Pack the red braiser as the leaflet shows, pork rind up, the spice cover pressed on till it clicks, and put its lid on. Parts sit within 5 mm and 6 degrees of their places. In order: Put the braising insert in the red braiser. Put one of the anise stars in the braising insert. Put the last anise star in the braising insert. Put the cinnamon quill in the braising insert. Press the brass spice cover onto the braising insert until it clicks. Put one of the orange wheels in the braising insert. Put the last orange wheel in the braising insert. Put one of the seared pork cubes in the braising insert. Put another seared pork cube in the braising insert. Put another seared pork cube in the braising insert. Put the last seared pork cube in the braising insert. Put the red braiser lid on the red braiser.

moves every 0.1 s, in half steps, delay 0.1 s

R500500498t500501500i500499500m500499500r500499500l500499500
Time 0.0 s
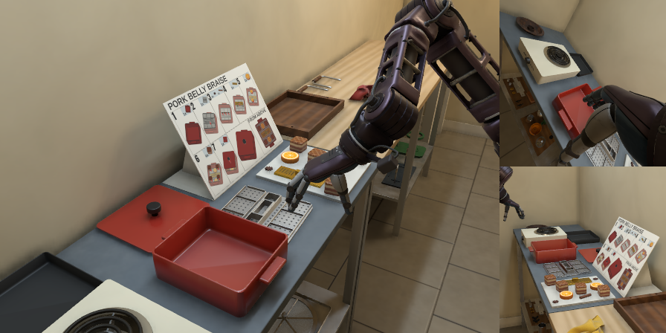C530 R526612409500600500401500516080t513490603i518589604m503590605r489590602l476588586e579544462

R499502506t500512501i500488501m500488500r500488500l500491504
R496508518500502500500t500511501i500486501
R491516537500506500500t500514501i500487501m500488500r500489500
R483524559500508500500t500511500i500490500m500488500r500489500l501490503
R477532580500510500500t500506500i500498500m500498500r500493500l501494502
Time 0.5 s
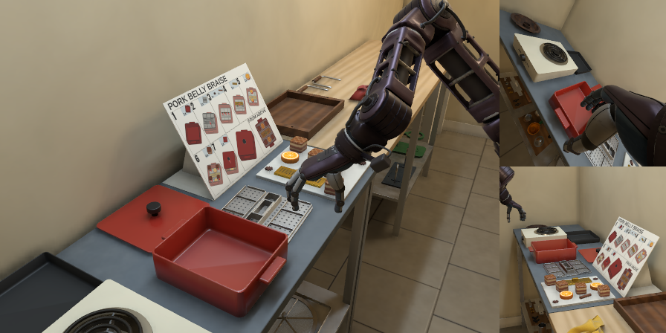C530 R524614414500600500402500518060t513503605i518574606m503577605r490577602l476579590e579545465

R474538594500512500500t501515499i500493499m500496499r500494500l500493502
R473542604502514500500t500504500i500499500m500499500e508552571
R471544606502514500500t501514498i500492499m500494499l500498500e507568577
R470544608502514500500t499496500i500501500m500497500e512570573
R471542606500514500500i500501500e516572568
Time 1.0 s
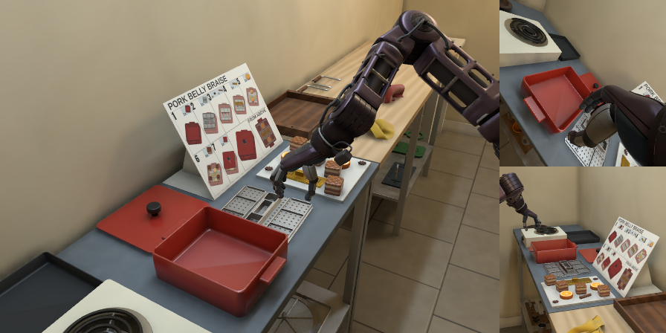C530 R517624439500600500404500528039t513517604i518567605m503570605r490570602l477571592e580557481

R471542606500514500500e519568560
R471542606502514502500t500496500e519568552
R470544608502514502500e520562544
R471544606502514500500
R471544604500514500500
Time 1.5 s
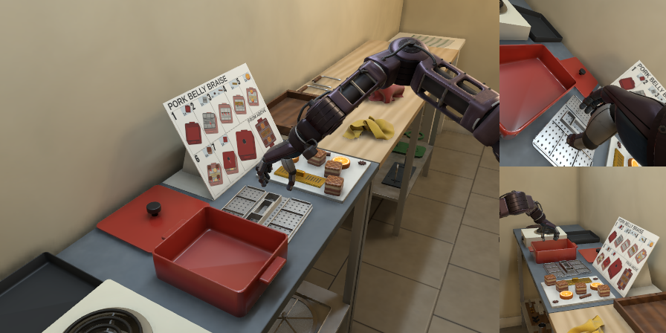C530 R510635466500600500408500539047t512510604i518569605m503569605r490570602l477571592e585573495

R473546598500512502500
R479550578502510502500e503546514
R487556551502508502500
R494554526
R497544508
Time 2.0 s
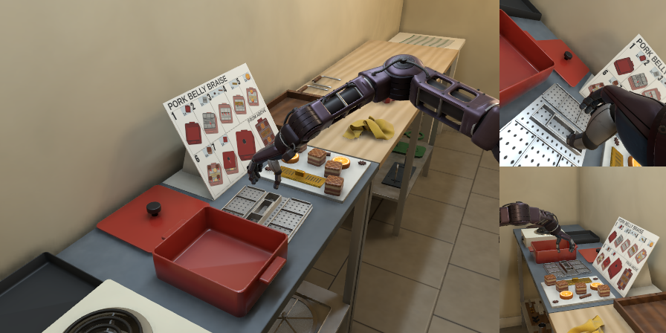C530 R504648486500600500412500547047t512510604i518569605m503569605r490570602l477571592e586584499

R500530500
R500516496500500500500
hold
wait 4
R502498496
hold
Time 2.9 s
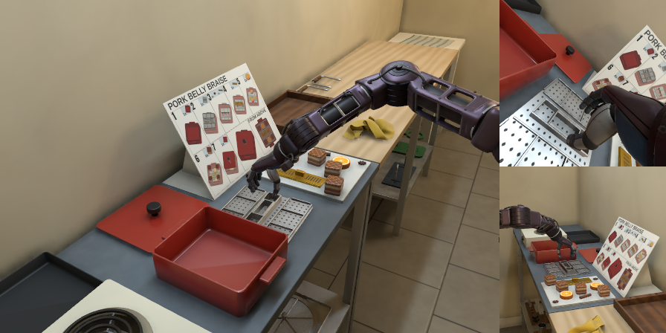C530 R504654487500600500412500548047t512510604i518569605m503569605r490570602l477571592e585588499

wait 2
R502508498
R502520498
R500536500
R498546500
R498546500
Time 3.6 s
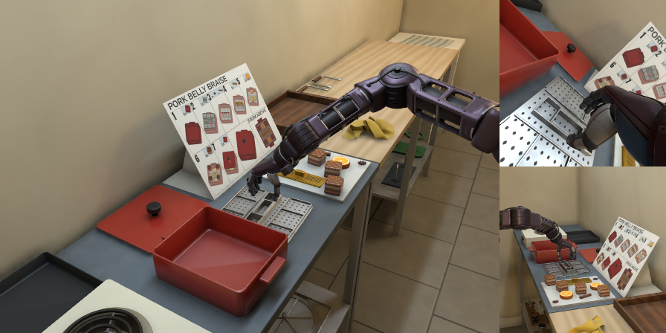C530 R504658487500600500412500548047t512510604i518569605m503569605r490570602l477571592e584590499

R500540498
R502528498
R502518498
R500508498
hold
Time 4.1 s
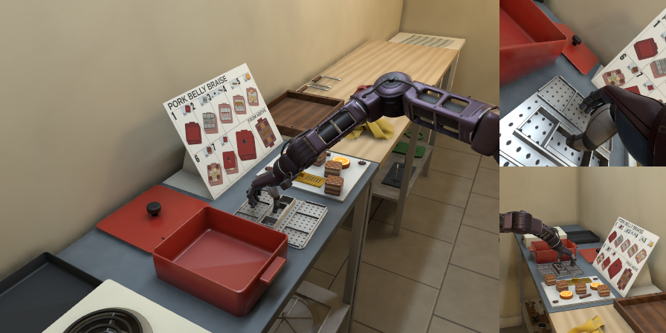C530 R504667487500600500412500547049t512507604i518569605m503569605r490570602l477571592e582595498

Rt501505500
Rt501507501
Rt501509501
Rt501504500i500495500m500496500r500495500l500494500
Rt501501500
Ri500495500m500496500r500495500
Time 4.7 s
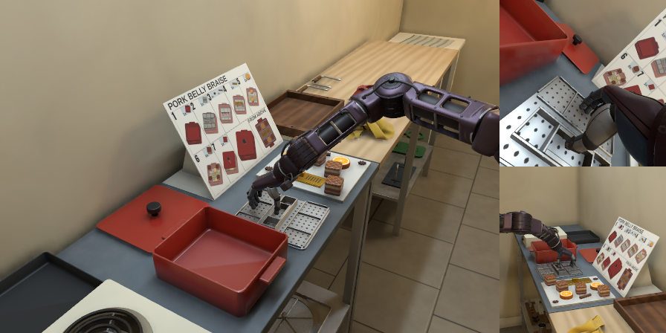C530 R504667487500600500412500547051t512504604i518567605m503567605r490568602l477568592e582595498

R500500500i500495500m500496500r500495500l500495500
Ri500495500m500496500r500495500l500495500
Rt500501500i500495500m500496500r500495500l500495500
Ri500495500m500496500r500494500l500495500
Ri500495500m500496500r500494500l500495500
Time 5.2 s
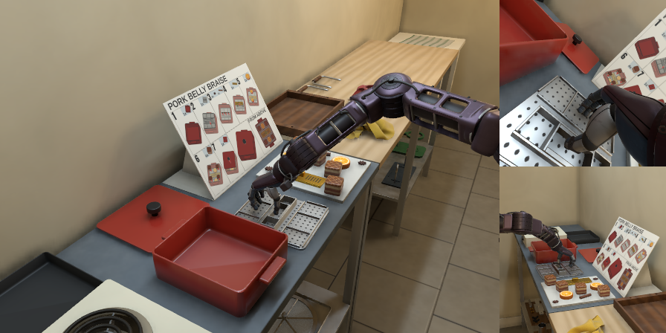C530 R504667487500600500412500548043t513504604i518559605m503561605r490560602l477560592e582595498

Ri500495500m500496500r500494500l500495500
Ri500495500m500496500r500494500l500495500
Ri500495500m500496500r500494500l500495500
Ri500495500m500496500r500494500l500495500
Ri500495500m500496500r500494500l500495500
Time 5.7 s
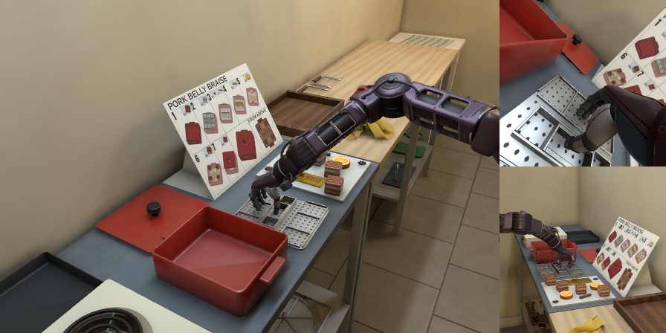C530 R504667487500600500412500548037t513504604i518552605m503555605r490551603l477553592e582595498

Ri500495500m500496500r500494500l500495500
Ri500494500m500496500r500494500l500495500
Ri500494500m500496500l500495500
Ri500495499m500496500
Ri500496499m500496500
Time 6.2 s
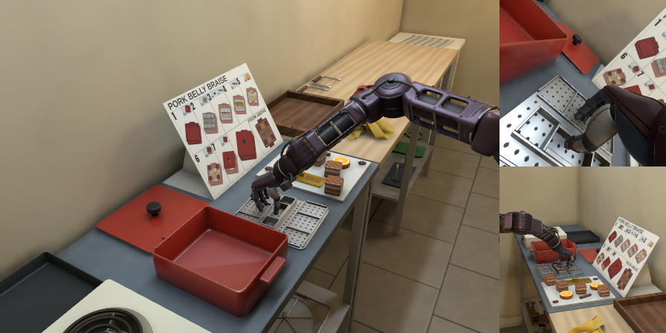C530 R504667487500600500412500548030t513504604i518544606m504549605r490543603l476545592e582595498

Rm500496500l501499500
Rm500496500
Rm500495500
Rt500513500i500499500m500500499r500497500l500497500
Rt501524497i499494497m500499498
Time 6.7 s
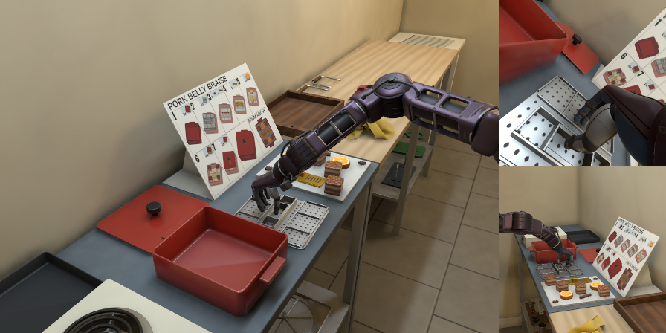C530 R504667487500600500412500548025t513504604i518541605m503543605r490542603l477544592e582595498

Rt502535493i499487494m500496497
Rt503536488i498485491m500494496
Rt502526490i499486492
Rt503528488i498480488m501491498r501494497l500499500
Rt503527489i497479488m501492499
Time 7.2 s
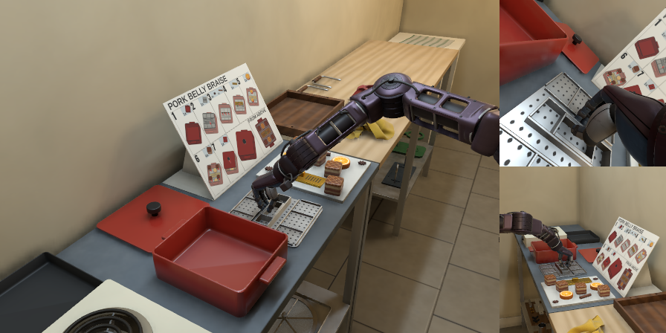C530 R504667487500600500412500548003t513524603i517539604m503540602r489540603l477541592e582595498

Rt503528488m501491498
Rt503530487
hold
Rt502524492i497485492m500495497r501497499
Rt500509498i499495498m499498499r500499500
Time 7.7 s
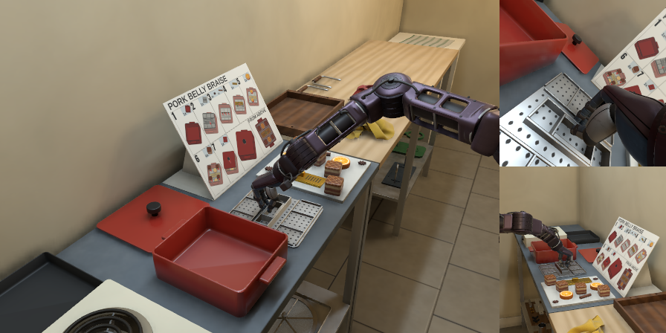C530 R503667487500600500412500547002t514523603i518537604m505538604r489538602l477540592e582595498

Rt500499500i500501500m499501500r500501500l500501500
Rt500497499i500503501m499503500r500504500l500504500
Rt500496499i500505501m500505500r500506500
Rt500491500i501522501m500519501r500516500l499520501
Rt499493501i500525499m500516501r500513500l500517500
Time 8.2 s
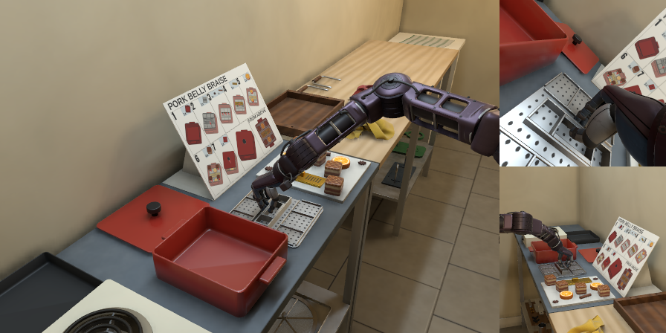C530 R503667487500600500412500548009t514519603i517539604m504541604r489542602l477544592e582595498

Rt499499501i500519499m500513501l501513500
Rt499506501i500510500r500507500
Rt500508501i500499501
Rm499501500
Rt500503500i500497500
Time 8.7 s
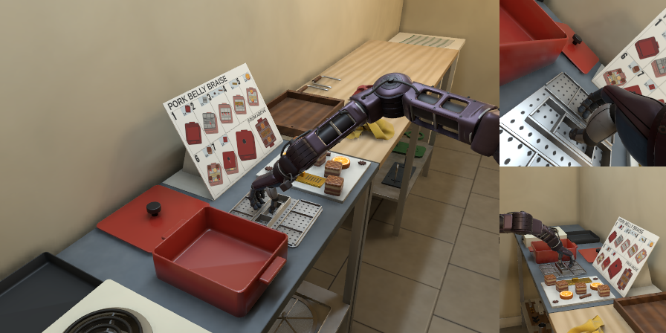C530 R503667487500600500412500548027t513519605i518560605m504557605r489557602l477559592e582595498

hold
hold
R500484498t500488500i500511500m500512500r500512500l500512500e502486500
R502470498
R510460495502502500500t500490500l500510499
R521460492
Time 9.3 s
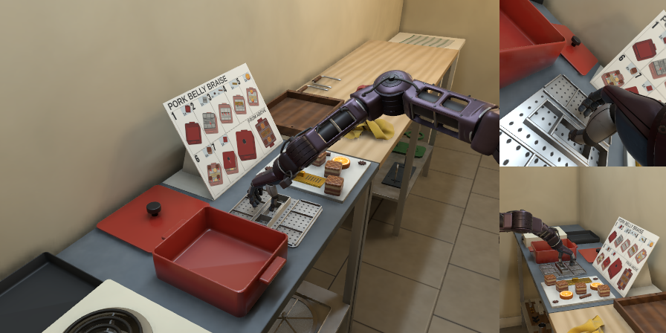C530 R503665487500600500412500547039t513514605i518566605m503566605r489566602l477568593e582593498

R527470490
R531486489
R523496492
R512500495
R506500497500502500500
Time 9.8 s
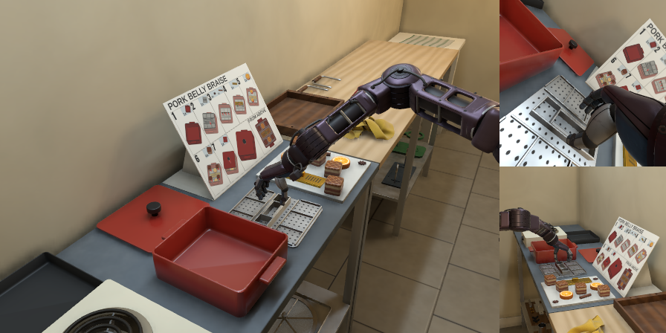C530 R509659485500600501412500548047t513510605i518569605m503569605r489570602l477571592e587590501

hold
hold
hold
R500510496
R500522496498500500500
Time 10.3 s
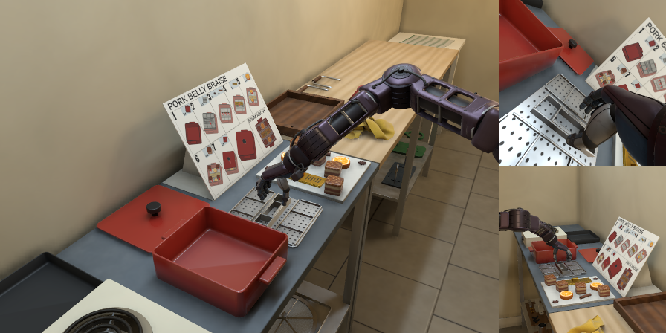C530 R510659485500600500413500549047t513510605i518569605m503569605r489570602l477571592e587590501

R500532496
R500534498
R500528498
R500518498500502500500
R500508498e492498495
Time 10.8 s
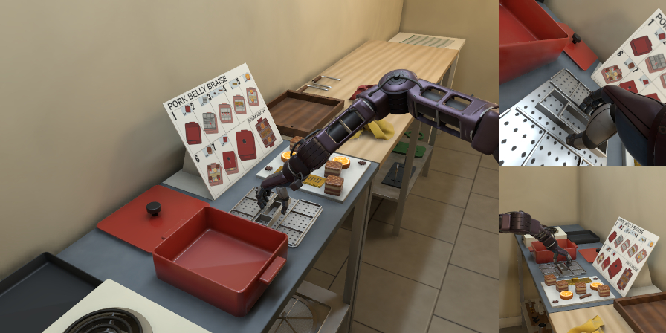C530 R510667485500600499413500549047t513510605i518569605m503569605r489570602l477571592e586594501

Re496498498
R502500498
hold
hold
Rt500506500i500495500m500495500r500495500l500494500
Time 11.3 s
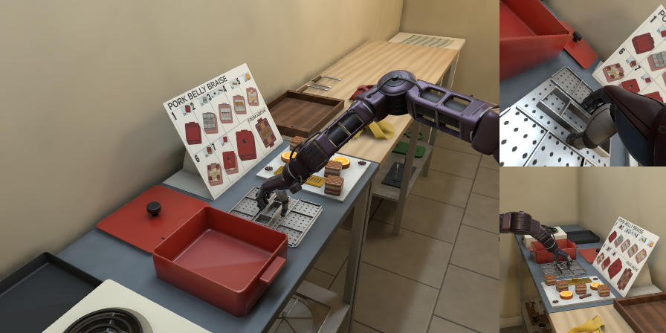C530 R509668485500600499413500550046t513510605i518569605m503569605r489570602l477571592e585594500

hold
Ri500495500r500495500
Rt500505500i500500501m501500500r500495500l500495500
Rt500506499i500497500m500499500r500497500
Rt501519495i500490498m500495499
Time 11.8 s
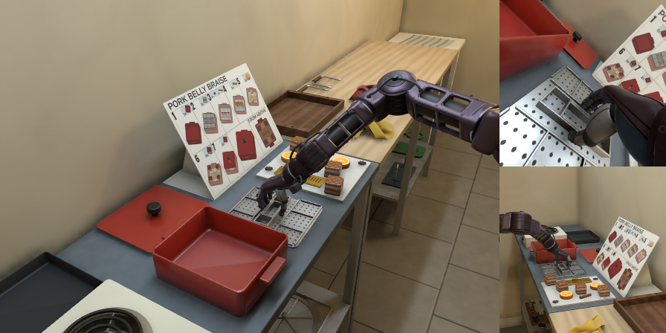C530 R509668485500600499413500550038t513515605i518566606m503566605r489565602l477564592e585594500

Rt503531489i499483496m500491498r501495499
Rt503534487i499482495m500490497r501494499
Rt503534487i499481495m500489497l500498500
Ri500480495
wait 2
R500484498
R500468498
R500442496
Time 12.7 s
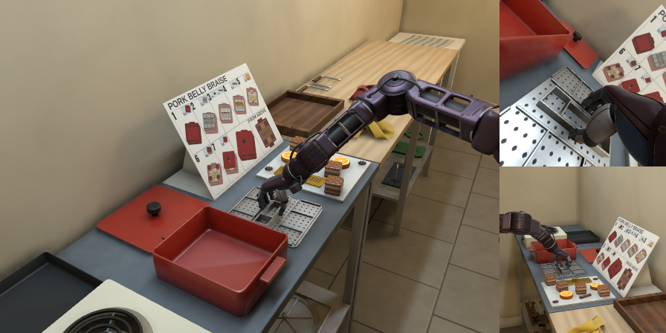C530 R510668485500600499413501550034t513518604i518564605m503564605r489565602l477560592e585594500

R502422496
R502410496e514458503
R499410492e510454499
R490426477
R479448460
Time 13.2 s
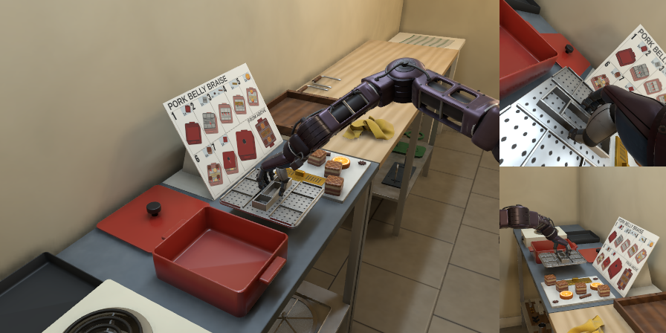C530 R509650485500600499413500550034t513518604i518564605m503564605r489564602l477560592e589586501

R465470441
R455486422500502500500
R448496407
R443496401502502500500e424494427
R441496398500502500500e425496419
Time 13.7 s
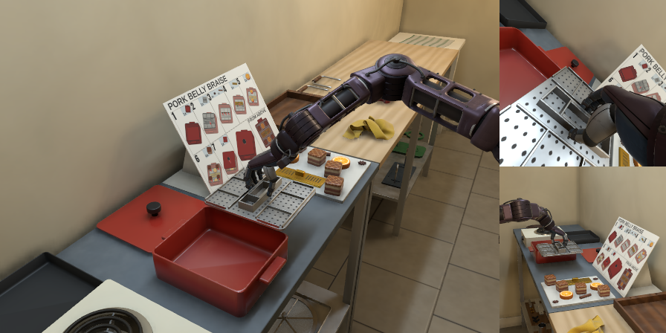C530 R500643469500600499414501551034t513518604i518564605m503564605r489564602l477560592e577582492

R443494401e431500416
R450496411500502502500
R459498424
R473502447500502502500
R485506467
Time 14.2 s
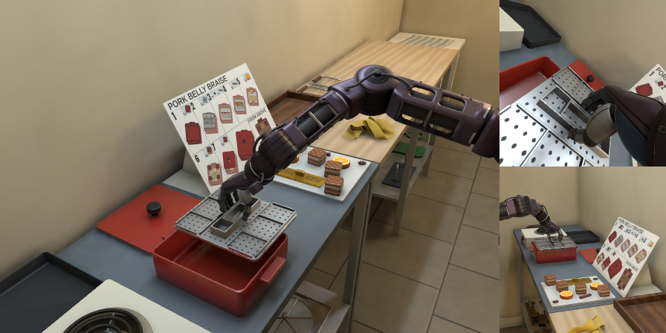C530 R486644447501600499415501552034t513518604i518564605m503564605r489564602l477560592e561583473

R493504483
R499502494
hold
R502498498
hold
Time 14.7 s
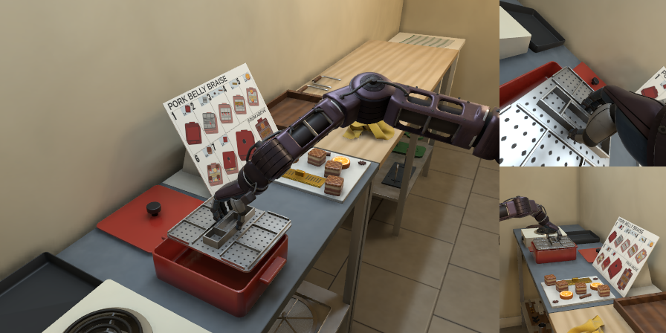C530 R484645443500600499415501552034t514518604i518564605m503564605r489564602l477560592e559585468

hold
hold
hold
Rt501534487m501489498r500494498
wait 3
R497496490
R492496481
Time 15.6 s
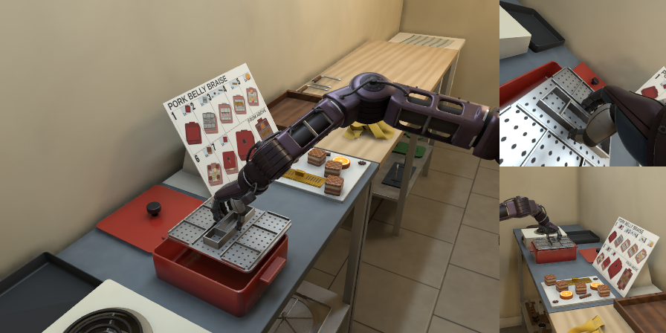C530 R484645443500600499415500552034t513517604i518564605m503564605r489564602l477560592e559585468

R484496473500498498500
R481498468
R484500475500498500500
R491506483
R497510492
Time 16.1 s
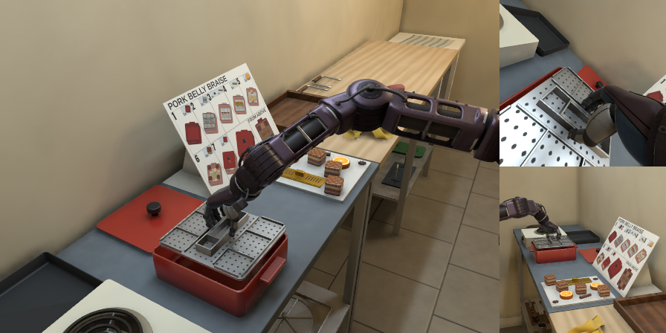C530 R480646437501600499414502552034t513517604i518564605m503564605r489564602l477560592e556587462

R500518496
R502532496e497512494
R502544498
R502552498
R502556498
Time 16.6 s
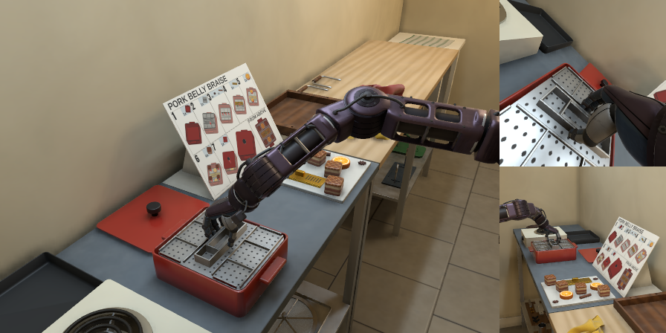C530 R479653437501600499414501551034t513517604i518564605m503564605r489564602l477560592e555590460

R504554496
R502542496
R502528498
R502518498
R502508498
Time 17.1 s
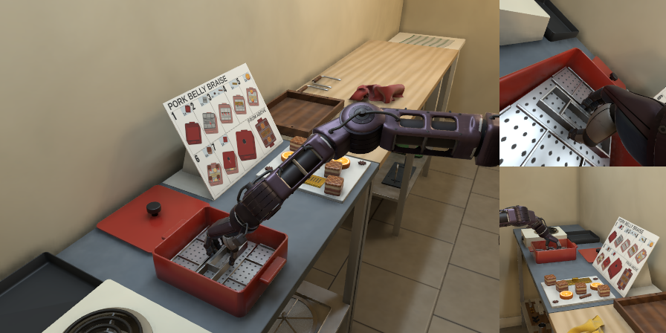C530 R479665436501600499414501551034t513517604i518564605m503564605r489564602l477560592e554598459

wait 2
R502500498t499518495i499490498m501494498r500497500
Rt500501500i500500501m500499500r500500501
Rt500498500i500502500m500502500r500502500l500502500
Rt500496500i500504500m500504500r500504500l500505500
Rt500491500i500507500m500507500r500507499l500508500
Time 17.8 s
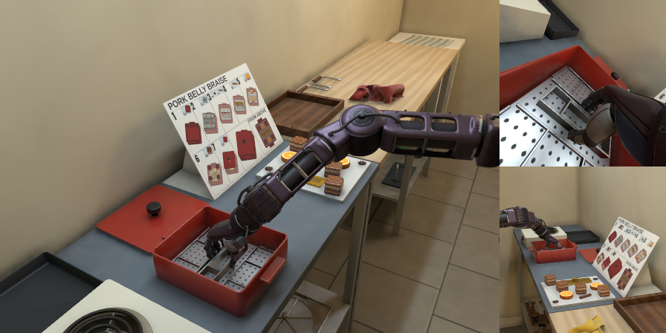C530 R479667437501600499414501551037t513515605i518565606m504565606r489565602l477560592e554599459

Rt499493500i500506500r500506500
Rt499497500i500501500m500501500r500501500l500505500
Ri500497500m500498500l500503500
Rt499502500i499500500m500499500
Rt499500500i500498500m500498500
hold
Rt500499500
hold
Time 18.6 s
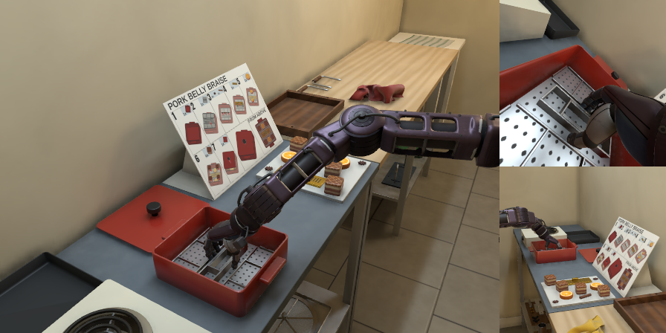C530 R479667436501600499414501551045t512511605i518568606m504568605r489569602l477570592e554599459

R502496498
R502486498
R500470498
R500446498e503466506
R502426498e505452508
R502412498e509448511
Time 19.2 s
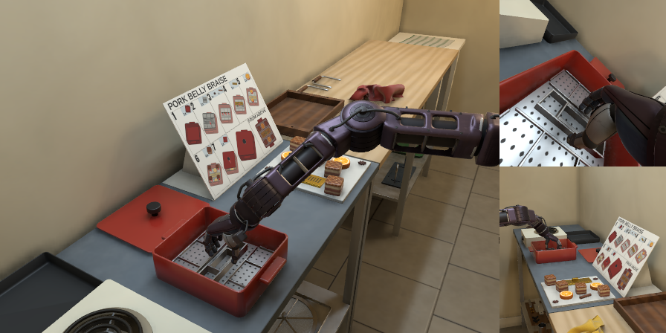C530 R479661436501600499414501551045t512511605i518568606m504568605r489569602l477570592e554596460

R502414496e507454507
R502432498e506462503
R500454498
R500476498
hold
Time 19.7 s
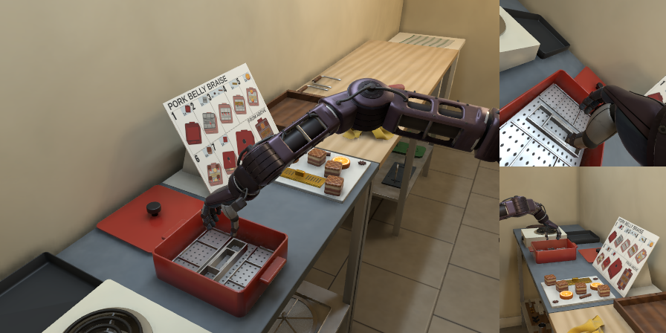C530 R479644437501600499414501551045t512511605i518568606m504568605r489569602l477570592e556585461

hold
hold
B504500496
B515498485
B530496470
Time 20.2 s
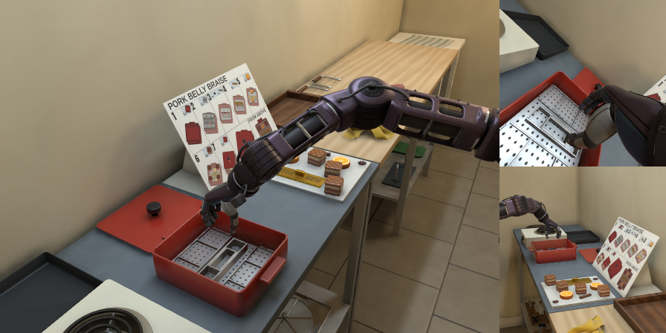C530 R479642437501600499414501552045t512511605i518568606m504568605r489569602l477570592e556585461

B542495459
B546495455
B543495457
B534496466
B519497481
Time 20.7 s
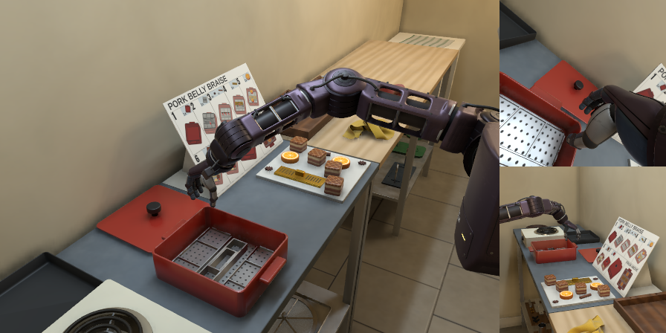C530 R466644466501600499423502563045t512511605i518568606m504568605r489569602l477570592e546585479

hold
hold
hold
hold
hold
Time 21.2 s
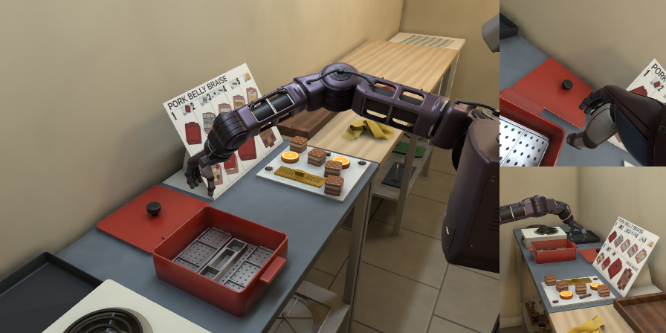C530 R466642473500600499425501566045t512511605i518568606m504568605r489569602l477570592e545584484

hold
hold
hold
hold
hold
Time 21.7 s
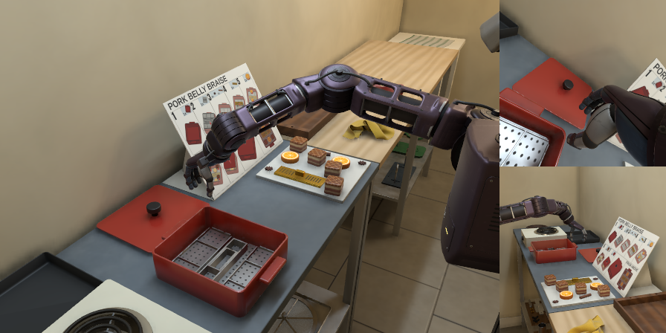C530 R465643473501600499425501566045t512511605i518568606m504568605r489569602l477570592e545585483

Ri499501500
Rt500495501i499506501m500491496r501494499l501499500
Rt500488500i497514500m500477484r501478490l502486499
Rt500482499i496518498m501471468r502468474l505468487
Rt500483498i496515497m502478465r502471462l505465470
Rr502485464l503476463
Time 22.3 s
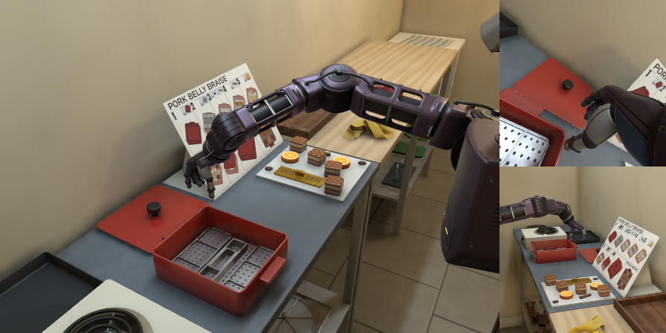C530 R465643473501600499425501566050t512500605i515581606m504546590r490548592l479555590e545585483

Rl501493472
Ri500501500m500499495l500499488
Rm500500496r500501497l501500497
R506498501t501507501i500492500r500500499l500501497
R516500505t501511498i500483492l500501497
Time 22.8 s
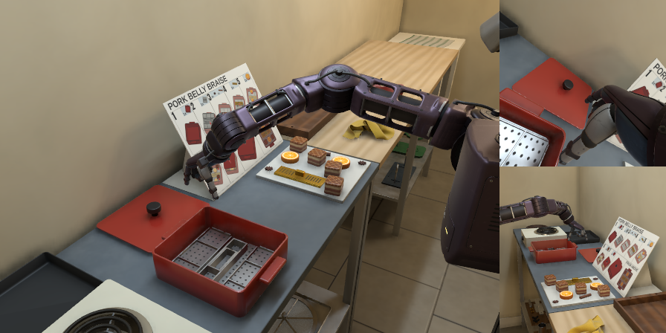C530 R465643473501600499425501566061t512489603i513590604m505536564r492534556l482532553e545585483

R533500517t500512495i500485491
R552500529500502500500t500512489i500488488
R571500542t500511488i501490493
R586500552500502500500t501512491i501491496
R597502559500504500500t500509496i500498499e578482575
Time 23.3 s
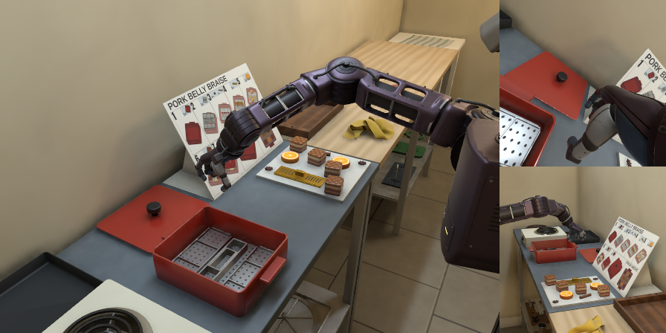C530 R474643479500600499425501567033t513507595i513568593m505536563r492533556l482533550e552583493

R601502561t500503499i500498500
R601502559500504498500t500501500i500498500
R603502561t500505499i501492498m500500498r500501498l501500499
R603502561500504498500t500501500i500499500m499500500r500501500l501500500
R603502561t500507498i501494498m500500499r500500499l500500499e606508550
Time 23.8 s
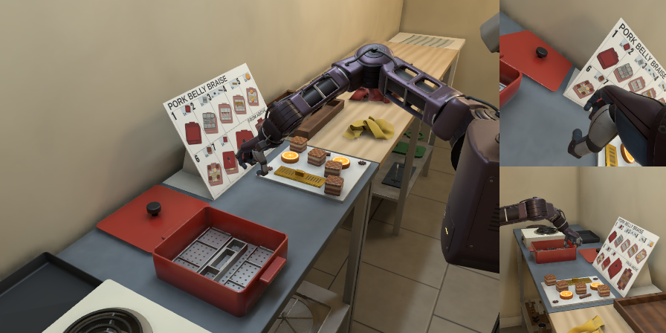C530 R499644495500600499427500569021t513515591i514561591m505536562r492534555l482533550e573581511

R601502561t500499500i499504501m500500501r500500501l500500501e611510542
R601502561502504498500
R601502561i499504501
R601502561500504498500
R601502561500504500500
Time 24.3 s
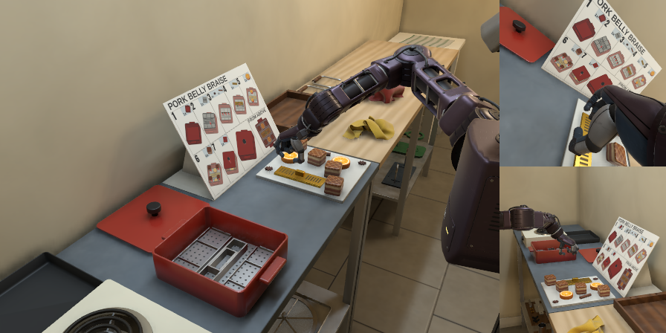C530 R524644510500600500429500571020t513517590i514562591m505536562r492534556l482533550e601585521

R601502561
R601504561
R599504561500504498500
R601504561e612558464
R599502561500504498500
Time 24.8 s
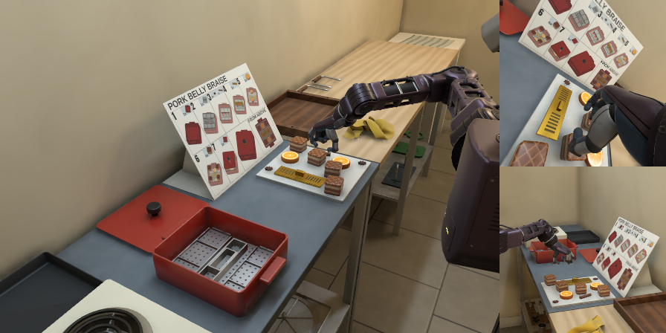C530 R549645526500600499431500572021t513516590i514562591m505536562r492534556l482533551e633600520

R601502563502504498500
R599504563502504500500
R595508559
R584516552500504500500
R565528540e539520465
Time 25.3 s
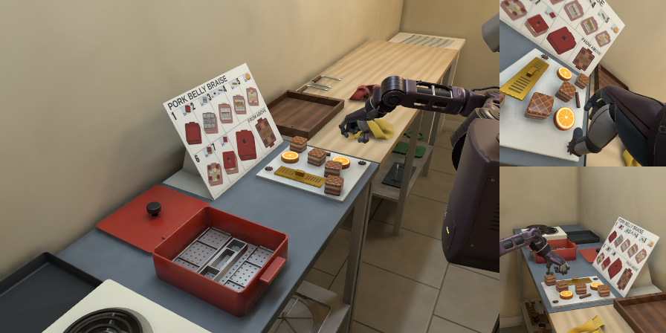C530 R574647542499600500433500574021t513516590i514562591m505536562r492534556l482533551e655611508

R540544526e520522478
R519550512
R506546503
R500532500
R498518498
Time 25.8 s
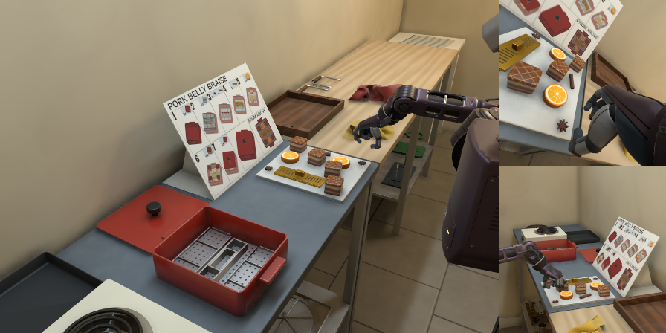C530 R584656548500600500434500575021t513516590i514562591m505536562r492534556l482533551e661615502

R498508498
hold
hold
R498500498
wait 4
R498500500
R496500500
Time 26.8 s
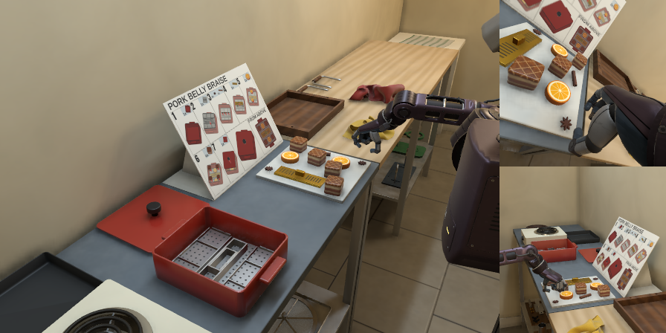C530 R584659548500600500434500575021t513516590i514562591m505536562r492534556l482533551e661615502

R496500500
hold
hold
R496508498502504500500
R494520495502506498500
R493534493500508498500
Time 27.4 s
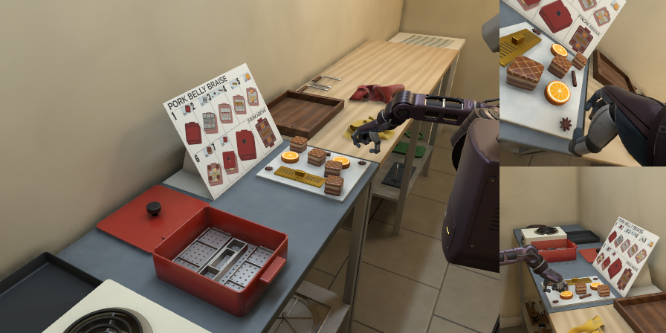C530 R584660548499600500435500576021t513516590i514562591m505536562r492534556l482533551e661615502

R492542495500508500500
R494540497500506500500e492512503
R496534498
R498526498
R498518498
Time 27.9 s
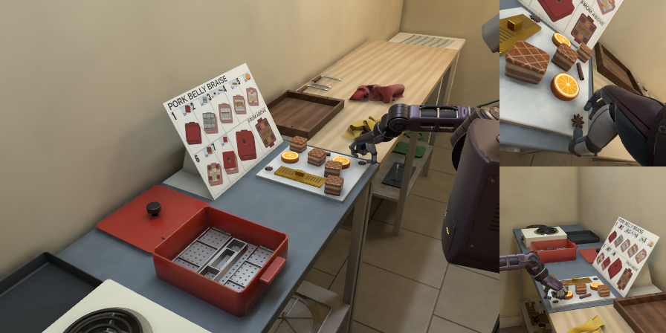C530 R583669548500600500439500579021t513516590i514562591m505536562r492534556l482533551e659616503

R498510498
hold
hold
R500502498
R500504498
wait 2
Rt501505500i501496501
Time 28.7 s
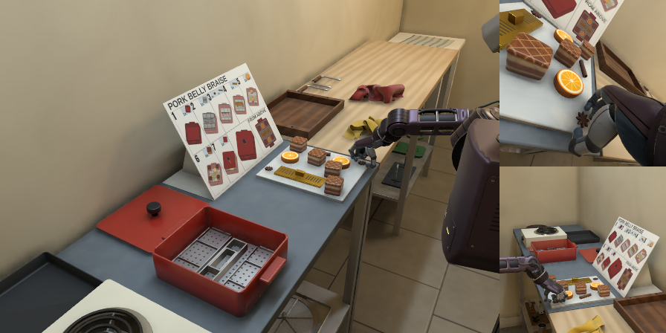C530 R583672548500600500439500579021t513516590i514563591m505536562r492534556l482533551e659617503

hold
hold
Ri500496501
Ri500496501
Rt500501500i500496501
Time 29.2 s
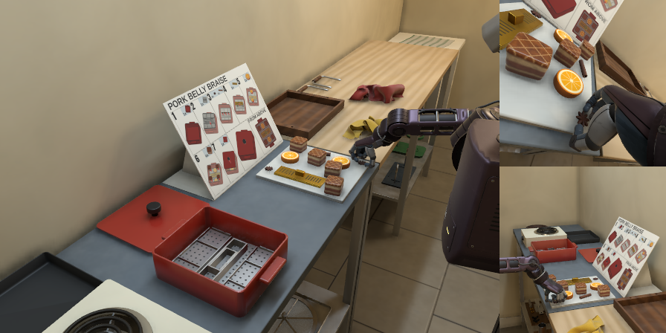C530 R583672548500600500439500579013t514521590i514558591m505536562r492534556l482533551e659617503

Ri500500501
Rt500501499i500498499m500500499r500500499l500500499
Rt500503499i500497499m500500497r500500497l500500498
hold
R498502498t500504499i500496499m500500497l501500498
Rm500500497r500500498l501500498
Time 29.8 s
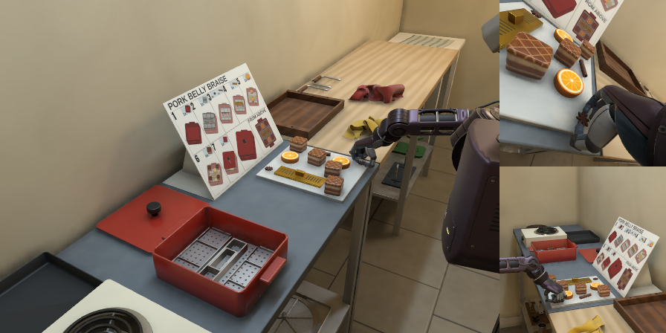C530 R583672548500600500439500579012t514522590i515556591m505537560r492534553l482533549e659617503

Rr500500498
Rm500500497r500500498l500500498
R498494498
R498482498m500500498r500500498l500500498
R498460500
R498436498
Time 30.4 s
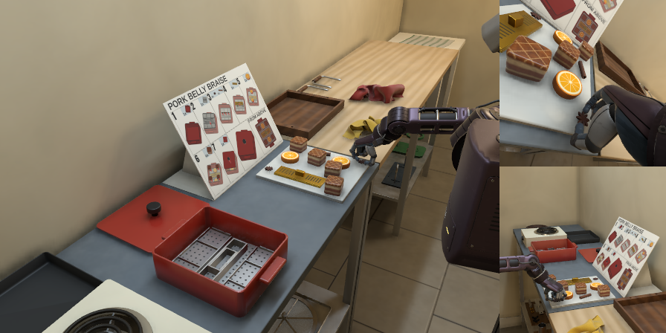C530 R583669548500600500439500579011t514523590i514556591m505537555r492534550l482533546e659616503

R495424493e502492500
R485422485500498500500i501496499m500501499r499501499l500501499e498494504
R471434469500494500500e489492511
R454452452500492500500e480484520
R440472434500488498500e471468530
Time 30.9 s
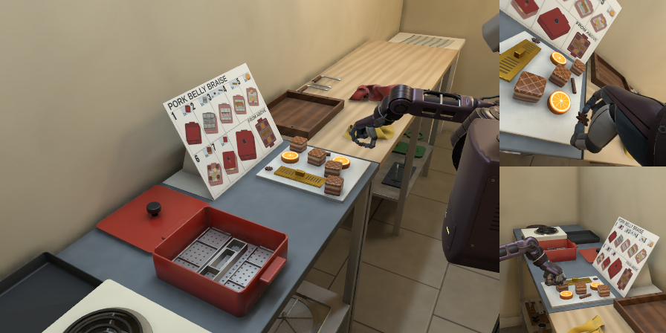C530 R579652544500600500437500578011t514523590i515556591m505537554r491535549l482534544e659614504

R427488421500486498500
R419496413500484500500
R418500410500484500500
R418500410500484500500
R418500410498484500500
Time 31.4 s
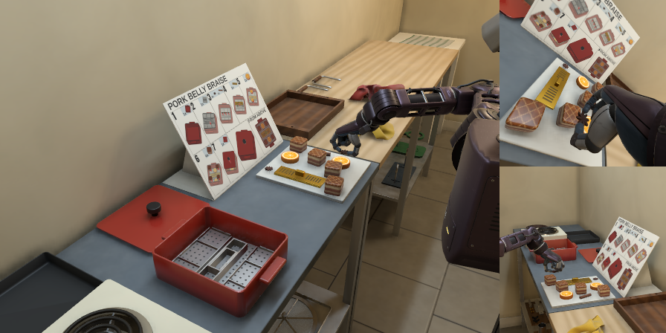C530 R561650524501600501428500569011t514523590i515556591m505538554r491535549l482534544e647606513

R418500410498484502500
R418500410500484500500
R420500411500484500500e380456521
R418500408500484500500e372456513
R420498411498484502500e374458499
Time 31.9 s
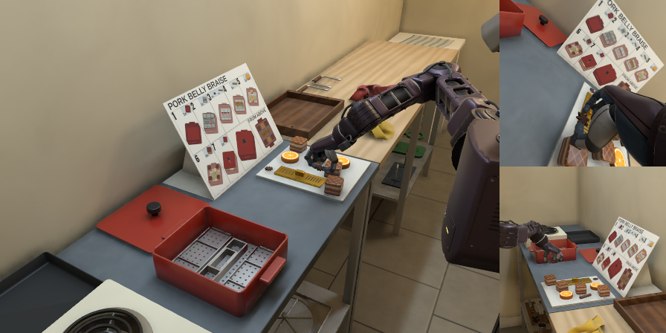C530 R541650502501600501419500559011t514523590i515556591m505538554r491535549l482534544e620595522

R420500409498484500500e369460486
R420498411500484500500e374466477
R420498411500484500500e377474465
R420498411500484502500e387482458
R420500409500484502500e392488450
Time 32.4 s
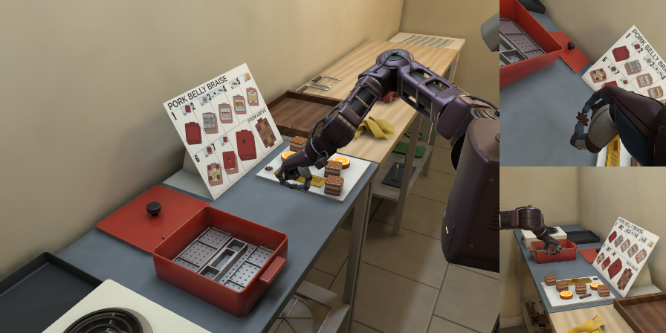C530 R520650480501600501412500548011t514523590i515556591m505538554r491535549l482534544e587586518

R422500411500484502500e400494445
R422498411498484502500e407494438
R422498411500484500500
R420498411500484500500
R422498411500484502500
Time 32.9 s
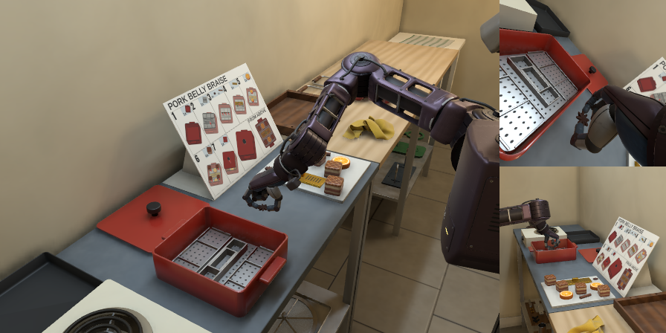C530 R500650458501600501406501535011t514523590i515556591m505538554r491535549l482534544e562584504

R422498411500484502500
R422498411500484502500e439508422
R421498413500486502500
R425500417500486502500
R436504428500488502500
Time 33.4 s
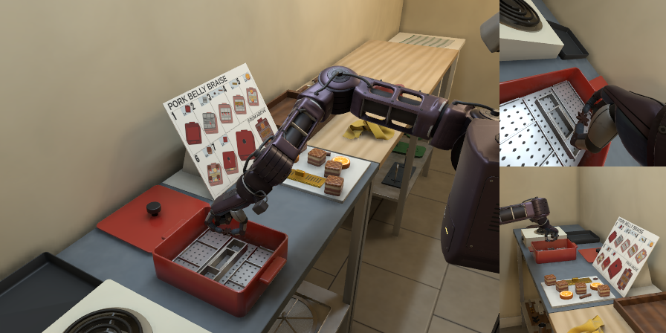C530 R480650436501600501403501523011t514523590i515556591m505538554r491535549l482534544e545586484

R452508448500490502500t501502500r500501499
R471512467
R487512487500496502500
R496510496t501504499i500495499l500501500
hold
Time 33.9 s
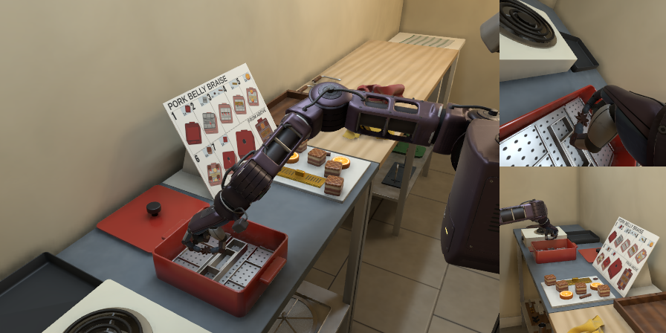C530 R471653426500600500401500516011t515522591i515555591m505538554r491535548l482534544e538591472

R500502498
hold
R502500498
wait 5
R502498498
R504498498
hold
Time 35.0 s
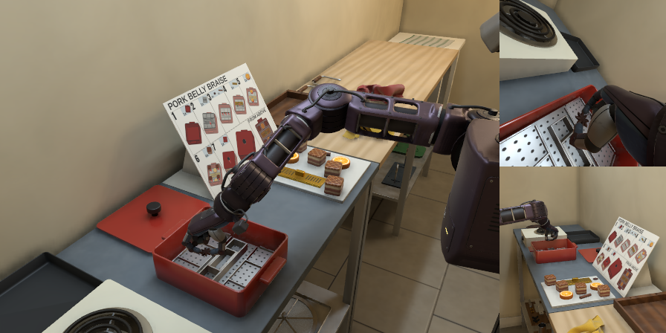C530 R471653426500600500401500516011t515522591i514555592m505538554r491535548l482535544e538592472

hold
hold
R504510496t499503499r500500501
R506522497t499502499i500497499m500500501l501499501
R506536497m500499502r500500502
R506544497t500501499m500499503r500499502l501499502
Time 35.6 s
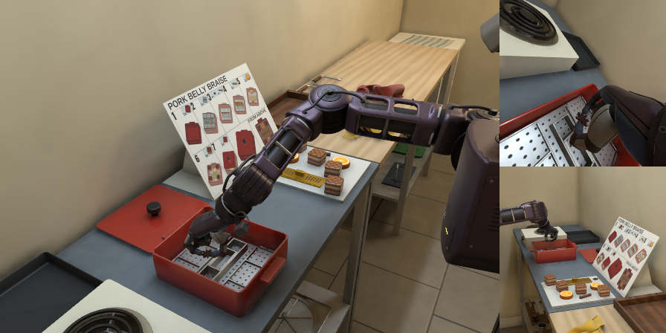C530 R472655426500600500401500516011t515522591i514555592m505538554r491535549l482535544e538593472

R504544496i501498499r500499502
R502538496m500500502r500499502l500500502
R500528498i500498499m500500502r500500502
R502518498
R502508498m500500502l500499501
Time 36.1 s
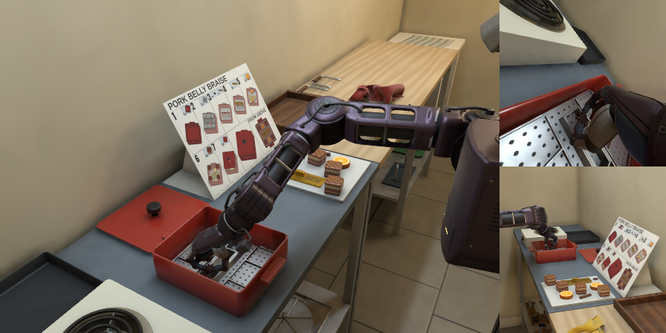C530 R472665426500600500401500516011t515522590i515556592m505537558r492534552l482534547e538599471

R502502498t499500500r500500501
hold
hold
Rt500501500i500499500
Rt501500500i500500501
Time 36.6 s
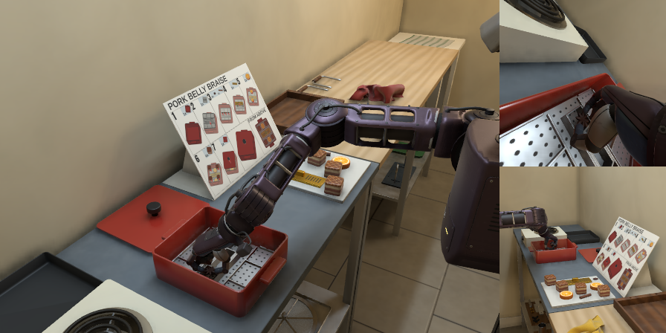C530 R472666426500600500401500516012t514522591i514556592m505537560r492534553l482533548e538600471

Rt501498500i500502500
Rt500495500i500504499
Rt499495501i499504499
Rt499498500i499504500
Rm500500501r500500501l500500501
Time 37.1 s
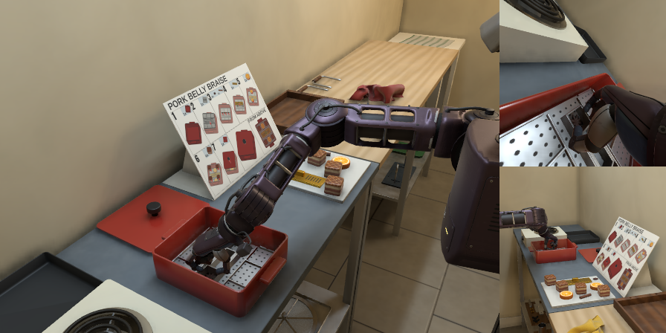C530 R472666426500600500401500516017t514518591i514559591m505537560r492534553l482533548e538600471

Ri500501500m500500502
Rt500500499m500500502r500500502
Rl501500501
Rm500500501
Rr500499501
Rl500500501
R502496498t500498500i500501500
R502486498
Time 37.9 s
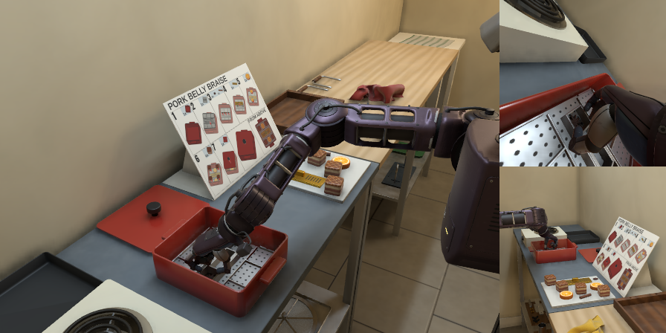C530 R472666426500600500401500516019t514517590i514561592m505537562r492534556l482533550e538600471

R500470498
R500446498500502500500i500501500e502462502
R502428502
R509428515500506500500
R513436533500512500500
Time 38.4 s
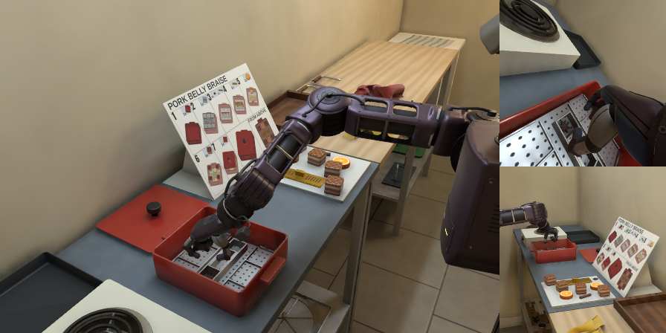C530 R473655427500600500402500517021t514516590i514563592m505537562r492533556l482533550e538594472

R521454562502520500500
R529470585500528500500e531472557
R535484602500532500500e537478563
R539494608500534498500e541476562
R540498612502536498500e543472556
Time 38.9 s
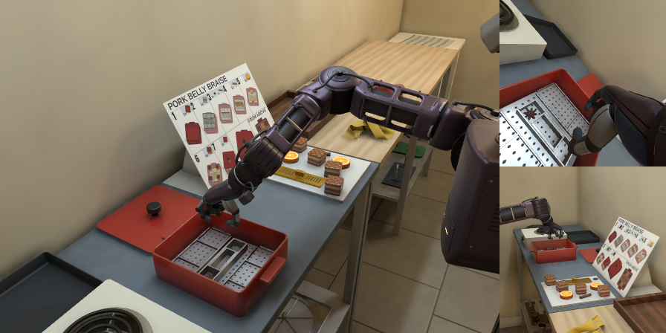C530 R479646446499600500407499538021t514516590i514563592m505537562r492533556l482533550e545586484

R538498612500538498500e544478552
R538498612500538500500e546486552
R538500612502538500500e544480544
R538500612502536500500e545480540
R536498610500536498500e547490540
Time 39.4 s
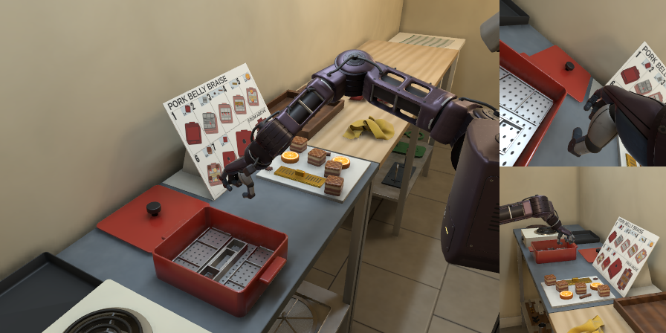C530 R488646474500600500424500565021t514516590i514563592m505537562r492533556l482533550e556581498

R536498612500536498500e547500540
R538498612502536498500e547504538
R538498612502538500500e545508536
R538498612502538500500e543508532
R538500610500536500500e540508528
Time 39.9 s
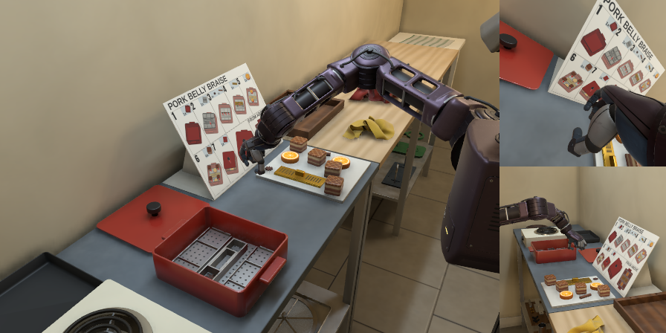C530 R497646503500600500448500586021t514516590i514563592m505537562r492533556l482533550e568580508

R538498612500536500500e536506523
R538500612502538500500
R536502610502536500500
R535510600502534500500
R529520583502528500500
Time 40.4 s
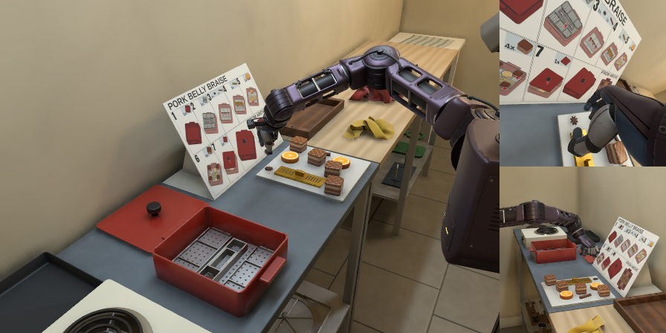C530 R506647531500600500477500597021t514516590i514563592m505537562r492533556l482533550e577583513

R519536554502518500500
R511548529500510500500
R505546510
R502536502502502500500
R500522498
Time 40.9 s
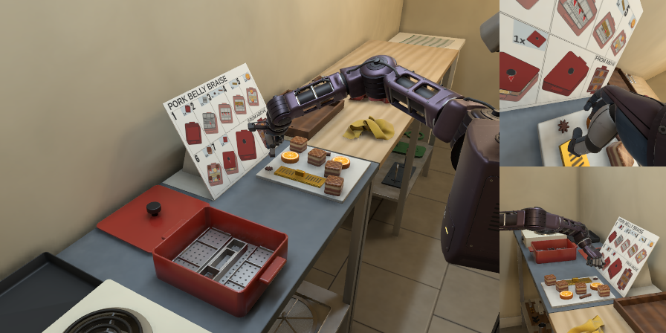C530 R510657542500600499489501599021t514516590i514563592m505537562r492533556l482533550e577589515

R500510496
R500502496
hold
hold
hold
R500508498500498500500
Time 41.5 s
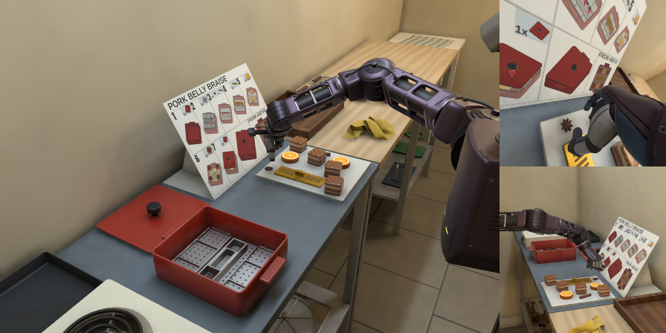C530 R510659542500600500489500599021t514516590i514563592m505537562r492533556l482533550e576591514

R500520498500496500500
R498532496500494500500
R498540496500494500500
R498540496
R500534498
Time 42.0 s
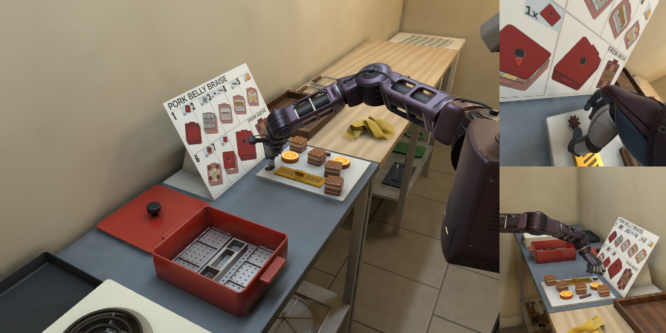C530 R509666541501600500485500599021t514516590i514563592m505537562r492533556l482533550e576594514

R502524498
R502516498
R500508496
R500502498
hold
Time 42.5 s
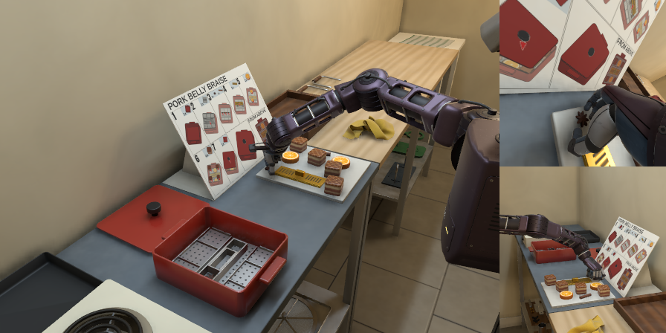C530 R509671541500600500485500599021t514516590i514563591m505537562r492533556l482533550e574597514

hold
Rt500505500i500495500
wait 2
Ri500496500
Rt500502500i500496501
Rt500498500i501496501
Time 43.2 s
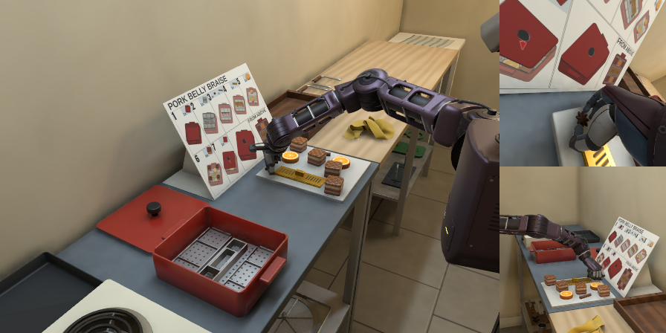C530 R509671541500600500485500599014t514520590i514558591m505537562r492533556l482533550e574597514

Rt500499500i500500501
Rt500502499i500498499m500500499r500501499l500500499
Rt500504499m500500497r500500497l501500498
Rt500505499i500496499
Rm500500497l501500498
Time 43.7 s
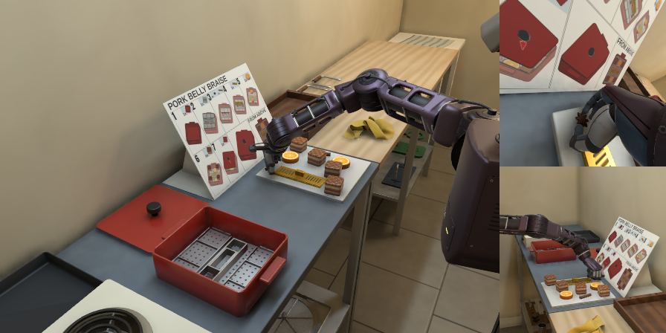C530 R509671541500600500485500599012t514521590i514555591m505537561r492534555l482533549e574597514

Ri501495499m500500497r500500498l500500498
Rr500500498l500500498
Rm500500497r500500498l500500498
Rr500500498l500500498
R500498496
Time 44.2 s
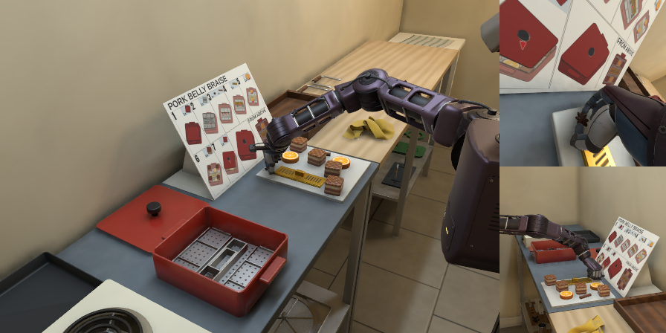C530 R509671541500600500485500599011t514522590i515555591m505537556r492533551l482533546e574597514

R500486496t500503499m500501498r500501498l500501499
R500470498
R500446498e512466503
R502428496
R499420486500496500500r500501499l500501499
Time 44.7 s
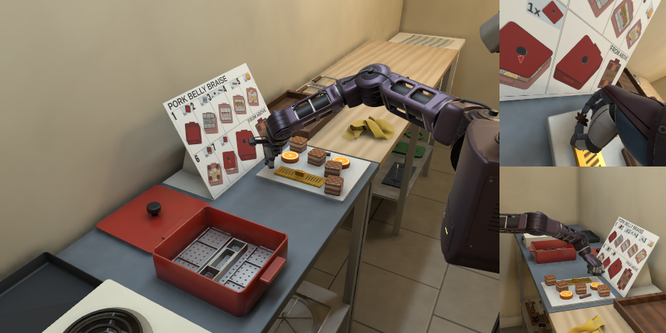C530 R509664541500600500485500599011t514522591i515555592m505538554r492534549l482534545e575594514

R496426474500490500500
R488444451500482500500
R482462430500474500500
R478480410500466500500e496480496
R477492398500460500500e491482493
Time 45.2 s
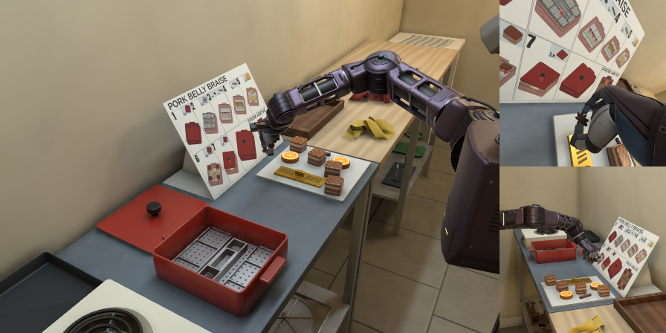C530 R507650531500600500471500596011t514522591i515555592m505538554r492535548l482535544e579586515

R475498391500458500500
R475500393500460500500
R475500393498460500500
R475498391498458500500e470492481
R475498391498458500500e468490479
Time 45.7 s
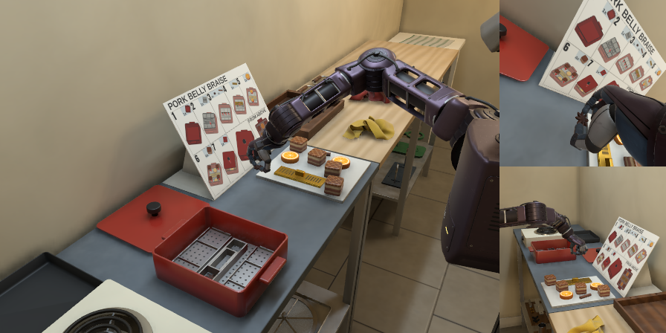C530 R500650504500600500440500580011t514522591i515555592m505538554r492535548l482535544e574584512

R475498391500460500500e466492477
R475500393500460500500e464496475
R473498393500458500500e460496470
R473498391498458500500e459496466
R475498391498460500500e459496464
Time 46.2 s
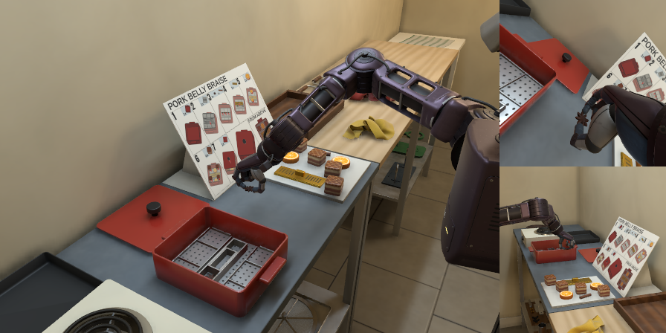C530 R494650478500600501416500554011t514522591i515555592m505538554r492535548l482535544e565582506

R475498393500460500500e459498462
R477500398500460500500e459500460
R480502408500464500500
R483504422498470502500
R489510447498480502500
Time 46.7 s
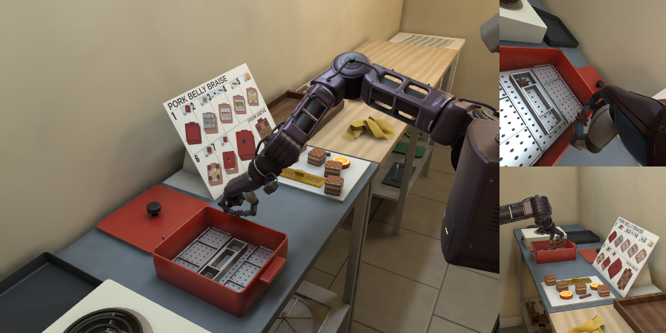C530 R488650453501600501403501523011t514522591i515555592m505538554r492535548l482535544e554581496

R495514469500488500500
R499512486
R501508494
hold
hold
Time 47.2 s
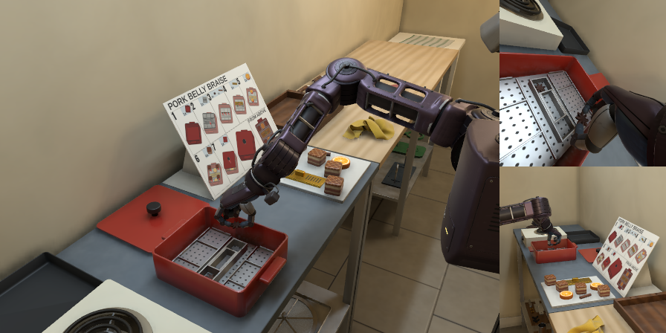C530 R486653448501600500401501516011t514522591i515555592m505538554r492535548l482535544e551584492

hold
R500510498t500502499i500497499m500500501
R498522498r500500501l500500501
R498538498t500501499i500498499m500499502r500500502l500499502
R498546498500502502500m500499502e491524493
R500546498t500500499m500499503r500500502l501499502e492526495
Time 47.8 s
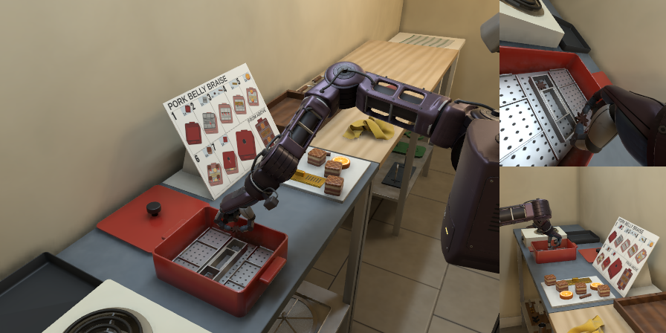C530 R486657448501600500401501516011t514522591i514555592m505537555r492535549l482535545e550587492

R500536498r500499502
R502526498m500500502l501500502
R502518498i500498500m500500502
R502510496r500500501l500500501
hold
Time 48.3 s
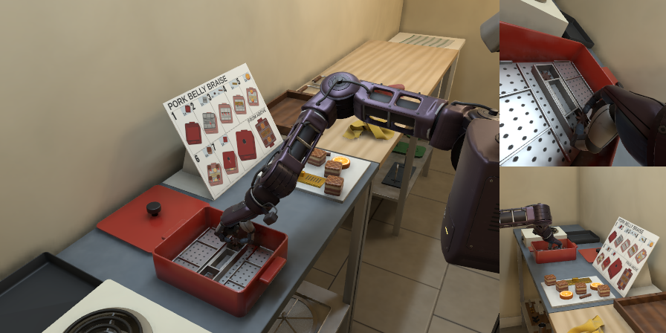C530 R486666448500600500401500517011t514522590i514556592m505536558r492534552l483534547e549592491

hold
Rr500500501
Rm500500501
Ri500499499
Ri500499500m500500499r500500499
Rt500498500i500502500m500500499r500500499
Rt499495501i499504500
Ri499504500
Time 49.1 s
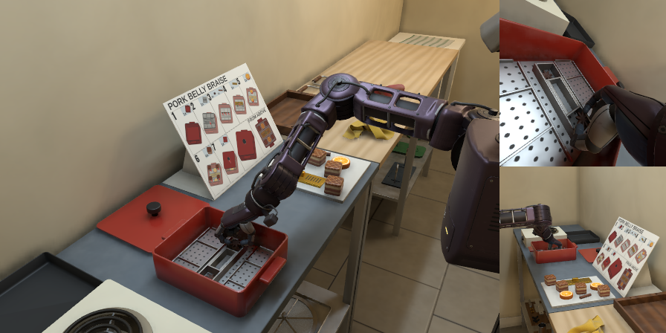C530 R486666448500600500401500517012t514522590i514556592m505536559r492534552l482534548e549593491

Rt500497500i500504500m500500501r500500501
Rm500500502r500500502l500500501
Ri500501499m500500503
Rm500500502l500500501
Rr500500501l500500501
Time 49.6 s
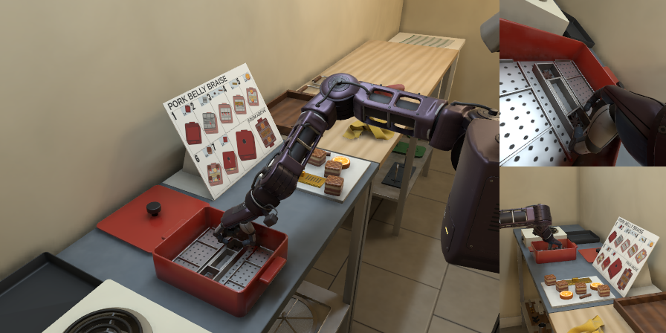C530 R486666448500600500401500517019t514517590i514561592m505536562r492534554l482533549e549593491

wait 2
R500488498m500500501l500499501
R500474498
R500454498
R502440498r500500501
R502428498e512448503
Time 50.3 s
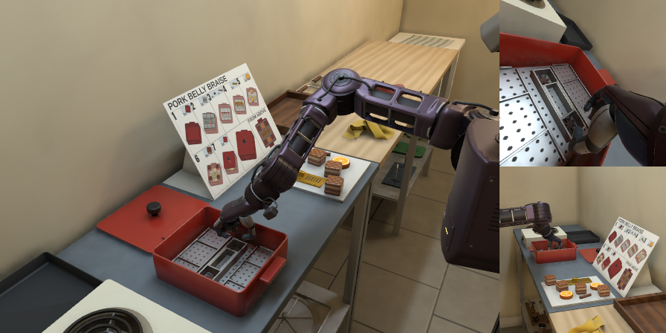C530 R486660448500600500401500517019t514517590i514561591m505536563r492534555l482533550e549590492

R502430496
R500444496
R500462496
R500480498
hold
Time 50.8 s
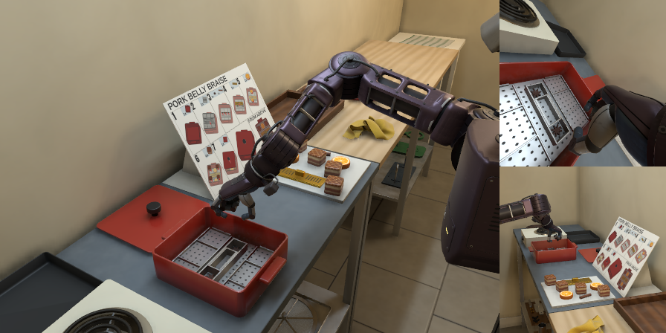C530 R486647448500600500401500517019t514517590i514561591m505536563r492534556l482533550e552580492

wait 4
Rt500499504i499503505
Rt500492511i498512512
Rt500481514i499521513
Rt501475509i500523507
Rt500481503
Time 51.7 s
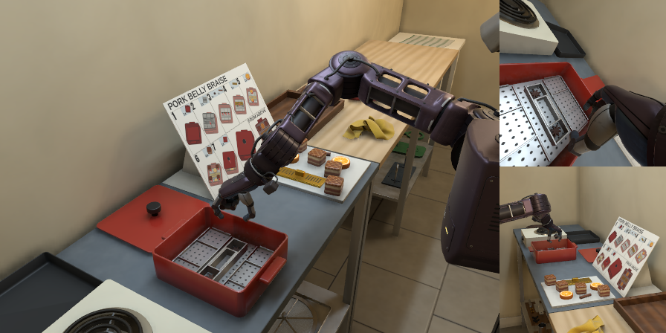C530 R486646448500600500401500517033t514510600i512573603m505536563r492534556l482533550e552580492

Rt499490500i501507499
Rt498496499
hold
R502498498t500507501i500495501
R509498509t500507502i500493502
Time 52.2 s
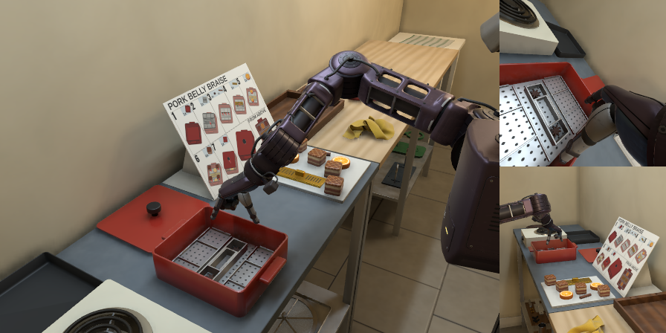C530 R486647448500600500401500517060t513490603i513588604m505536563r492534556l482533550e552580492

R516498524t500514503i500488503m500500498r499500498l500500499
R528500545t500507500i500498499m500501500r499500500l501500500
R539500562t500500499i500501499
R549498581t500497498i500504498m500500501r500500501e567494560
R556498593500502500500t500498498i500504498e579496563
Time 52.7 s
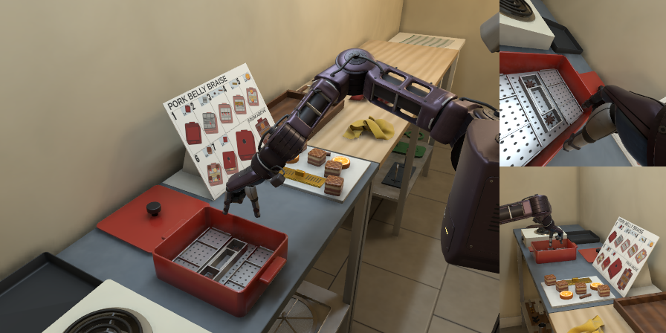C530 R491647457500600500401500517042t513502606i513577607m505537562r491534555l482533550e558580500

R561498600t500502500i500504498e591500564
R561498600500502498500t500502500
R561500600t500512501i500496501m500500499r500500499l500500499
R561500600500502500500t500501500i500504498m500500499r501500500l500501500
R561500600t500499500m500501500r501500500e607534542
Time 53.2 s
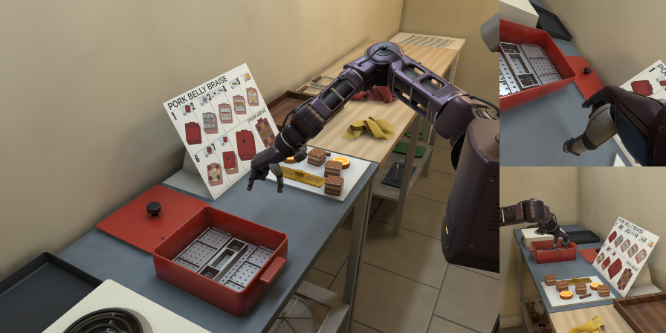C530 R505646481500600500402500518042t513502605i513577607m505537562r492534555l483532550e581581515

R559498600502502500500i500505498m500500501r500500501
R561498600502502498500t500499500i500501500r499500500
R561500600t500513500i500488501m500500499r499500499l500500499
R559500600500502498500t500499500i500497500m500500499r499500500l500499500
R559500602t500509500i500491500r500500499l500499499
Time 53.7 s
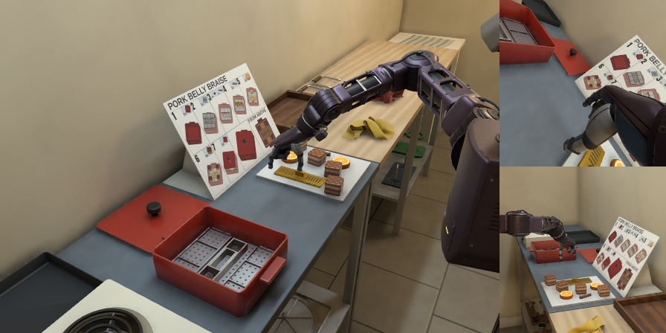C530 R520646507500600500402500520040t513504605i513578606m505537563r492534555l482533550e606589522

R559498602500502500500t500492500i500505499m500500501r500500501l500499500
R559498600502502500500
R561498600502502500500t500493499
R561500602
R559500600500502498500
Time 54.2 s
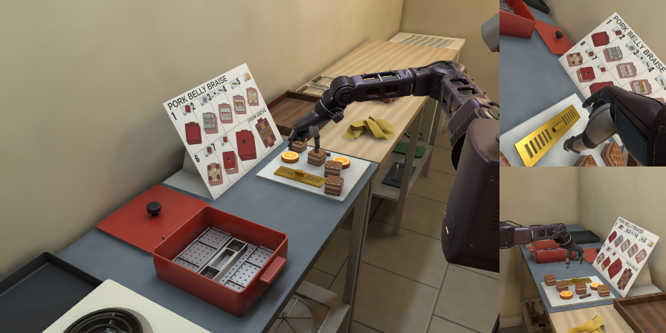C530 R535646533500600500402500521042t513502605i513577606m505537563r491534556l482532550e624596522

R557500599
R556502595502502500500
R553508587502502500500
R540518566
R526528544
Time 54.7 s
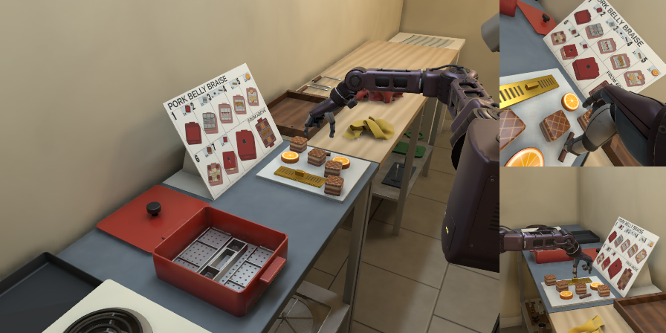C530 R550647557500600500403500523043t513501604i513577605m505537563r491534556l482532550e630598521

R514534523
R503532506
R500522498
hold
R500502498
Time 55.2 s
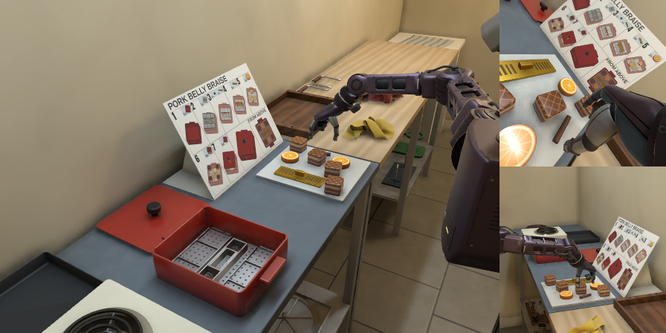C530 R553655564500600500403500523043t513501604i513577605m505537563r491534556l482532550e629599521

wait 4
R498500496
hold
hold
R498498496
hold
hold
hold
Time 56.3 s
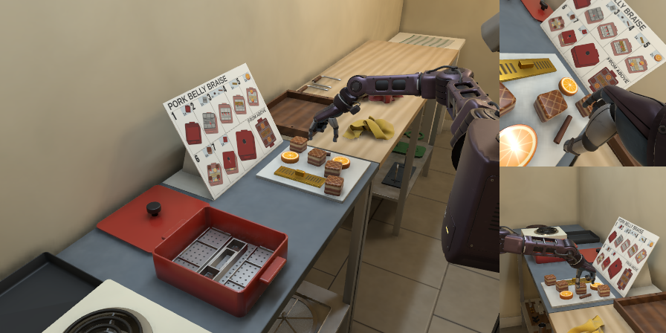C530 R553655563500600500403500523043t513501604i513577605m505537563r491534556l482532550e629599521

R500508498
R502520500
R502534500500502500500
R502540500
R500540498
R500534496
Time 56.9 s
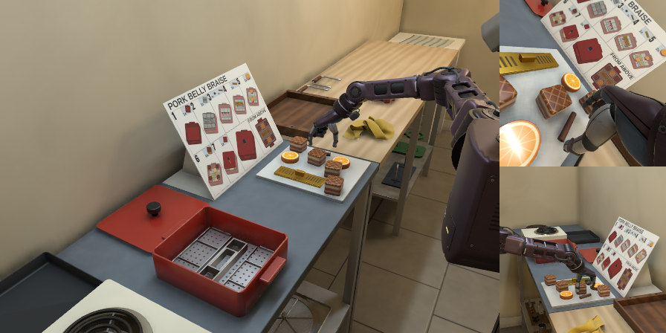C530 R554661564500600500403500524043t513501604i513577605m505537563r491534556l482532550e627599521

R500526498
R500516498
R500508498
hold
hold
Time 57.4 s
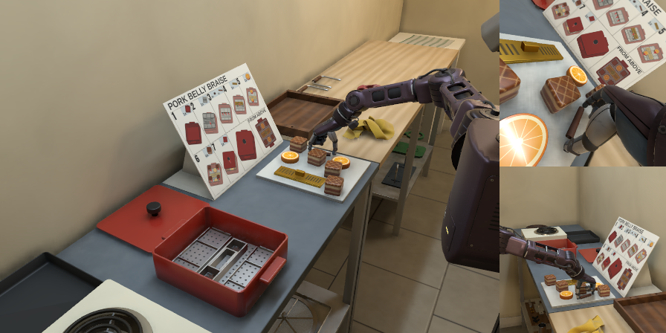C530 R554667564500600500403500524043t513501604i513577605m505537563r491534556l482532550e625600522

hold
Rt500507500i500495500
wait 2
Rt500504500i500495500
Rt500502500i500497500
Rt500506500i500493500m500500498r500500498l500501499
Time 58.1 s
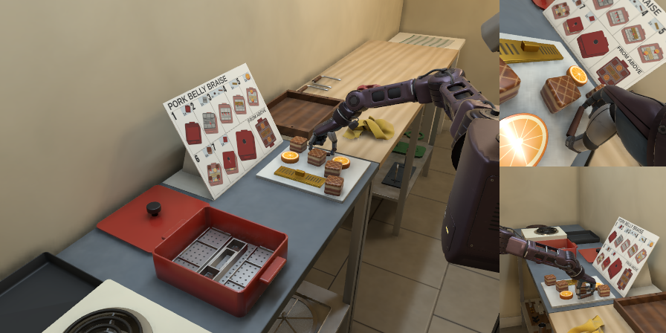C530 R554667564500600500403500524036t513507604i513573605m505537563r491534556l482532550e625600522

Rt500507500i500493500m500500497l501500498
Rt500509500i500492500r500500497
Rt501509500m500500497l501500498
Ri501492500m500500497r500500498l501500498
Rt501508500r500500498
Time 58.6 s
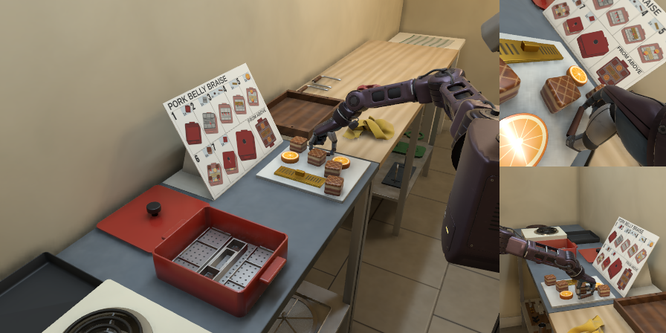C530 R554667564500600500403500524034t512508604i512572605m505537560r492534553l483533548e625600522

R498496496m500500497r500500498l500500498
R498486496
R500472496m500500498r500500498
R500448498
R498430496
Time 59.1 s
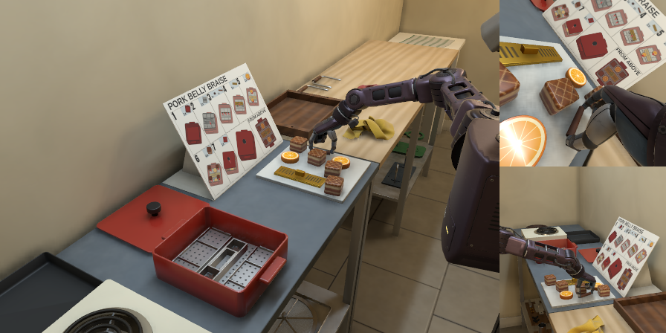C530 R554665564500600500403500524034t513508605i513572605m505537556r492533551l482533545e626599521

R493422487500496500500m500500499r500501499l500501499
R488428475500494500500
R476444456500488500500
R463462437500482500500
R451478417500476498500r500501499l500501500
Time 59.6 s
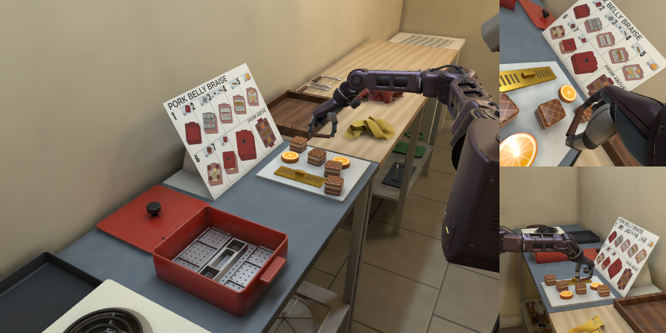C530 R551648559500600500402500520034t513508605i513572605m505537554r492534549l482534544e630598521

R442492405500474498500
R441498400500472500500
R441500398498472502500
R441500398498472500500
R441498398500472500500
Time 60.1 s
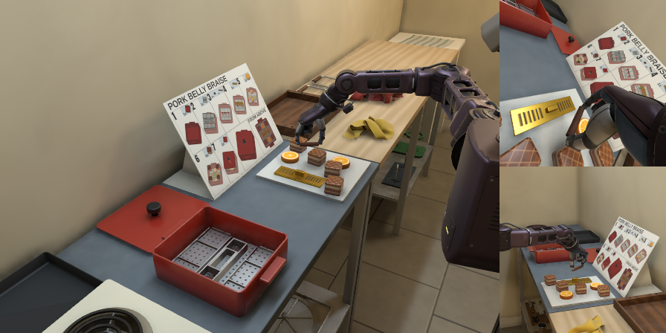C530 R538646537500600501400500498034t513508605i513572605m505537554r492535549l482535544e625597522

R441498396500470500500e444478503
R441500396500470502500e440476503
R441498398498472500500e434476500
R443500399498472500500e426478495
R443500399500472500500e424484493
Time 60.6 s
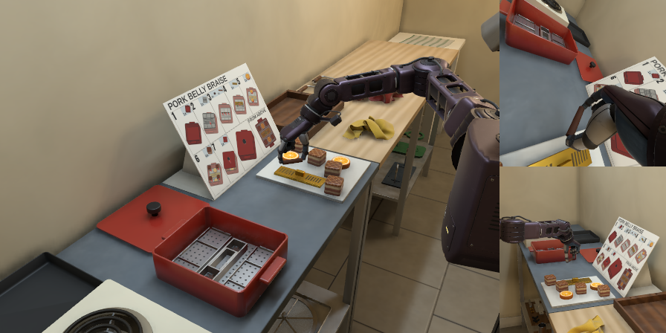C530 R523646512500600501404500473034t513508605i513572605m505537554r492535549l482535544e610592523

R441498398500472502500e421488489
R441498396500472502500e413486482
R443500399500472500500
R443498399500472500500
R443500399498472500500
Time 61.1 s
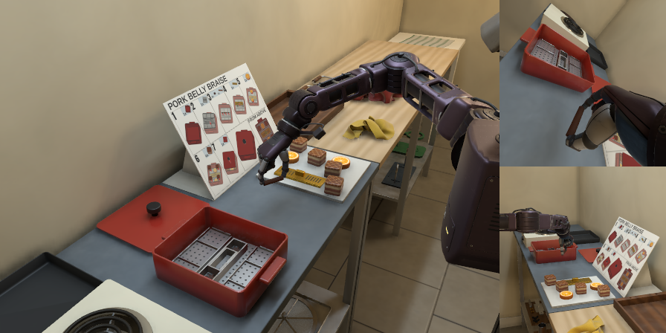C530 R508646487500600501413501451034t513508605i513572605m505537554r492535549l482535544e589588519

R441498398498472502500e413498460
R441500398500472502500
R443498399500472502500
R443500397500472500500
R443498399500472500500e418512432
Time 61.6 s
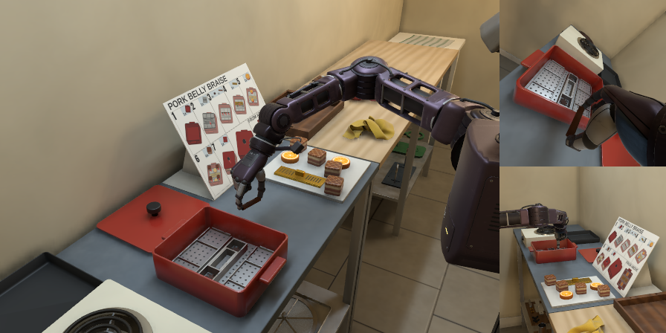C530 R493646462500600500428500431034t513508605i513572605m505537554r492535549l482535544e567588508

R444500403500472502500e424514429
R453502414500476502500
R462504428500482502500
R476510454500488502500
R488514475
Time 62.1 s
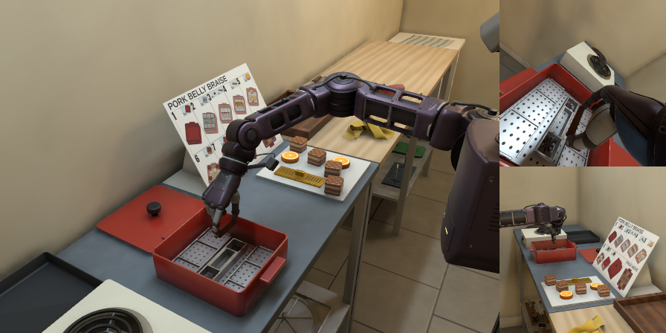C530 R480646440500600500444501417034t513508605i513572605m505537554r492535549l482535544e549592492

R495512490500498500500
R498508496
hold
R502500498500500502500
hold
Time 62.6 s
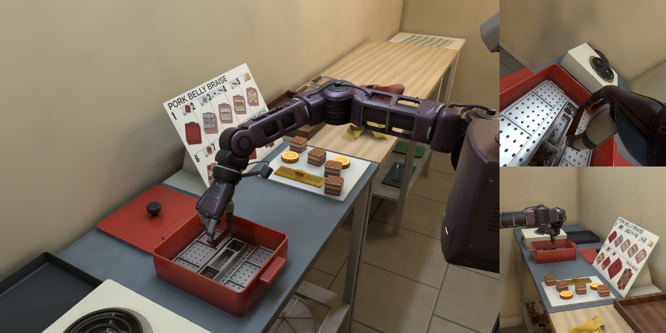C530 R478649437500600500447500415034t513508605i513572605m505537554r492535549l482535544e547595488

hold
hold
R502510496t500507500
R507524495500502500500t500505500i500494500
R507538495t500504500i500495500m500500501r500500501l501500501
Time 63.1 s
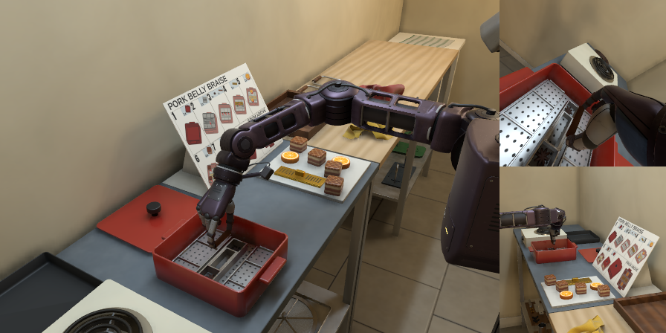C530 R479650437500600500447500415034t513508605i513572605m505537554r492535549l482535544e547595489

R506546497500502500500t500504500i500496500m500500502r500500502l501499501
R504548498t500503500i500497500m500500503l500499502e496518496
R502540498m500500503r500499502l500499502e495514493
R500528496r500499502e498514496
R500520496t500503500i500497500m500500502e500516498
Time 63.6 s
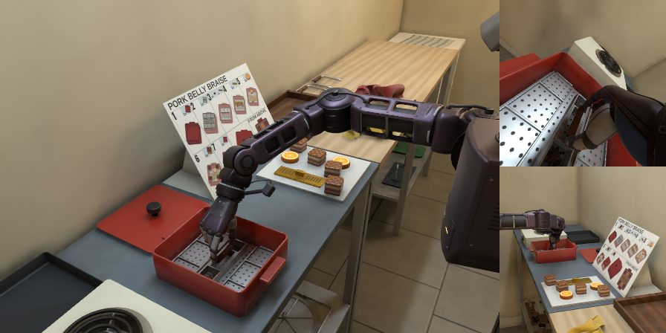C530 R480661437500600500446500416035t513507605i513572605m505537558r492535551l482533546e547600488

R500508498l500500501
Rr500500501
Rt500502500m500500501
hold
Rl501500501
Ri500498500r500500501
R502500498
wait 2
Rt500501500i500499500
Rt500499500i500499500
Rt500498500i500502500
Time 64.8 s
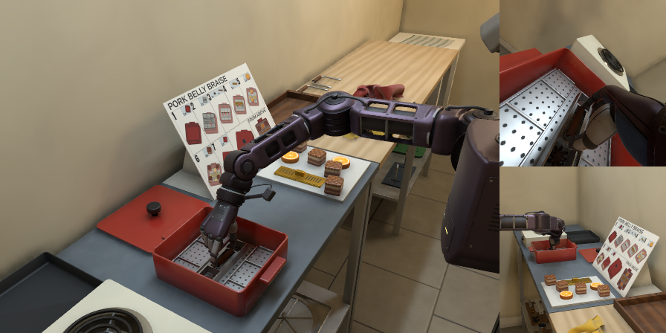C530 R480663437500600500446500416035t513507605i513573605m505537560r492534554l483533548e546602488

Rt500497500i500503500
hold
Ri500502500m500500501
Rt500499500m500500502r500500501l500500501
Rt500499500
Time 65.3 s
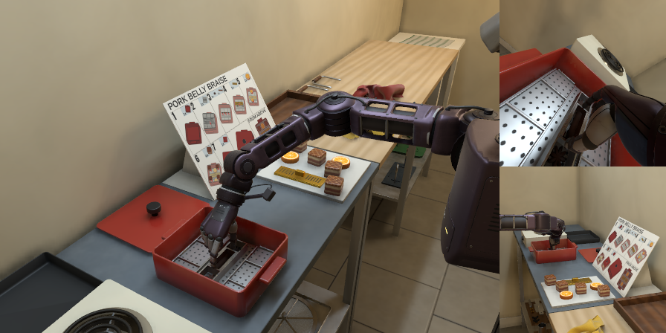C530 R480663437500600500446500416040t512504605i513576605m505537560r492534554l483533548e546602488

Rr500500502
Rm500500501l500500501
hold
R502498498
R502490498
R502478498
R500462498
R500450498
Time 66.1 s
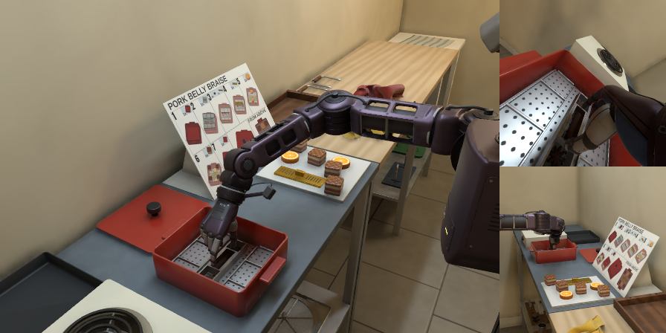C530 R480661437500600500446500416041t512503605i513576605m505537562r492534556l482533550e547601489

R502442496
R502444496
R502454498
R500468498
R500484498
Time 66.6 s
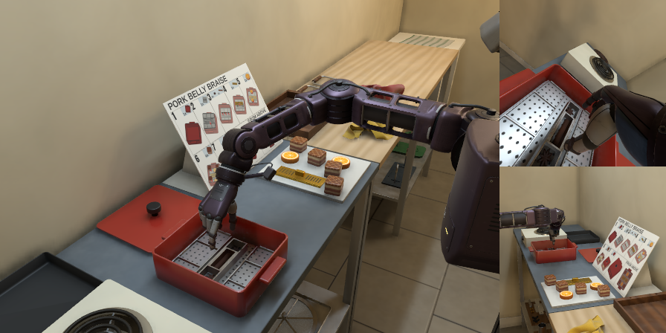C530 R480649437500600500446499416041t512503605i513576605m505537562r492534556l482533550e548594490

hold
hold
R502498496
Rt500499500i501502500m500500504
Rt500495500i503507500m499503519
Rt500490500i505511500m499523537
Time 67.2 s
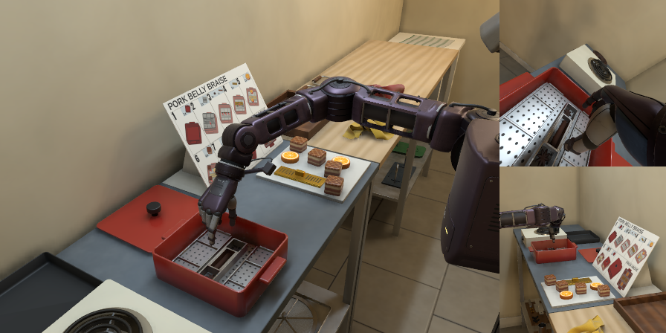C530 R480647437500600500446500416041t512502605i513576605m505537563r492534556l482533550e548593490

Rt500489499i506511499m500544538
Rt500492499m501548524
Rt500496499m501532507
Rm501516500
hold
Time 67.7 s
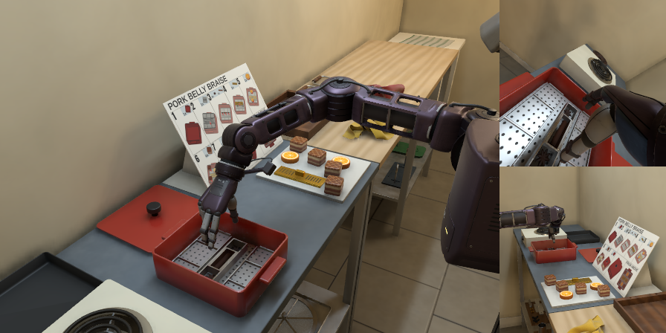C530 R480647437500600500446500416080t512491604i519589604m505583606r492534556l482533550e548593490

R502498500t500504501i500495501m500493500
R507498509t500511501i500488501m500488500e507492509
R514498521t500514501i500487501m500488500
R525500540t500513500i500488500m500488500
R535500559t500511500i500489500m500488500
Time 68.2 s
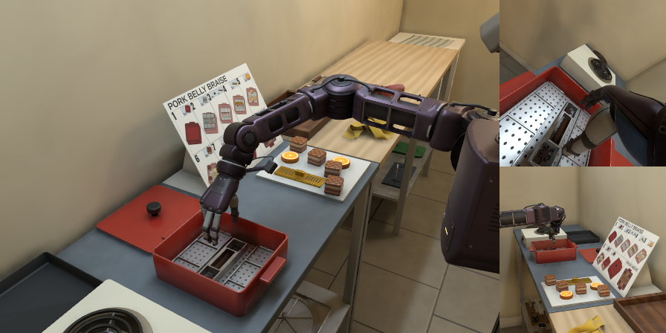C530 R481646439500600500446499416066t512499605i519578606m505578605r492534556l482533550e549592492

R545500576t500512500i500489500m500488500
R554500589t500513500i500489500m500488500e561498562
R558500593t500511500i500488500m500489500
R558498597502498498500t500509500i500495500m500495500
R558498597t500503500i500494500m500496500
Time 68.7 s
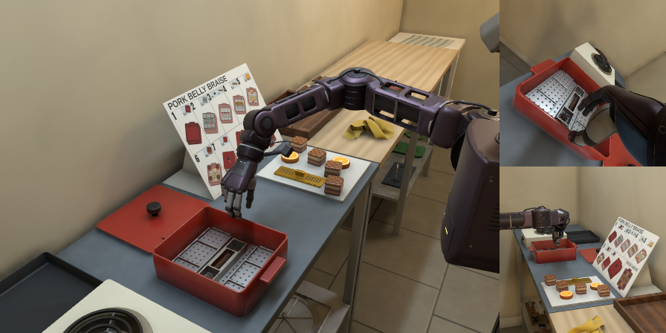C530 R492647459499600500445499416031t512517605i519562606m505560605r492534556l482533550e563593506

R558500595i500499500m500499500
R558500595t501506499i500494499m500495499r500500499e571504538
R558498597t500501500i500498500m500499500r499500500e567500532
R556498597t501510497i500494498m500495498r500500499l500500499
R556498597500498500500t500499500i500501500m500501500r500500501l500499500
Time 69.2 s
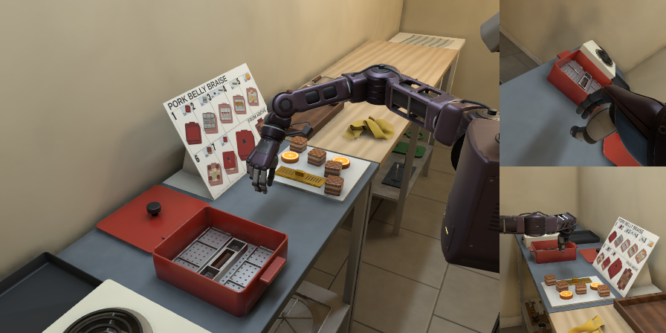C530 R506647484500600500446500416019t513523604i520555605m505555605r492534555l482533550e581594517

R558498597
R558500597m500503501
R558498595e549498510
R556500595
R554502591r500500499
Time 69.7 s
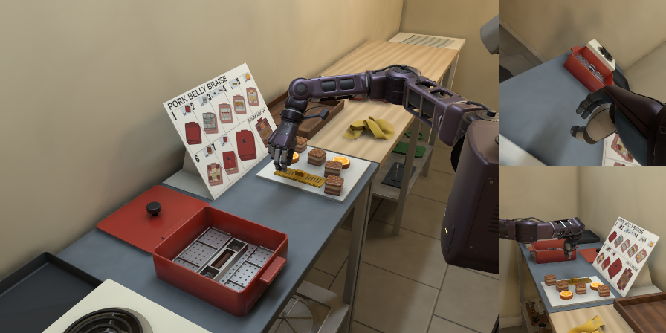C530 R520647508499600500447500415020t513523604i520556605m505556605r492534556l482532550e595597521

R549508583
R540514566
R528520549
R514526523
R505526507
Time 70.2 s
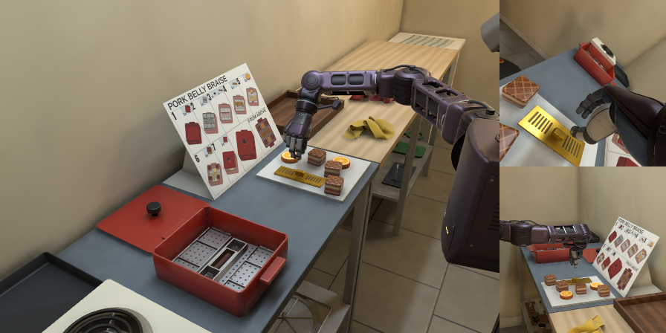C530 R531649528500600500447500415021t513523604i520556605m505556605r492534555l482532550e601598522

R500518498
hold
R500502496
hold
hold
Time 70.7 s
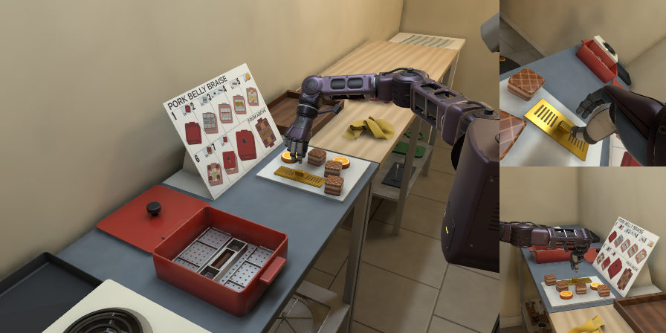C530 R532653529500600500447500415021t513523604i520556605m505556605r492534555l482532550e601600522

hold
R500508498500498500500
R500520498
R502532498
R502540500
R502540500
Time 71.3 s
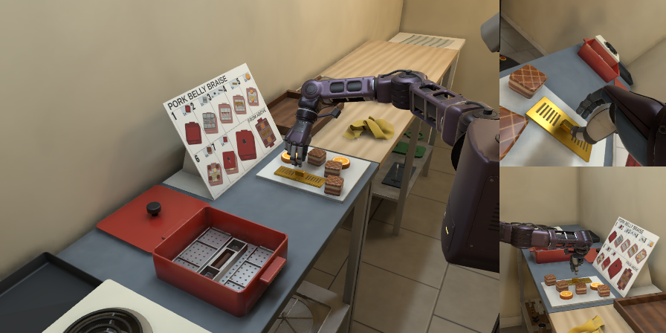C530 R532657529500600500448500415021t513523604i520556605m505556605r492534555l482532550e600601522

R500534498
R500524496
R500516496
R500508498
hold
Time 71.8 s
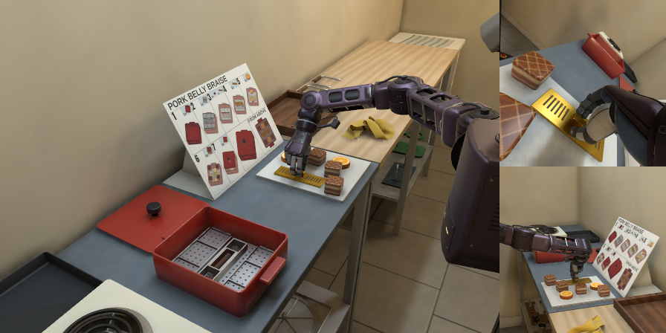C530 R532665529500600500448500415021t513523604i520556605m505556605r492534555l482532550e599604522

hold
hold
Rt500504500i500496500m500495500
hold
Rt500504500i500496500m500495500
Rt500504500i500496500m500495500
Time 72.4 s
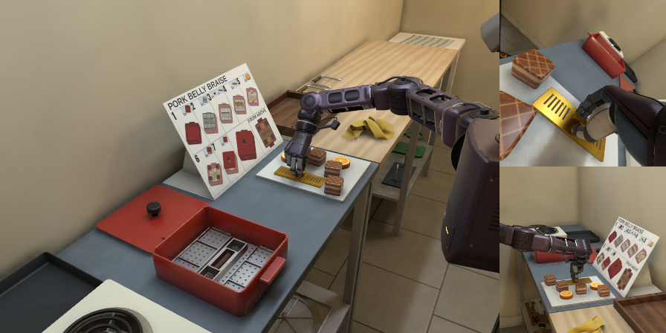C530 R532665529500600500448500415014t513526604i520553605m505552605r492534555l482532550e599605522

Rt500504500i500496500m500495500
Ri500495500m500495500
Rt500499500i500497500m500500499
Rt500505498i500498499m500497498
Rt501511496i499497498m499495497r500500498l500501498
Rt501515495i499495498m499493497l501500498
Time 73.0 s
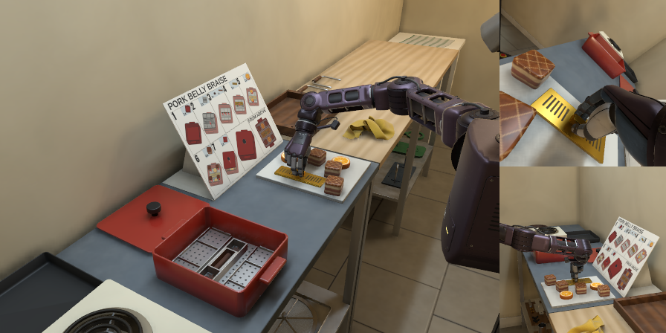C530 R532665529500600500448500415009t513527604i520549605m506549605r492534555l482532550e599605522

Rr500500497
Rl501500498
Ri499494498r500500498
Rr500500498l500500498
hold
R500496498r500500498l500500498
R500484498e498488502
R500468498r500500498l500501498
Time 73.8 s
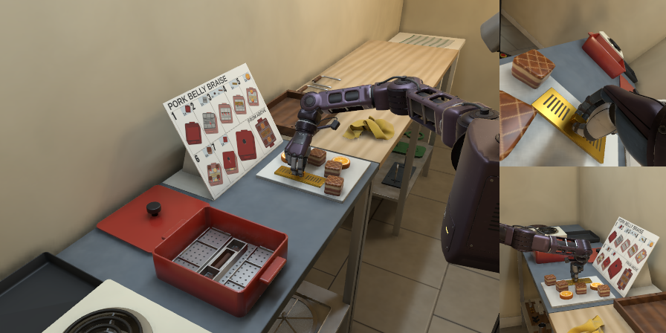C530 R532665529500600500448500415007t513529604i520549605m505549605r492534551l482533546e599605522

R502446496
R501428494
R495420488500504500500r500501499l500501499
R486426475500512500500
R478444456500520500500
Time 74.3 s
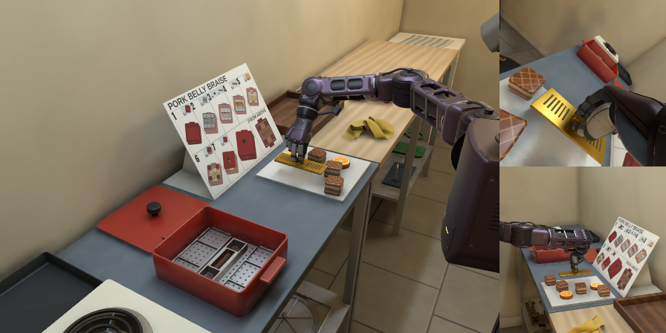C530 R532652528500600500447500415007t513529604i520549605m505549605r492534549l482534544e601599522

R469464441500528500500
R460482426500534500500m500494498r499501499l500501500
R455492418500538500500e500486498
R451498413498542500500
R451498413498542500500
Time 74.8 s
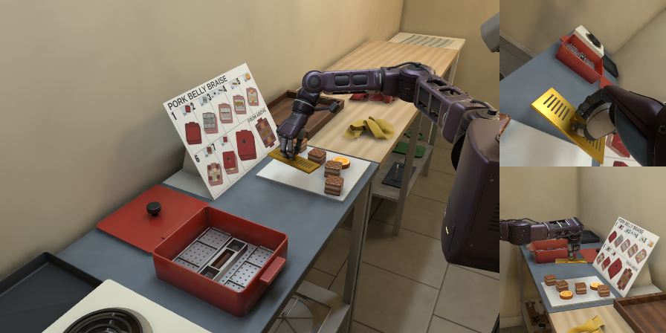C530 R524644514500600501428501431007t513529604i520549605m505549605r492535547l482535543e603596523

R451500413500542500500
R451500413500542502500
R452498411500542502500
R452498411500542502500
R453498414500542500500e434474480
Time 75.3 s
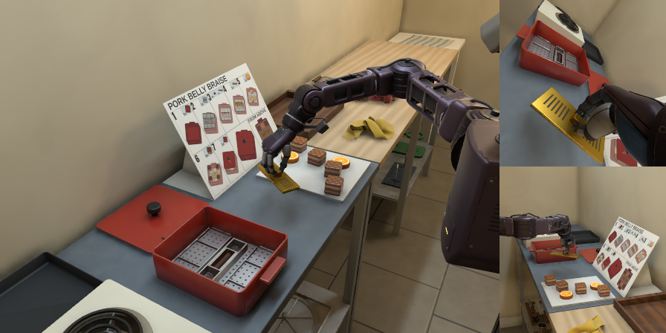C530 R511644493500600500408501460007t513529604i520549605m505549606r491535547l482535543e595592521

R453498414498542500500
R451498413500542502500
R452498411500542502500
R451498413500542502500
R453498414500544500500
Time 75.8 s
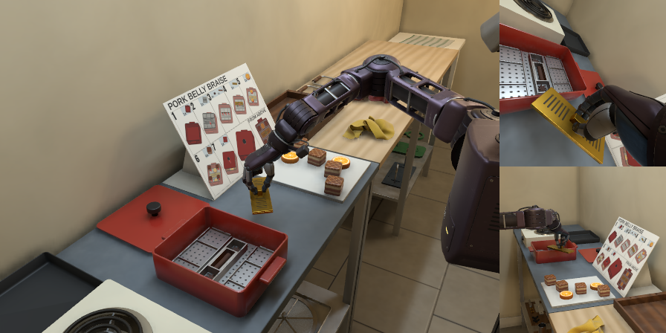C530 R499644472500600500400500495007t513529604i520549605m505549606r491535547l482535543e575588513

R453498414500544500500e408494430
R454498412500542500500e411486418
R454498412500542502500e416468404
R455500414500540502500e423454391
R459500424500536500500e437456392
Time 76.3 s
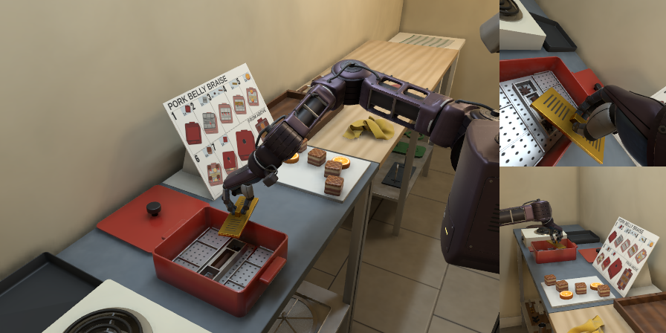C530 R487644451501600500405501531007t513529604i520549605m505549606r491535547l482535543e552585495

R465502437500530500500e452474405
R478508458500522500500
R488512475500512502500
R497512490
R500508496
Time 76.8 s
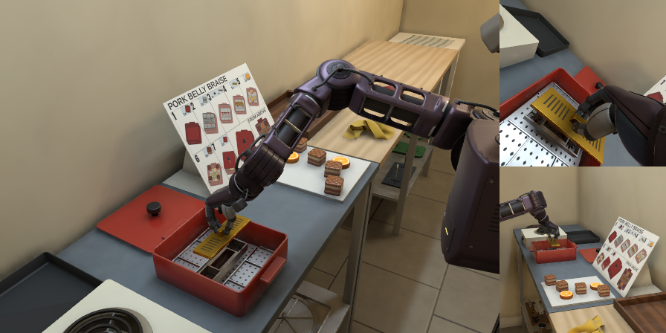C530 R479646437501600499415501552007t513529604i520549605m505549606r491535547l482535543e542580475

hold
hold
hold
R500510498
R500524496
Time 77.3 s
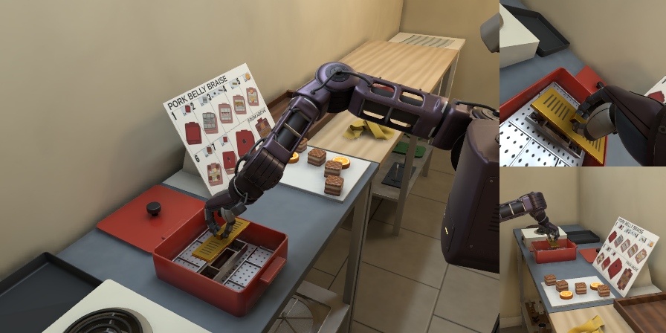C530 R479647437500600499415500552007t513529604i520549605m505549606r491535547l482535543e541581475

R500542496502498502500
R502548498502496502500
R502544498
R502530498
R502514498
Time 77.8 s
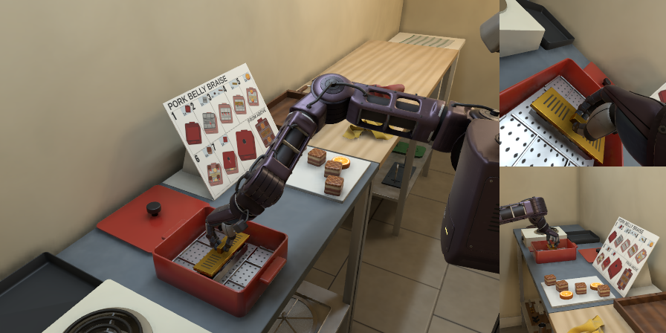C530 R479658437499600500414499550007t513529604i520549605m505549606r491535547l482535543e540587474

R502506498t501512496m500494497r500501499
hold
R500500498
hold
hold
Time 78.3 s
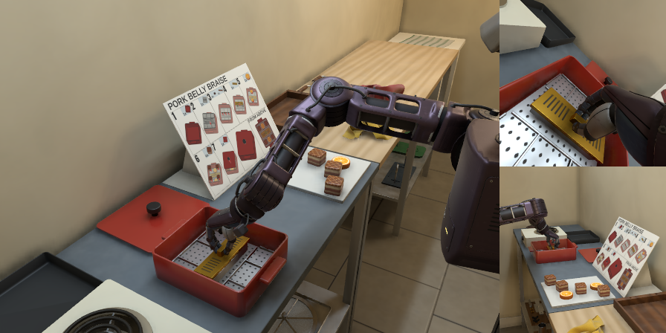C530 R479659437499600500414499551007t513529604i520549605m506549605r491536547l482535543e539589474

hold
R502502496498500502500
R502504496498500504500
R502506498e500500500
R502506498e498498496
R502506498
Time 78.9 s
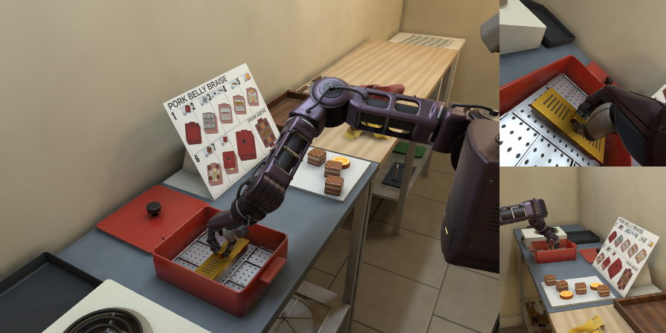C530 R479660437498600499414499551007t513529604i520549605m506549605r491536547l482535543e540589474

R500506498
R500510498
R502512498
R502516498
R502520498
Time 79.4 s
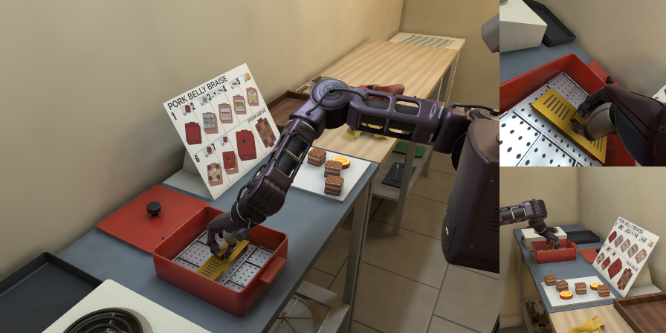C530 R479662437497600499414498550007t513529604i520549605m506548605r491536547l482535543e539590474

R502524498
R502528498
hold
hold
R500518498
R500508498
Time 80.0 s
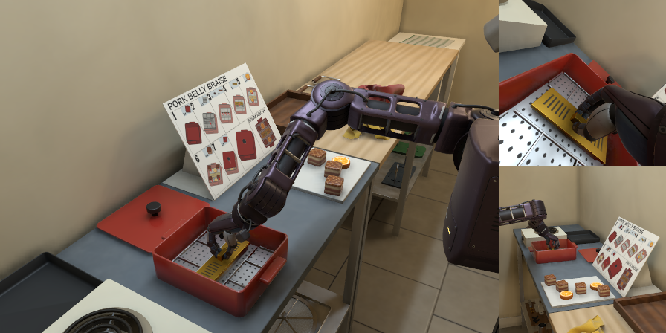C530 R479662437496600499414497551007t513529604i520549605m506549605r491536547l482535543e539591474

R500500498
R500492498
R502490498
R502490498
hold
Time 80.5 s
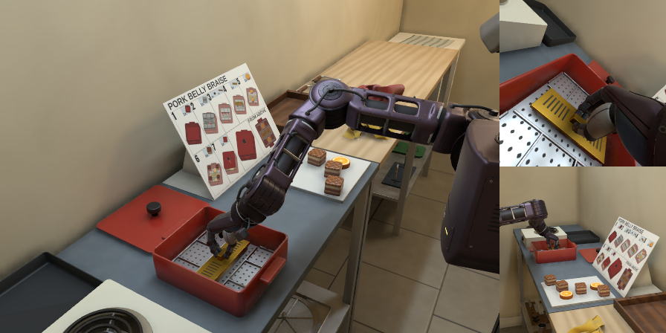C530 R479662437498600499414499551008t513529604i520549605m506549605r491536547l482535543e539590474

hold
hold
R500494498
hold
hold
hold
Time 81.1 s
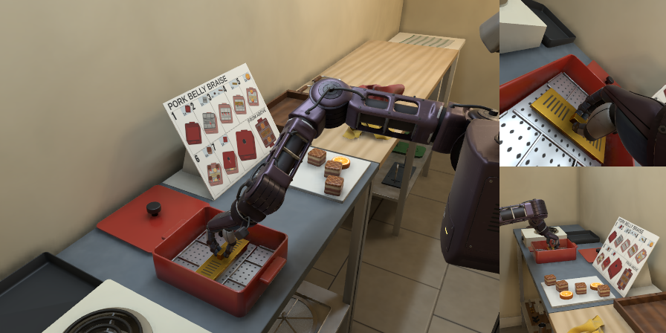C530 R479661437498600499414499551008t513529604i520549605m506549605r491536547l482535543e539590474

hold
hold
R502498498
R502502498
R502504498
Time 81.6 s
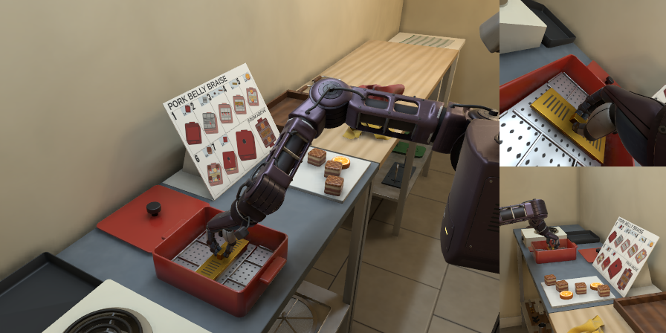C530 R479661437498600499414499551008t513529604i520549605m506549605r491536547l482535543e539590474

R502502498
R502500498
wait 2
Rt501506498i500497499m500496498
Rt500499500i500499500m500499500
Rt500498500i500502500m500502500
Rt500496500i500504500m500504500
hold
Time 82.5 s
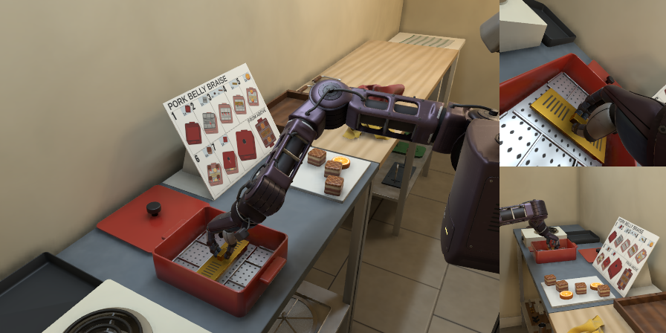C530 R479662437498600499414498551011t513527604i520550605m506550605r491536547l482535543e539590474

Rt500498500
Ri500502500m500503500r500499504l500498502
Rr500499503l500499502
Rr500498506l500498505
Rr500500503l500499503
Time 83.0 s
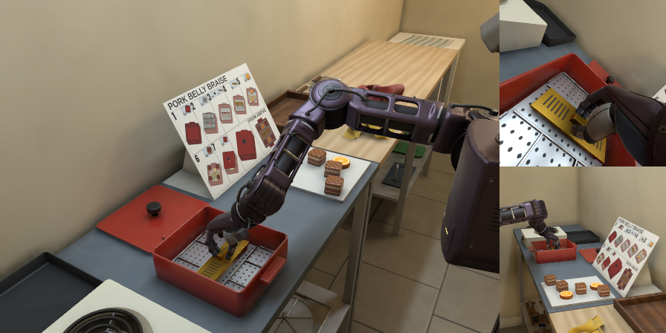C530 R479662437498600499414499551017t513524604i520554605m506555605r491535550l482534545e539590474

Rr500501503l500500501
Rr500500502l501500501
Rr500500502
R500498498
R500490498r500500501l500500501
R502480498r500499501l500500501
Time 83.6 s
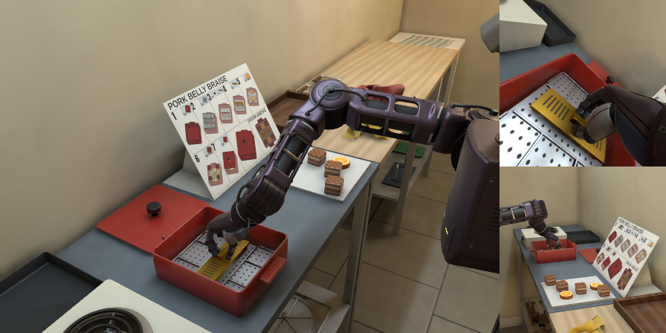C530 R479662437498600499414499551018t513524604i520554605m506555605r492535554l482533548e539590474

R502464498l500500501e504470500
R502452498l500500501
R502446496l500500501
R502446496
R500456498
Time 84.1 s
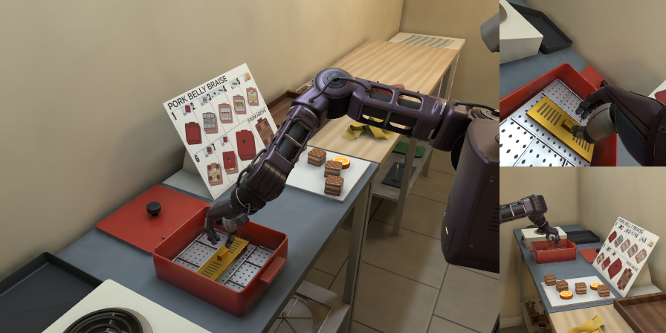C530 R479652437498600499414498551018t513524604i520554605m506555605r492534555l482533549e540584475

R500470500
R500484498
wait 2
Ri500501500
Rt500496501i500506501m499497498
Rt499486502i498517502m498487488
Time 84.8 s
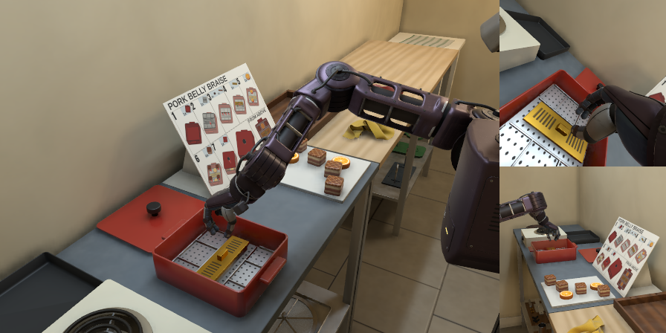C530 R479647437498600499414498551018t513524604i520554605m506555605r492534555l482533550e541581475

Rt499474501i497527500m499481472
Rt500470499i495528498m500484466
Rt501477497i495519496m501493472
Ri496509497m501501484
Rm500501492
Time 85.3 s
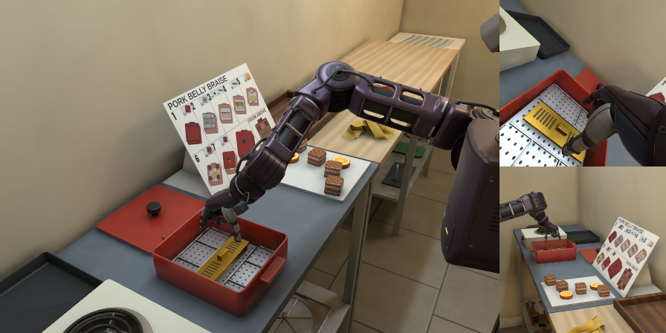C530 R479647437498600499414499551054t512494604i515587605m505535570r492534555l482533550e541581475

hold
Rt500505501i499498500
R507498507500498500500t499510501i499495500
R517498518500496500500t500509501
R531498535500494500500i500499499
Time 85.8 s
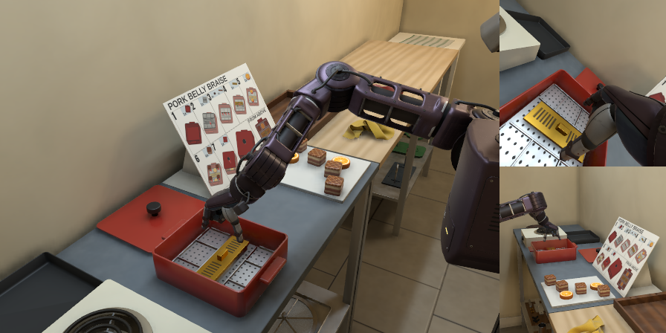C530 R479647437498600499414499550052t513494604i513581606m505536563r492534555l482533550e542581476

R542498550500492500500i500502498e535486557
R556498567500488500500i500503498e550482573
R565498580502486500500t500503501i500505499
R573498587502486500500t500512501i500494501m501500499r500500499l501500499
R574500589500486498500t499500500i500498500m500501500r500500501l501500500
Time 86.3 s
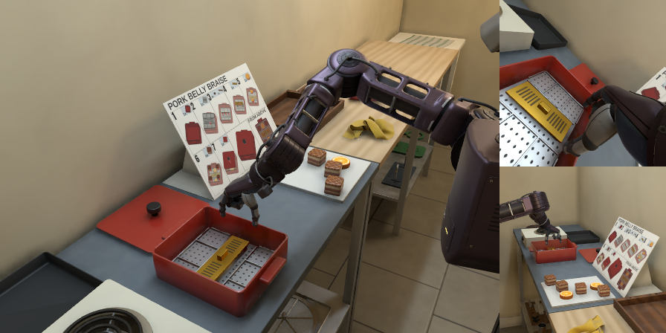C530 R490646451497600499410498543046t513500604i513581605m505536562r492534555l482533550e552578491

R572500589500486498500e595498583
R572500589500484498500t500494499r500500501l500500501e604500575
R573498587500484498500e614514572
R573500587500486498500e624534569
R572498589502486498500t500499500
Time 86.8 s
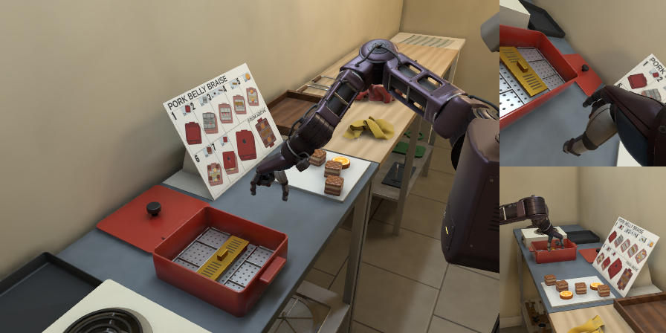C530 R508647474498600499405499531045t513500604i513579606m505537562r492534556l482533550e576579512

R572500589502484498500e631542544
R572500589500484498500e636544532
R572500589500484500500
R571498587502486500500
R570500589502486498500
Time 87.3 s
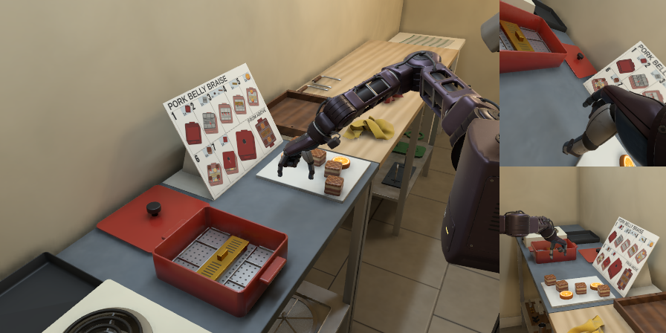C530 R526647497499600499402499518046t513499604i513579606m505537562r492534556l482533550e609589522

R570500589502484498500
R570500589500484498500
R572498589500484498500
R570498589502484498500
R570500589502484498500
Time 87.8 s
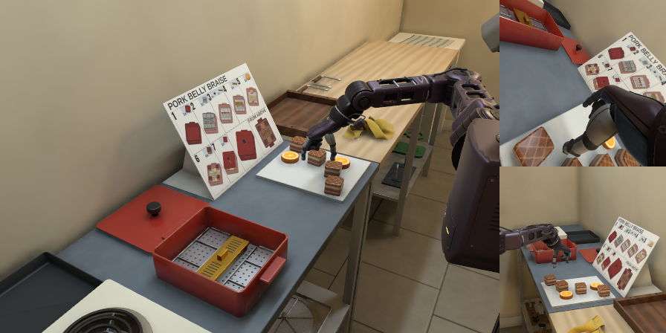C530 R544647519499600499400499505046t513499604i513579606m505537562r492534556l482533550e634601519

R570500589502484498500
R567502584502486498500
R562508576502486500500
R549516561502488500500
R534526543502492498500
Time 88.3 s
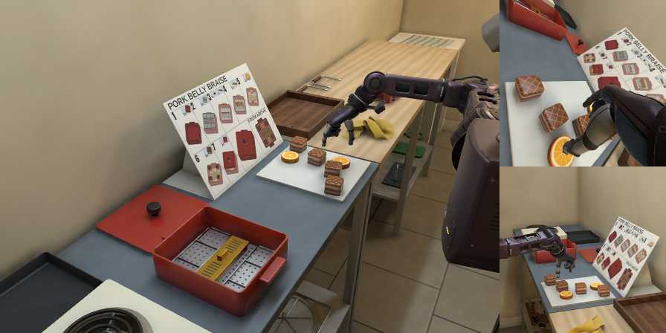C530 R561647541499600499400499493046t513499604i513579605m505537562r492534556l482533550e644605515

R516530522
R505530507
R500522500
R498512498
R498504498500500500500
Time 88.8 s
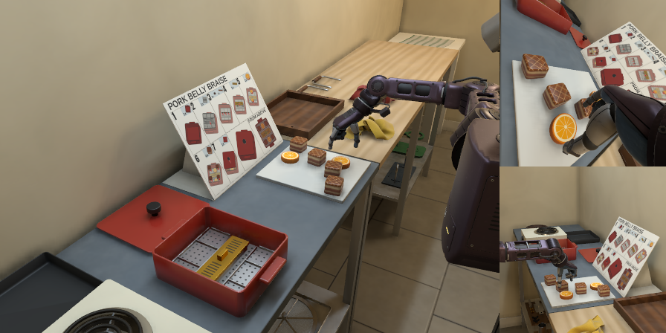C530 R566654547500600500401500489046t513499604i513579605m505537562r492534556l482533550e644605515

hold
hold
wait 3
R496498498
hold
hold
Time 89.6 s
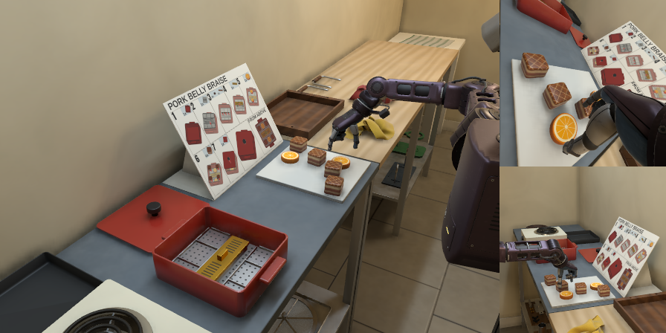C530 R566654547500600500401500489046t513499604i513579605m505537562r492534556l482533550e644605515

hold
R500510498
R500520498
R498534498
R498540498
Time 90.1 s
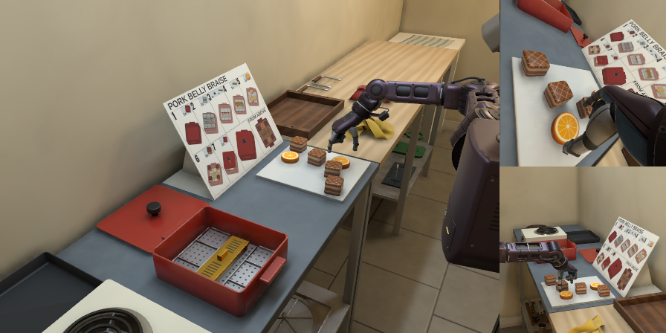C530 R566657547500600500401500489046t513499604i513579605m505537562r492534556l482533550e643605516

R498540498
R500534500
R500526498
R500518498e496488504
R498510498e496490502
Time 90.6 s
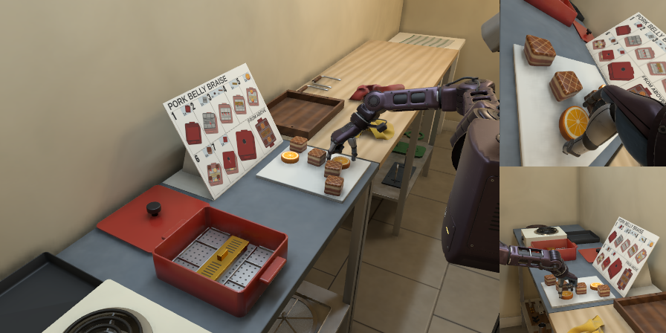C530 R566666547500600500401500489046t513499604i513579605m505537562r492534556l482533550e642605516

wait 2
R500498498
hold
Rt500505500i500496500
hold
Rt500505500i500496500
Rt500505500i500496500
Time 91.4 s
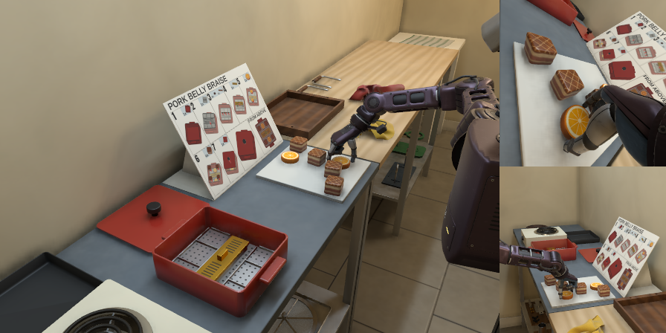C530 R566667547500600500401500489041t513502604i513576606m505537562r492534556l482533550e641604517

Rt500504500i500496500
Rt500504500i500496500
Rt500499500i500501500
Rt500504500i500496500m500500499r500500499l500500499
Rt500507500i500493500m501500497r500500497l500500498
hold
Rt501508500i501492500m500500497l501500498
Rm500500497r500500498l501500498
Rr500500498
Rt500508500m500500497r500500498l500500498
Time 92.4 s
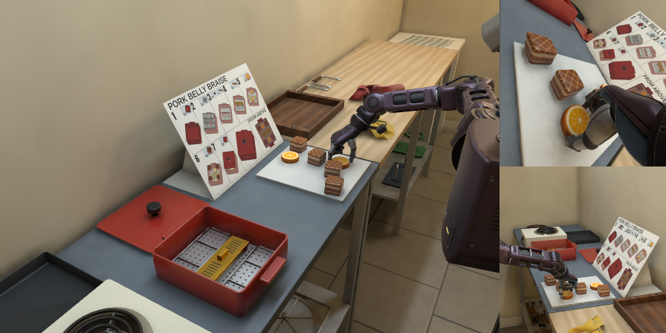C530 R566667547500600500401500489034t513507605i513571606m505537559r492534553l482533548e641604517

Rr500500498l500500498
hold
R498486498m500500498r500501498l500501498
R498470498
R500446498
R498428496
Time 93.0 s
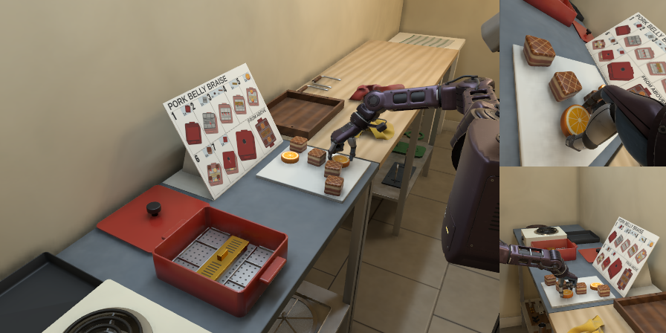C530 R565664547500600500401500489034t513508605i513571606m505537555r492534549l482534544e642604516

R493422485r500501499
R484430473
R472448451
R460464432500498500500
R447480415500496500500
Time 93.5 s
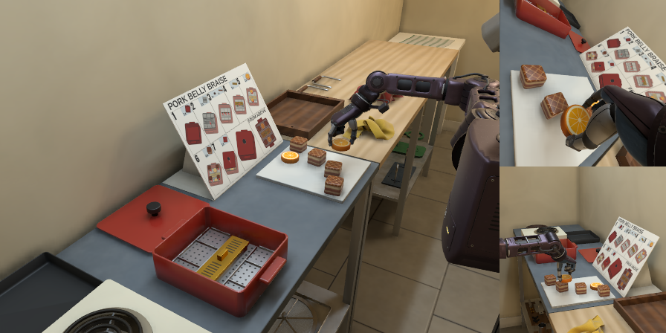C530 R563648542500600500401500489034t513508605i513571606m505537554r492535548l482534544e644603515

R440492402
R439498398498496500500
R439500396
R439500396500496500500
R439500396
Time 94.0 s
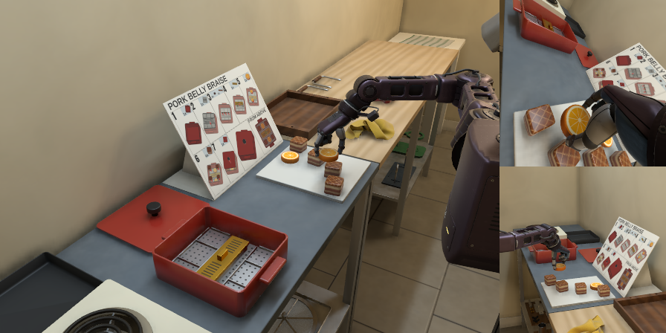C530 R549645519500600500401500486034t513508605i513571606m505537554r492536548l482534544e637600518

R437498396500496502500
R439498396
R439498396498496500500
R439500396e397466505
R439500398500498500500
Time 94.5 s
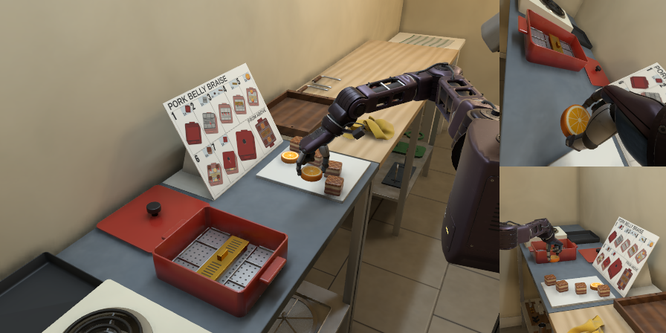C530 R534645494500600500401500483034t513508605i513571606m505537554r492536548l482534544e618596523

R439498398500498502500
R441498396
R439498396498496502500
R439500398500496500500t502507500i500492500
R441500396500496500500
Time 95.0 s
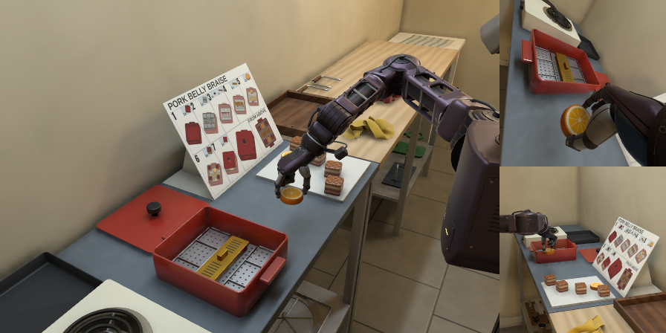C530 R518645469500600500402500481034t513508605i513571606m505537554r492536548l482534544e589589519

R441498396e392494446
R441498396500498502500e397492437
R441500398500496502500t499508499e406494431
R443500401e414500426
R450500411e430502432
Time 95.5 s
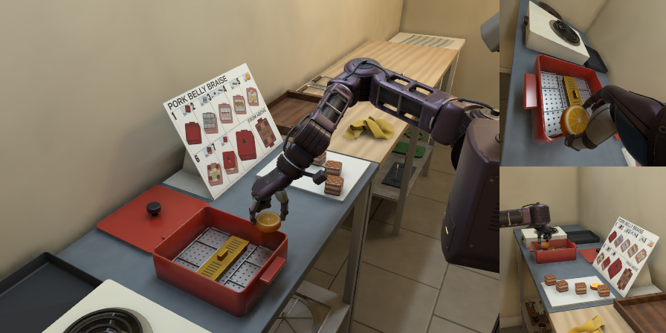C530 R503646443501600500402501478034t514507605i513571606m505537554r492536548l482534544e562588504

R458504426500498502500
R472510451
R486514473
R495512488
R498508496
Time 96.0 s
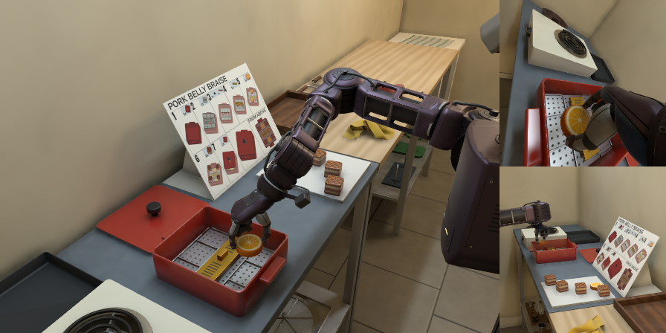C530 R494647428500600500403500477034t513508604i513571606m505537554r492536548l482534544e549589491

hold
hold
hold
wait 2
R504500498
hold
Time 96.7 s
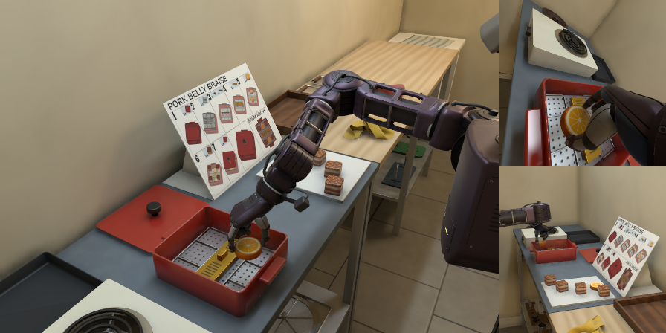C530 R493649428500600500403500477034t513508604i513571606m505537554r492536548l482534544e549590491

hold
hold
R502508496
R502520496t500506500i500494499
R502538498500498500500m500500501
R502548498t500505500i501495500r500500501l500500501
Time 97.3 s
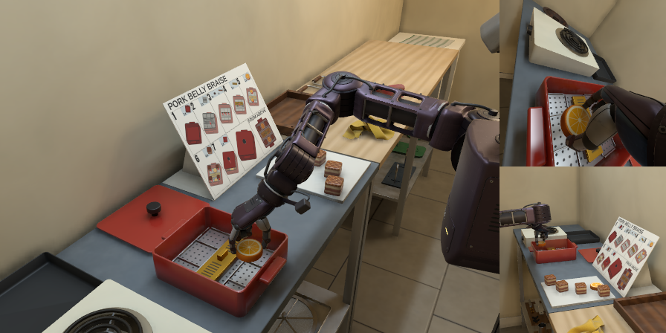C530 R494651427500600500403500477034t513507604i513571606m505537554r492536548l482534544e549592491

R502554498i501495500
R502552496m500500501e493528493
R500544498i500495500m500500501l500500501e497524494
R500534498t500505500r500499501
R502524498
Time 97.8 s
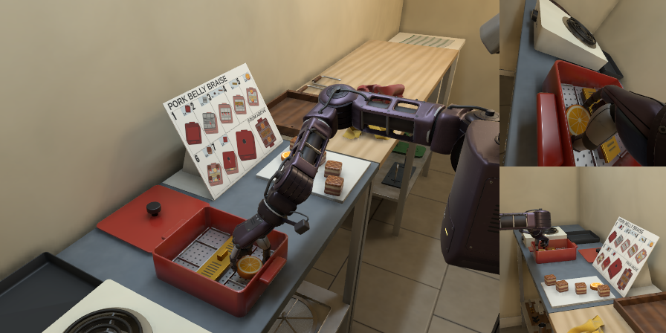C530 R494663428500600500403500476034t513507604i513571605m505537556r492535549l482534545e548599491

R502516496m500500501
R502508498
hold
Ri500496500
hold
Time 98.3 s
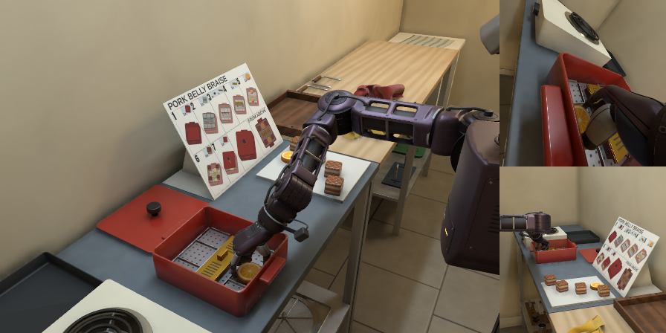C530 R494667428500600500403500476035t513507604i513572605m505537557r492535550l482534545e548602490

hold
Rt500502500i500498500
Rt500499500i500499500
Rt500498500i500502500
Rt500496500i500504500
hold
Ri500502500
Rm500500503r500500502l500500501
hold
Rm500500502l500500501
Rl500500501
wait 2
R500486496t500495500i500503500m500500501r500499502l501499502
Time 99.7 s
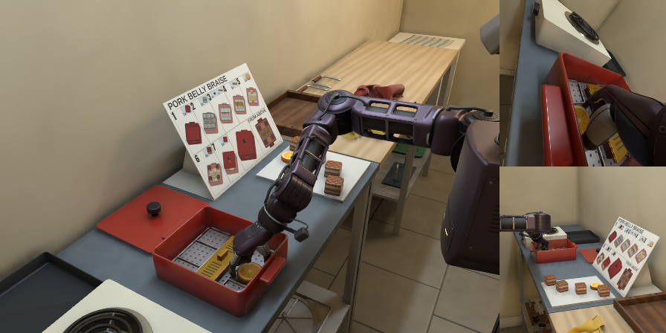C530 R494667428500600500403500476040t513503604i512576605m505537559r492535552l482534547e548602490

R500470496t500494500m500500502
R500448498t500496500i500503500r500500502l500500501
R502432500t500499500m500500502r500500502l500500501
R505428512t500501500l500500501e511446511
R509434529502502498500e522448524
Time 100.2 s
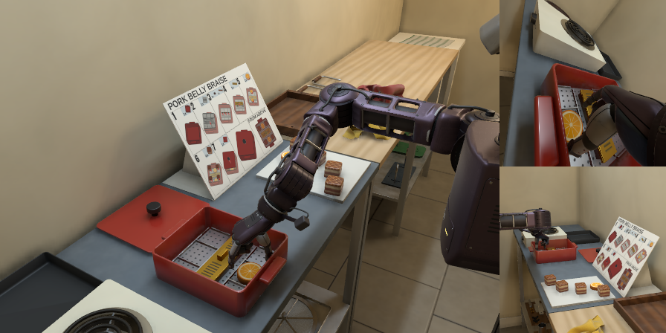C530 R494658428500600500403500476047t513498604i512579605m505537561r492534554l482533549e549597491

R515450556504502500500t500501500e537462539
R521466578504502500500e553474555
R527484599504502500500
R529492605506504501500
R530498609506504501500
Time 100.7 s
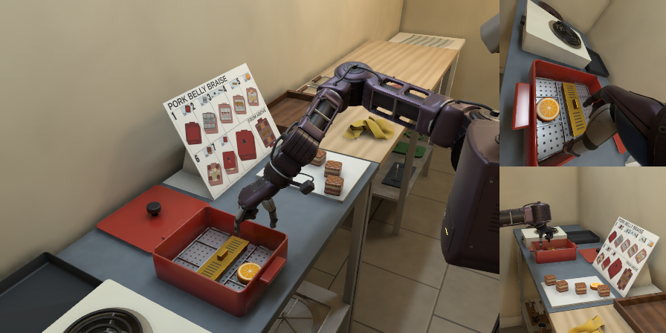C530 R498647443499600502403500478046t513499604i512579605m505537562r492534555l482533550e559588502

R530500609506504501500e580496553
R530500609506504501500
R530500609506504501500
R530500609506502499500
R528498609506502501500
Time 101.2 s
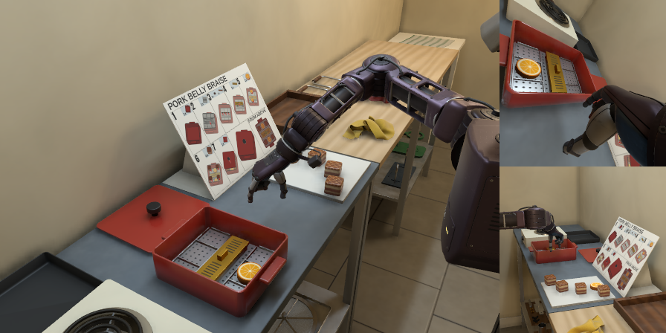C530 R505647472498600507402500481046t513499604i512579605m505537562r492534555l482533550e580588516

R528498609506504501500
R528498609506504501500e571504518
R530500611506504501500e567502514
R530500611506504501500
R530500611506504501500
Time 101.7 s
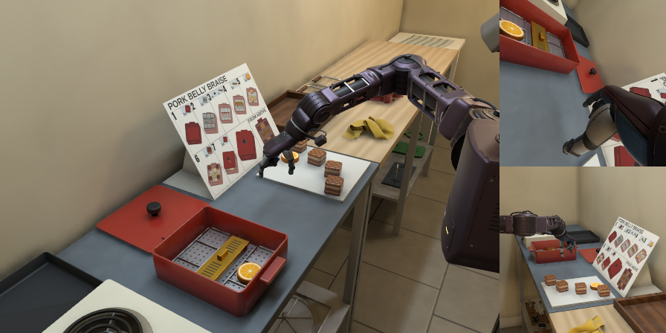C530 R513647500498599511401500483046t513499604i512579605m505537562r492534555l482533550e598590521

R528498609506504501500
R528498609506504501500
R528498609506504501500
R528500611508502501500
R528500609508502501500
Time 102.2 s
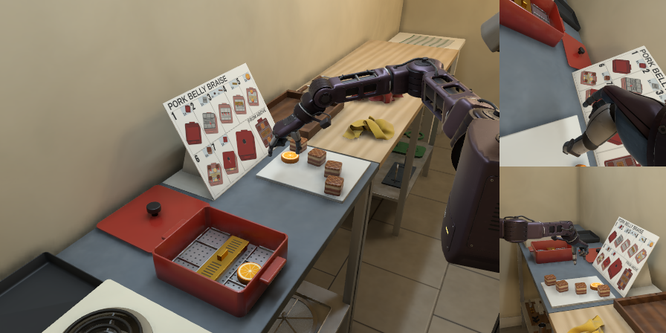C530 R520647528498599515401500487046t513499604i512579605m505537562r492534555l482533550e609593523

R529504603506504501500
R526506595506504501500
R520516574e490504499
R514526551504502500500e486504501
R506530525
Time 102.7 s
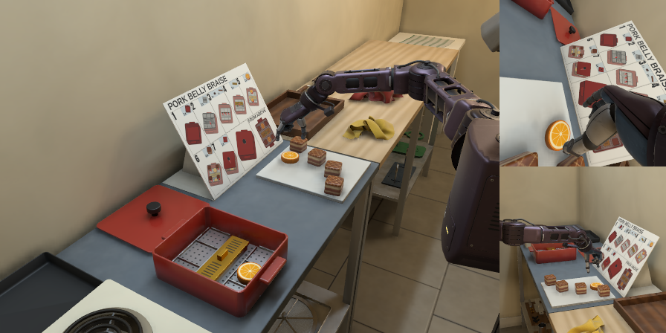C530 R527649553498598519401500489046t513499604i512579605m505537562r492534555l482533550e610595523

R503530508
R500518498
R500510496
hold
hold
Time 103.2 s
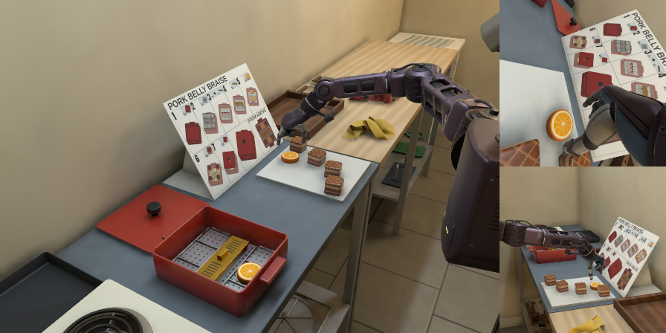C530 R527655557498598520401500490046t513499604i512579605m505537562r492534555l482533550e609596523

hold
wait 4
R498506498
R498518498
R500532498
R500540498502500500500
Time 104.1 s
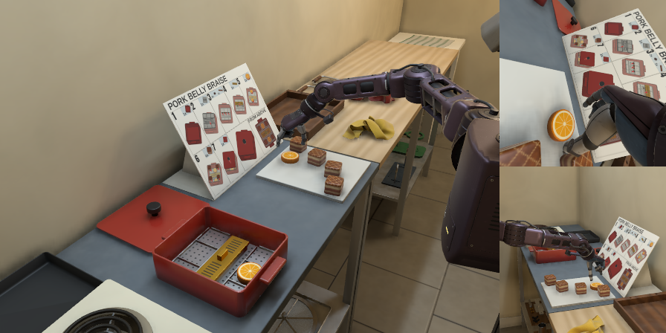C530 R527656557498598520401500490046t513499604i512579605m505537562r492534555l482533550e608597523

R500538498
R500532498
R502524498
R502516496
R500508496
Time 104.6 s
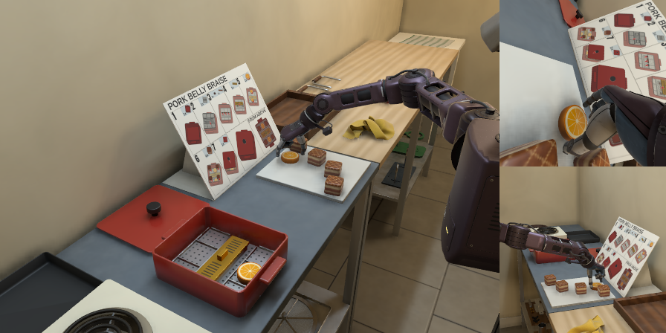C530 R527665557498598521401500490046t513499604i512579605m505537562r492534555l482533550e606600523

hold
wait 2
Rt500505500i500495500
hold
Rt500505500i500495500
Rt500504500i500495500
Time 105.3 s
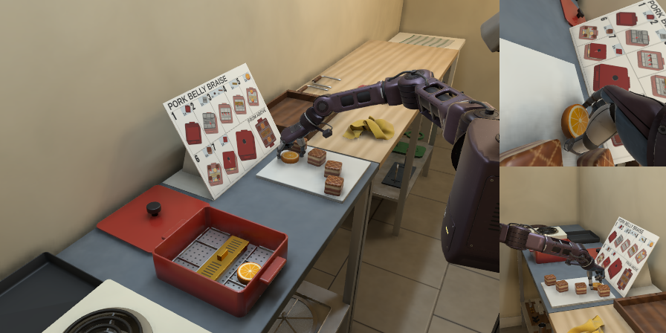C530 R527667557498598521401500490039t513504604i512574605m505537562r492534555l482533550e606601523

Rt500504500i500495500
Rt500504500i500495500
Rt500501500i500498500
Rt500505500i500494500m500500499r500500499l500500499
Rt501507500i501492500m500500497r500500497l500500498
Rt501508500i501492500
Rt501508500i501492500m500500497l501500498
Rt500509500m500500497r500500498l501501498
Rr500500498
Rt500508500m500500497r500500498l500500498
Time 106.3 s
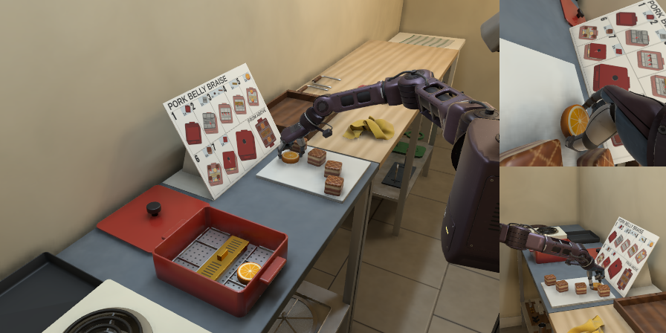C530 R527666557498598521401500490034t513507605i513570606m505537558r492534552l483534547e606601523

hold
R500496498m500500498r500500498l500500498
R500484498
R500468498
R500446496
R501428494m500500499r499501499l500501500
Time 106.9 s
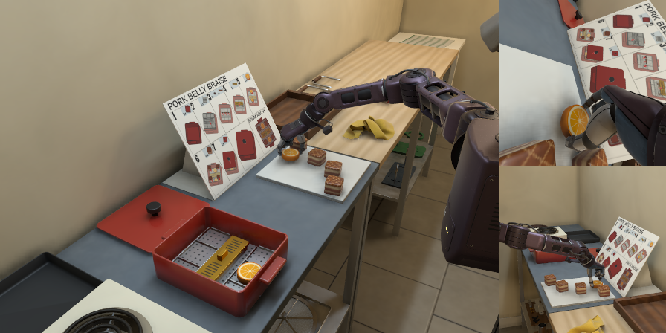C530 R527663557498598521401500490034t513507605i513570606m505537555r492534549l482534544e607600523

R495422486e510474499
R486428473500498500500e506470499
R474446452e498480500
R462462430e490486499
R452480411500496500500e478484498
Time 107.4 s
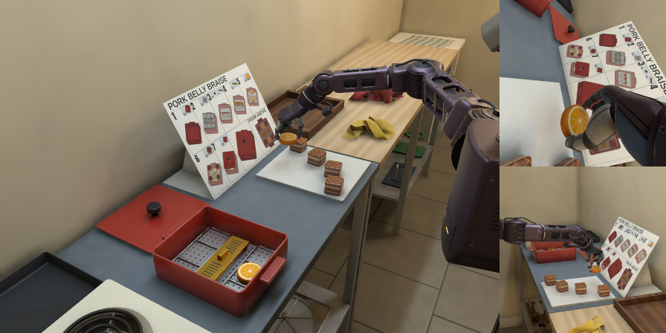C530 R523647550497598521401500489034t513507605i513570606m505537554r491535549l482535544e609594523

R445492401e466484497
R443498397500496500500
R443500395498496500500
R443498395498496500500
R443498395500496500500
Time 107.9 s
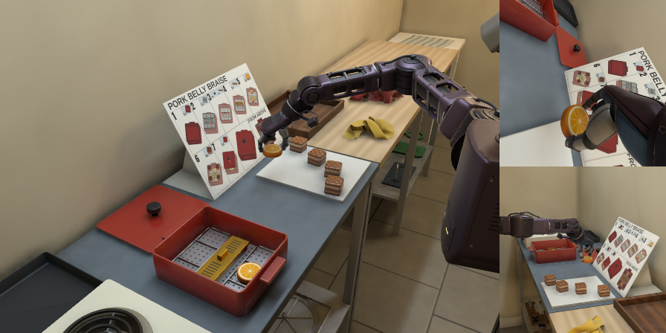C530 R509645526497598521401500486034t513507605i513570606m505537554r491535549l482535544e600590522

R443498395500496500500e433482482
R443500395
R443498397500496500500
R443498395
R443498395500496500500
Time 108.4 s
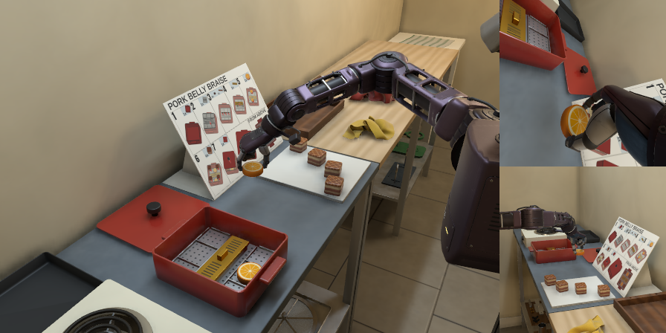C530 R495645500497598521402501483034t513507605i513570606m505537554r491535549l482535544e583587517

R443498395500496502500e420492455
R443500397500496502500e420494449
R443498395500496502500e423494443
R445498395500496500500e423500437
R445498395e428498431
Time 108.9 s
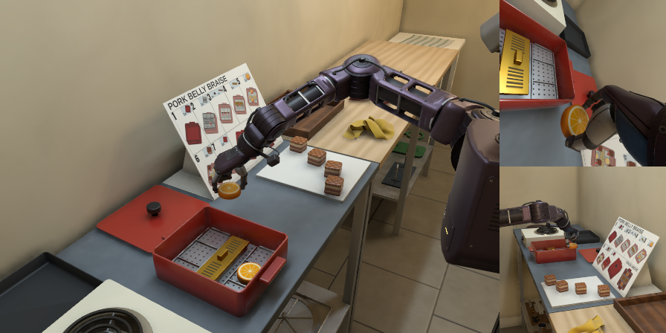C530 R480645475496598521402500480034t513507605i513570606m505537554r491535549l482535544e563585505

R445498395500496500500
R445500397500496502500
R450500409
R460504426500498502500
R474510450
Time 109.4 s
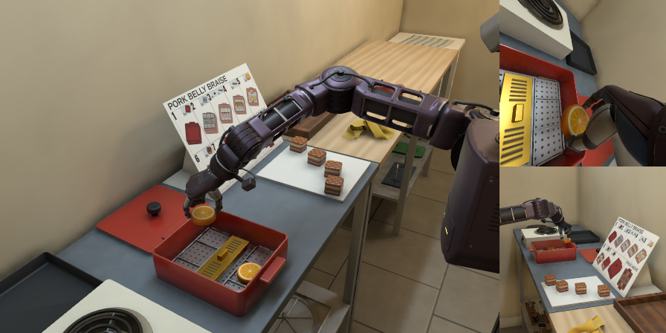C530 R467645451496598520403501477034t513507605i513570606m505537554r491535549l482535544e546587487

R487514469
R495512486
R498506496
hold
R502500498
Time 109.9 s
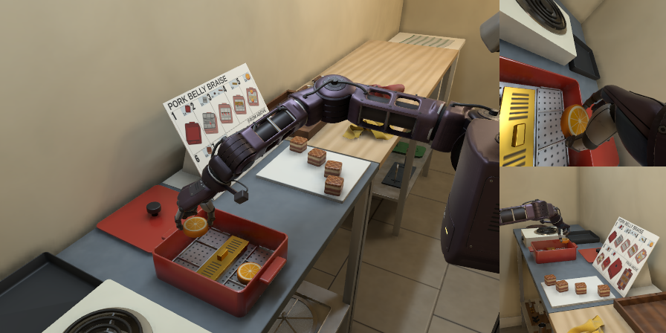C530 R464648446495598520403500477034t513507605i513570606m505537554r491535549l482535544e542590480

R502500498
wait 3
R502508498t501507500r500501500
R502522498t501506500i500494500m500500501
R502538498e496516496
R500550498i500495500m500500502r500500501l500499501e497520494
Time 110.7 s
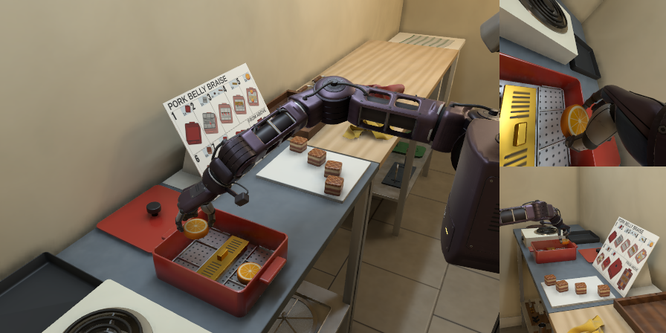C530 R464650446495598520403500477034t513506605i513570606m505537554r491535549l482535544e542591481

R500554498t500505500
R500552498
R502544498m500500501r500500501
R502536498l501500501
R502524498
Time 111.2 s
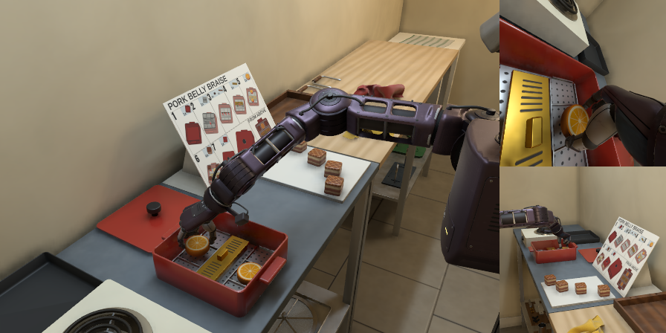C530 R464663446495598520403500477035t513506605i512571606m505537556r491535550l482534545e541597479

R502516498
R500508498
hold
hold
Rt500504500i500496500
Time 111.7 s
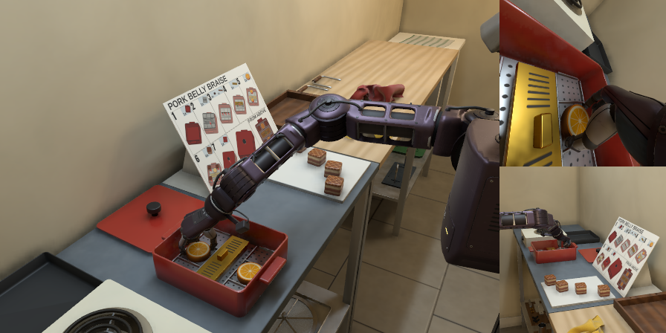C530 R464667446495598520403500477035t513506605i512571606m505537556r492535550l482534546e541600479

Rt500501500i500499500
Rt500499500i500501500
Rt500497500i500503500
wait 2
Ri500502500m500500502r500500501l500500501
Rm500500504r500500502l500499502
Rm500500504l500499503
Rm500500503r500500502
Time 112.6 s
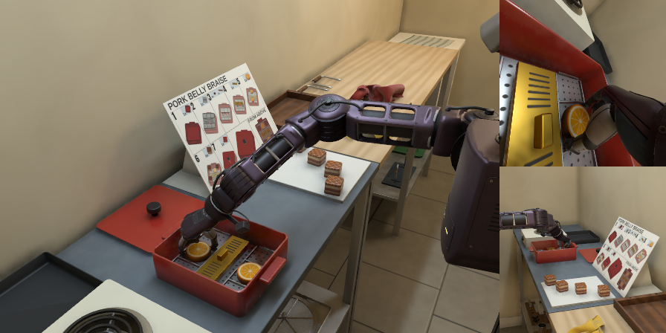C530 R464667446495598520403500477040t513503605i512574606m505537559r492535552l482533547e541600478

hold
Ri500501500r500500501l500500501
R502492498r500499501
R502480498i500502500
R500458498
R500436498m500500501r500500501
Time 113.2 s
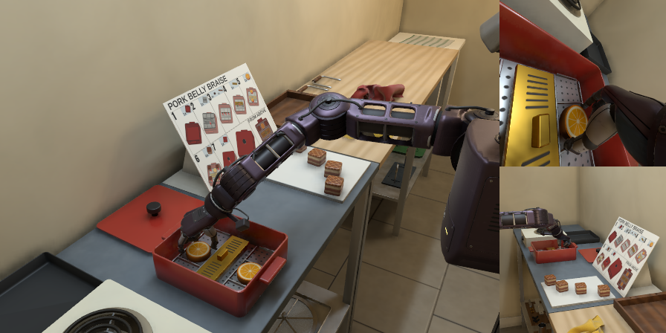C530 R464665446495598520403500477041t513503605i512576606m505537561r492534554l482533549e541599479

R508426503r500500501e511450515
R519428514500502500500l500500501
R536440529498506500500
R554456549496510502500
R571474564496512502500
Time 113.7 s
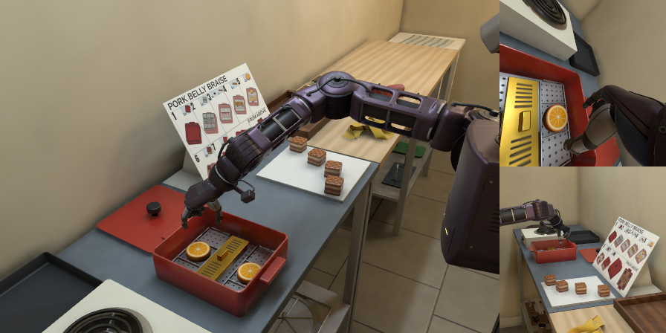C530 R468649450495598520402499479041t513503605i512576606m505537562r492534555l482533550e545589484

R584488574496514502500e571484585
R587496578496516502500e575488579
R589500580494518503500e585494578
R589500580494516503500
R589500578494516501500
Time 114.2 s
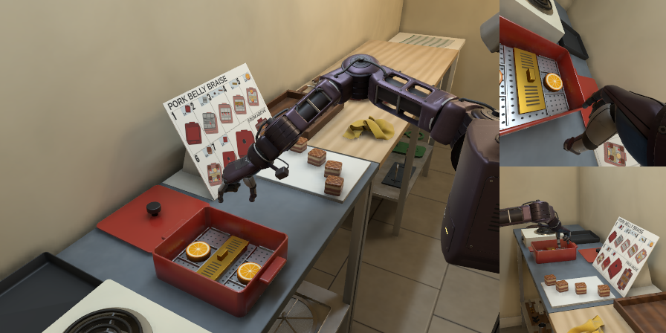C530 R489646469494599516400495492041t513503605i512576606m505537562r492534555l482533550e562585504

R589500578496516502500
R589502580496516502500
R589502580494516501500
R589500578494516501500e617514535
R589500578496516502500
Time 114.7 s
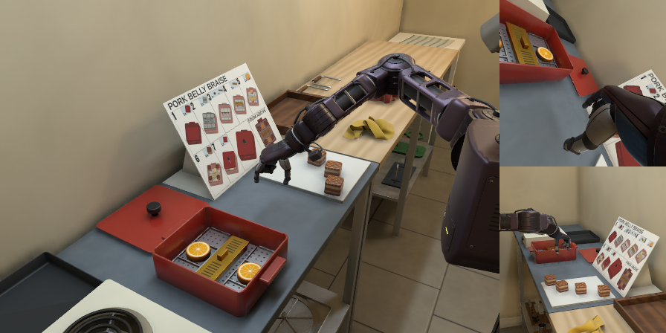C530 R511646489493599511400493506041t513503605i512576606m505537562r492534555l482533550e589589519

R587498578496516502500
R587500578496516502500
R587500578494516501500
R587500578494516501500
R585498580496516502500
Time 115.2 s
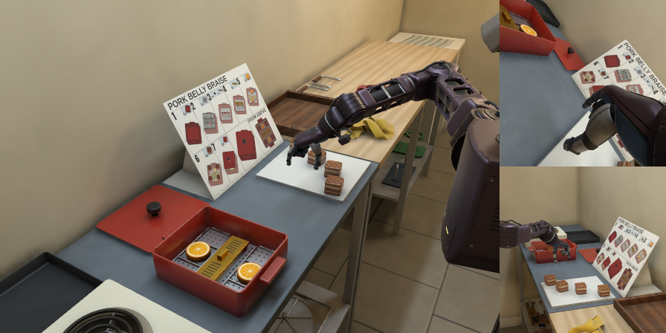C530 R533646509492599507402491520041t513503605i512576606m505537562r492534555l482533550e620595522

R585500578496516502500
R584502576496516502500
R574506567496514502500e577534465
R559512555496512502500e559532469
R539518538498508502500e536520479
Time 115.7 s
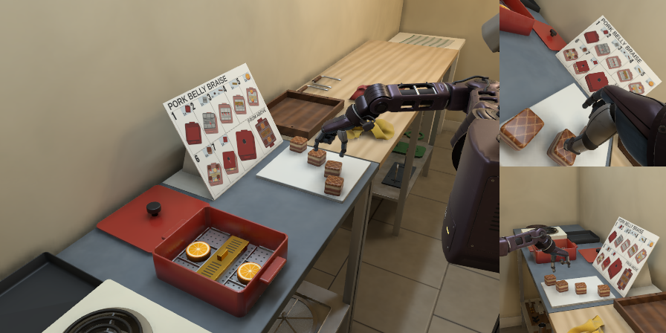C530 R553647528491599504406490532041t513503605i512576606m505537562r492534555l482533550e645604515

R521526518
R506524505
R500516498
R498506498
R498502498
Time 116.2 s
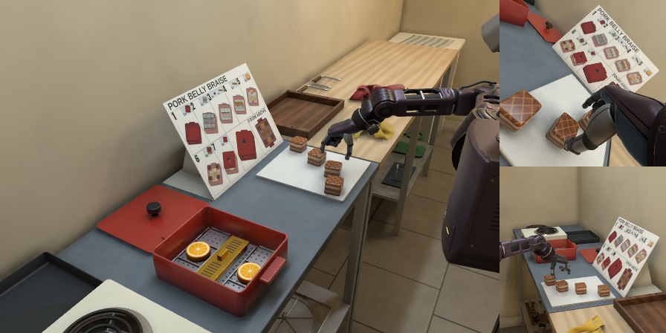C530 R557652531490599504407489535041t513503605i512576606m505537562r492534555l482533550e649607512

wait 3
R498500498
hold
R496500500
hold
R498500498
hold
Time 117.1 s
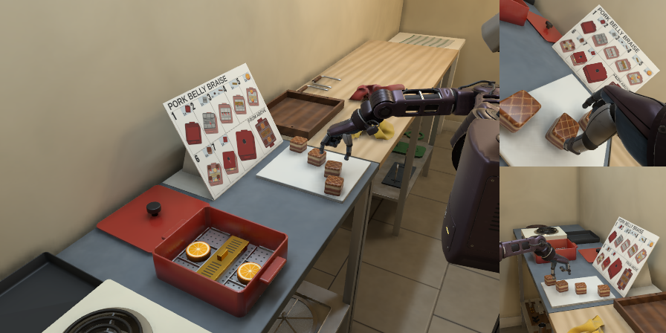C530 R557652532490599504407489535041t513503605i512576606m505537562r492534555l482533550e649606512

R500500498
R500504498t499502500i500499500
R500512498t500512500i501489500m500500499r500500499l501500499
R500524498t500503500i501499500m500500501r500500501l501500500
R500534498t501514499i501488499m500500499r500500499l501500499
R500536498498502500500t500496500i500503500m500500501r500500501l500500501
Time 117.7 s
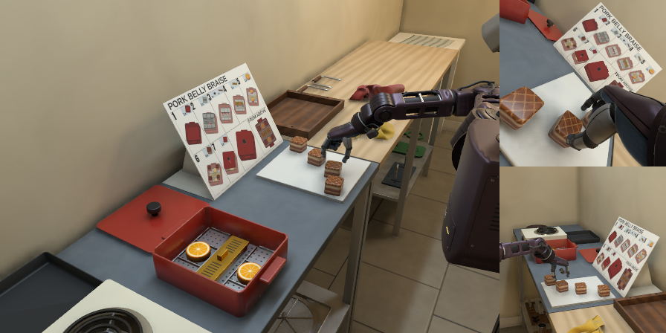C530 R557656531490599504407489535032t513509605i513571606m505537562r492534555l482533550e649606512

R500534498
R500528498500500500500i499506500
R500520498
R500512498
hold
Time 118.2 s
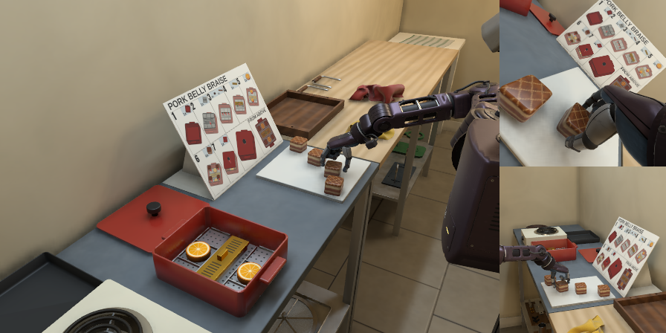C530 R557663531490599503407490535036t513506605i512573606m505537563r492534556l482533551e648606513

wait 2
Rt500504500i500496500
hold
Rt500504500
Rt499503500i500496500
Rt499504500i500496500
Rt500503500i500495500
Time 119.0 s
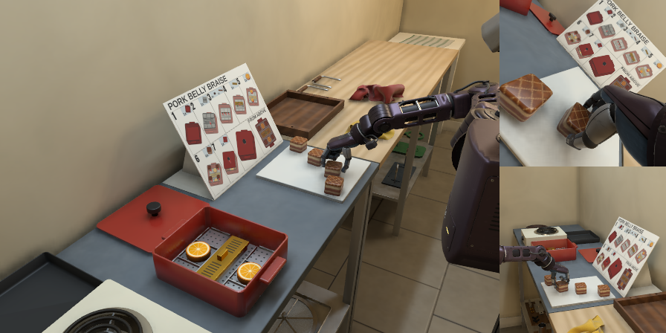C530 R557663532490599504407490535030t513510605i512568606m505537563r492534556l482533551e648606513

Rt501500500i500499500
Rt501504499i501494499m500500499r500500499l500500499
Rt500509499i501491499m500500497r500500497l500500498
Rt500509499l501500498
Rt500511499i501491499m500500497l501500498
Ri501491499m500500497r500500498l501500498
Rr500500498
Rm500500497r500500498l500500498
hold
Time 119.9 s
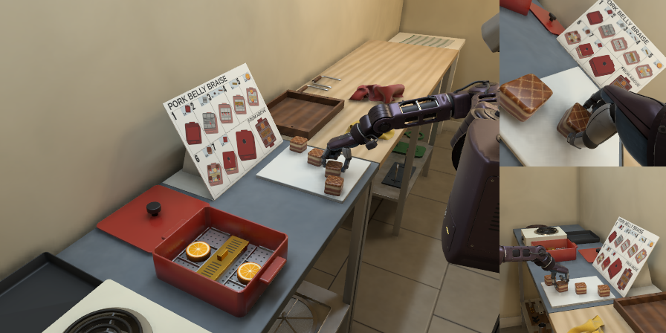C530 R557663532490599504407490535027t513512604i513566605m505537558r492534552l483533547e648606513

R498496498m500500498r500500498l500500498
R498486498m500500498r500500498
R498470498
R498446498m500500498r500501498l500501498e508504495
R496428496e508506495
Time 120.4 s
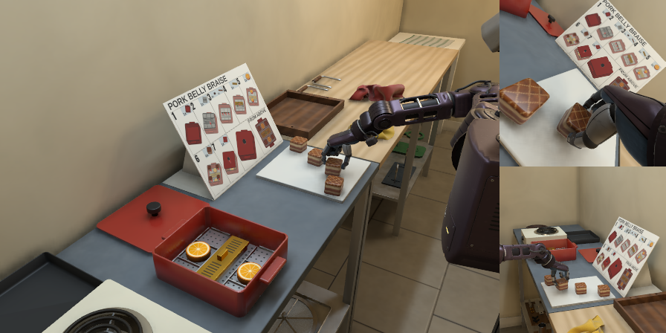C530 R557659532490599504407490535027t513512604i513566605m505537554r492534549l482533545e648606513

R489422487e500502500
R478428476500502500500
R459446460t501510499m500501499r500501499l500501499
R441464443500502500500
R426482429500504500500
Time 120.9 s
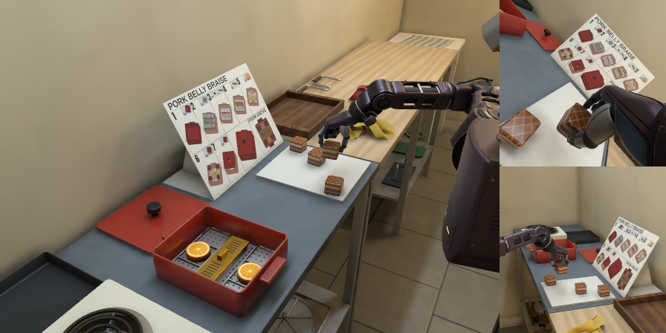C530 R552643526490599504407490536027t513512604i513566605m505538553r492535547l482534543e646605514

R417494420500504500500
R413498416500504500500
R413500414500504500500
R413500412500504500500
R415500414500504500500e369456502
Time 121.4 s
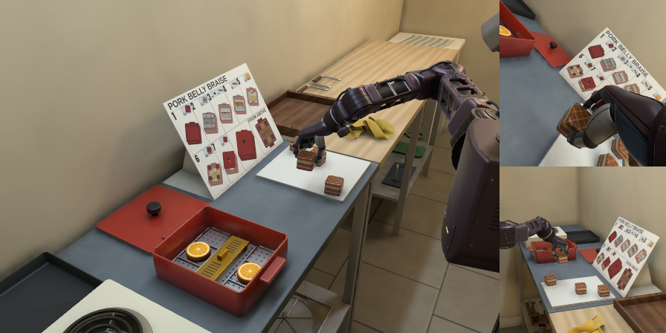C530 R531642506491599504409490540027t513512605i513566605m505538553r492536547l482535543e622595522

R415498414500506500500
R415496414
R415498414500504502500
R415498414500504502500
R415498412500504502500e380480445
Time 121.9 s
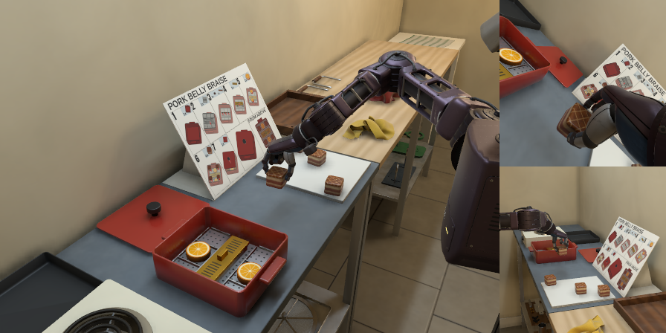C530 R510642486491599505410490543027t513512605i513566605m505538553r492536547l482535543e588587519

R415500412500504500500e386466432
R415498414500504500500e394470424
R417498414500504500500e403476417
R417498414500504502500e411482412
R417498414500504502500e420488407
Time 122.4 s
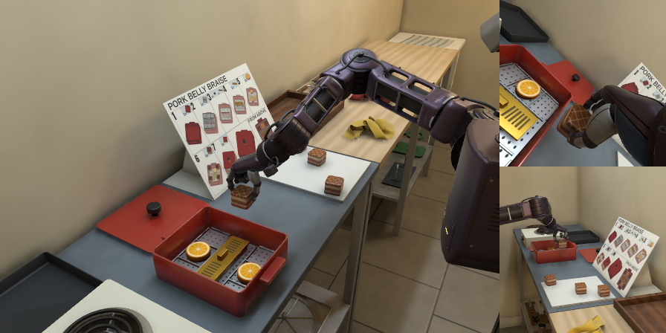C530 R489642465492600505412491547027t513512605i513566605m505538553r492536547l482535543e560581501

R417496414500504502500
R417498414500504502500
R417498416500504502500
R419498419500506502500
R426500425
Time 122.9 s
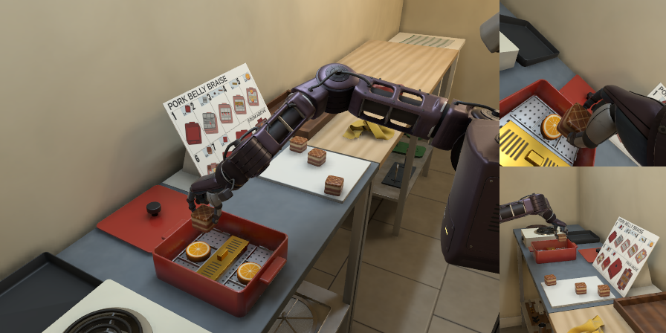C530 R467642444492600505414490550027t513512605i513566605m505538552r492536547l482535543e542582477

R441504439
R462510458500502502500e481542442
R478514478e487540465
R491512493e493528485
R498508500e496518498
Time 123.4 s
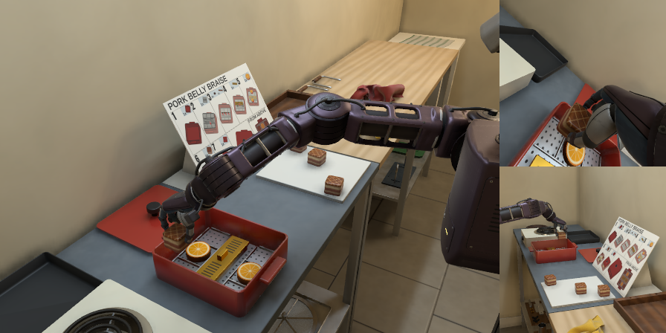C530 R456644432491600505415490552027t513512605i513566605m505538552r492536547l482535543e535592458

Re498514504
hold
hold
hold
hold
hold
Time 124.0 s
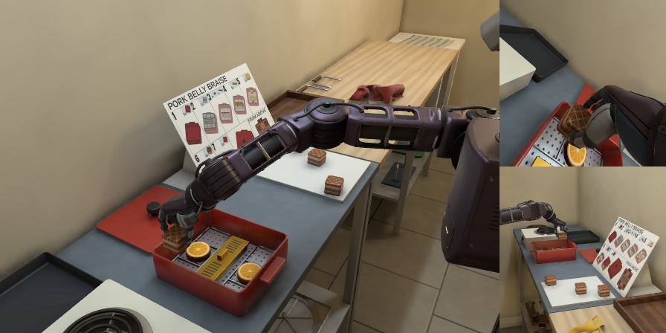C530 R456645432491599505415490552027t513512605i513566605m505538552r492536547l482535543e535594459

hold
R504498500
Rt502509499r499501500
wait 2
R502508498
R502520498t500507499i500493499m500500501e498524500
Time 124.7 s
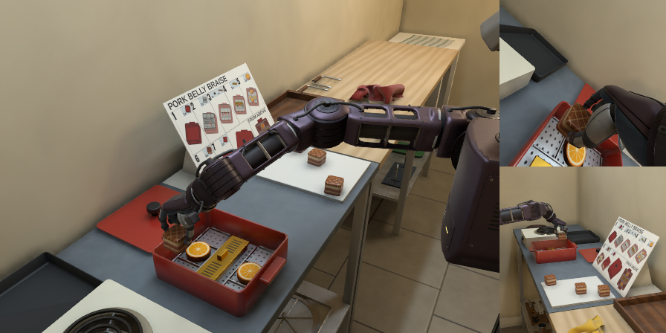C530 R456645433491599505415490552027t514512605i513566605m505538552r491536547l482535543e535594459

R502536498r500499501l500500501
R502548498t500506499i500494499m500499502
R502552498m500499502r500499502l501499502e500548496
R502552498t499506500i500495500e501552494
R502544498m500500502e503542494
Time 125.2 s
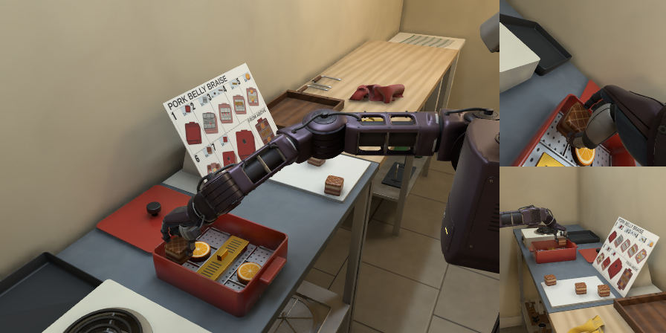C530 R456654433491599505415490552028t514511604i512566605m505537554r491535548l482535544e535602459

R502534498t499505500i501495500r500500501l500500501
R502524498
R502516498
R502508498
Rm500500501
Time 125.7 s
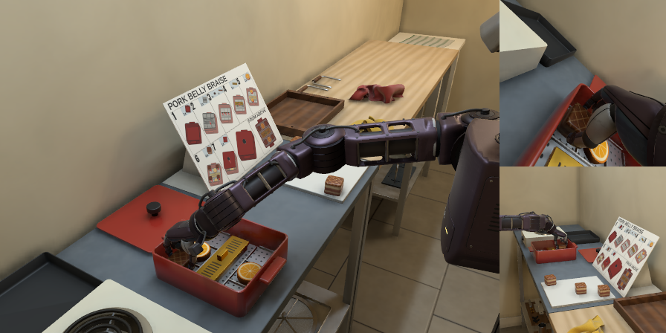C530 R456663433491599505415490552028t513511605i513566605m505537556r491535550l482534545e535609458

hold
hold
R500500498t500503500i500497500
Rt500500501i500499500m500500499
Rt500498500i500502500
Rt500497500i500503500
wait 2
Ri500501500m500500503r500500502l500500501
Rt500501500m500499504r500498503l500500502
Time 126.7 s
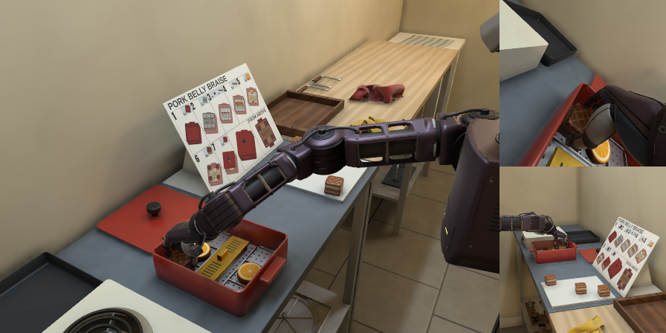C530 R456663433491599505415490552033t513508605i512570606m505537556r491535550l482534545e535609457

Rm500500505l500500502
Rr500499503
Rm500500502l500500501
R502496500t500497500i500503500l500500501
R502486500r500500502l500500501
R502470498
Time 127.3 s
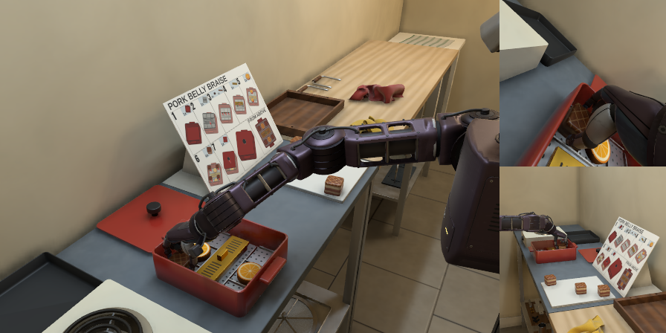C530 R456663433491599505415490552032t513508605i512570606m505537562r491534554l481534548e535609457

R502450498r500500501l501500501
R506438503
R515438517500500498500e503454532
R527448535l500499501e509442553
R545462558
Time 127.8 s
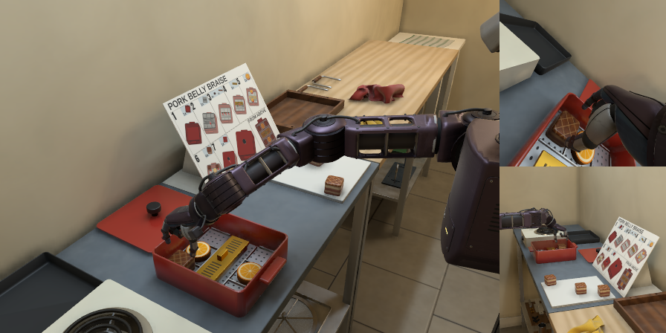C530 R457652434491599505415490552036t513506605i512573606m505537562r491534556l482534549e535603461

R560478576498502496500
R568488588e540430590
R572496591498502496500e551416585
R574498593499504494500e559440586
R574500593497504494500e564480590
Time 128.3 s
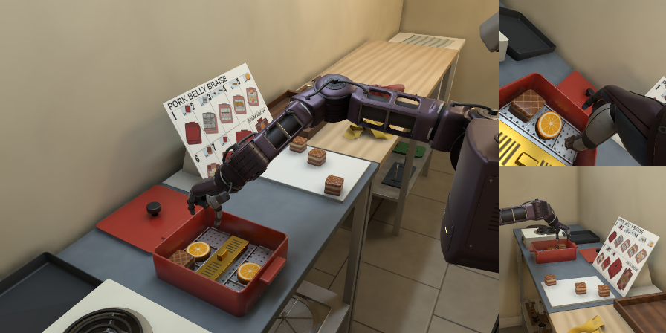C530 R471646452492600504416491553036t513505605i512573606m505537562r491534556l482533550e544587482

R572500593e571488587
R572500593498502496500
R572500591498502496500
R572500591499502494500
R572500591499502494500e591498564
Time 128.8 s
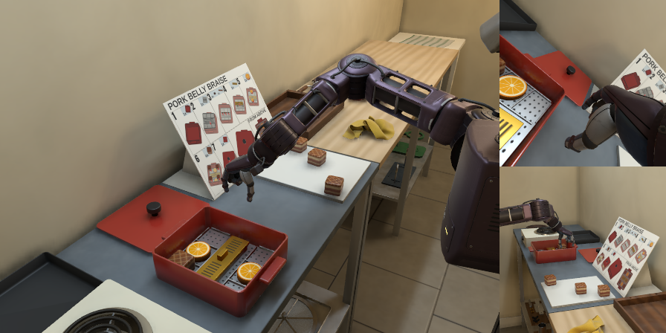C530 R489646476496600502417495555036t513505605i512573606m505537562r491534556l482533550e561584503

R572500591496502496500
R572498591498502496500
R572498591498502496500
R570498591498502496500
R570500591498502496500
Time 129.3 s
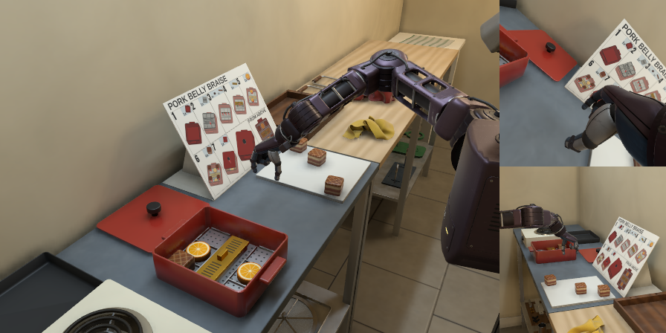C530 R507647499499600500417499556036t513505605i512573606m505537562r491534556l482533550e585586517

R570500591498502496500
R572500591498502496500
R572498591498502496500
R572498591
R570498591498504496500
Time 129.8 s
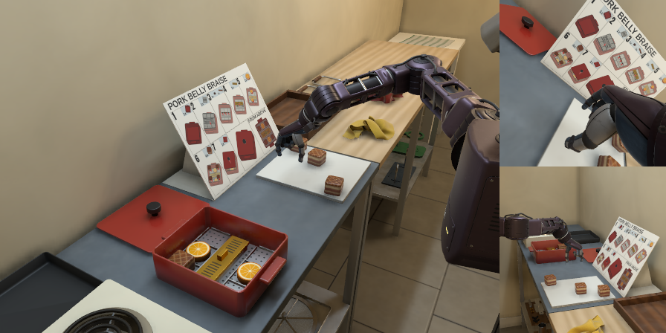C530 R525647522502600498418503557036t513505605i512573606m505537562r491534556l482533550e609591523

R570500591
R568500588498502496500
R565504584
R554508569498502498500
R540514552500502498500
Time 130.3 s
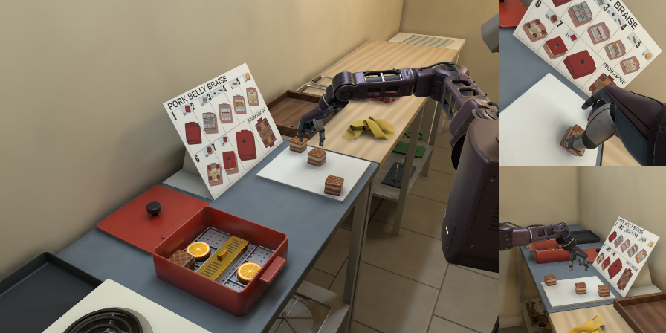C530 R542647545505600496419506559036t513505605i512573606m505537562r491534556l482533550e626597522

R523522530
R509526511
R502520500
R500510498
hold
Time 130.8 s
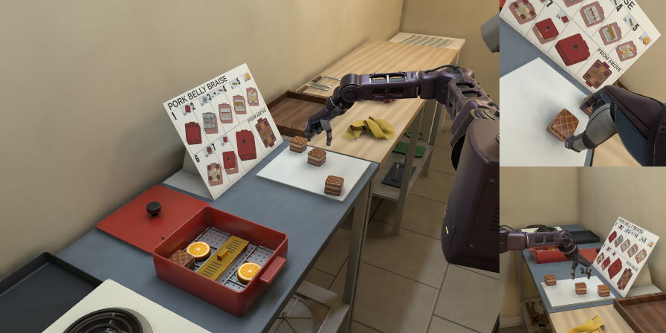C530 R548652553506600496420507559036t513505605i512573606m505537562r491534556l482533550e628598521

hold
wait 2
R498500496
R496500496
hold
hold
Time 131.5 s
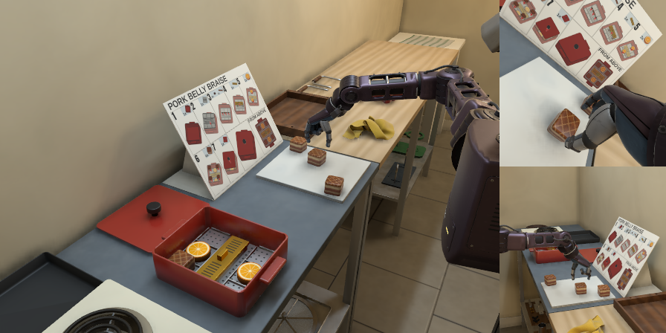C530 R548653552506600496420507559036t513505605i512573606m505537562r491534556l482533550e628598521

hold
R499512494500502500500
R497526490
R497538492
R499544494
R500536496
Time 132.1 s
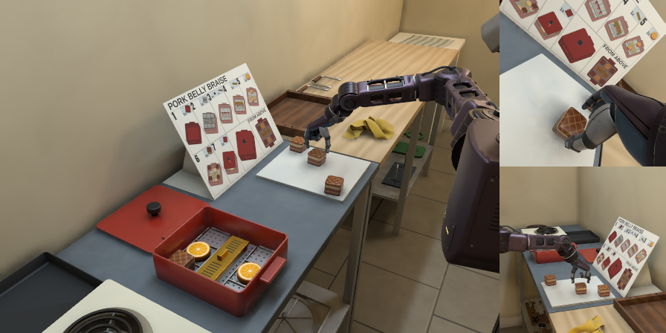C530 R547658551506600496420507560036t513505605i512573606m505537562r491534556l482533550e627599521

R500526496
R500512498500502500500
R500504498
hold
hold
Rt500503500i500496500
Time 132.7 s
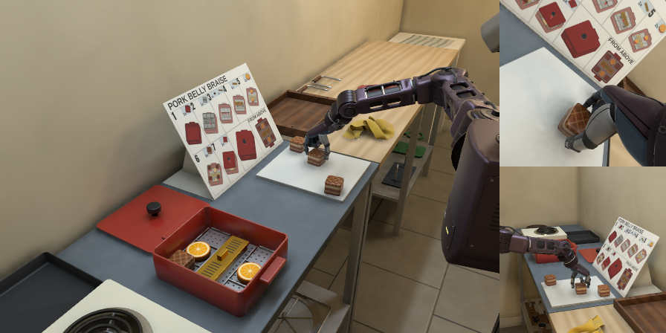C530 R547663551506600496421507561036t513505605i512573606m505537562r491534556l482533550e626599521

hold
Ri500496500
Rt500503500i500496500
Ri500495500
Rt500503500
Rt500499500i500501500
Rt500504499i501496499r500500499
Rt500508499i501491499m500500498r500500498l501500498
Rt500509499i501490499m500500497r500500497
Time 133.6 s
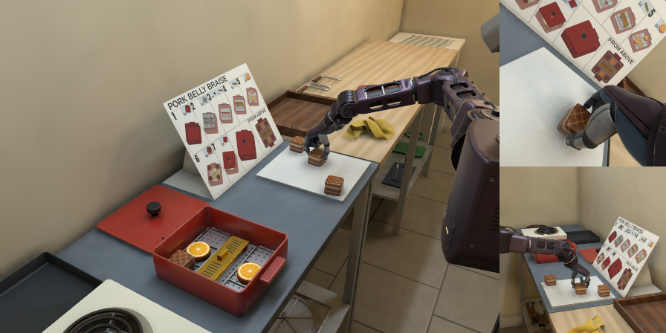C530 R547663551506600496421507561029t513509605i513566605m505537562r491534555l482533550e626599521

Rt500510499i500490499
Ri501490499m500500497r500500498l501500498
Rm500500497r500500498
Rr500500498l500500498
Rm500500497r500500498l500500498
R500496498
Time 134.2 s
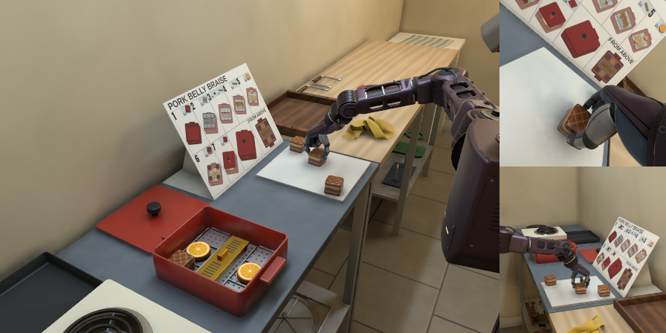C530 R547663551506600496421507561027t513511604i513565605m505537557r492533552l483533546e626599521

R500486498t501510499m500500498r500500498l500501498
R498470498
R498448498m500501498r500501498
R498428496
R495422486
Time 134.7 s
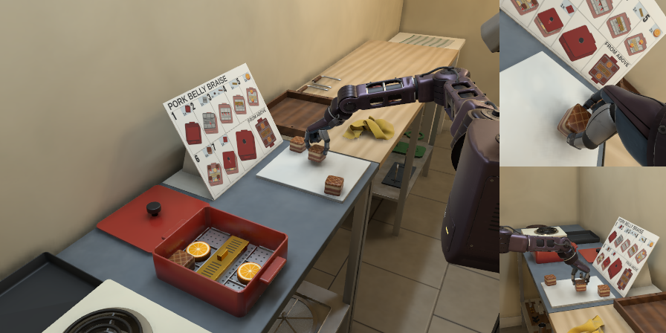C530 R547658551506600496421507561027t513511604i513565605m505537554r492533549l482534544e627599521

R488428473
R478444450500498500500
R468462429t501509499r500501499l500501499
R460480408500498498500
R453492397500498498500e459480504
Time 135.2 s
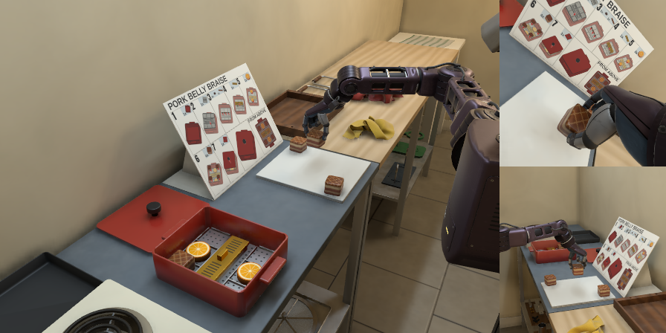C530 R543642542505600496420507560028t513511604i513565605m505538553r492534548l482534544e627597521

R451498393e451476506
R451498391500496500500e445474505
R451500391r500501499e432472502
R451498391
R452498389498498500500
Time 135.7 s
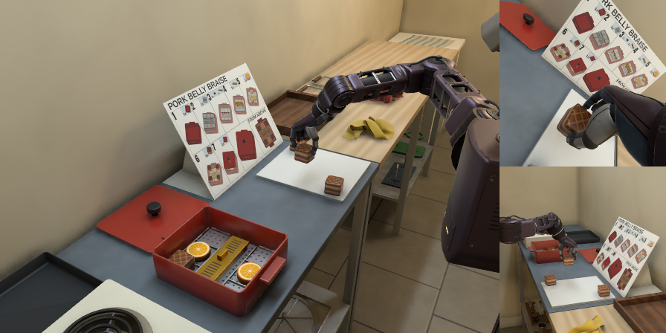C530 R532642517506600496419507558028t513511604i513565605m505538553r492535547l482535543e614591523

R452500389
R452500389500496500500e401468479
R451498391e397454467
R451498391e394446454
R453498391498498502500e398448445
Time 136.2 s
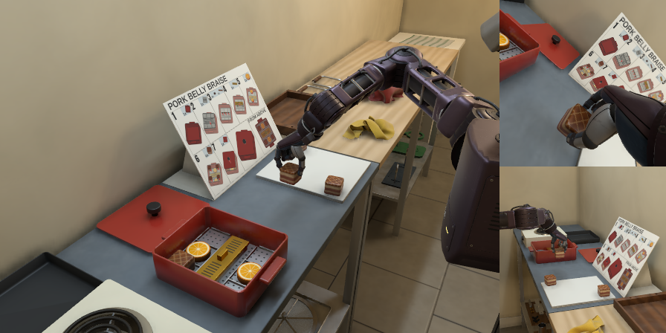C530 R519642490506600497418507557028t513511604i513565605m505538553r492536547l482535543e589583518

R453498391e401450435
R453498391500496500500e404458427
R454498389e407458413
R453498391e415470412
R451498391500498502500
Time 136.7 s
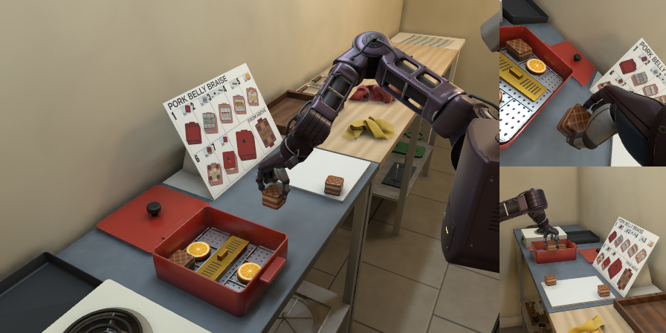C530 R507642463507600496417507555028t513511604i513565605m505538553r492536547l482535543e564571501

R453498391
R453498391498496500500
R454498389
R454500389500498500500
R455500394500498502500
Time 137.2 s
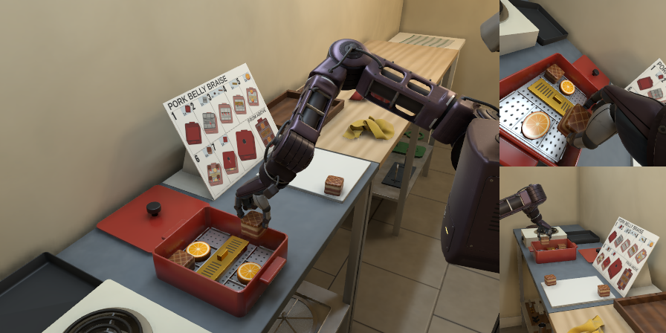C530 R495642437507600496416508553028t513511604i513565605m505538553r492536547l482535543e546571479

R460502406
R469504423500498502500
R480510450e482528458
R490512473e488530481
R497512490e492526495
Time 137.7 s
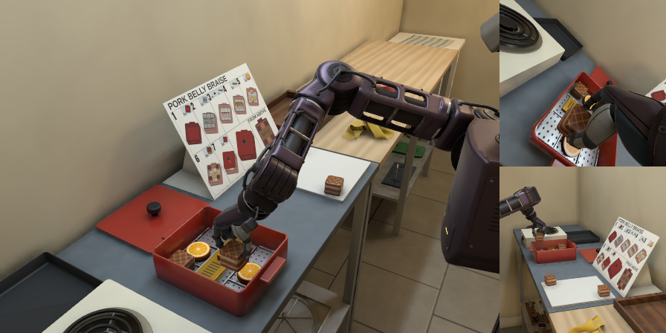C530 R486643416507600496415507552028t513511604i513565605m505538553r492536547l482535543e538577461

Re496520504
R502502498
Re497516506
hold
R500500500
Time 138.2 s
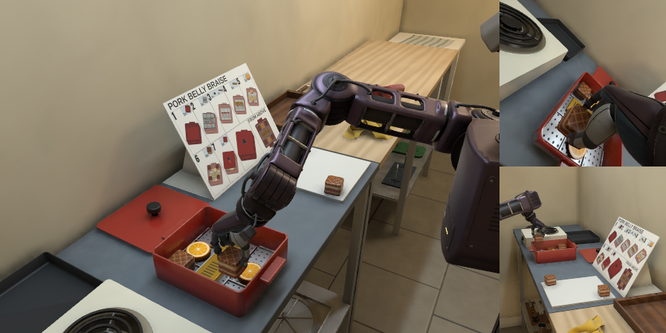C530 R485645414506600496415507552028t513511604i513565605m505538553r492536547l482535543e537582461

hold
hold
R502498498
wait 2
R504498500
hold
R504498498
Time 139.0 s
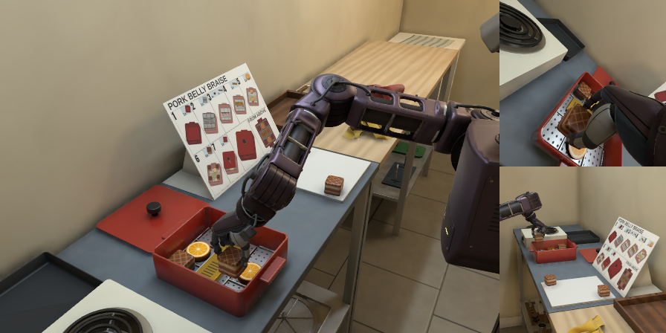C530 R485645415506600496415507552028t513511604i513565605m505538553r492536547l482535543e536583461

hold
hold
hold
R500508498t501508500i500492499
R500522498t501507500m500500501r499500501
R498538498t501506500i500493499l500500501
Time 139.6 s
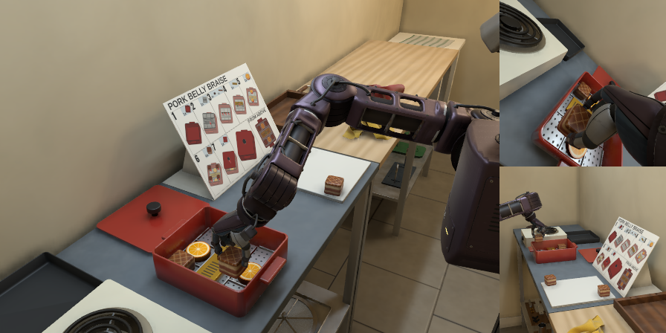C530 R486645414506600496415507552028t513511604i513565605m505538553r492536547l482535543e536583461

R498550500i500494499m500500502r500500502e494544501
R500554500t500506499l501499502e494550501
R502552500m500499502r500499502e496550502
R502544498t499505500e498546502
R502536498i501495500l500500501e498536500
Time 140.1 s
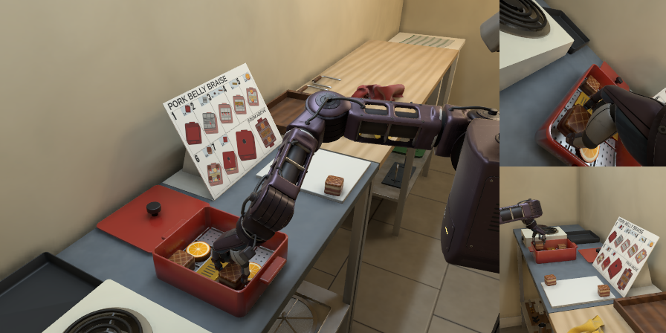C530 R485657415506600496415507552028t514510604i512565605m505537555r492535549l482534545e535593461

R502524498m500500501e498520498
R502518498r500500501e500512498
Re500502500
hold
hold
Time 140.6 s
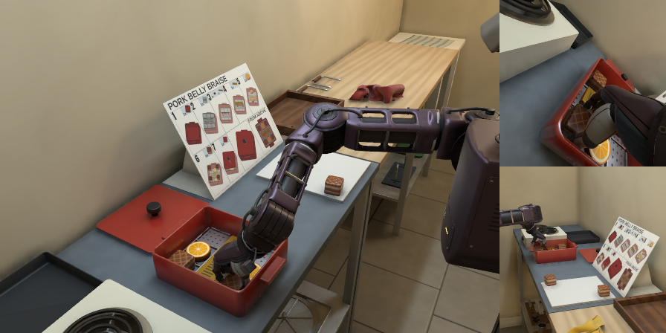C530 R485663414506600496415507552028t513510605i512565606m505537556r491535550l482534546e535598461

hold
Rt500504500i500496500
Rt500501500i500499500
Rt500499500i500501500
Rt500497500i500503500
Rt500497500i500503500
hold
R502500498
hold
Rt500498500
hold
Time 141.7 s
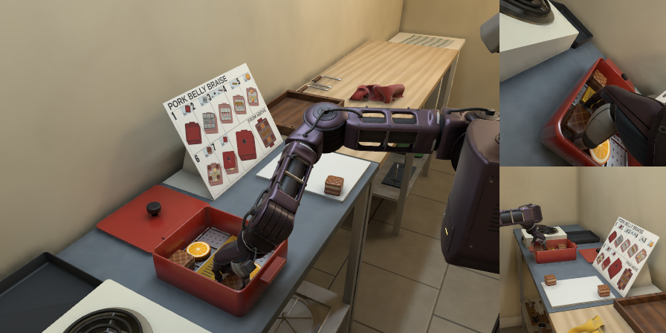C530 R485663415506600496415507552033t513507605i512569606m505537556r491535551l482534546e535598461

hold
R502486498t500494500i500505500m500500502r500500502l500500501
R502470498t500494499m500500504r500499503l500499502
R502448498t500494499m500500505l500499503e502460502
R506434503t500494499r500499503e505440507
R510434519m500500502r500500502l501499502e511426515
R516446542502500498500t500499500i501500500m500500501l501500501e520420528
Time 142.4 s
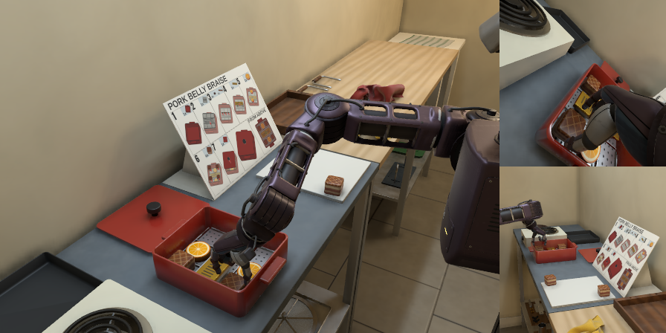C530 R485655415506600496415507552039t513503605i512574606m505537561r492534554l482533548e535591462

R522464572504500496500t500504500r500500501l501500501e529420541
R530478593504502496500l500500501e535432555
R535488607504502496500t500504500e542452574
R536496610504502496500e545472582
R536500614506502497500e547476576
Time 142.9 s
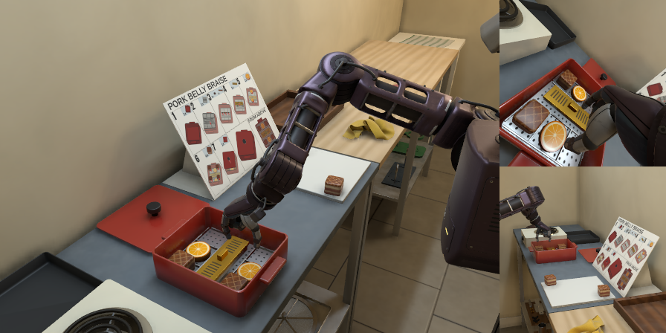C530 R491647433507600499416507553038t513504604i513573606m505537562r492534555l482533550e543574473

R536500612506502497500e552482575
R536498610507502495500e556490575
R536498610e562492574
R536498610504502496500
R536500610506502497500
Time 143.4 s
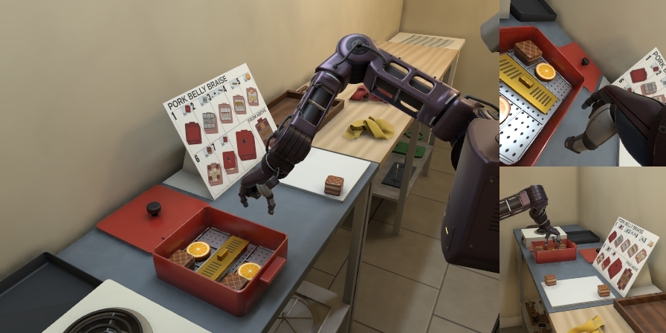C530 R500646462510599503417507555037t513505604i513573606m505537562r492534555l482533550e556570493

R536498610506502497500
R536500610506502497500e575524565
R536498612506502497500
R536500612506502497500e577534555
R536498612506502497500e578536549
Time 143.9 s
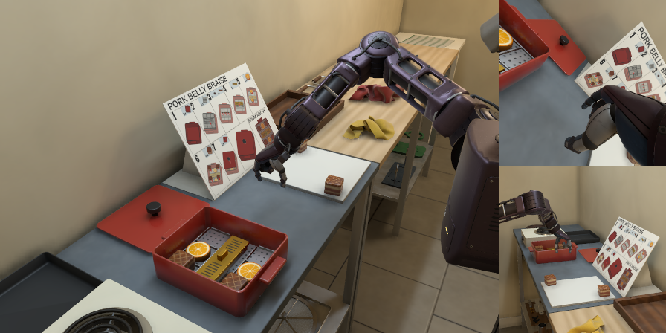C530 R509647490513599506418507556037t513505604i513573606m505537562r492534555l482533550e574574509

R536500610506502497500e571534538
R536500610506502497500e573540535
R536498612504502496500
R536498612504502496500
R534498609506502497500e553532517
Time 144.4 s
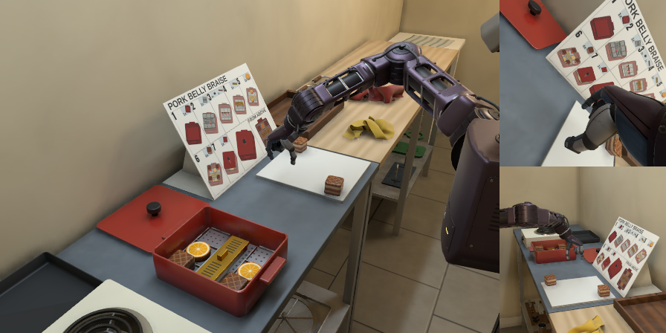C530 R518647519516598510419508558037t513505604i513573606m505537562r492534555l482533550e593583519

R534498609506502497500e549530512
R536500612506502497500
R536500612506502497500
R536498610506502497500
R535500607506502497500
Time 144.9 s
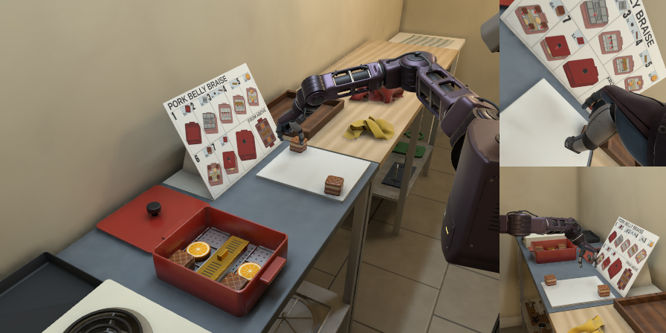C530 R527647547520597514420508559037t513505604i513573606m505537562r492534555l482533550e604589522

R533502603506502499500
R528506589506502499500
R522514568
R513520537
R505524514
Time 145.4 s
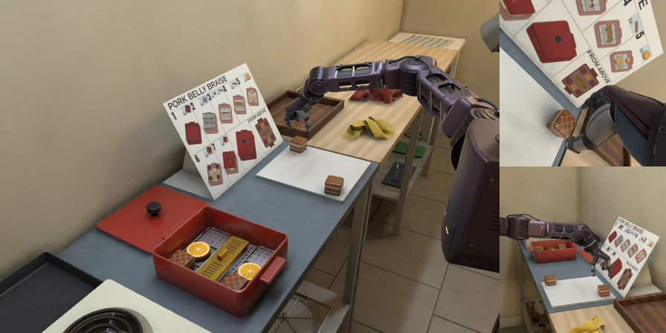C530 R535648571522596517421508561037t513505604i513573606m505537562r492534555l482533550e604592522

R502520500
R500510498502500500500
R500504496e494492499
Re496494500
hold
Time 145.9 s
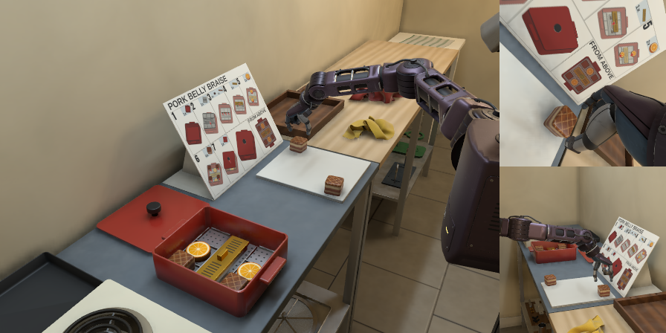C530 R535653574522596518421507561037t513505604i513573606m505537562r492534555l482533550e603593522

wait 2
R500498498
R500500498
R500512498500498500500
R500526498500496500500
R500538498
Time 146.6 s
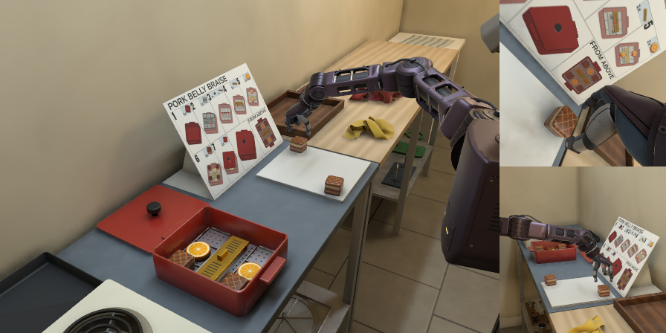C530 R535653574522596518421507560037t513505604i513573606m505537562r492534555l482533550e602593522

R498542496500498500500
R500536496
R500524498
R500512498
hold
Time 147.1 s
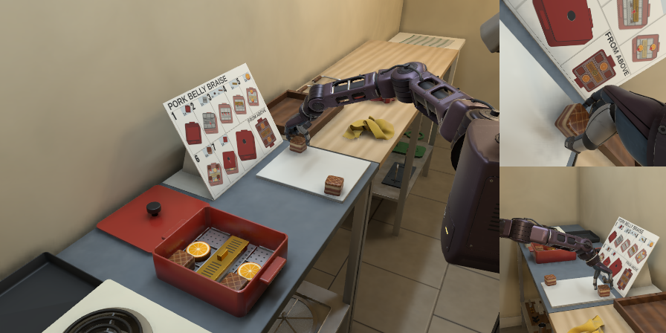C530 R535663574522596518420507559037t513505604i513573606m505537562r492534555l482533550e600596522

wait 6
Rt500505500i500497500
hold
R500498496i500497500
Rt500504500i500497500
Rt500504500i500497500
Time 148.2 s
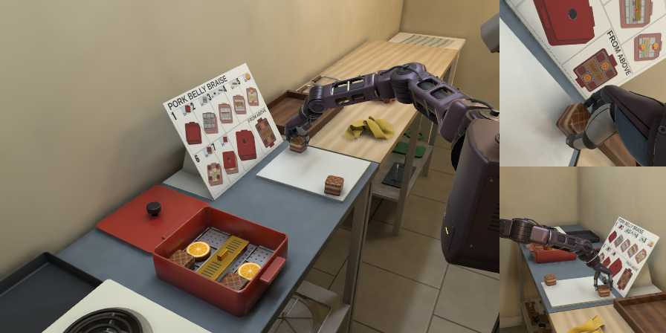C530 R535663573522596518420507559031t513510604i513571606m505537562r492534555l482533550e600596522

R500498498t500504500i500496500
Rt500499500i500496500
Rt500503500
Rt500508499i500493499m500500498r500500498l501500498
Rt500510499i500493499m500500497
Rt500511499i500491499r500500497
Rm500500497l501500498
Rm500500497r500500498
Ri501490499r500500498l500500498
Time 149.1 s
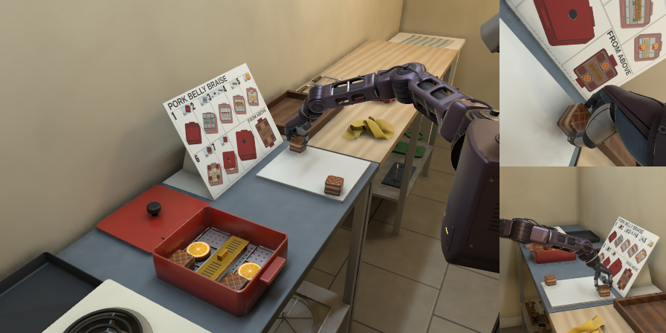C530 R535663573522596518420507559026t513513604i512567605m505537558r492534553l483533548e600596522

Rm500500497r500500498l500500498
R500496498
R500484496m500500498r500500498l500500498
R500468496m500500498r500500498
R502446496
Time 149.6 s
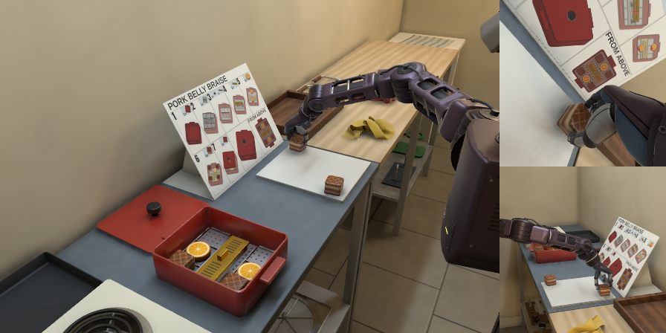C530 R535662573522596518420507559026t513513604i512567605m505537555r492533550l482533545e600596522

R500430496
R497422486m500501499r500501499l500501499
R493426471
R488444449
R482460426500498500500
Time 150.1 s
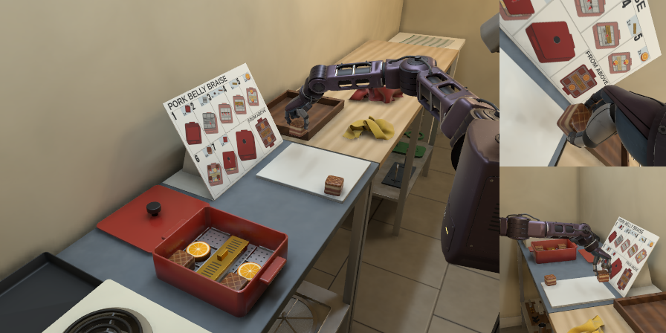C530 R534645570522596518420507559027t513513604i512567605m505538553r492534548l482534543e604591522

R478478406r500501499l500501499
R473490391500498500500
R472498387
R472500385500498498500
R472500385r499501499
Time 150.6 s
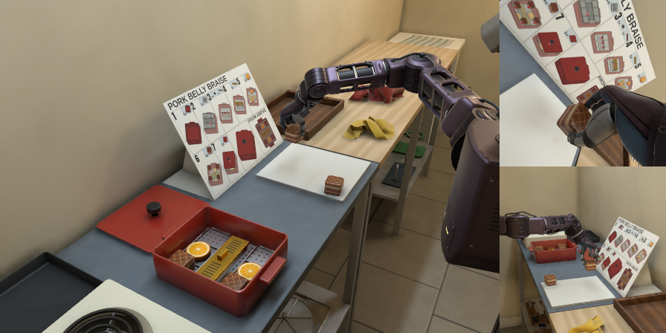C530 R528642546521596519419507558027t513513604i512567605m505538553r492535547l482535543e606589522

R470500383498496500500e459482492
R472500383
R472498383e443472485
R472498381500498500500e434458478
R470498383e426450469
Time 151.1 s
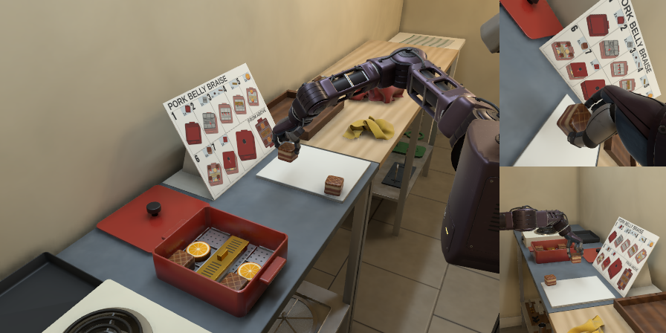C530 R521642517521596519418507556027t513513604i512567605m505538553r491536547l482535542e595585520

R472500385500498500500e421444459
R474500387498498498500e418440447
R472498385e415438436
R472496383500498500500e416446426
R472496383500496500500e419448417
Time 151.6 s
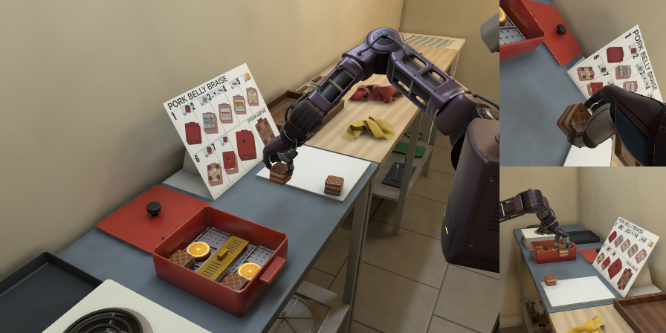C530 R514642489521596519417507555027t513513604i512567605m505538553r491536547l482535542e575571509

R474498385e425460413
R472498385e430464405
R474500385498498500500e436476406
R474498385e442482405
R474498387500498500500e451486401
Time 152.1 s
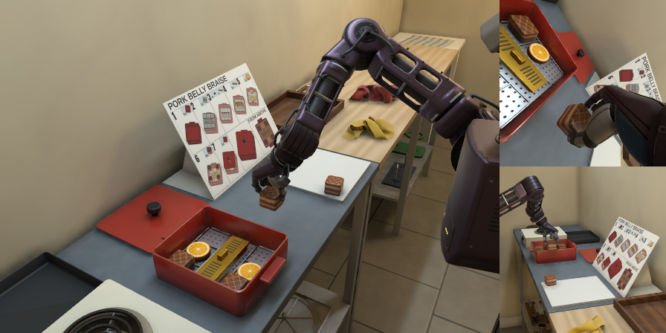C530 R507642461521596520416507553027t513513604i512567605m505538553r491536547l482535542e556561486

R477502402500498500500e460494412
R481504418e468504431
R489510447e478510458
R495514471
R499512488500498502500
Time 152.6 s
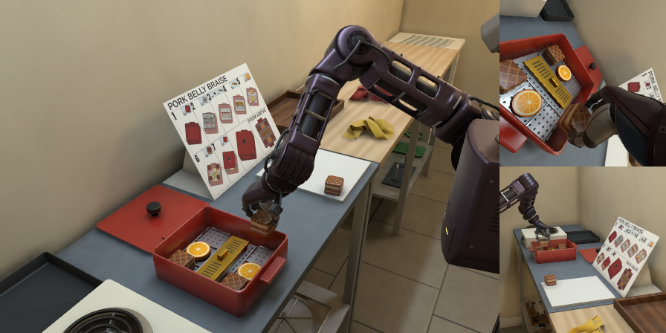C530 R502643441521596520415508553027t513513604i512567605m505538553r491536547l482535542e546561467

R500508496
hold
hold
Rt499510499
hold
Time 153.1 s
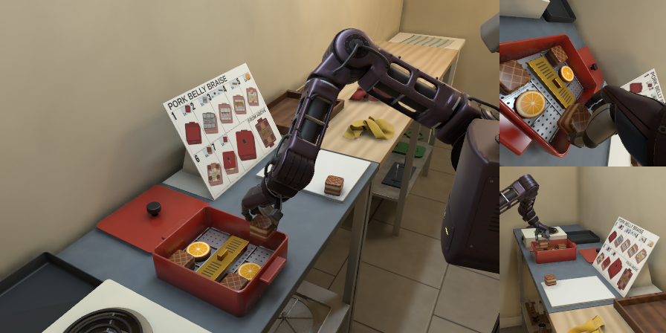C530 R501645441520596520415507552027t513513604i512567605m505538553r491536547l482535542e545562466

hold
R502508496t500508499i501492499
R504522496t500507499i501493499m500500501r500500501l500500501
R504538496t501506499
R502548498500502500500i501494499m500499502r500500502l501500502
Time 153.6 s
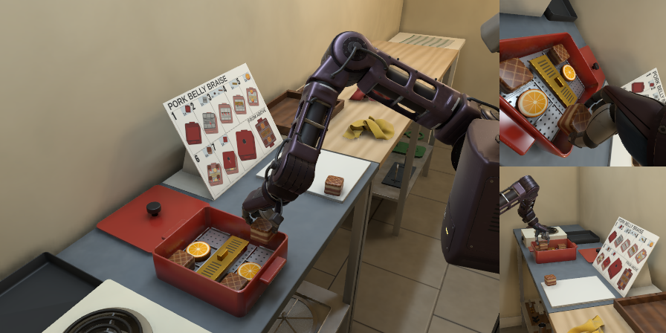C530 R502648441520596520415507552027t511513605i513567605m505538553r491536547l481535543e545563465

R502554498
R502554498t500506500i500495500m500499502r500499502
R500544498l500499501
R500534498e491518491
R502524498m500500501
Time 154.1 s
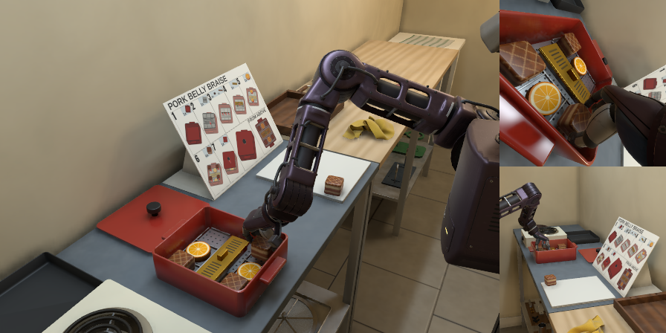C530 R502660441521596520415507553027t512513605i513568605m505537556r491535550l482534545e540572464

R502516498t501505499
R502508498r500500501l501500501
hold
hold
hold
hold
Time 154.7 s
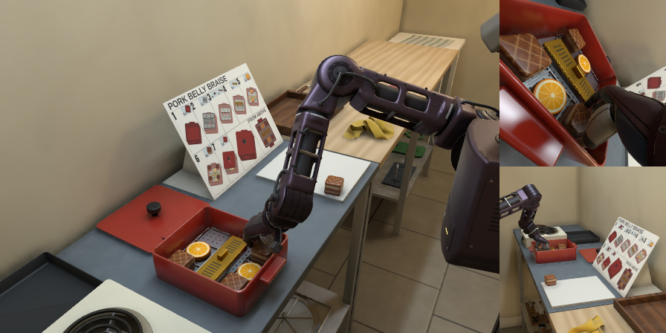C530 R502663441520596520415507553027t512513604i513568605m505537556r491535551l482534546e539574463

hold
R502500498
hold
hold
Rt500502500i500497500
Rt500499500i500499500
Rt500498500i500502500
Rt500497500i500503500
Rt500498500i500502500
hold
R502500498t500498500i500499500
hold
Rt500497500
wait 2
R502486498t500492500i500503500m500500502r500500501l500500501
R502470498t501491500m500500504r500500502l500499502
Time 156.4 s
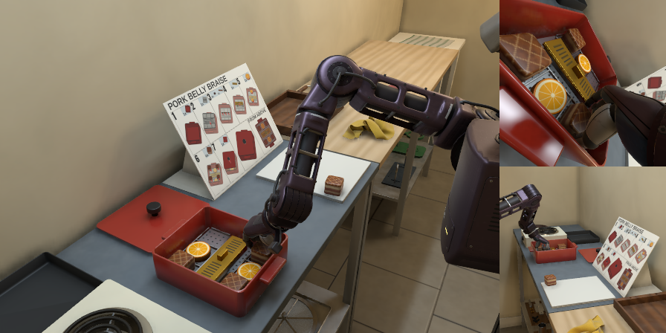C530 R502664441521596520415507553030t512511604i513570606m505537557r491535551l482534546e539574463

R502446498m500500504r500500502
R506432499500496500500t501492499m500500504l500499502
R513432507500488502500t500492499r500500502
R519444518500480502500t500495499l500500502
R523464530500472502500t499501500
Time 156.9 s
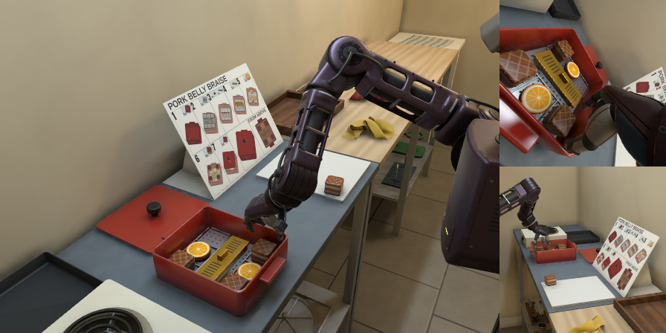C530 R503650442519596521413507548040t513502604i513573606m505536562r491535554l482532549e544566467

R529482535500466504500t500504501r500500501
R533492539500462504500e541496578
R534496541498462504500t500503500r500499501e547506586
R536498541498460504500e552522595
R536500543500460504500e559536602
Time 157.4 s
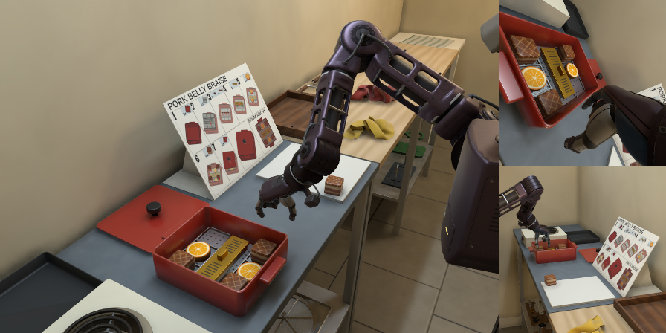C530 R510647452509597524402504520037t513505605i513573606m505536562r492534555l482533550e553562483

R536500541500460504500e569548605
R536500541498460504500e581556602
R536500541497458506500e592558593
R536500541499460506500e599558583
R536500541500460504500e606558572
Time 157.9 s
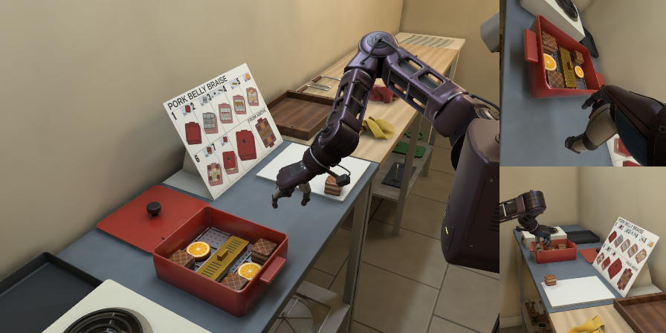C530 R519647463496597523401500484036t513506604i513573606m505536562r492534555l482533550e572573507

R534500543500460504500e611558560
R536500547498460504500e616556546
R542500550498460504500e621546535
R545500556500458504500e624544523
R549500563500458504500e622548511
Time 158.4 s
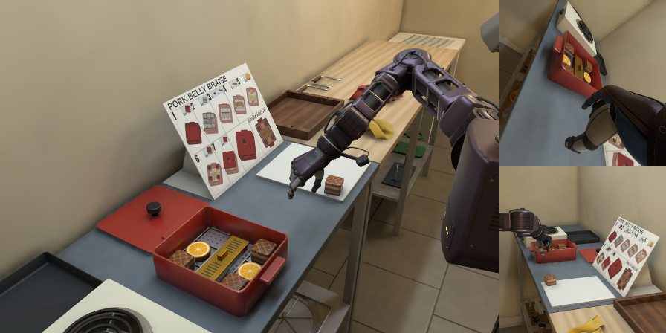C530 R528647475485597519413496452036t513506604i513573606m505536562r492534555l482533550e599587521

R554500571500458504500e622550501
R558500575500458504500
R561500578500458504500
R561500580500458504500
R559500578500458504500
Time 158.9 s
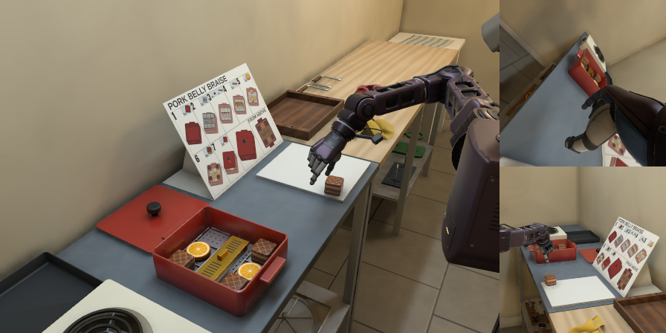C530 R542647493476596511435492425036t513506604i513573606m505536562r492534555l482533550e628598521

R556502573498460504500
R549508563498466504500
R538516550500472502500
R522524528
R509526511502492498500
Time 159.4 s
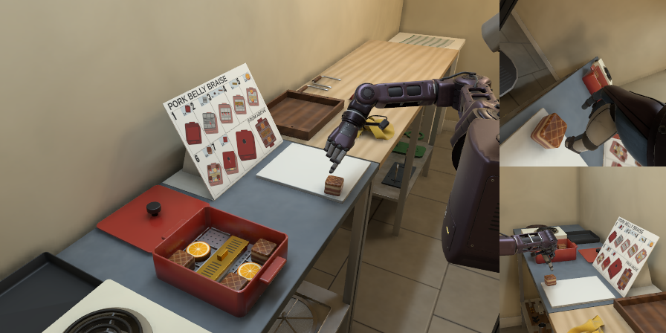C530 R554649509470595502458489410036t513506604i513573606m505536562r492534555l482533550e638602518

R502520500
R498512498
hold
hold
R500500498
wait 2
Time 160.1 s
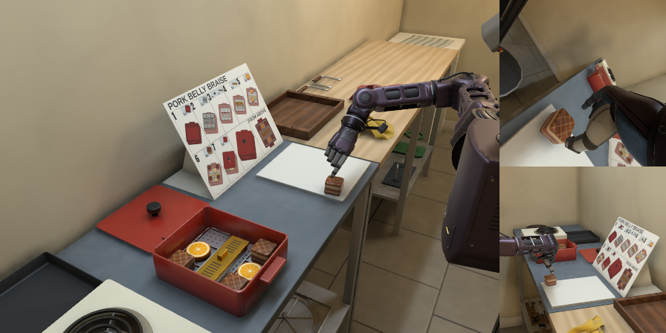C530 R554653510470596502460490409036t513506604i513573606m505536562r492534555l482533550e637602518

hold
hold
R498500498
R496500498
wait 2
R500498498
hold
R500506500
R502520500500498500500
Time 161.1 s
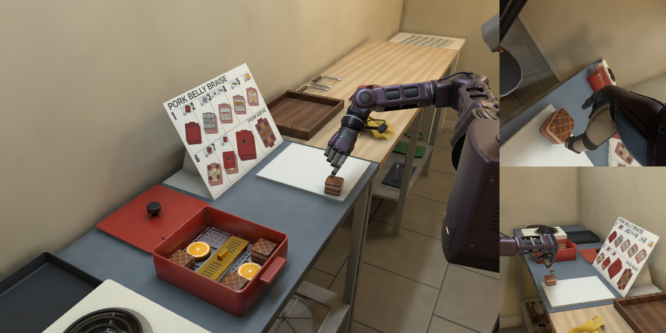C530 R554653509470596502460490409036t513506604i513573606m505536562r492534555l482533550e637602518

R504534502
R502542500500498500500
R502540500
R500532498
R500518498
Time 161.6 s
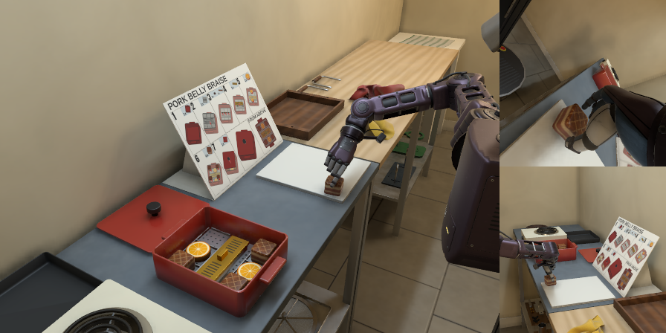C530 R555661510471596501461489408036t513506604i513573606m505536562r492534555l482533550e636602519

R500508498
hold
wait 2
Rt500505500i500496500
hold
Rt500505500i500496500
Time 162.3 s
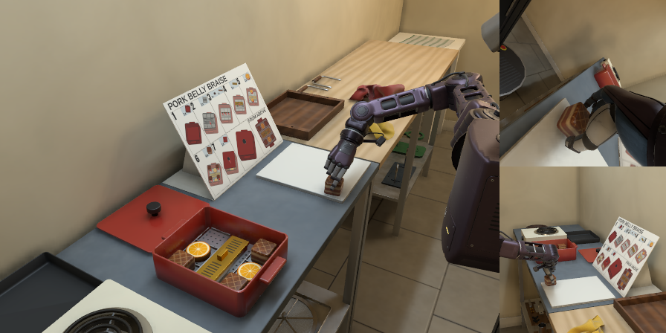C530 R555663510470596502461489408034t513507604i513571606m505536562r492534555l482533550e635601519

Rt500504500i500501500
Rt500504500i500501500
hold
Rt500504500
Rt500502500i500497500
Rt500506500i501492500m500500498r500500498l501500499
Rt500508499i501490499m500500497l501500498
Rt500509499r500500497
Rt500510499i500491499m500500497l501500498
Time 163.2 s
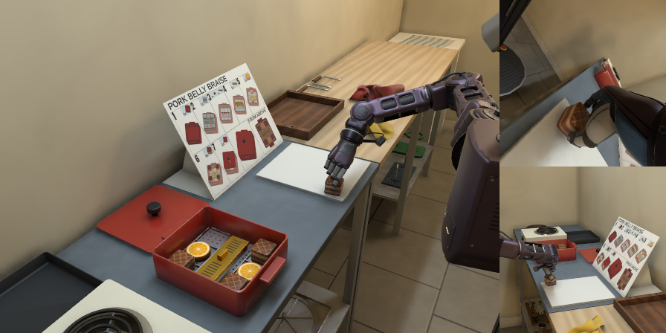C530 R555663510470596502461490408027t513513605i513569606m505537561r492534554l482533549e635601519

Rm500500497r500500498l501500498
Rr500500498
Rm500500497r500500498l500500498
R498496498
R498486498m500500498r500500498l500500498
R498470498m500500498r500500498
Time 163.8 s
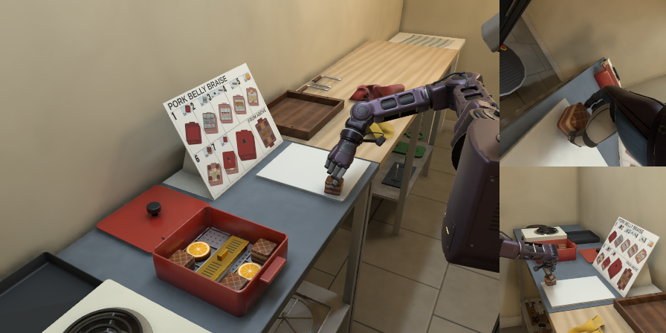C530 R555663510471596502461490408026t513514605i512568605m505537555r492533551l482533545e635601519

R500446498
R498426496
R491420491500504500500m500501499r500501499l500501499
R479426484500512498500
R464446477500520498500
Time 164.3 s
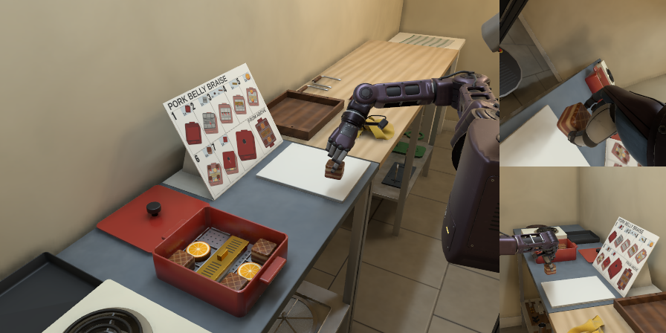C530 R554648509470596502459490409026t513514605i512568605m505537553r492534549l482533544e637601518

R451466468500528500500
R439484460500536500500t501509498r500501499l500501499
R436496456500540500500
R432500454500540502500
R430500454500542502500
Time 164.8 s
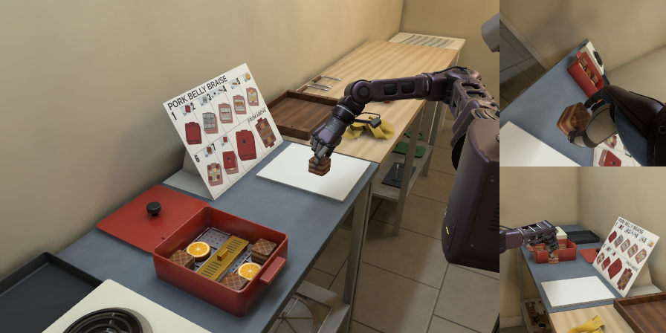C530 R540642501474596510436491424026t513514604i512568605m505538553r492535547l482534543e632599520

R430498454500542502500t500509499r499501499l500501500
R428498451500542502500
R430500452500540502500
R430500452500542500500e405474502
R430500454502542500500e398472495
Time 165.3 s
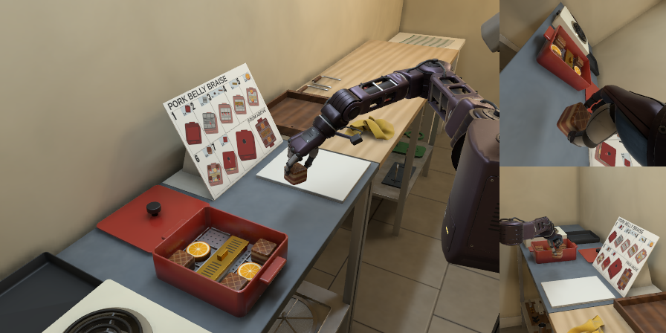C530 R523642491478596519414490451026t513514604i512568605m505538553r491536547l482535543e614594523

R428498453502542502500e391478486
R428500453502542502500
R428498453500542502500
R430498454500542502500
R430498454502542500500
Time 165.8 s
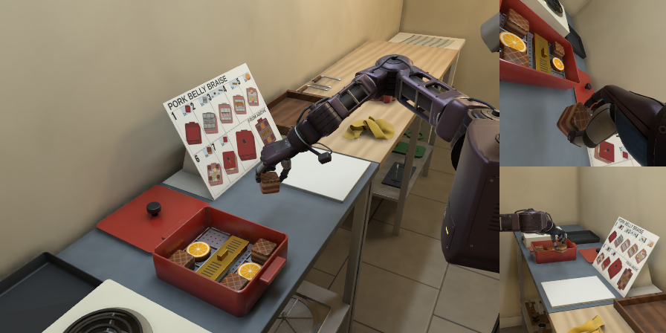C530 R506642480486596525402490484026t513514604i512568605m505538553r491536547l481535543e587589519

R430500454502542500500e391490440
R430500454502542500500e396476429
R432500456500542500500e403464417
R432498456502542500500e410456406
R432498456502540500500e419460398
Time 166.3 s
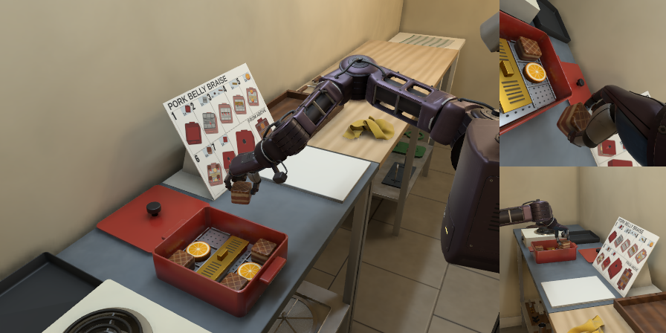C530 R488642469497596528403491520026t513514604i512568605m505538553r491536547l481535543e560585503

R434498456502540502500e427468393
R439500458500536502500e439482398
R449502465500530502500e452494411
R466508477502522500500e467508437
R483512486502512500500e481512464
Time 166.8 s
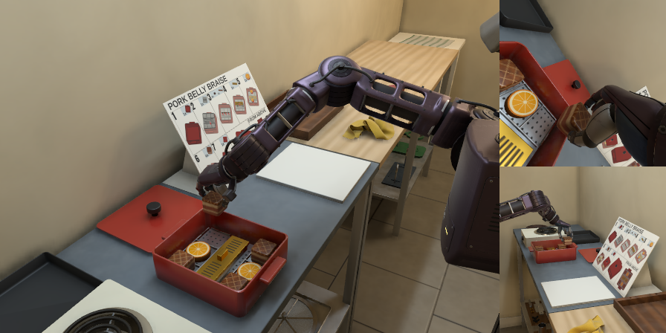C530 R473643460505596528413490549026t513514604i512568605m505538553r491536547l481535543e543579478

R495512492
R498506496
R500502498500500502500
hold
R502500498
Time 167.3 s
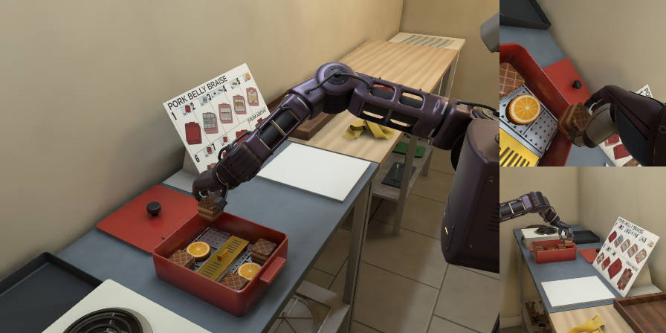C530 R472645459506596528415490552026t513514604i512568605m505538553r491536547l481535543e541581473

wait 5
R502498498
hold
hold
R504506496t499507499i501492500
R504520496500502500500i501493500r500500501l500499501
R504538496t499506499i501494500m500500501
R502550496t500505500m500500502r500500502l501499502
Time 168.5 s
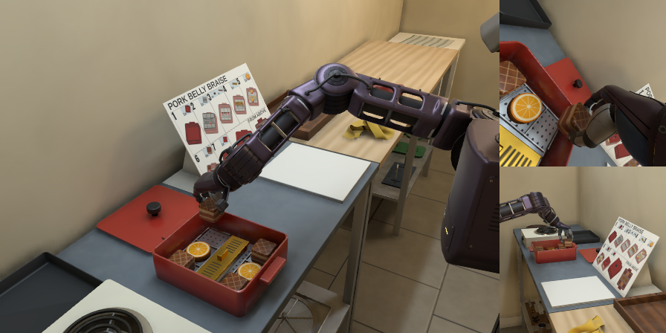C530 R472647459506596528415490552026t512514604i513569605m505538553r491536547l481535543e540582473

R502552496i500495500
R502552498m500499502r500499502
R502544498t500505499
R500536498l500500501e495520492
R500524496m500500501
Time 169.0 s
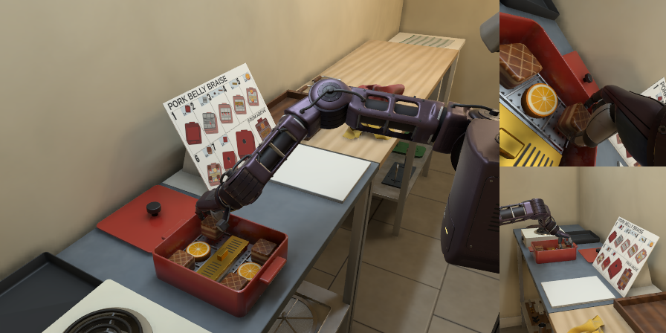C530 R473659459506596528416490553026t512514605i512569606m505537555r491535550l482534545e539590472

R502516496
Rt501505500
Rm500500501r500500501
Ri501496500
hold
hold
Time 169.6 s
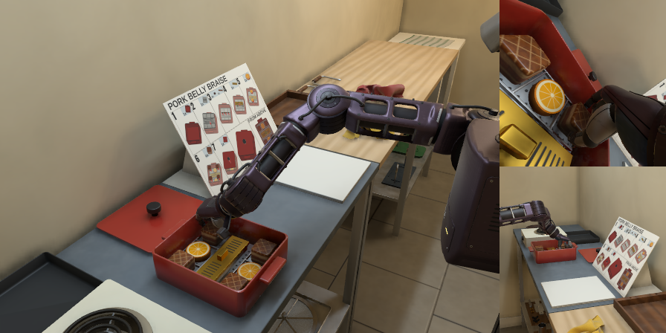C530 R473663459506596528416490553027t512513605i513569606m505537557r491535551l482534546e538592471

Rt500502500i500498500
Rt499500500i499500500
Rt500498500i500502500
Rt500498500i500502500
Rt500498500
Ri500501500
Rt500497500i500499500m500500501r500500501l500500501
Rm500500503r500500502
R500500498m500500504l500500501
Rr500500502l500500501
R502498498l500500501
R502486498l500500501
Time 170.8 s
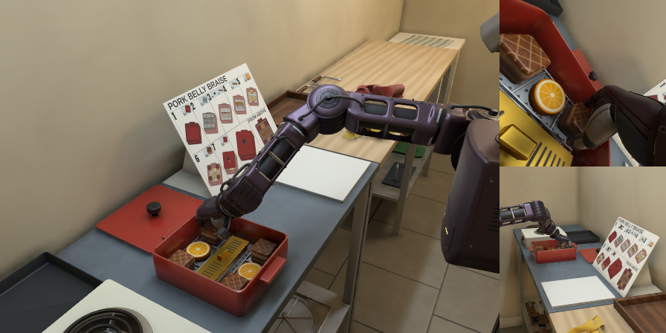C530 R473663459506596528416490553032t512509605i513571606m505537561r491535553l481534547e538592471

R502472498r500500501
R500452498
R500436498r500499501l501500501
R500426498m500500501e510452505
R502428498
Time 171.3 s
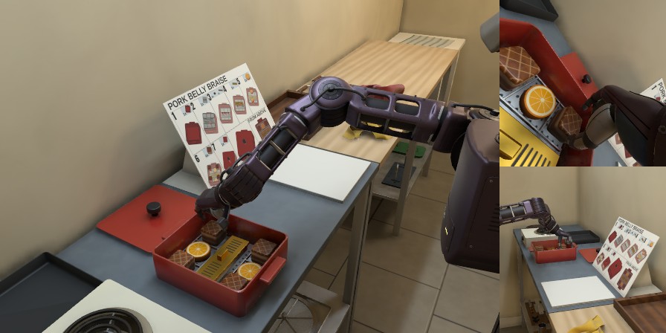C530 R472655459506596528416490553032t512509605i513570606m505537561r491535554l481534548e539587473

R502442498r500500501l500499501
R502460498
R500480498
hold
Rl501500501
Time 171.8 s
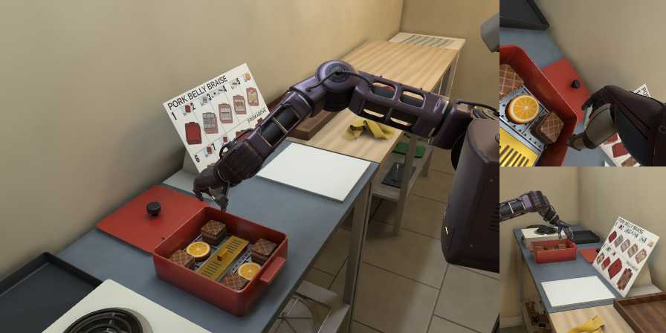C530 R473643459506596528416490553032t512509605i513570606m505537562r491534555l482533549e541580474

R502498496
hold
B502501505
B508504518
B517508535
B524512550
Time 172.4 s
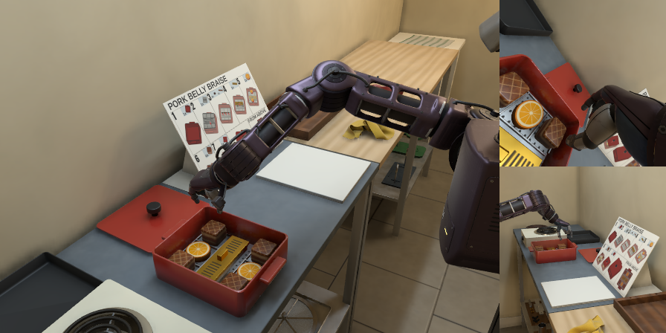C530 R469642454505596528414489549032t512509605i513570606m505537562r491534556l482533550e538580472

B528514559
B528514560
B525513554
B519509540
B511505524
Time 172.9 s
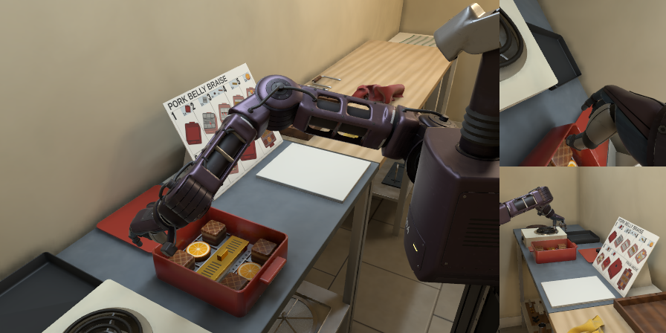C530 R444643419499596529405490530032t512509605i513570606m505537562r491534556l482533550e509580451

hold
hold
hold
hold
hold
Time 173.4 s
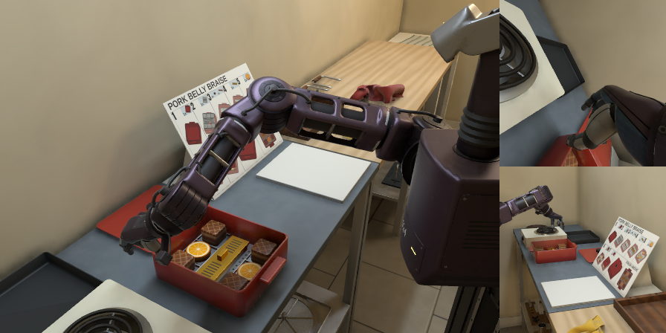C530 R443642414498596529405490528032t512509605i513570606m505537562r491534556l482533550e504579447

hold
hold
hold
Rt500498500i500502500m500500503
Rt500493500i502508500m499503517
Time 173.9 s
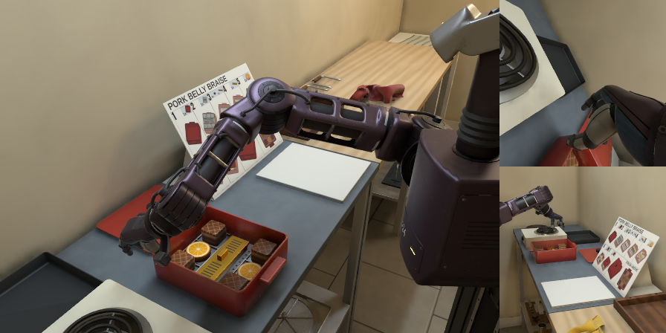C530 R443643414498596529405490528032t512509605i513570606m505537562r491534556l482533550e504580447

Rt500486500i505513500m499519535
Rt501484499i506514499m500540539
Rt501487498i505511498m501544526
Rm501537509
Rt500497499i502504499m501520501
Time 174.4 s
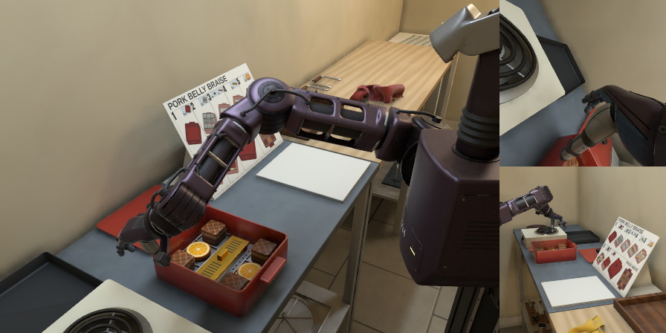C530 R443643414498596529405490528077t513491604i519587605m505575605r491534556l482533550e504580447

hold
hold
R501500512498502500500t500516501i500484501m500488500
R498500528m500489499
R494502550494506501500t500515501i500486501m500489500
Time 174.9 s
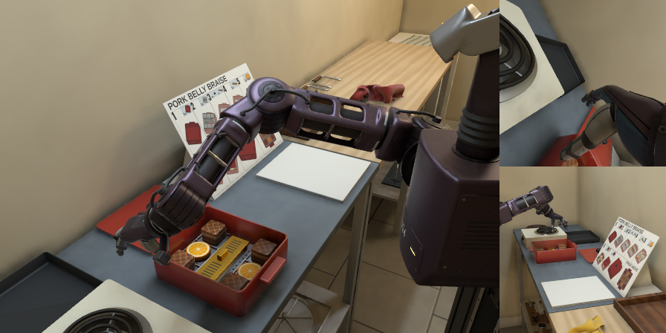C530 R442643416499596528405490529073t513497605i520581606m505583606r491534556l482533550e504580448

R490502569492508501500t500505500i500496500m500489500
R486502591488510501500t500505500i500495500m500495500
R482502607488510501500m500495500e520504574
R482504613488512501500t500504500i500499500m500499500e524504572
R482504613488512501500t500513499i499496500m500493499r500500498l500500499e526508569
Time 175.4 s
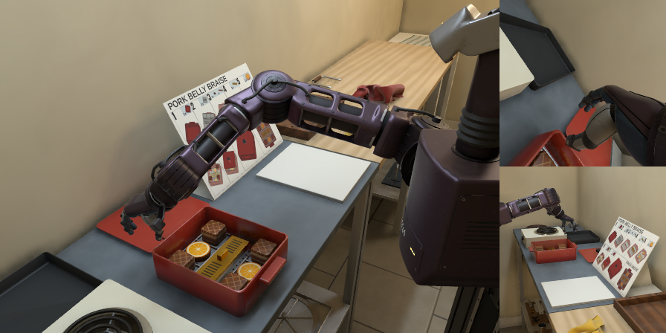C530 R439644437500598520407492536050t513509605i520570605m505572605r491534556l482533550e507581462

R482504613486514501500t500505500i500497500m500497500r500500499l500499500e526514565
R482504615486512503500t501514498i499491499m500493499r500500498l500500498e523518558
R480504617488512503500t500494500i500501500m500502500r500500501l500500501e523522552
R482506613488512503500e520520542
R482508607488512501500t499490501l500500501
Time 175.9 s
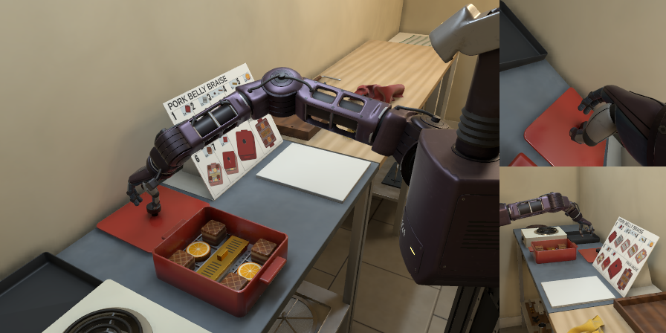C530 R434646465500600508412497546036t513517604i519566605m505567605r492534554l482533549e514584478

R485512597488512501500
R489520575492508501500
R493528552496506502500
R496530526
R499528508
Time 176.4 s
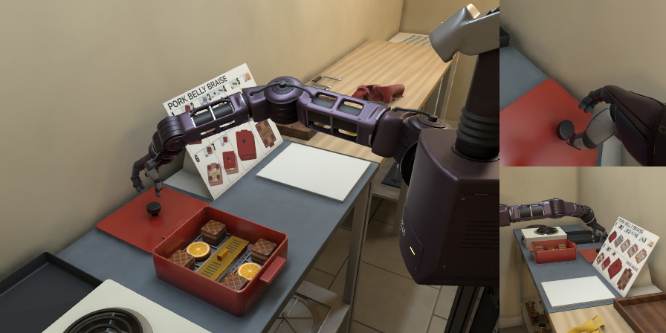C530 R430651485501600500415500553047t512510605i520569605m505569605r492534555l482533550e516591483

R500518498500500502500
R502510496
hold
hold
hold
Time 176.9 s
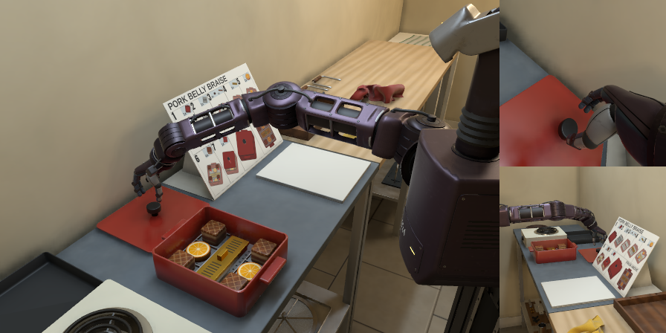C530 R430654485500600500415500553047t512510605i520569605m505569605r492534555l482533550e516594482

R504508498
R506520499
R508534499
R508542499500502498500
R506540499
R504536498
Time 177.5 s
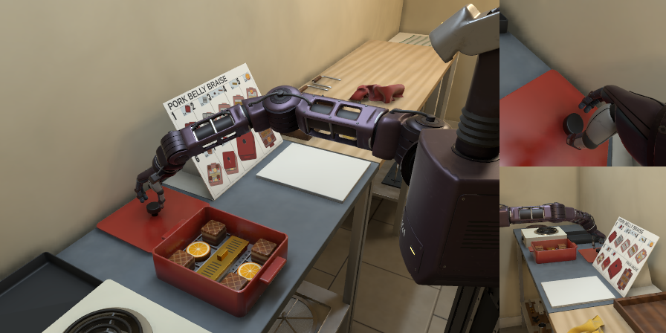C530 R431661485500600500416500554047t512510605i520569605m505569605r492534555l482533550e515597482

R504524498
R504518500
R502508498
hold
hold
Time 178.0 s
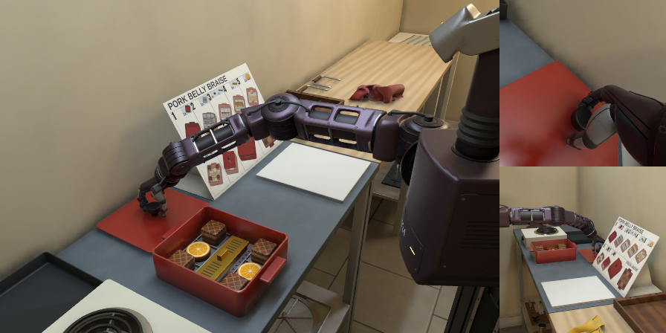C530 R431667486501600500416501554047t512510605i520569605m505569605r492534555l482533550e515601482

hold
Rt500507500i500495500m500495501
hold
hold
Rt500505500i500495500m500495500
Rt500504500i500495500m500494500
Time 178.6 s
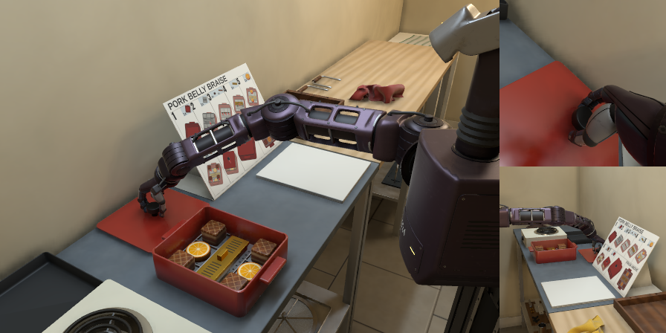C530 R431667485501600500416501554036t512515605i520564605m505565606r492534555l482533550e515601482

Rt500504500i500495500m500494500
Rt500505500i500495500m500494500
Rt500500499i500495500m500494500
Rt500499500i501500500m500494500
Ri500501500m500496500
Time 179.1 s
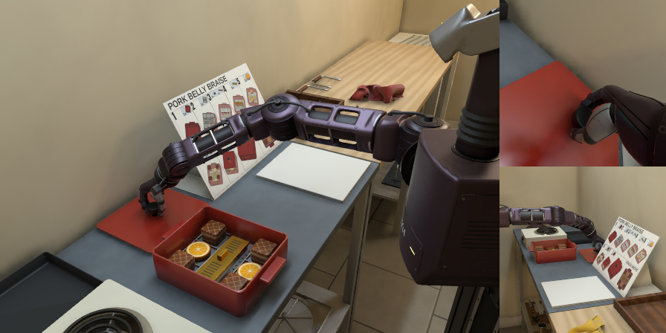C530 R431667485501600500416501554026t512519605i520559606m505557606r492534555l482533550e515601482

Rt501510499i499495499m500498499r500500499
Rt501517496i499491498m500495497r500500497l500500498
Rt501513497i499493498m500496497l501500498
Rt501513497i499493498m500494497
Rt501513497r500500498l501501498
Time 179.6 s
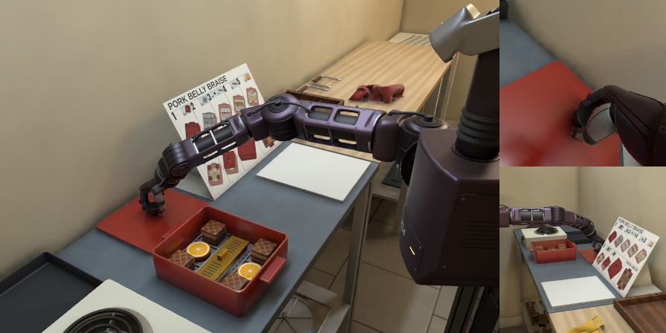C530 R431667485501600500416501554022t513521604i520557605m506554605r492534553l482533548e515601481

Rr500500498
Rr500500498l500500498
Rr500500498l500500498
hold
R502492498m499496499r500500498l500500498
R500482498e498484498
R500466498e502476502
R500438498t501515496i499492499m500494498r500501499l500501499
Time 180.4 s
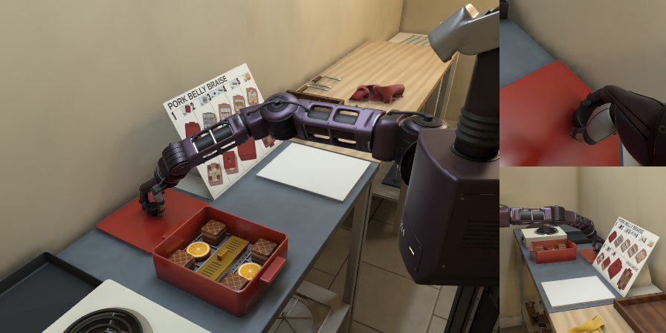C530 R431667485501600500416501554022t513521604i520558605m505554605r492534549l482534544e515600481

R504410496t501517495i499491498m500493497r500501499
R507388495t501519494i499489497m500492496l500501499
R511390491r500501499l500501499
R518412481
R529442470500498500500m500493497e517464516
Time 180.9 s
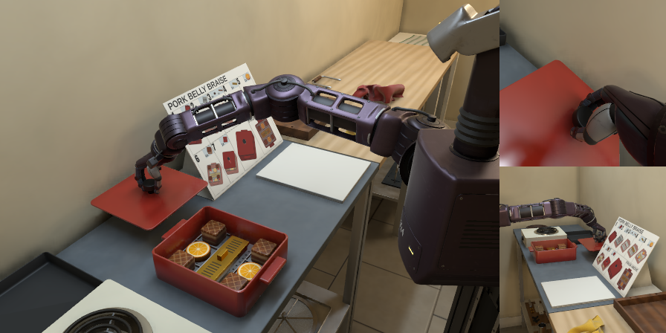C530 R432647485500600500416500554021t512521604i520557605m505553605r492535548l482535543e517590485

R542466458500492502500e524470524
R551480450502484502500e528478529
R551488448500474500500e528486529
R544488456500466500500e528494529
R540488459500462500500e528494527
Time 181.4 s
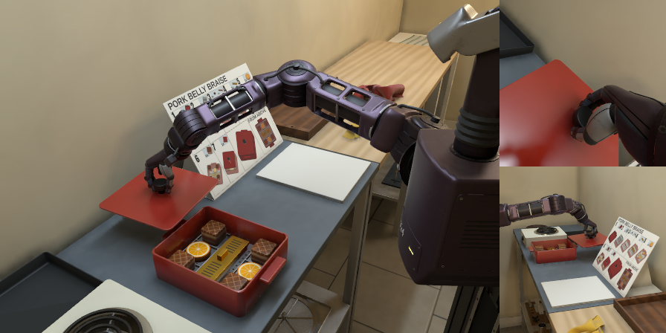C530 R442643475500600500410500543021t512521604i520557605m505554605r492535547l481535543e524584491

R540490461500460500500e526496524
R540488459500458500500e524498522
R540488459500458500500e522500520
R540488459498458500500e524500520
R540488461498460500500e522500518
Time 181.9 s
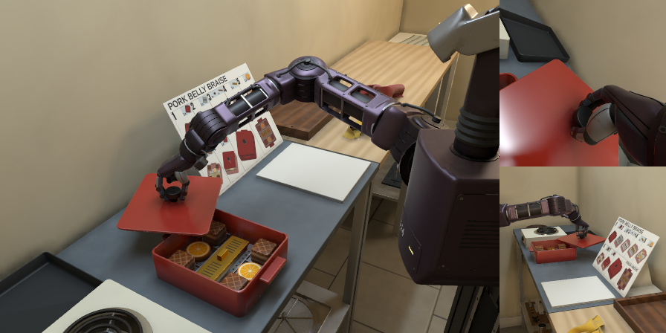C530 R451643466500600501400500509021t512521604i520557605m505554605r492535547l481535543e530583497

R540488459500460500500e521500516
R540488459500460500500e515500511
R540488459500458500500e515502511
R540488459500458500500e515502511
R542490460498458500500e513500509
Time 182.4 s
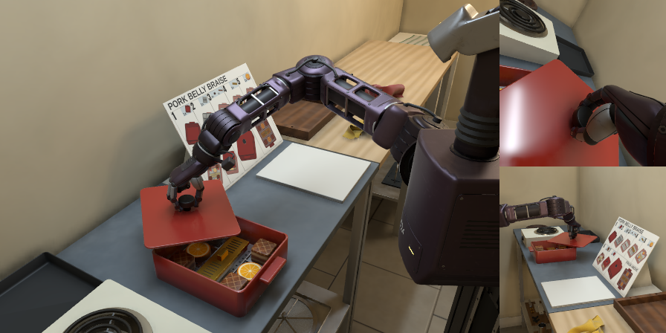C530 R460643456500600501403500474021t512521604i520557605m505554605r492535547l481535543e535584501

R540490461498460500500e511498507
R540488459500460502500e508502505
R540488459500460502500e508500505
R542490460500460500500e504502502
R540490461500460500500e502504502
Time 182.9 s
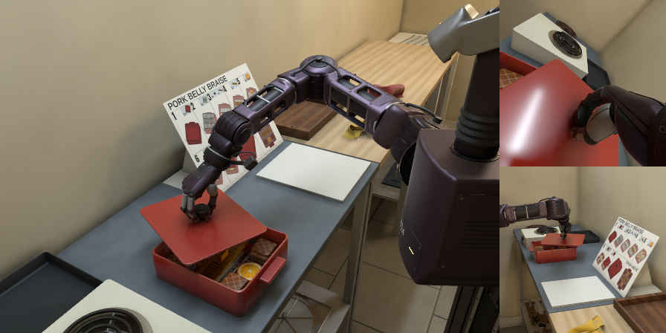C530 R469643447500600500418500442021t512521604i520557605m505554605r492535547l481535543e538584503

R540488459500458500500e498508500
R540488459498460500500e496504498
R535490465498464500500e496504498
R531494471500470500500e496504498
R522500480500480500500t503519494m500494498r499501499e496504498
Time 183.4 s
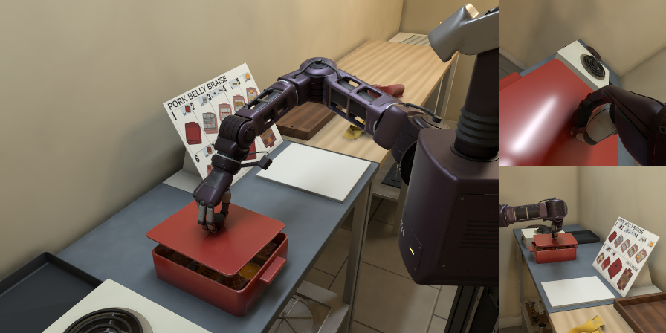C530 R477643438500600500442500419021t512521604i520557605m505554605r492535547l481535543e537586503

R513504487500488500500e498506500
R507502493e498504500
Re500500500
R504492496
hold
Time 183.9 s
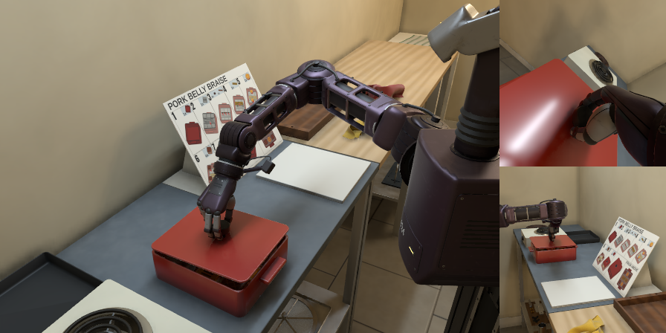C530 R479646436500600500448500414021t513521604i520557605m506554605r491536547l481535543e536587502

hold
hold
hold
hold
hold
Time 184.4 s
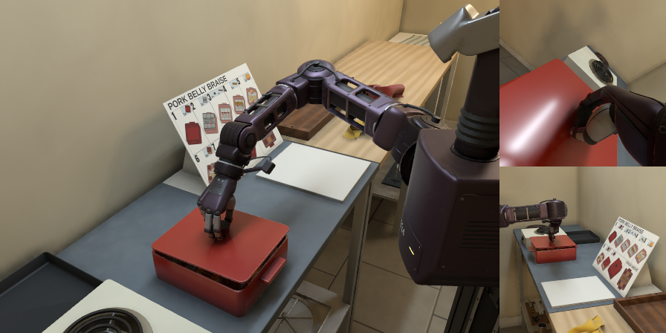C530 R480646436500600500448500415021t513521604i520557605m506554605r491536547l481535543e536587502

hold
hold
R502494500502502502500
R502498500504502502500
R502498502504502502500
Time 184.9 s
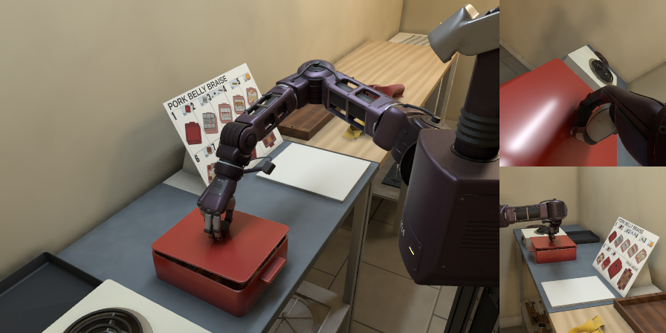C530 R479646437499600501447501415021t513521604i520557605m506554605r491536547l481535543e536587502

R502496500504502502500
hold
hold
hold
hold
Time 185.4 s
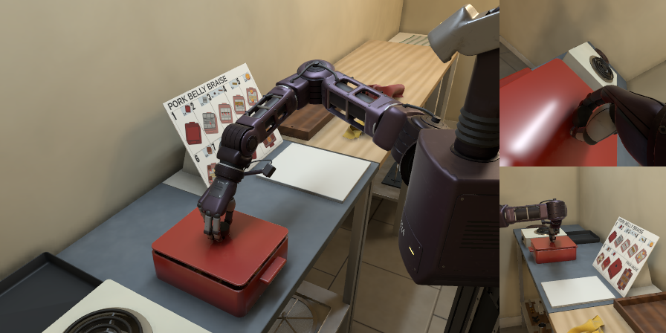C530 R479648437499600503447502416021t513521604i520557605m506554605r491536547l481535543e536587502

hold
hold
hold
hold
hold
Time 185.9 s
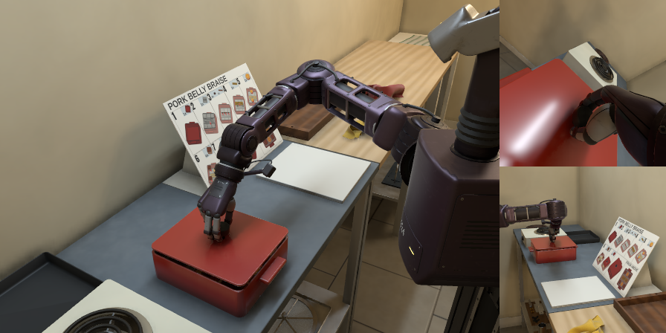C530 R479648437499600503447502415021t513521604i520557605m506554605r491536547l481535543e536587502

R504496496502500502500
R504504496
R504506496
R502500496
R502494496
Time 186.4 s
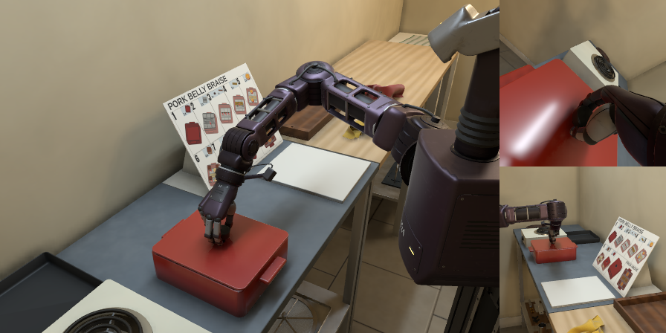C530 R479650437498600504447502416021t513522604i520557605m506554605r491536547l481535543e536588502

R502492496
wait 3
R502500496t500509498i499495499m500497499
Rt499500500i500499500m500499500
Rt500498500i500502500m500502500
Rt500496500i500504500m500505500
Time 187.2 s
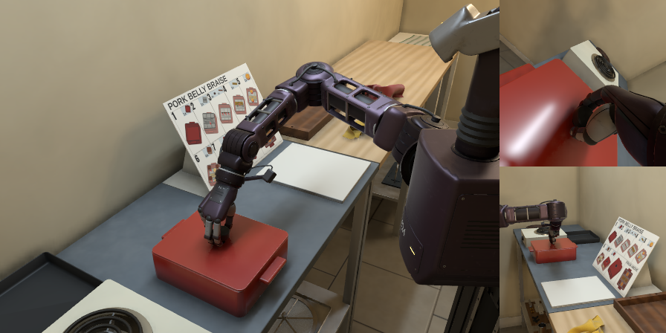C530 R479651437497600504447502416022t513521604i520557605m506554605r491536547l481535543e535588502

Rt501491500i500511500m500513500r500500501l500500501
Rt500489500i500512500m500516500r500498505l501498504
Rt500492500i500507500m500510500r500499504l500499503
Rt500497500r500498506l501498505
Rm500499500l500500503
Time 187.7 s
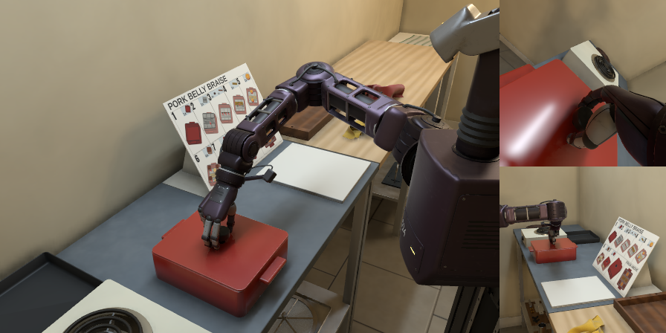C530 R479650437497600504447502415047t513510605i521569605m506570605r491535550l482534546e535588502

Rt500501500r500499504l500500501
Ri499500500l500500501
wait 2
Rl501500501
hold
R500500498
hold
Rl500499501
hold
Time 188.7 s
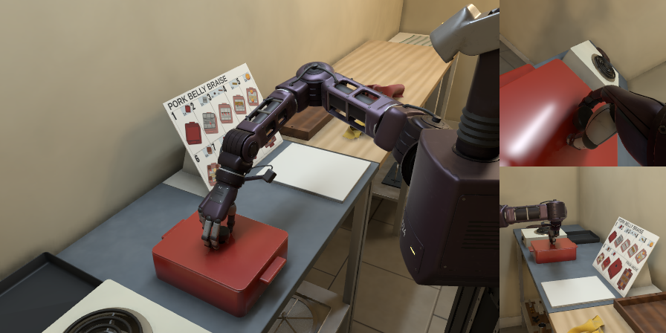C530 R479651437498600504447502415046t513510604i520569605m506569605r491533555l482533550e535588502

hold
R500488500
R502476500i501500500
R502454498
R502438496e510468501
R500426496
R500424498i499500500
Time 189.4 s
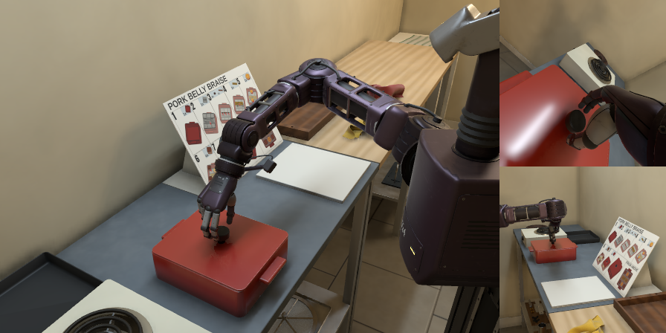C530 R479643437497600504447502416046t513510604i520569605m506569605r491533555l482532550e537585502

R502432498
R502442498
R500458498
R500472498
R500486498
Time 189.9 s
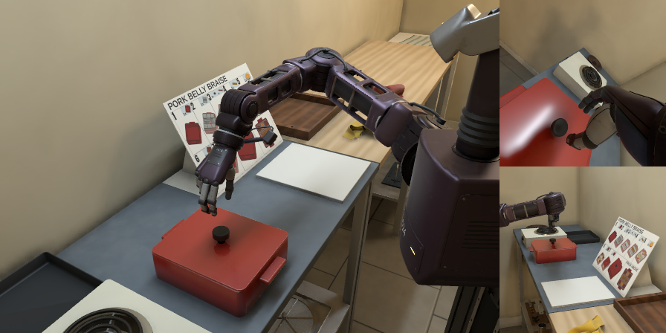C530 R479627437497600504447502416046t513510604i520569605m506569605r491533555l482532550e539579502

hold
hold
hold
hold
hold
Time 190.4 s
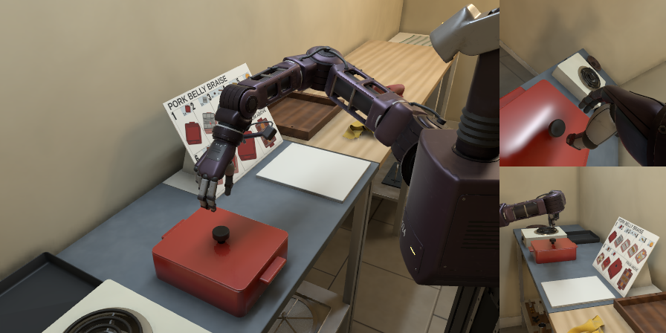C530 R479626437498600504447502416046t513510604i520569605m506569605r491533555l482532550e539579502

hold
hold
hold
hold
hold
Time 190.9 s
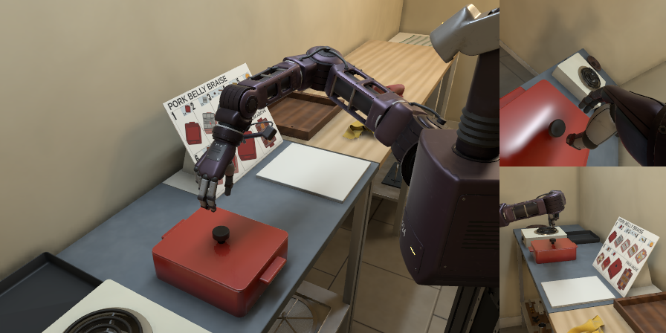C530 R479626437498600504447502416046t513510604i520569605m506569605r491533555l482532550e539579502

done
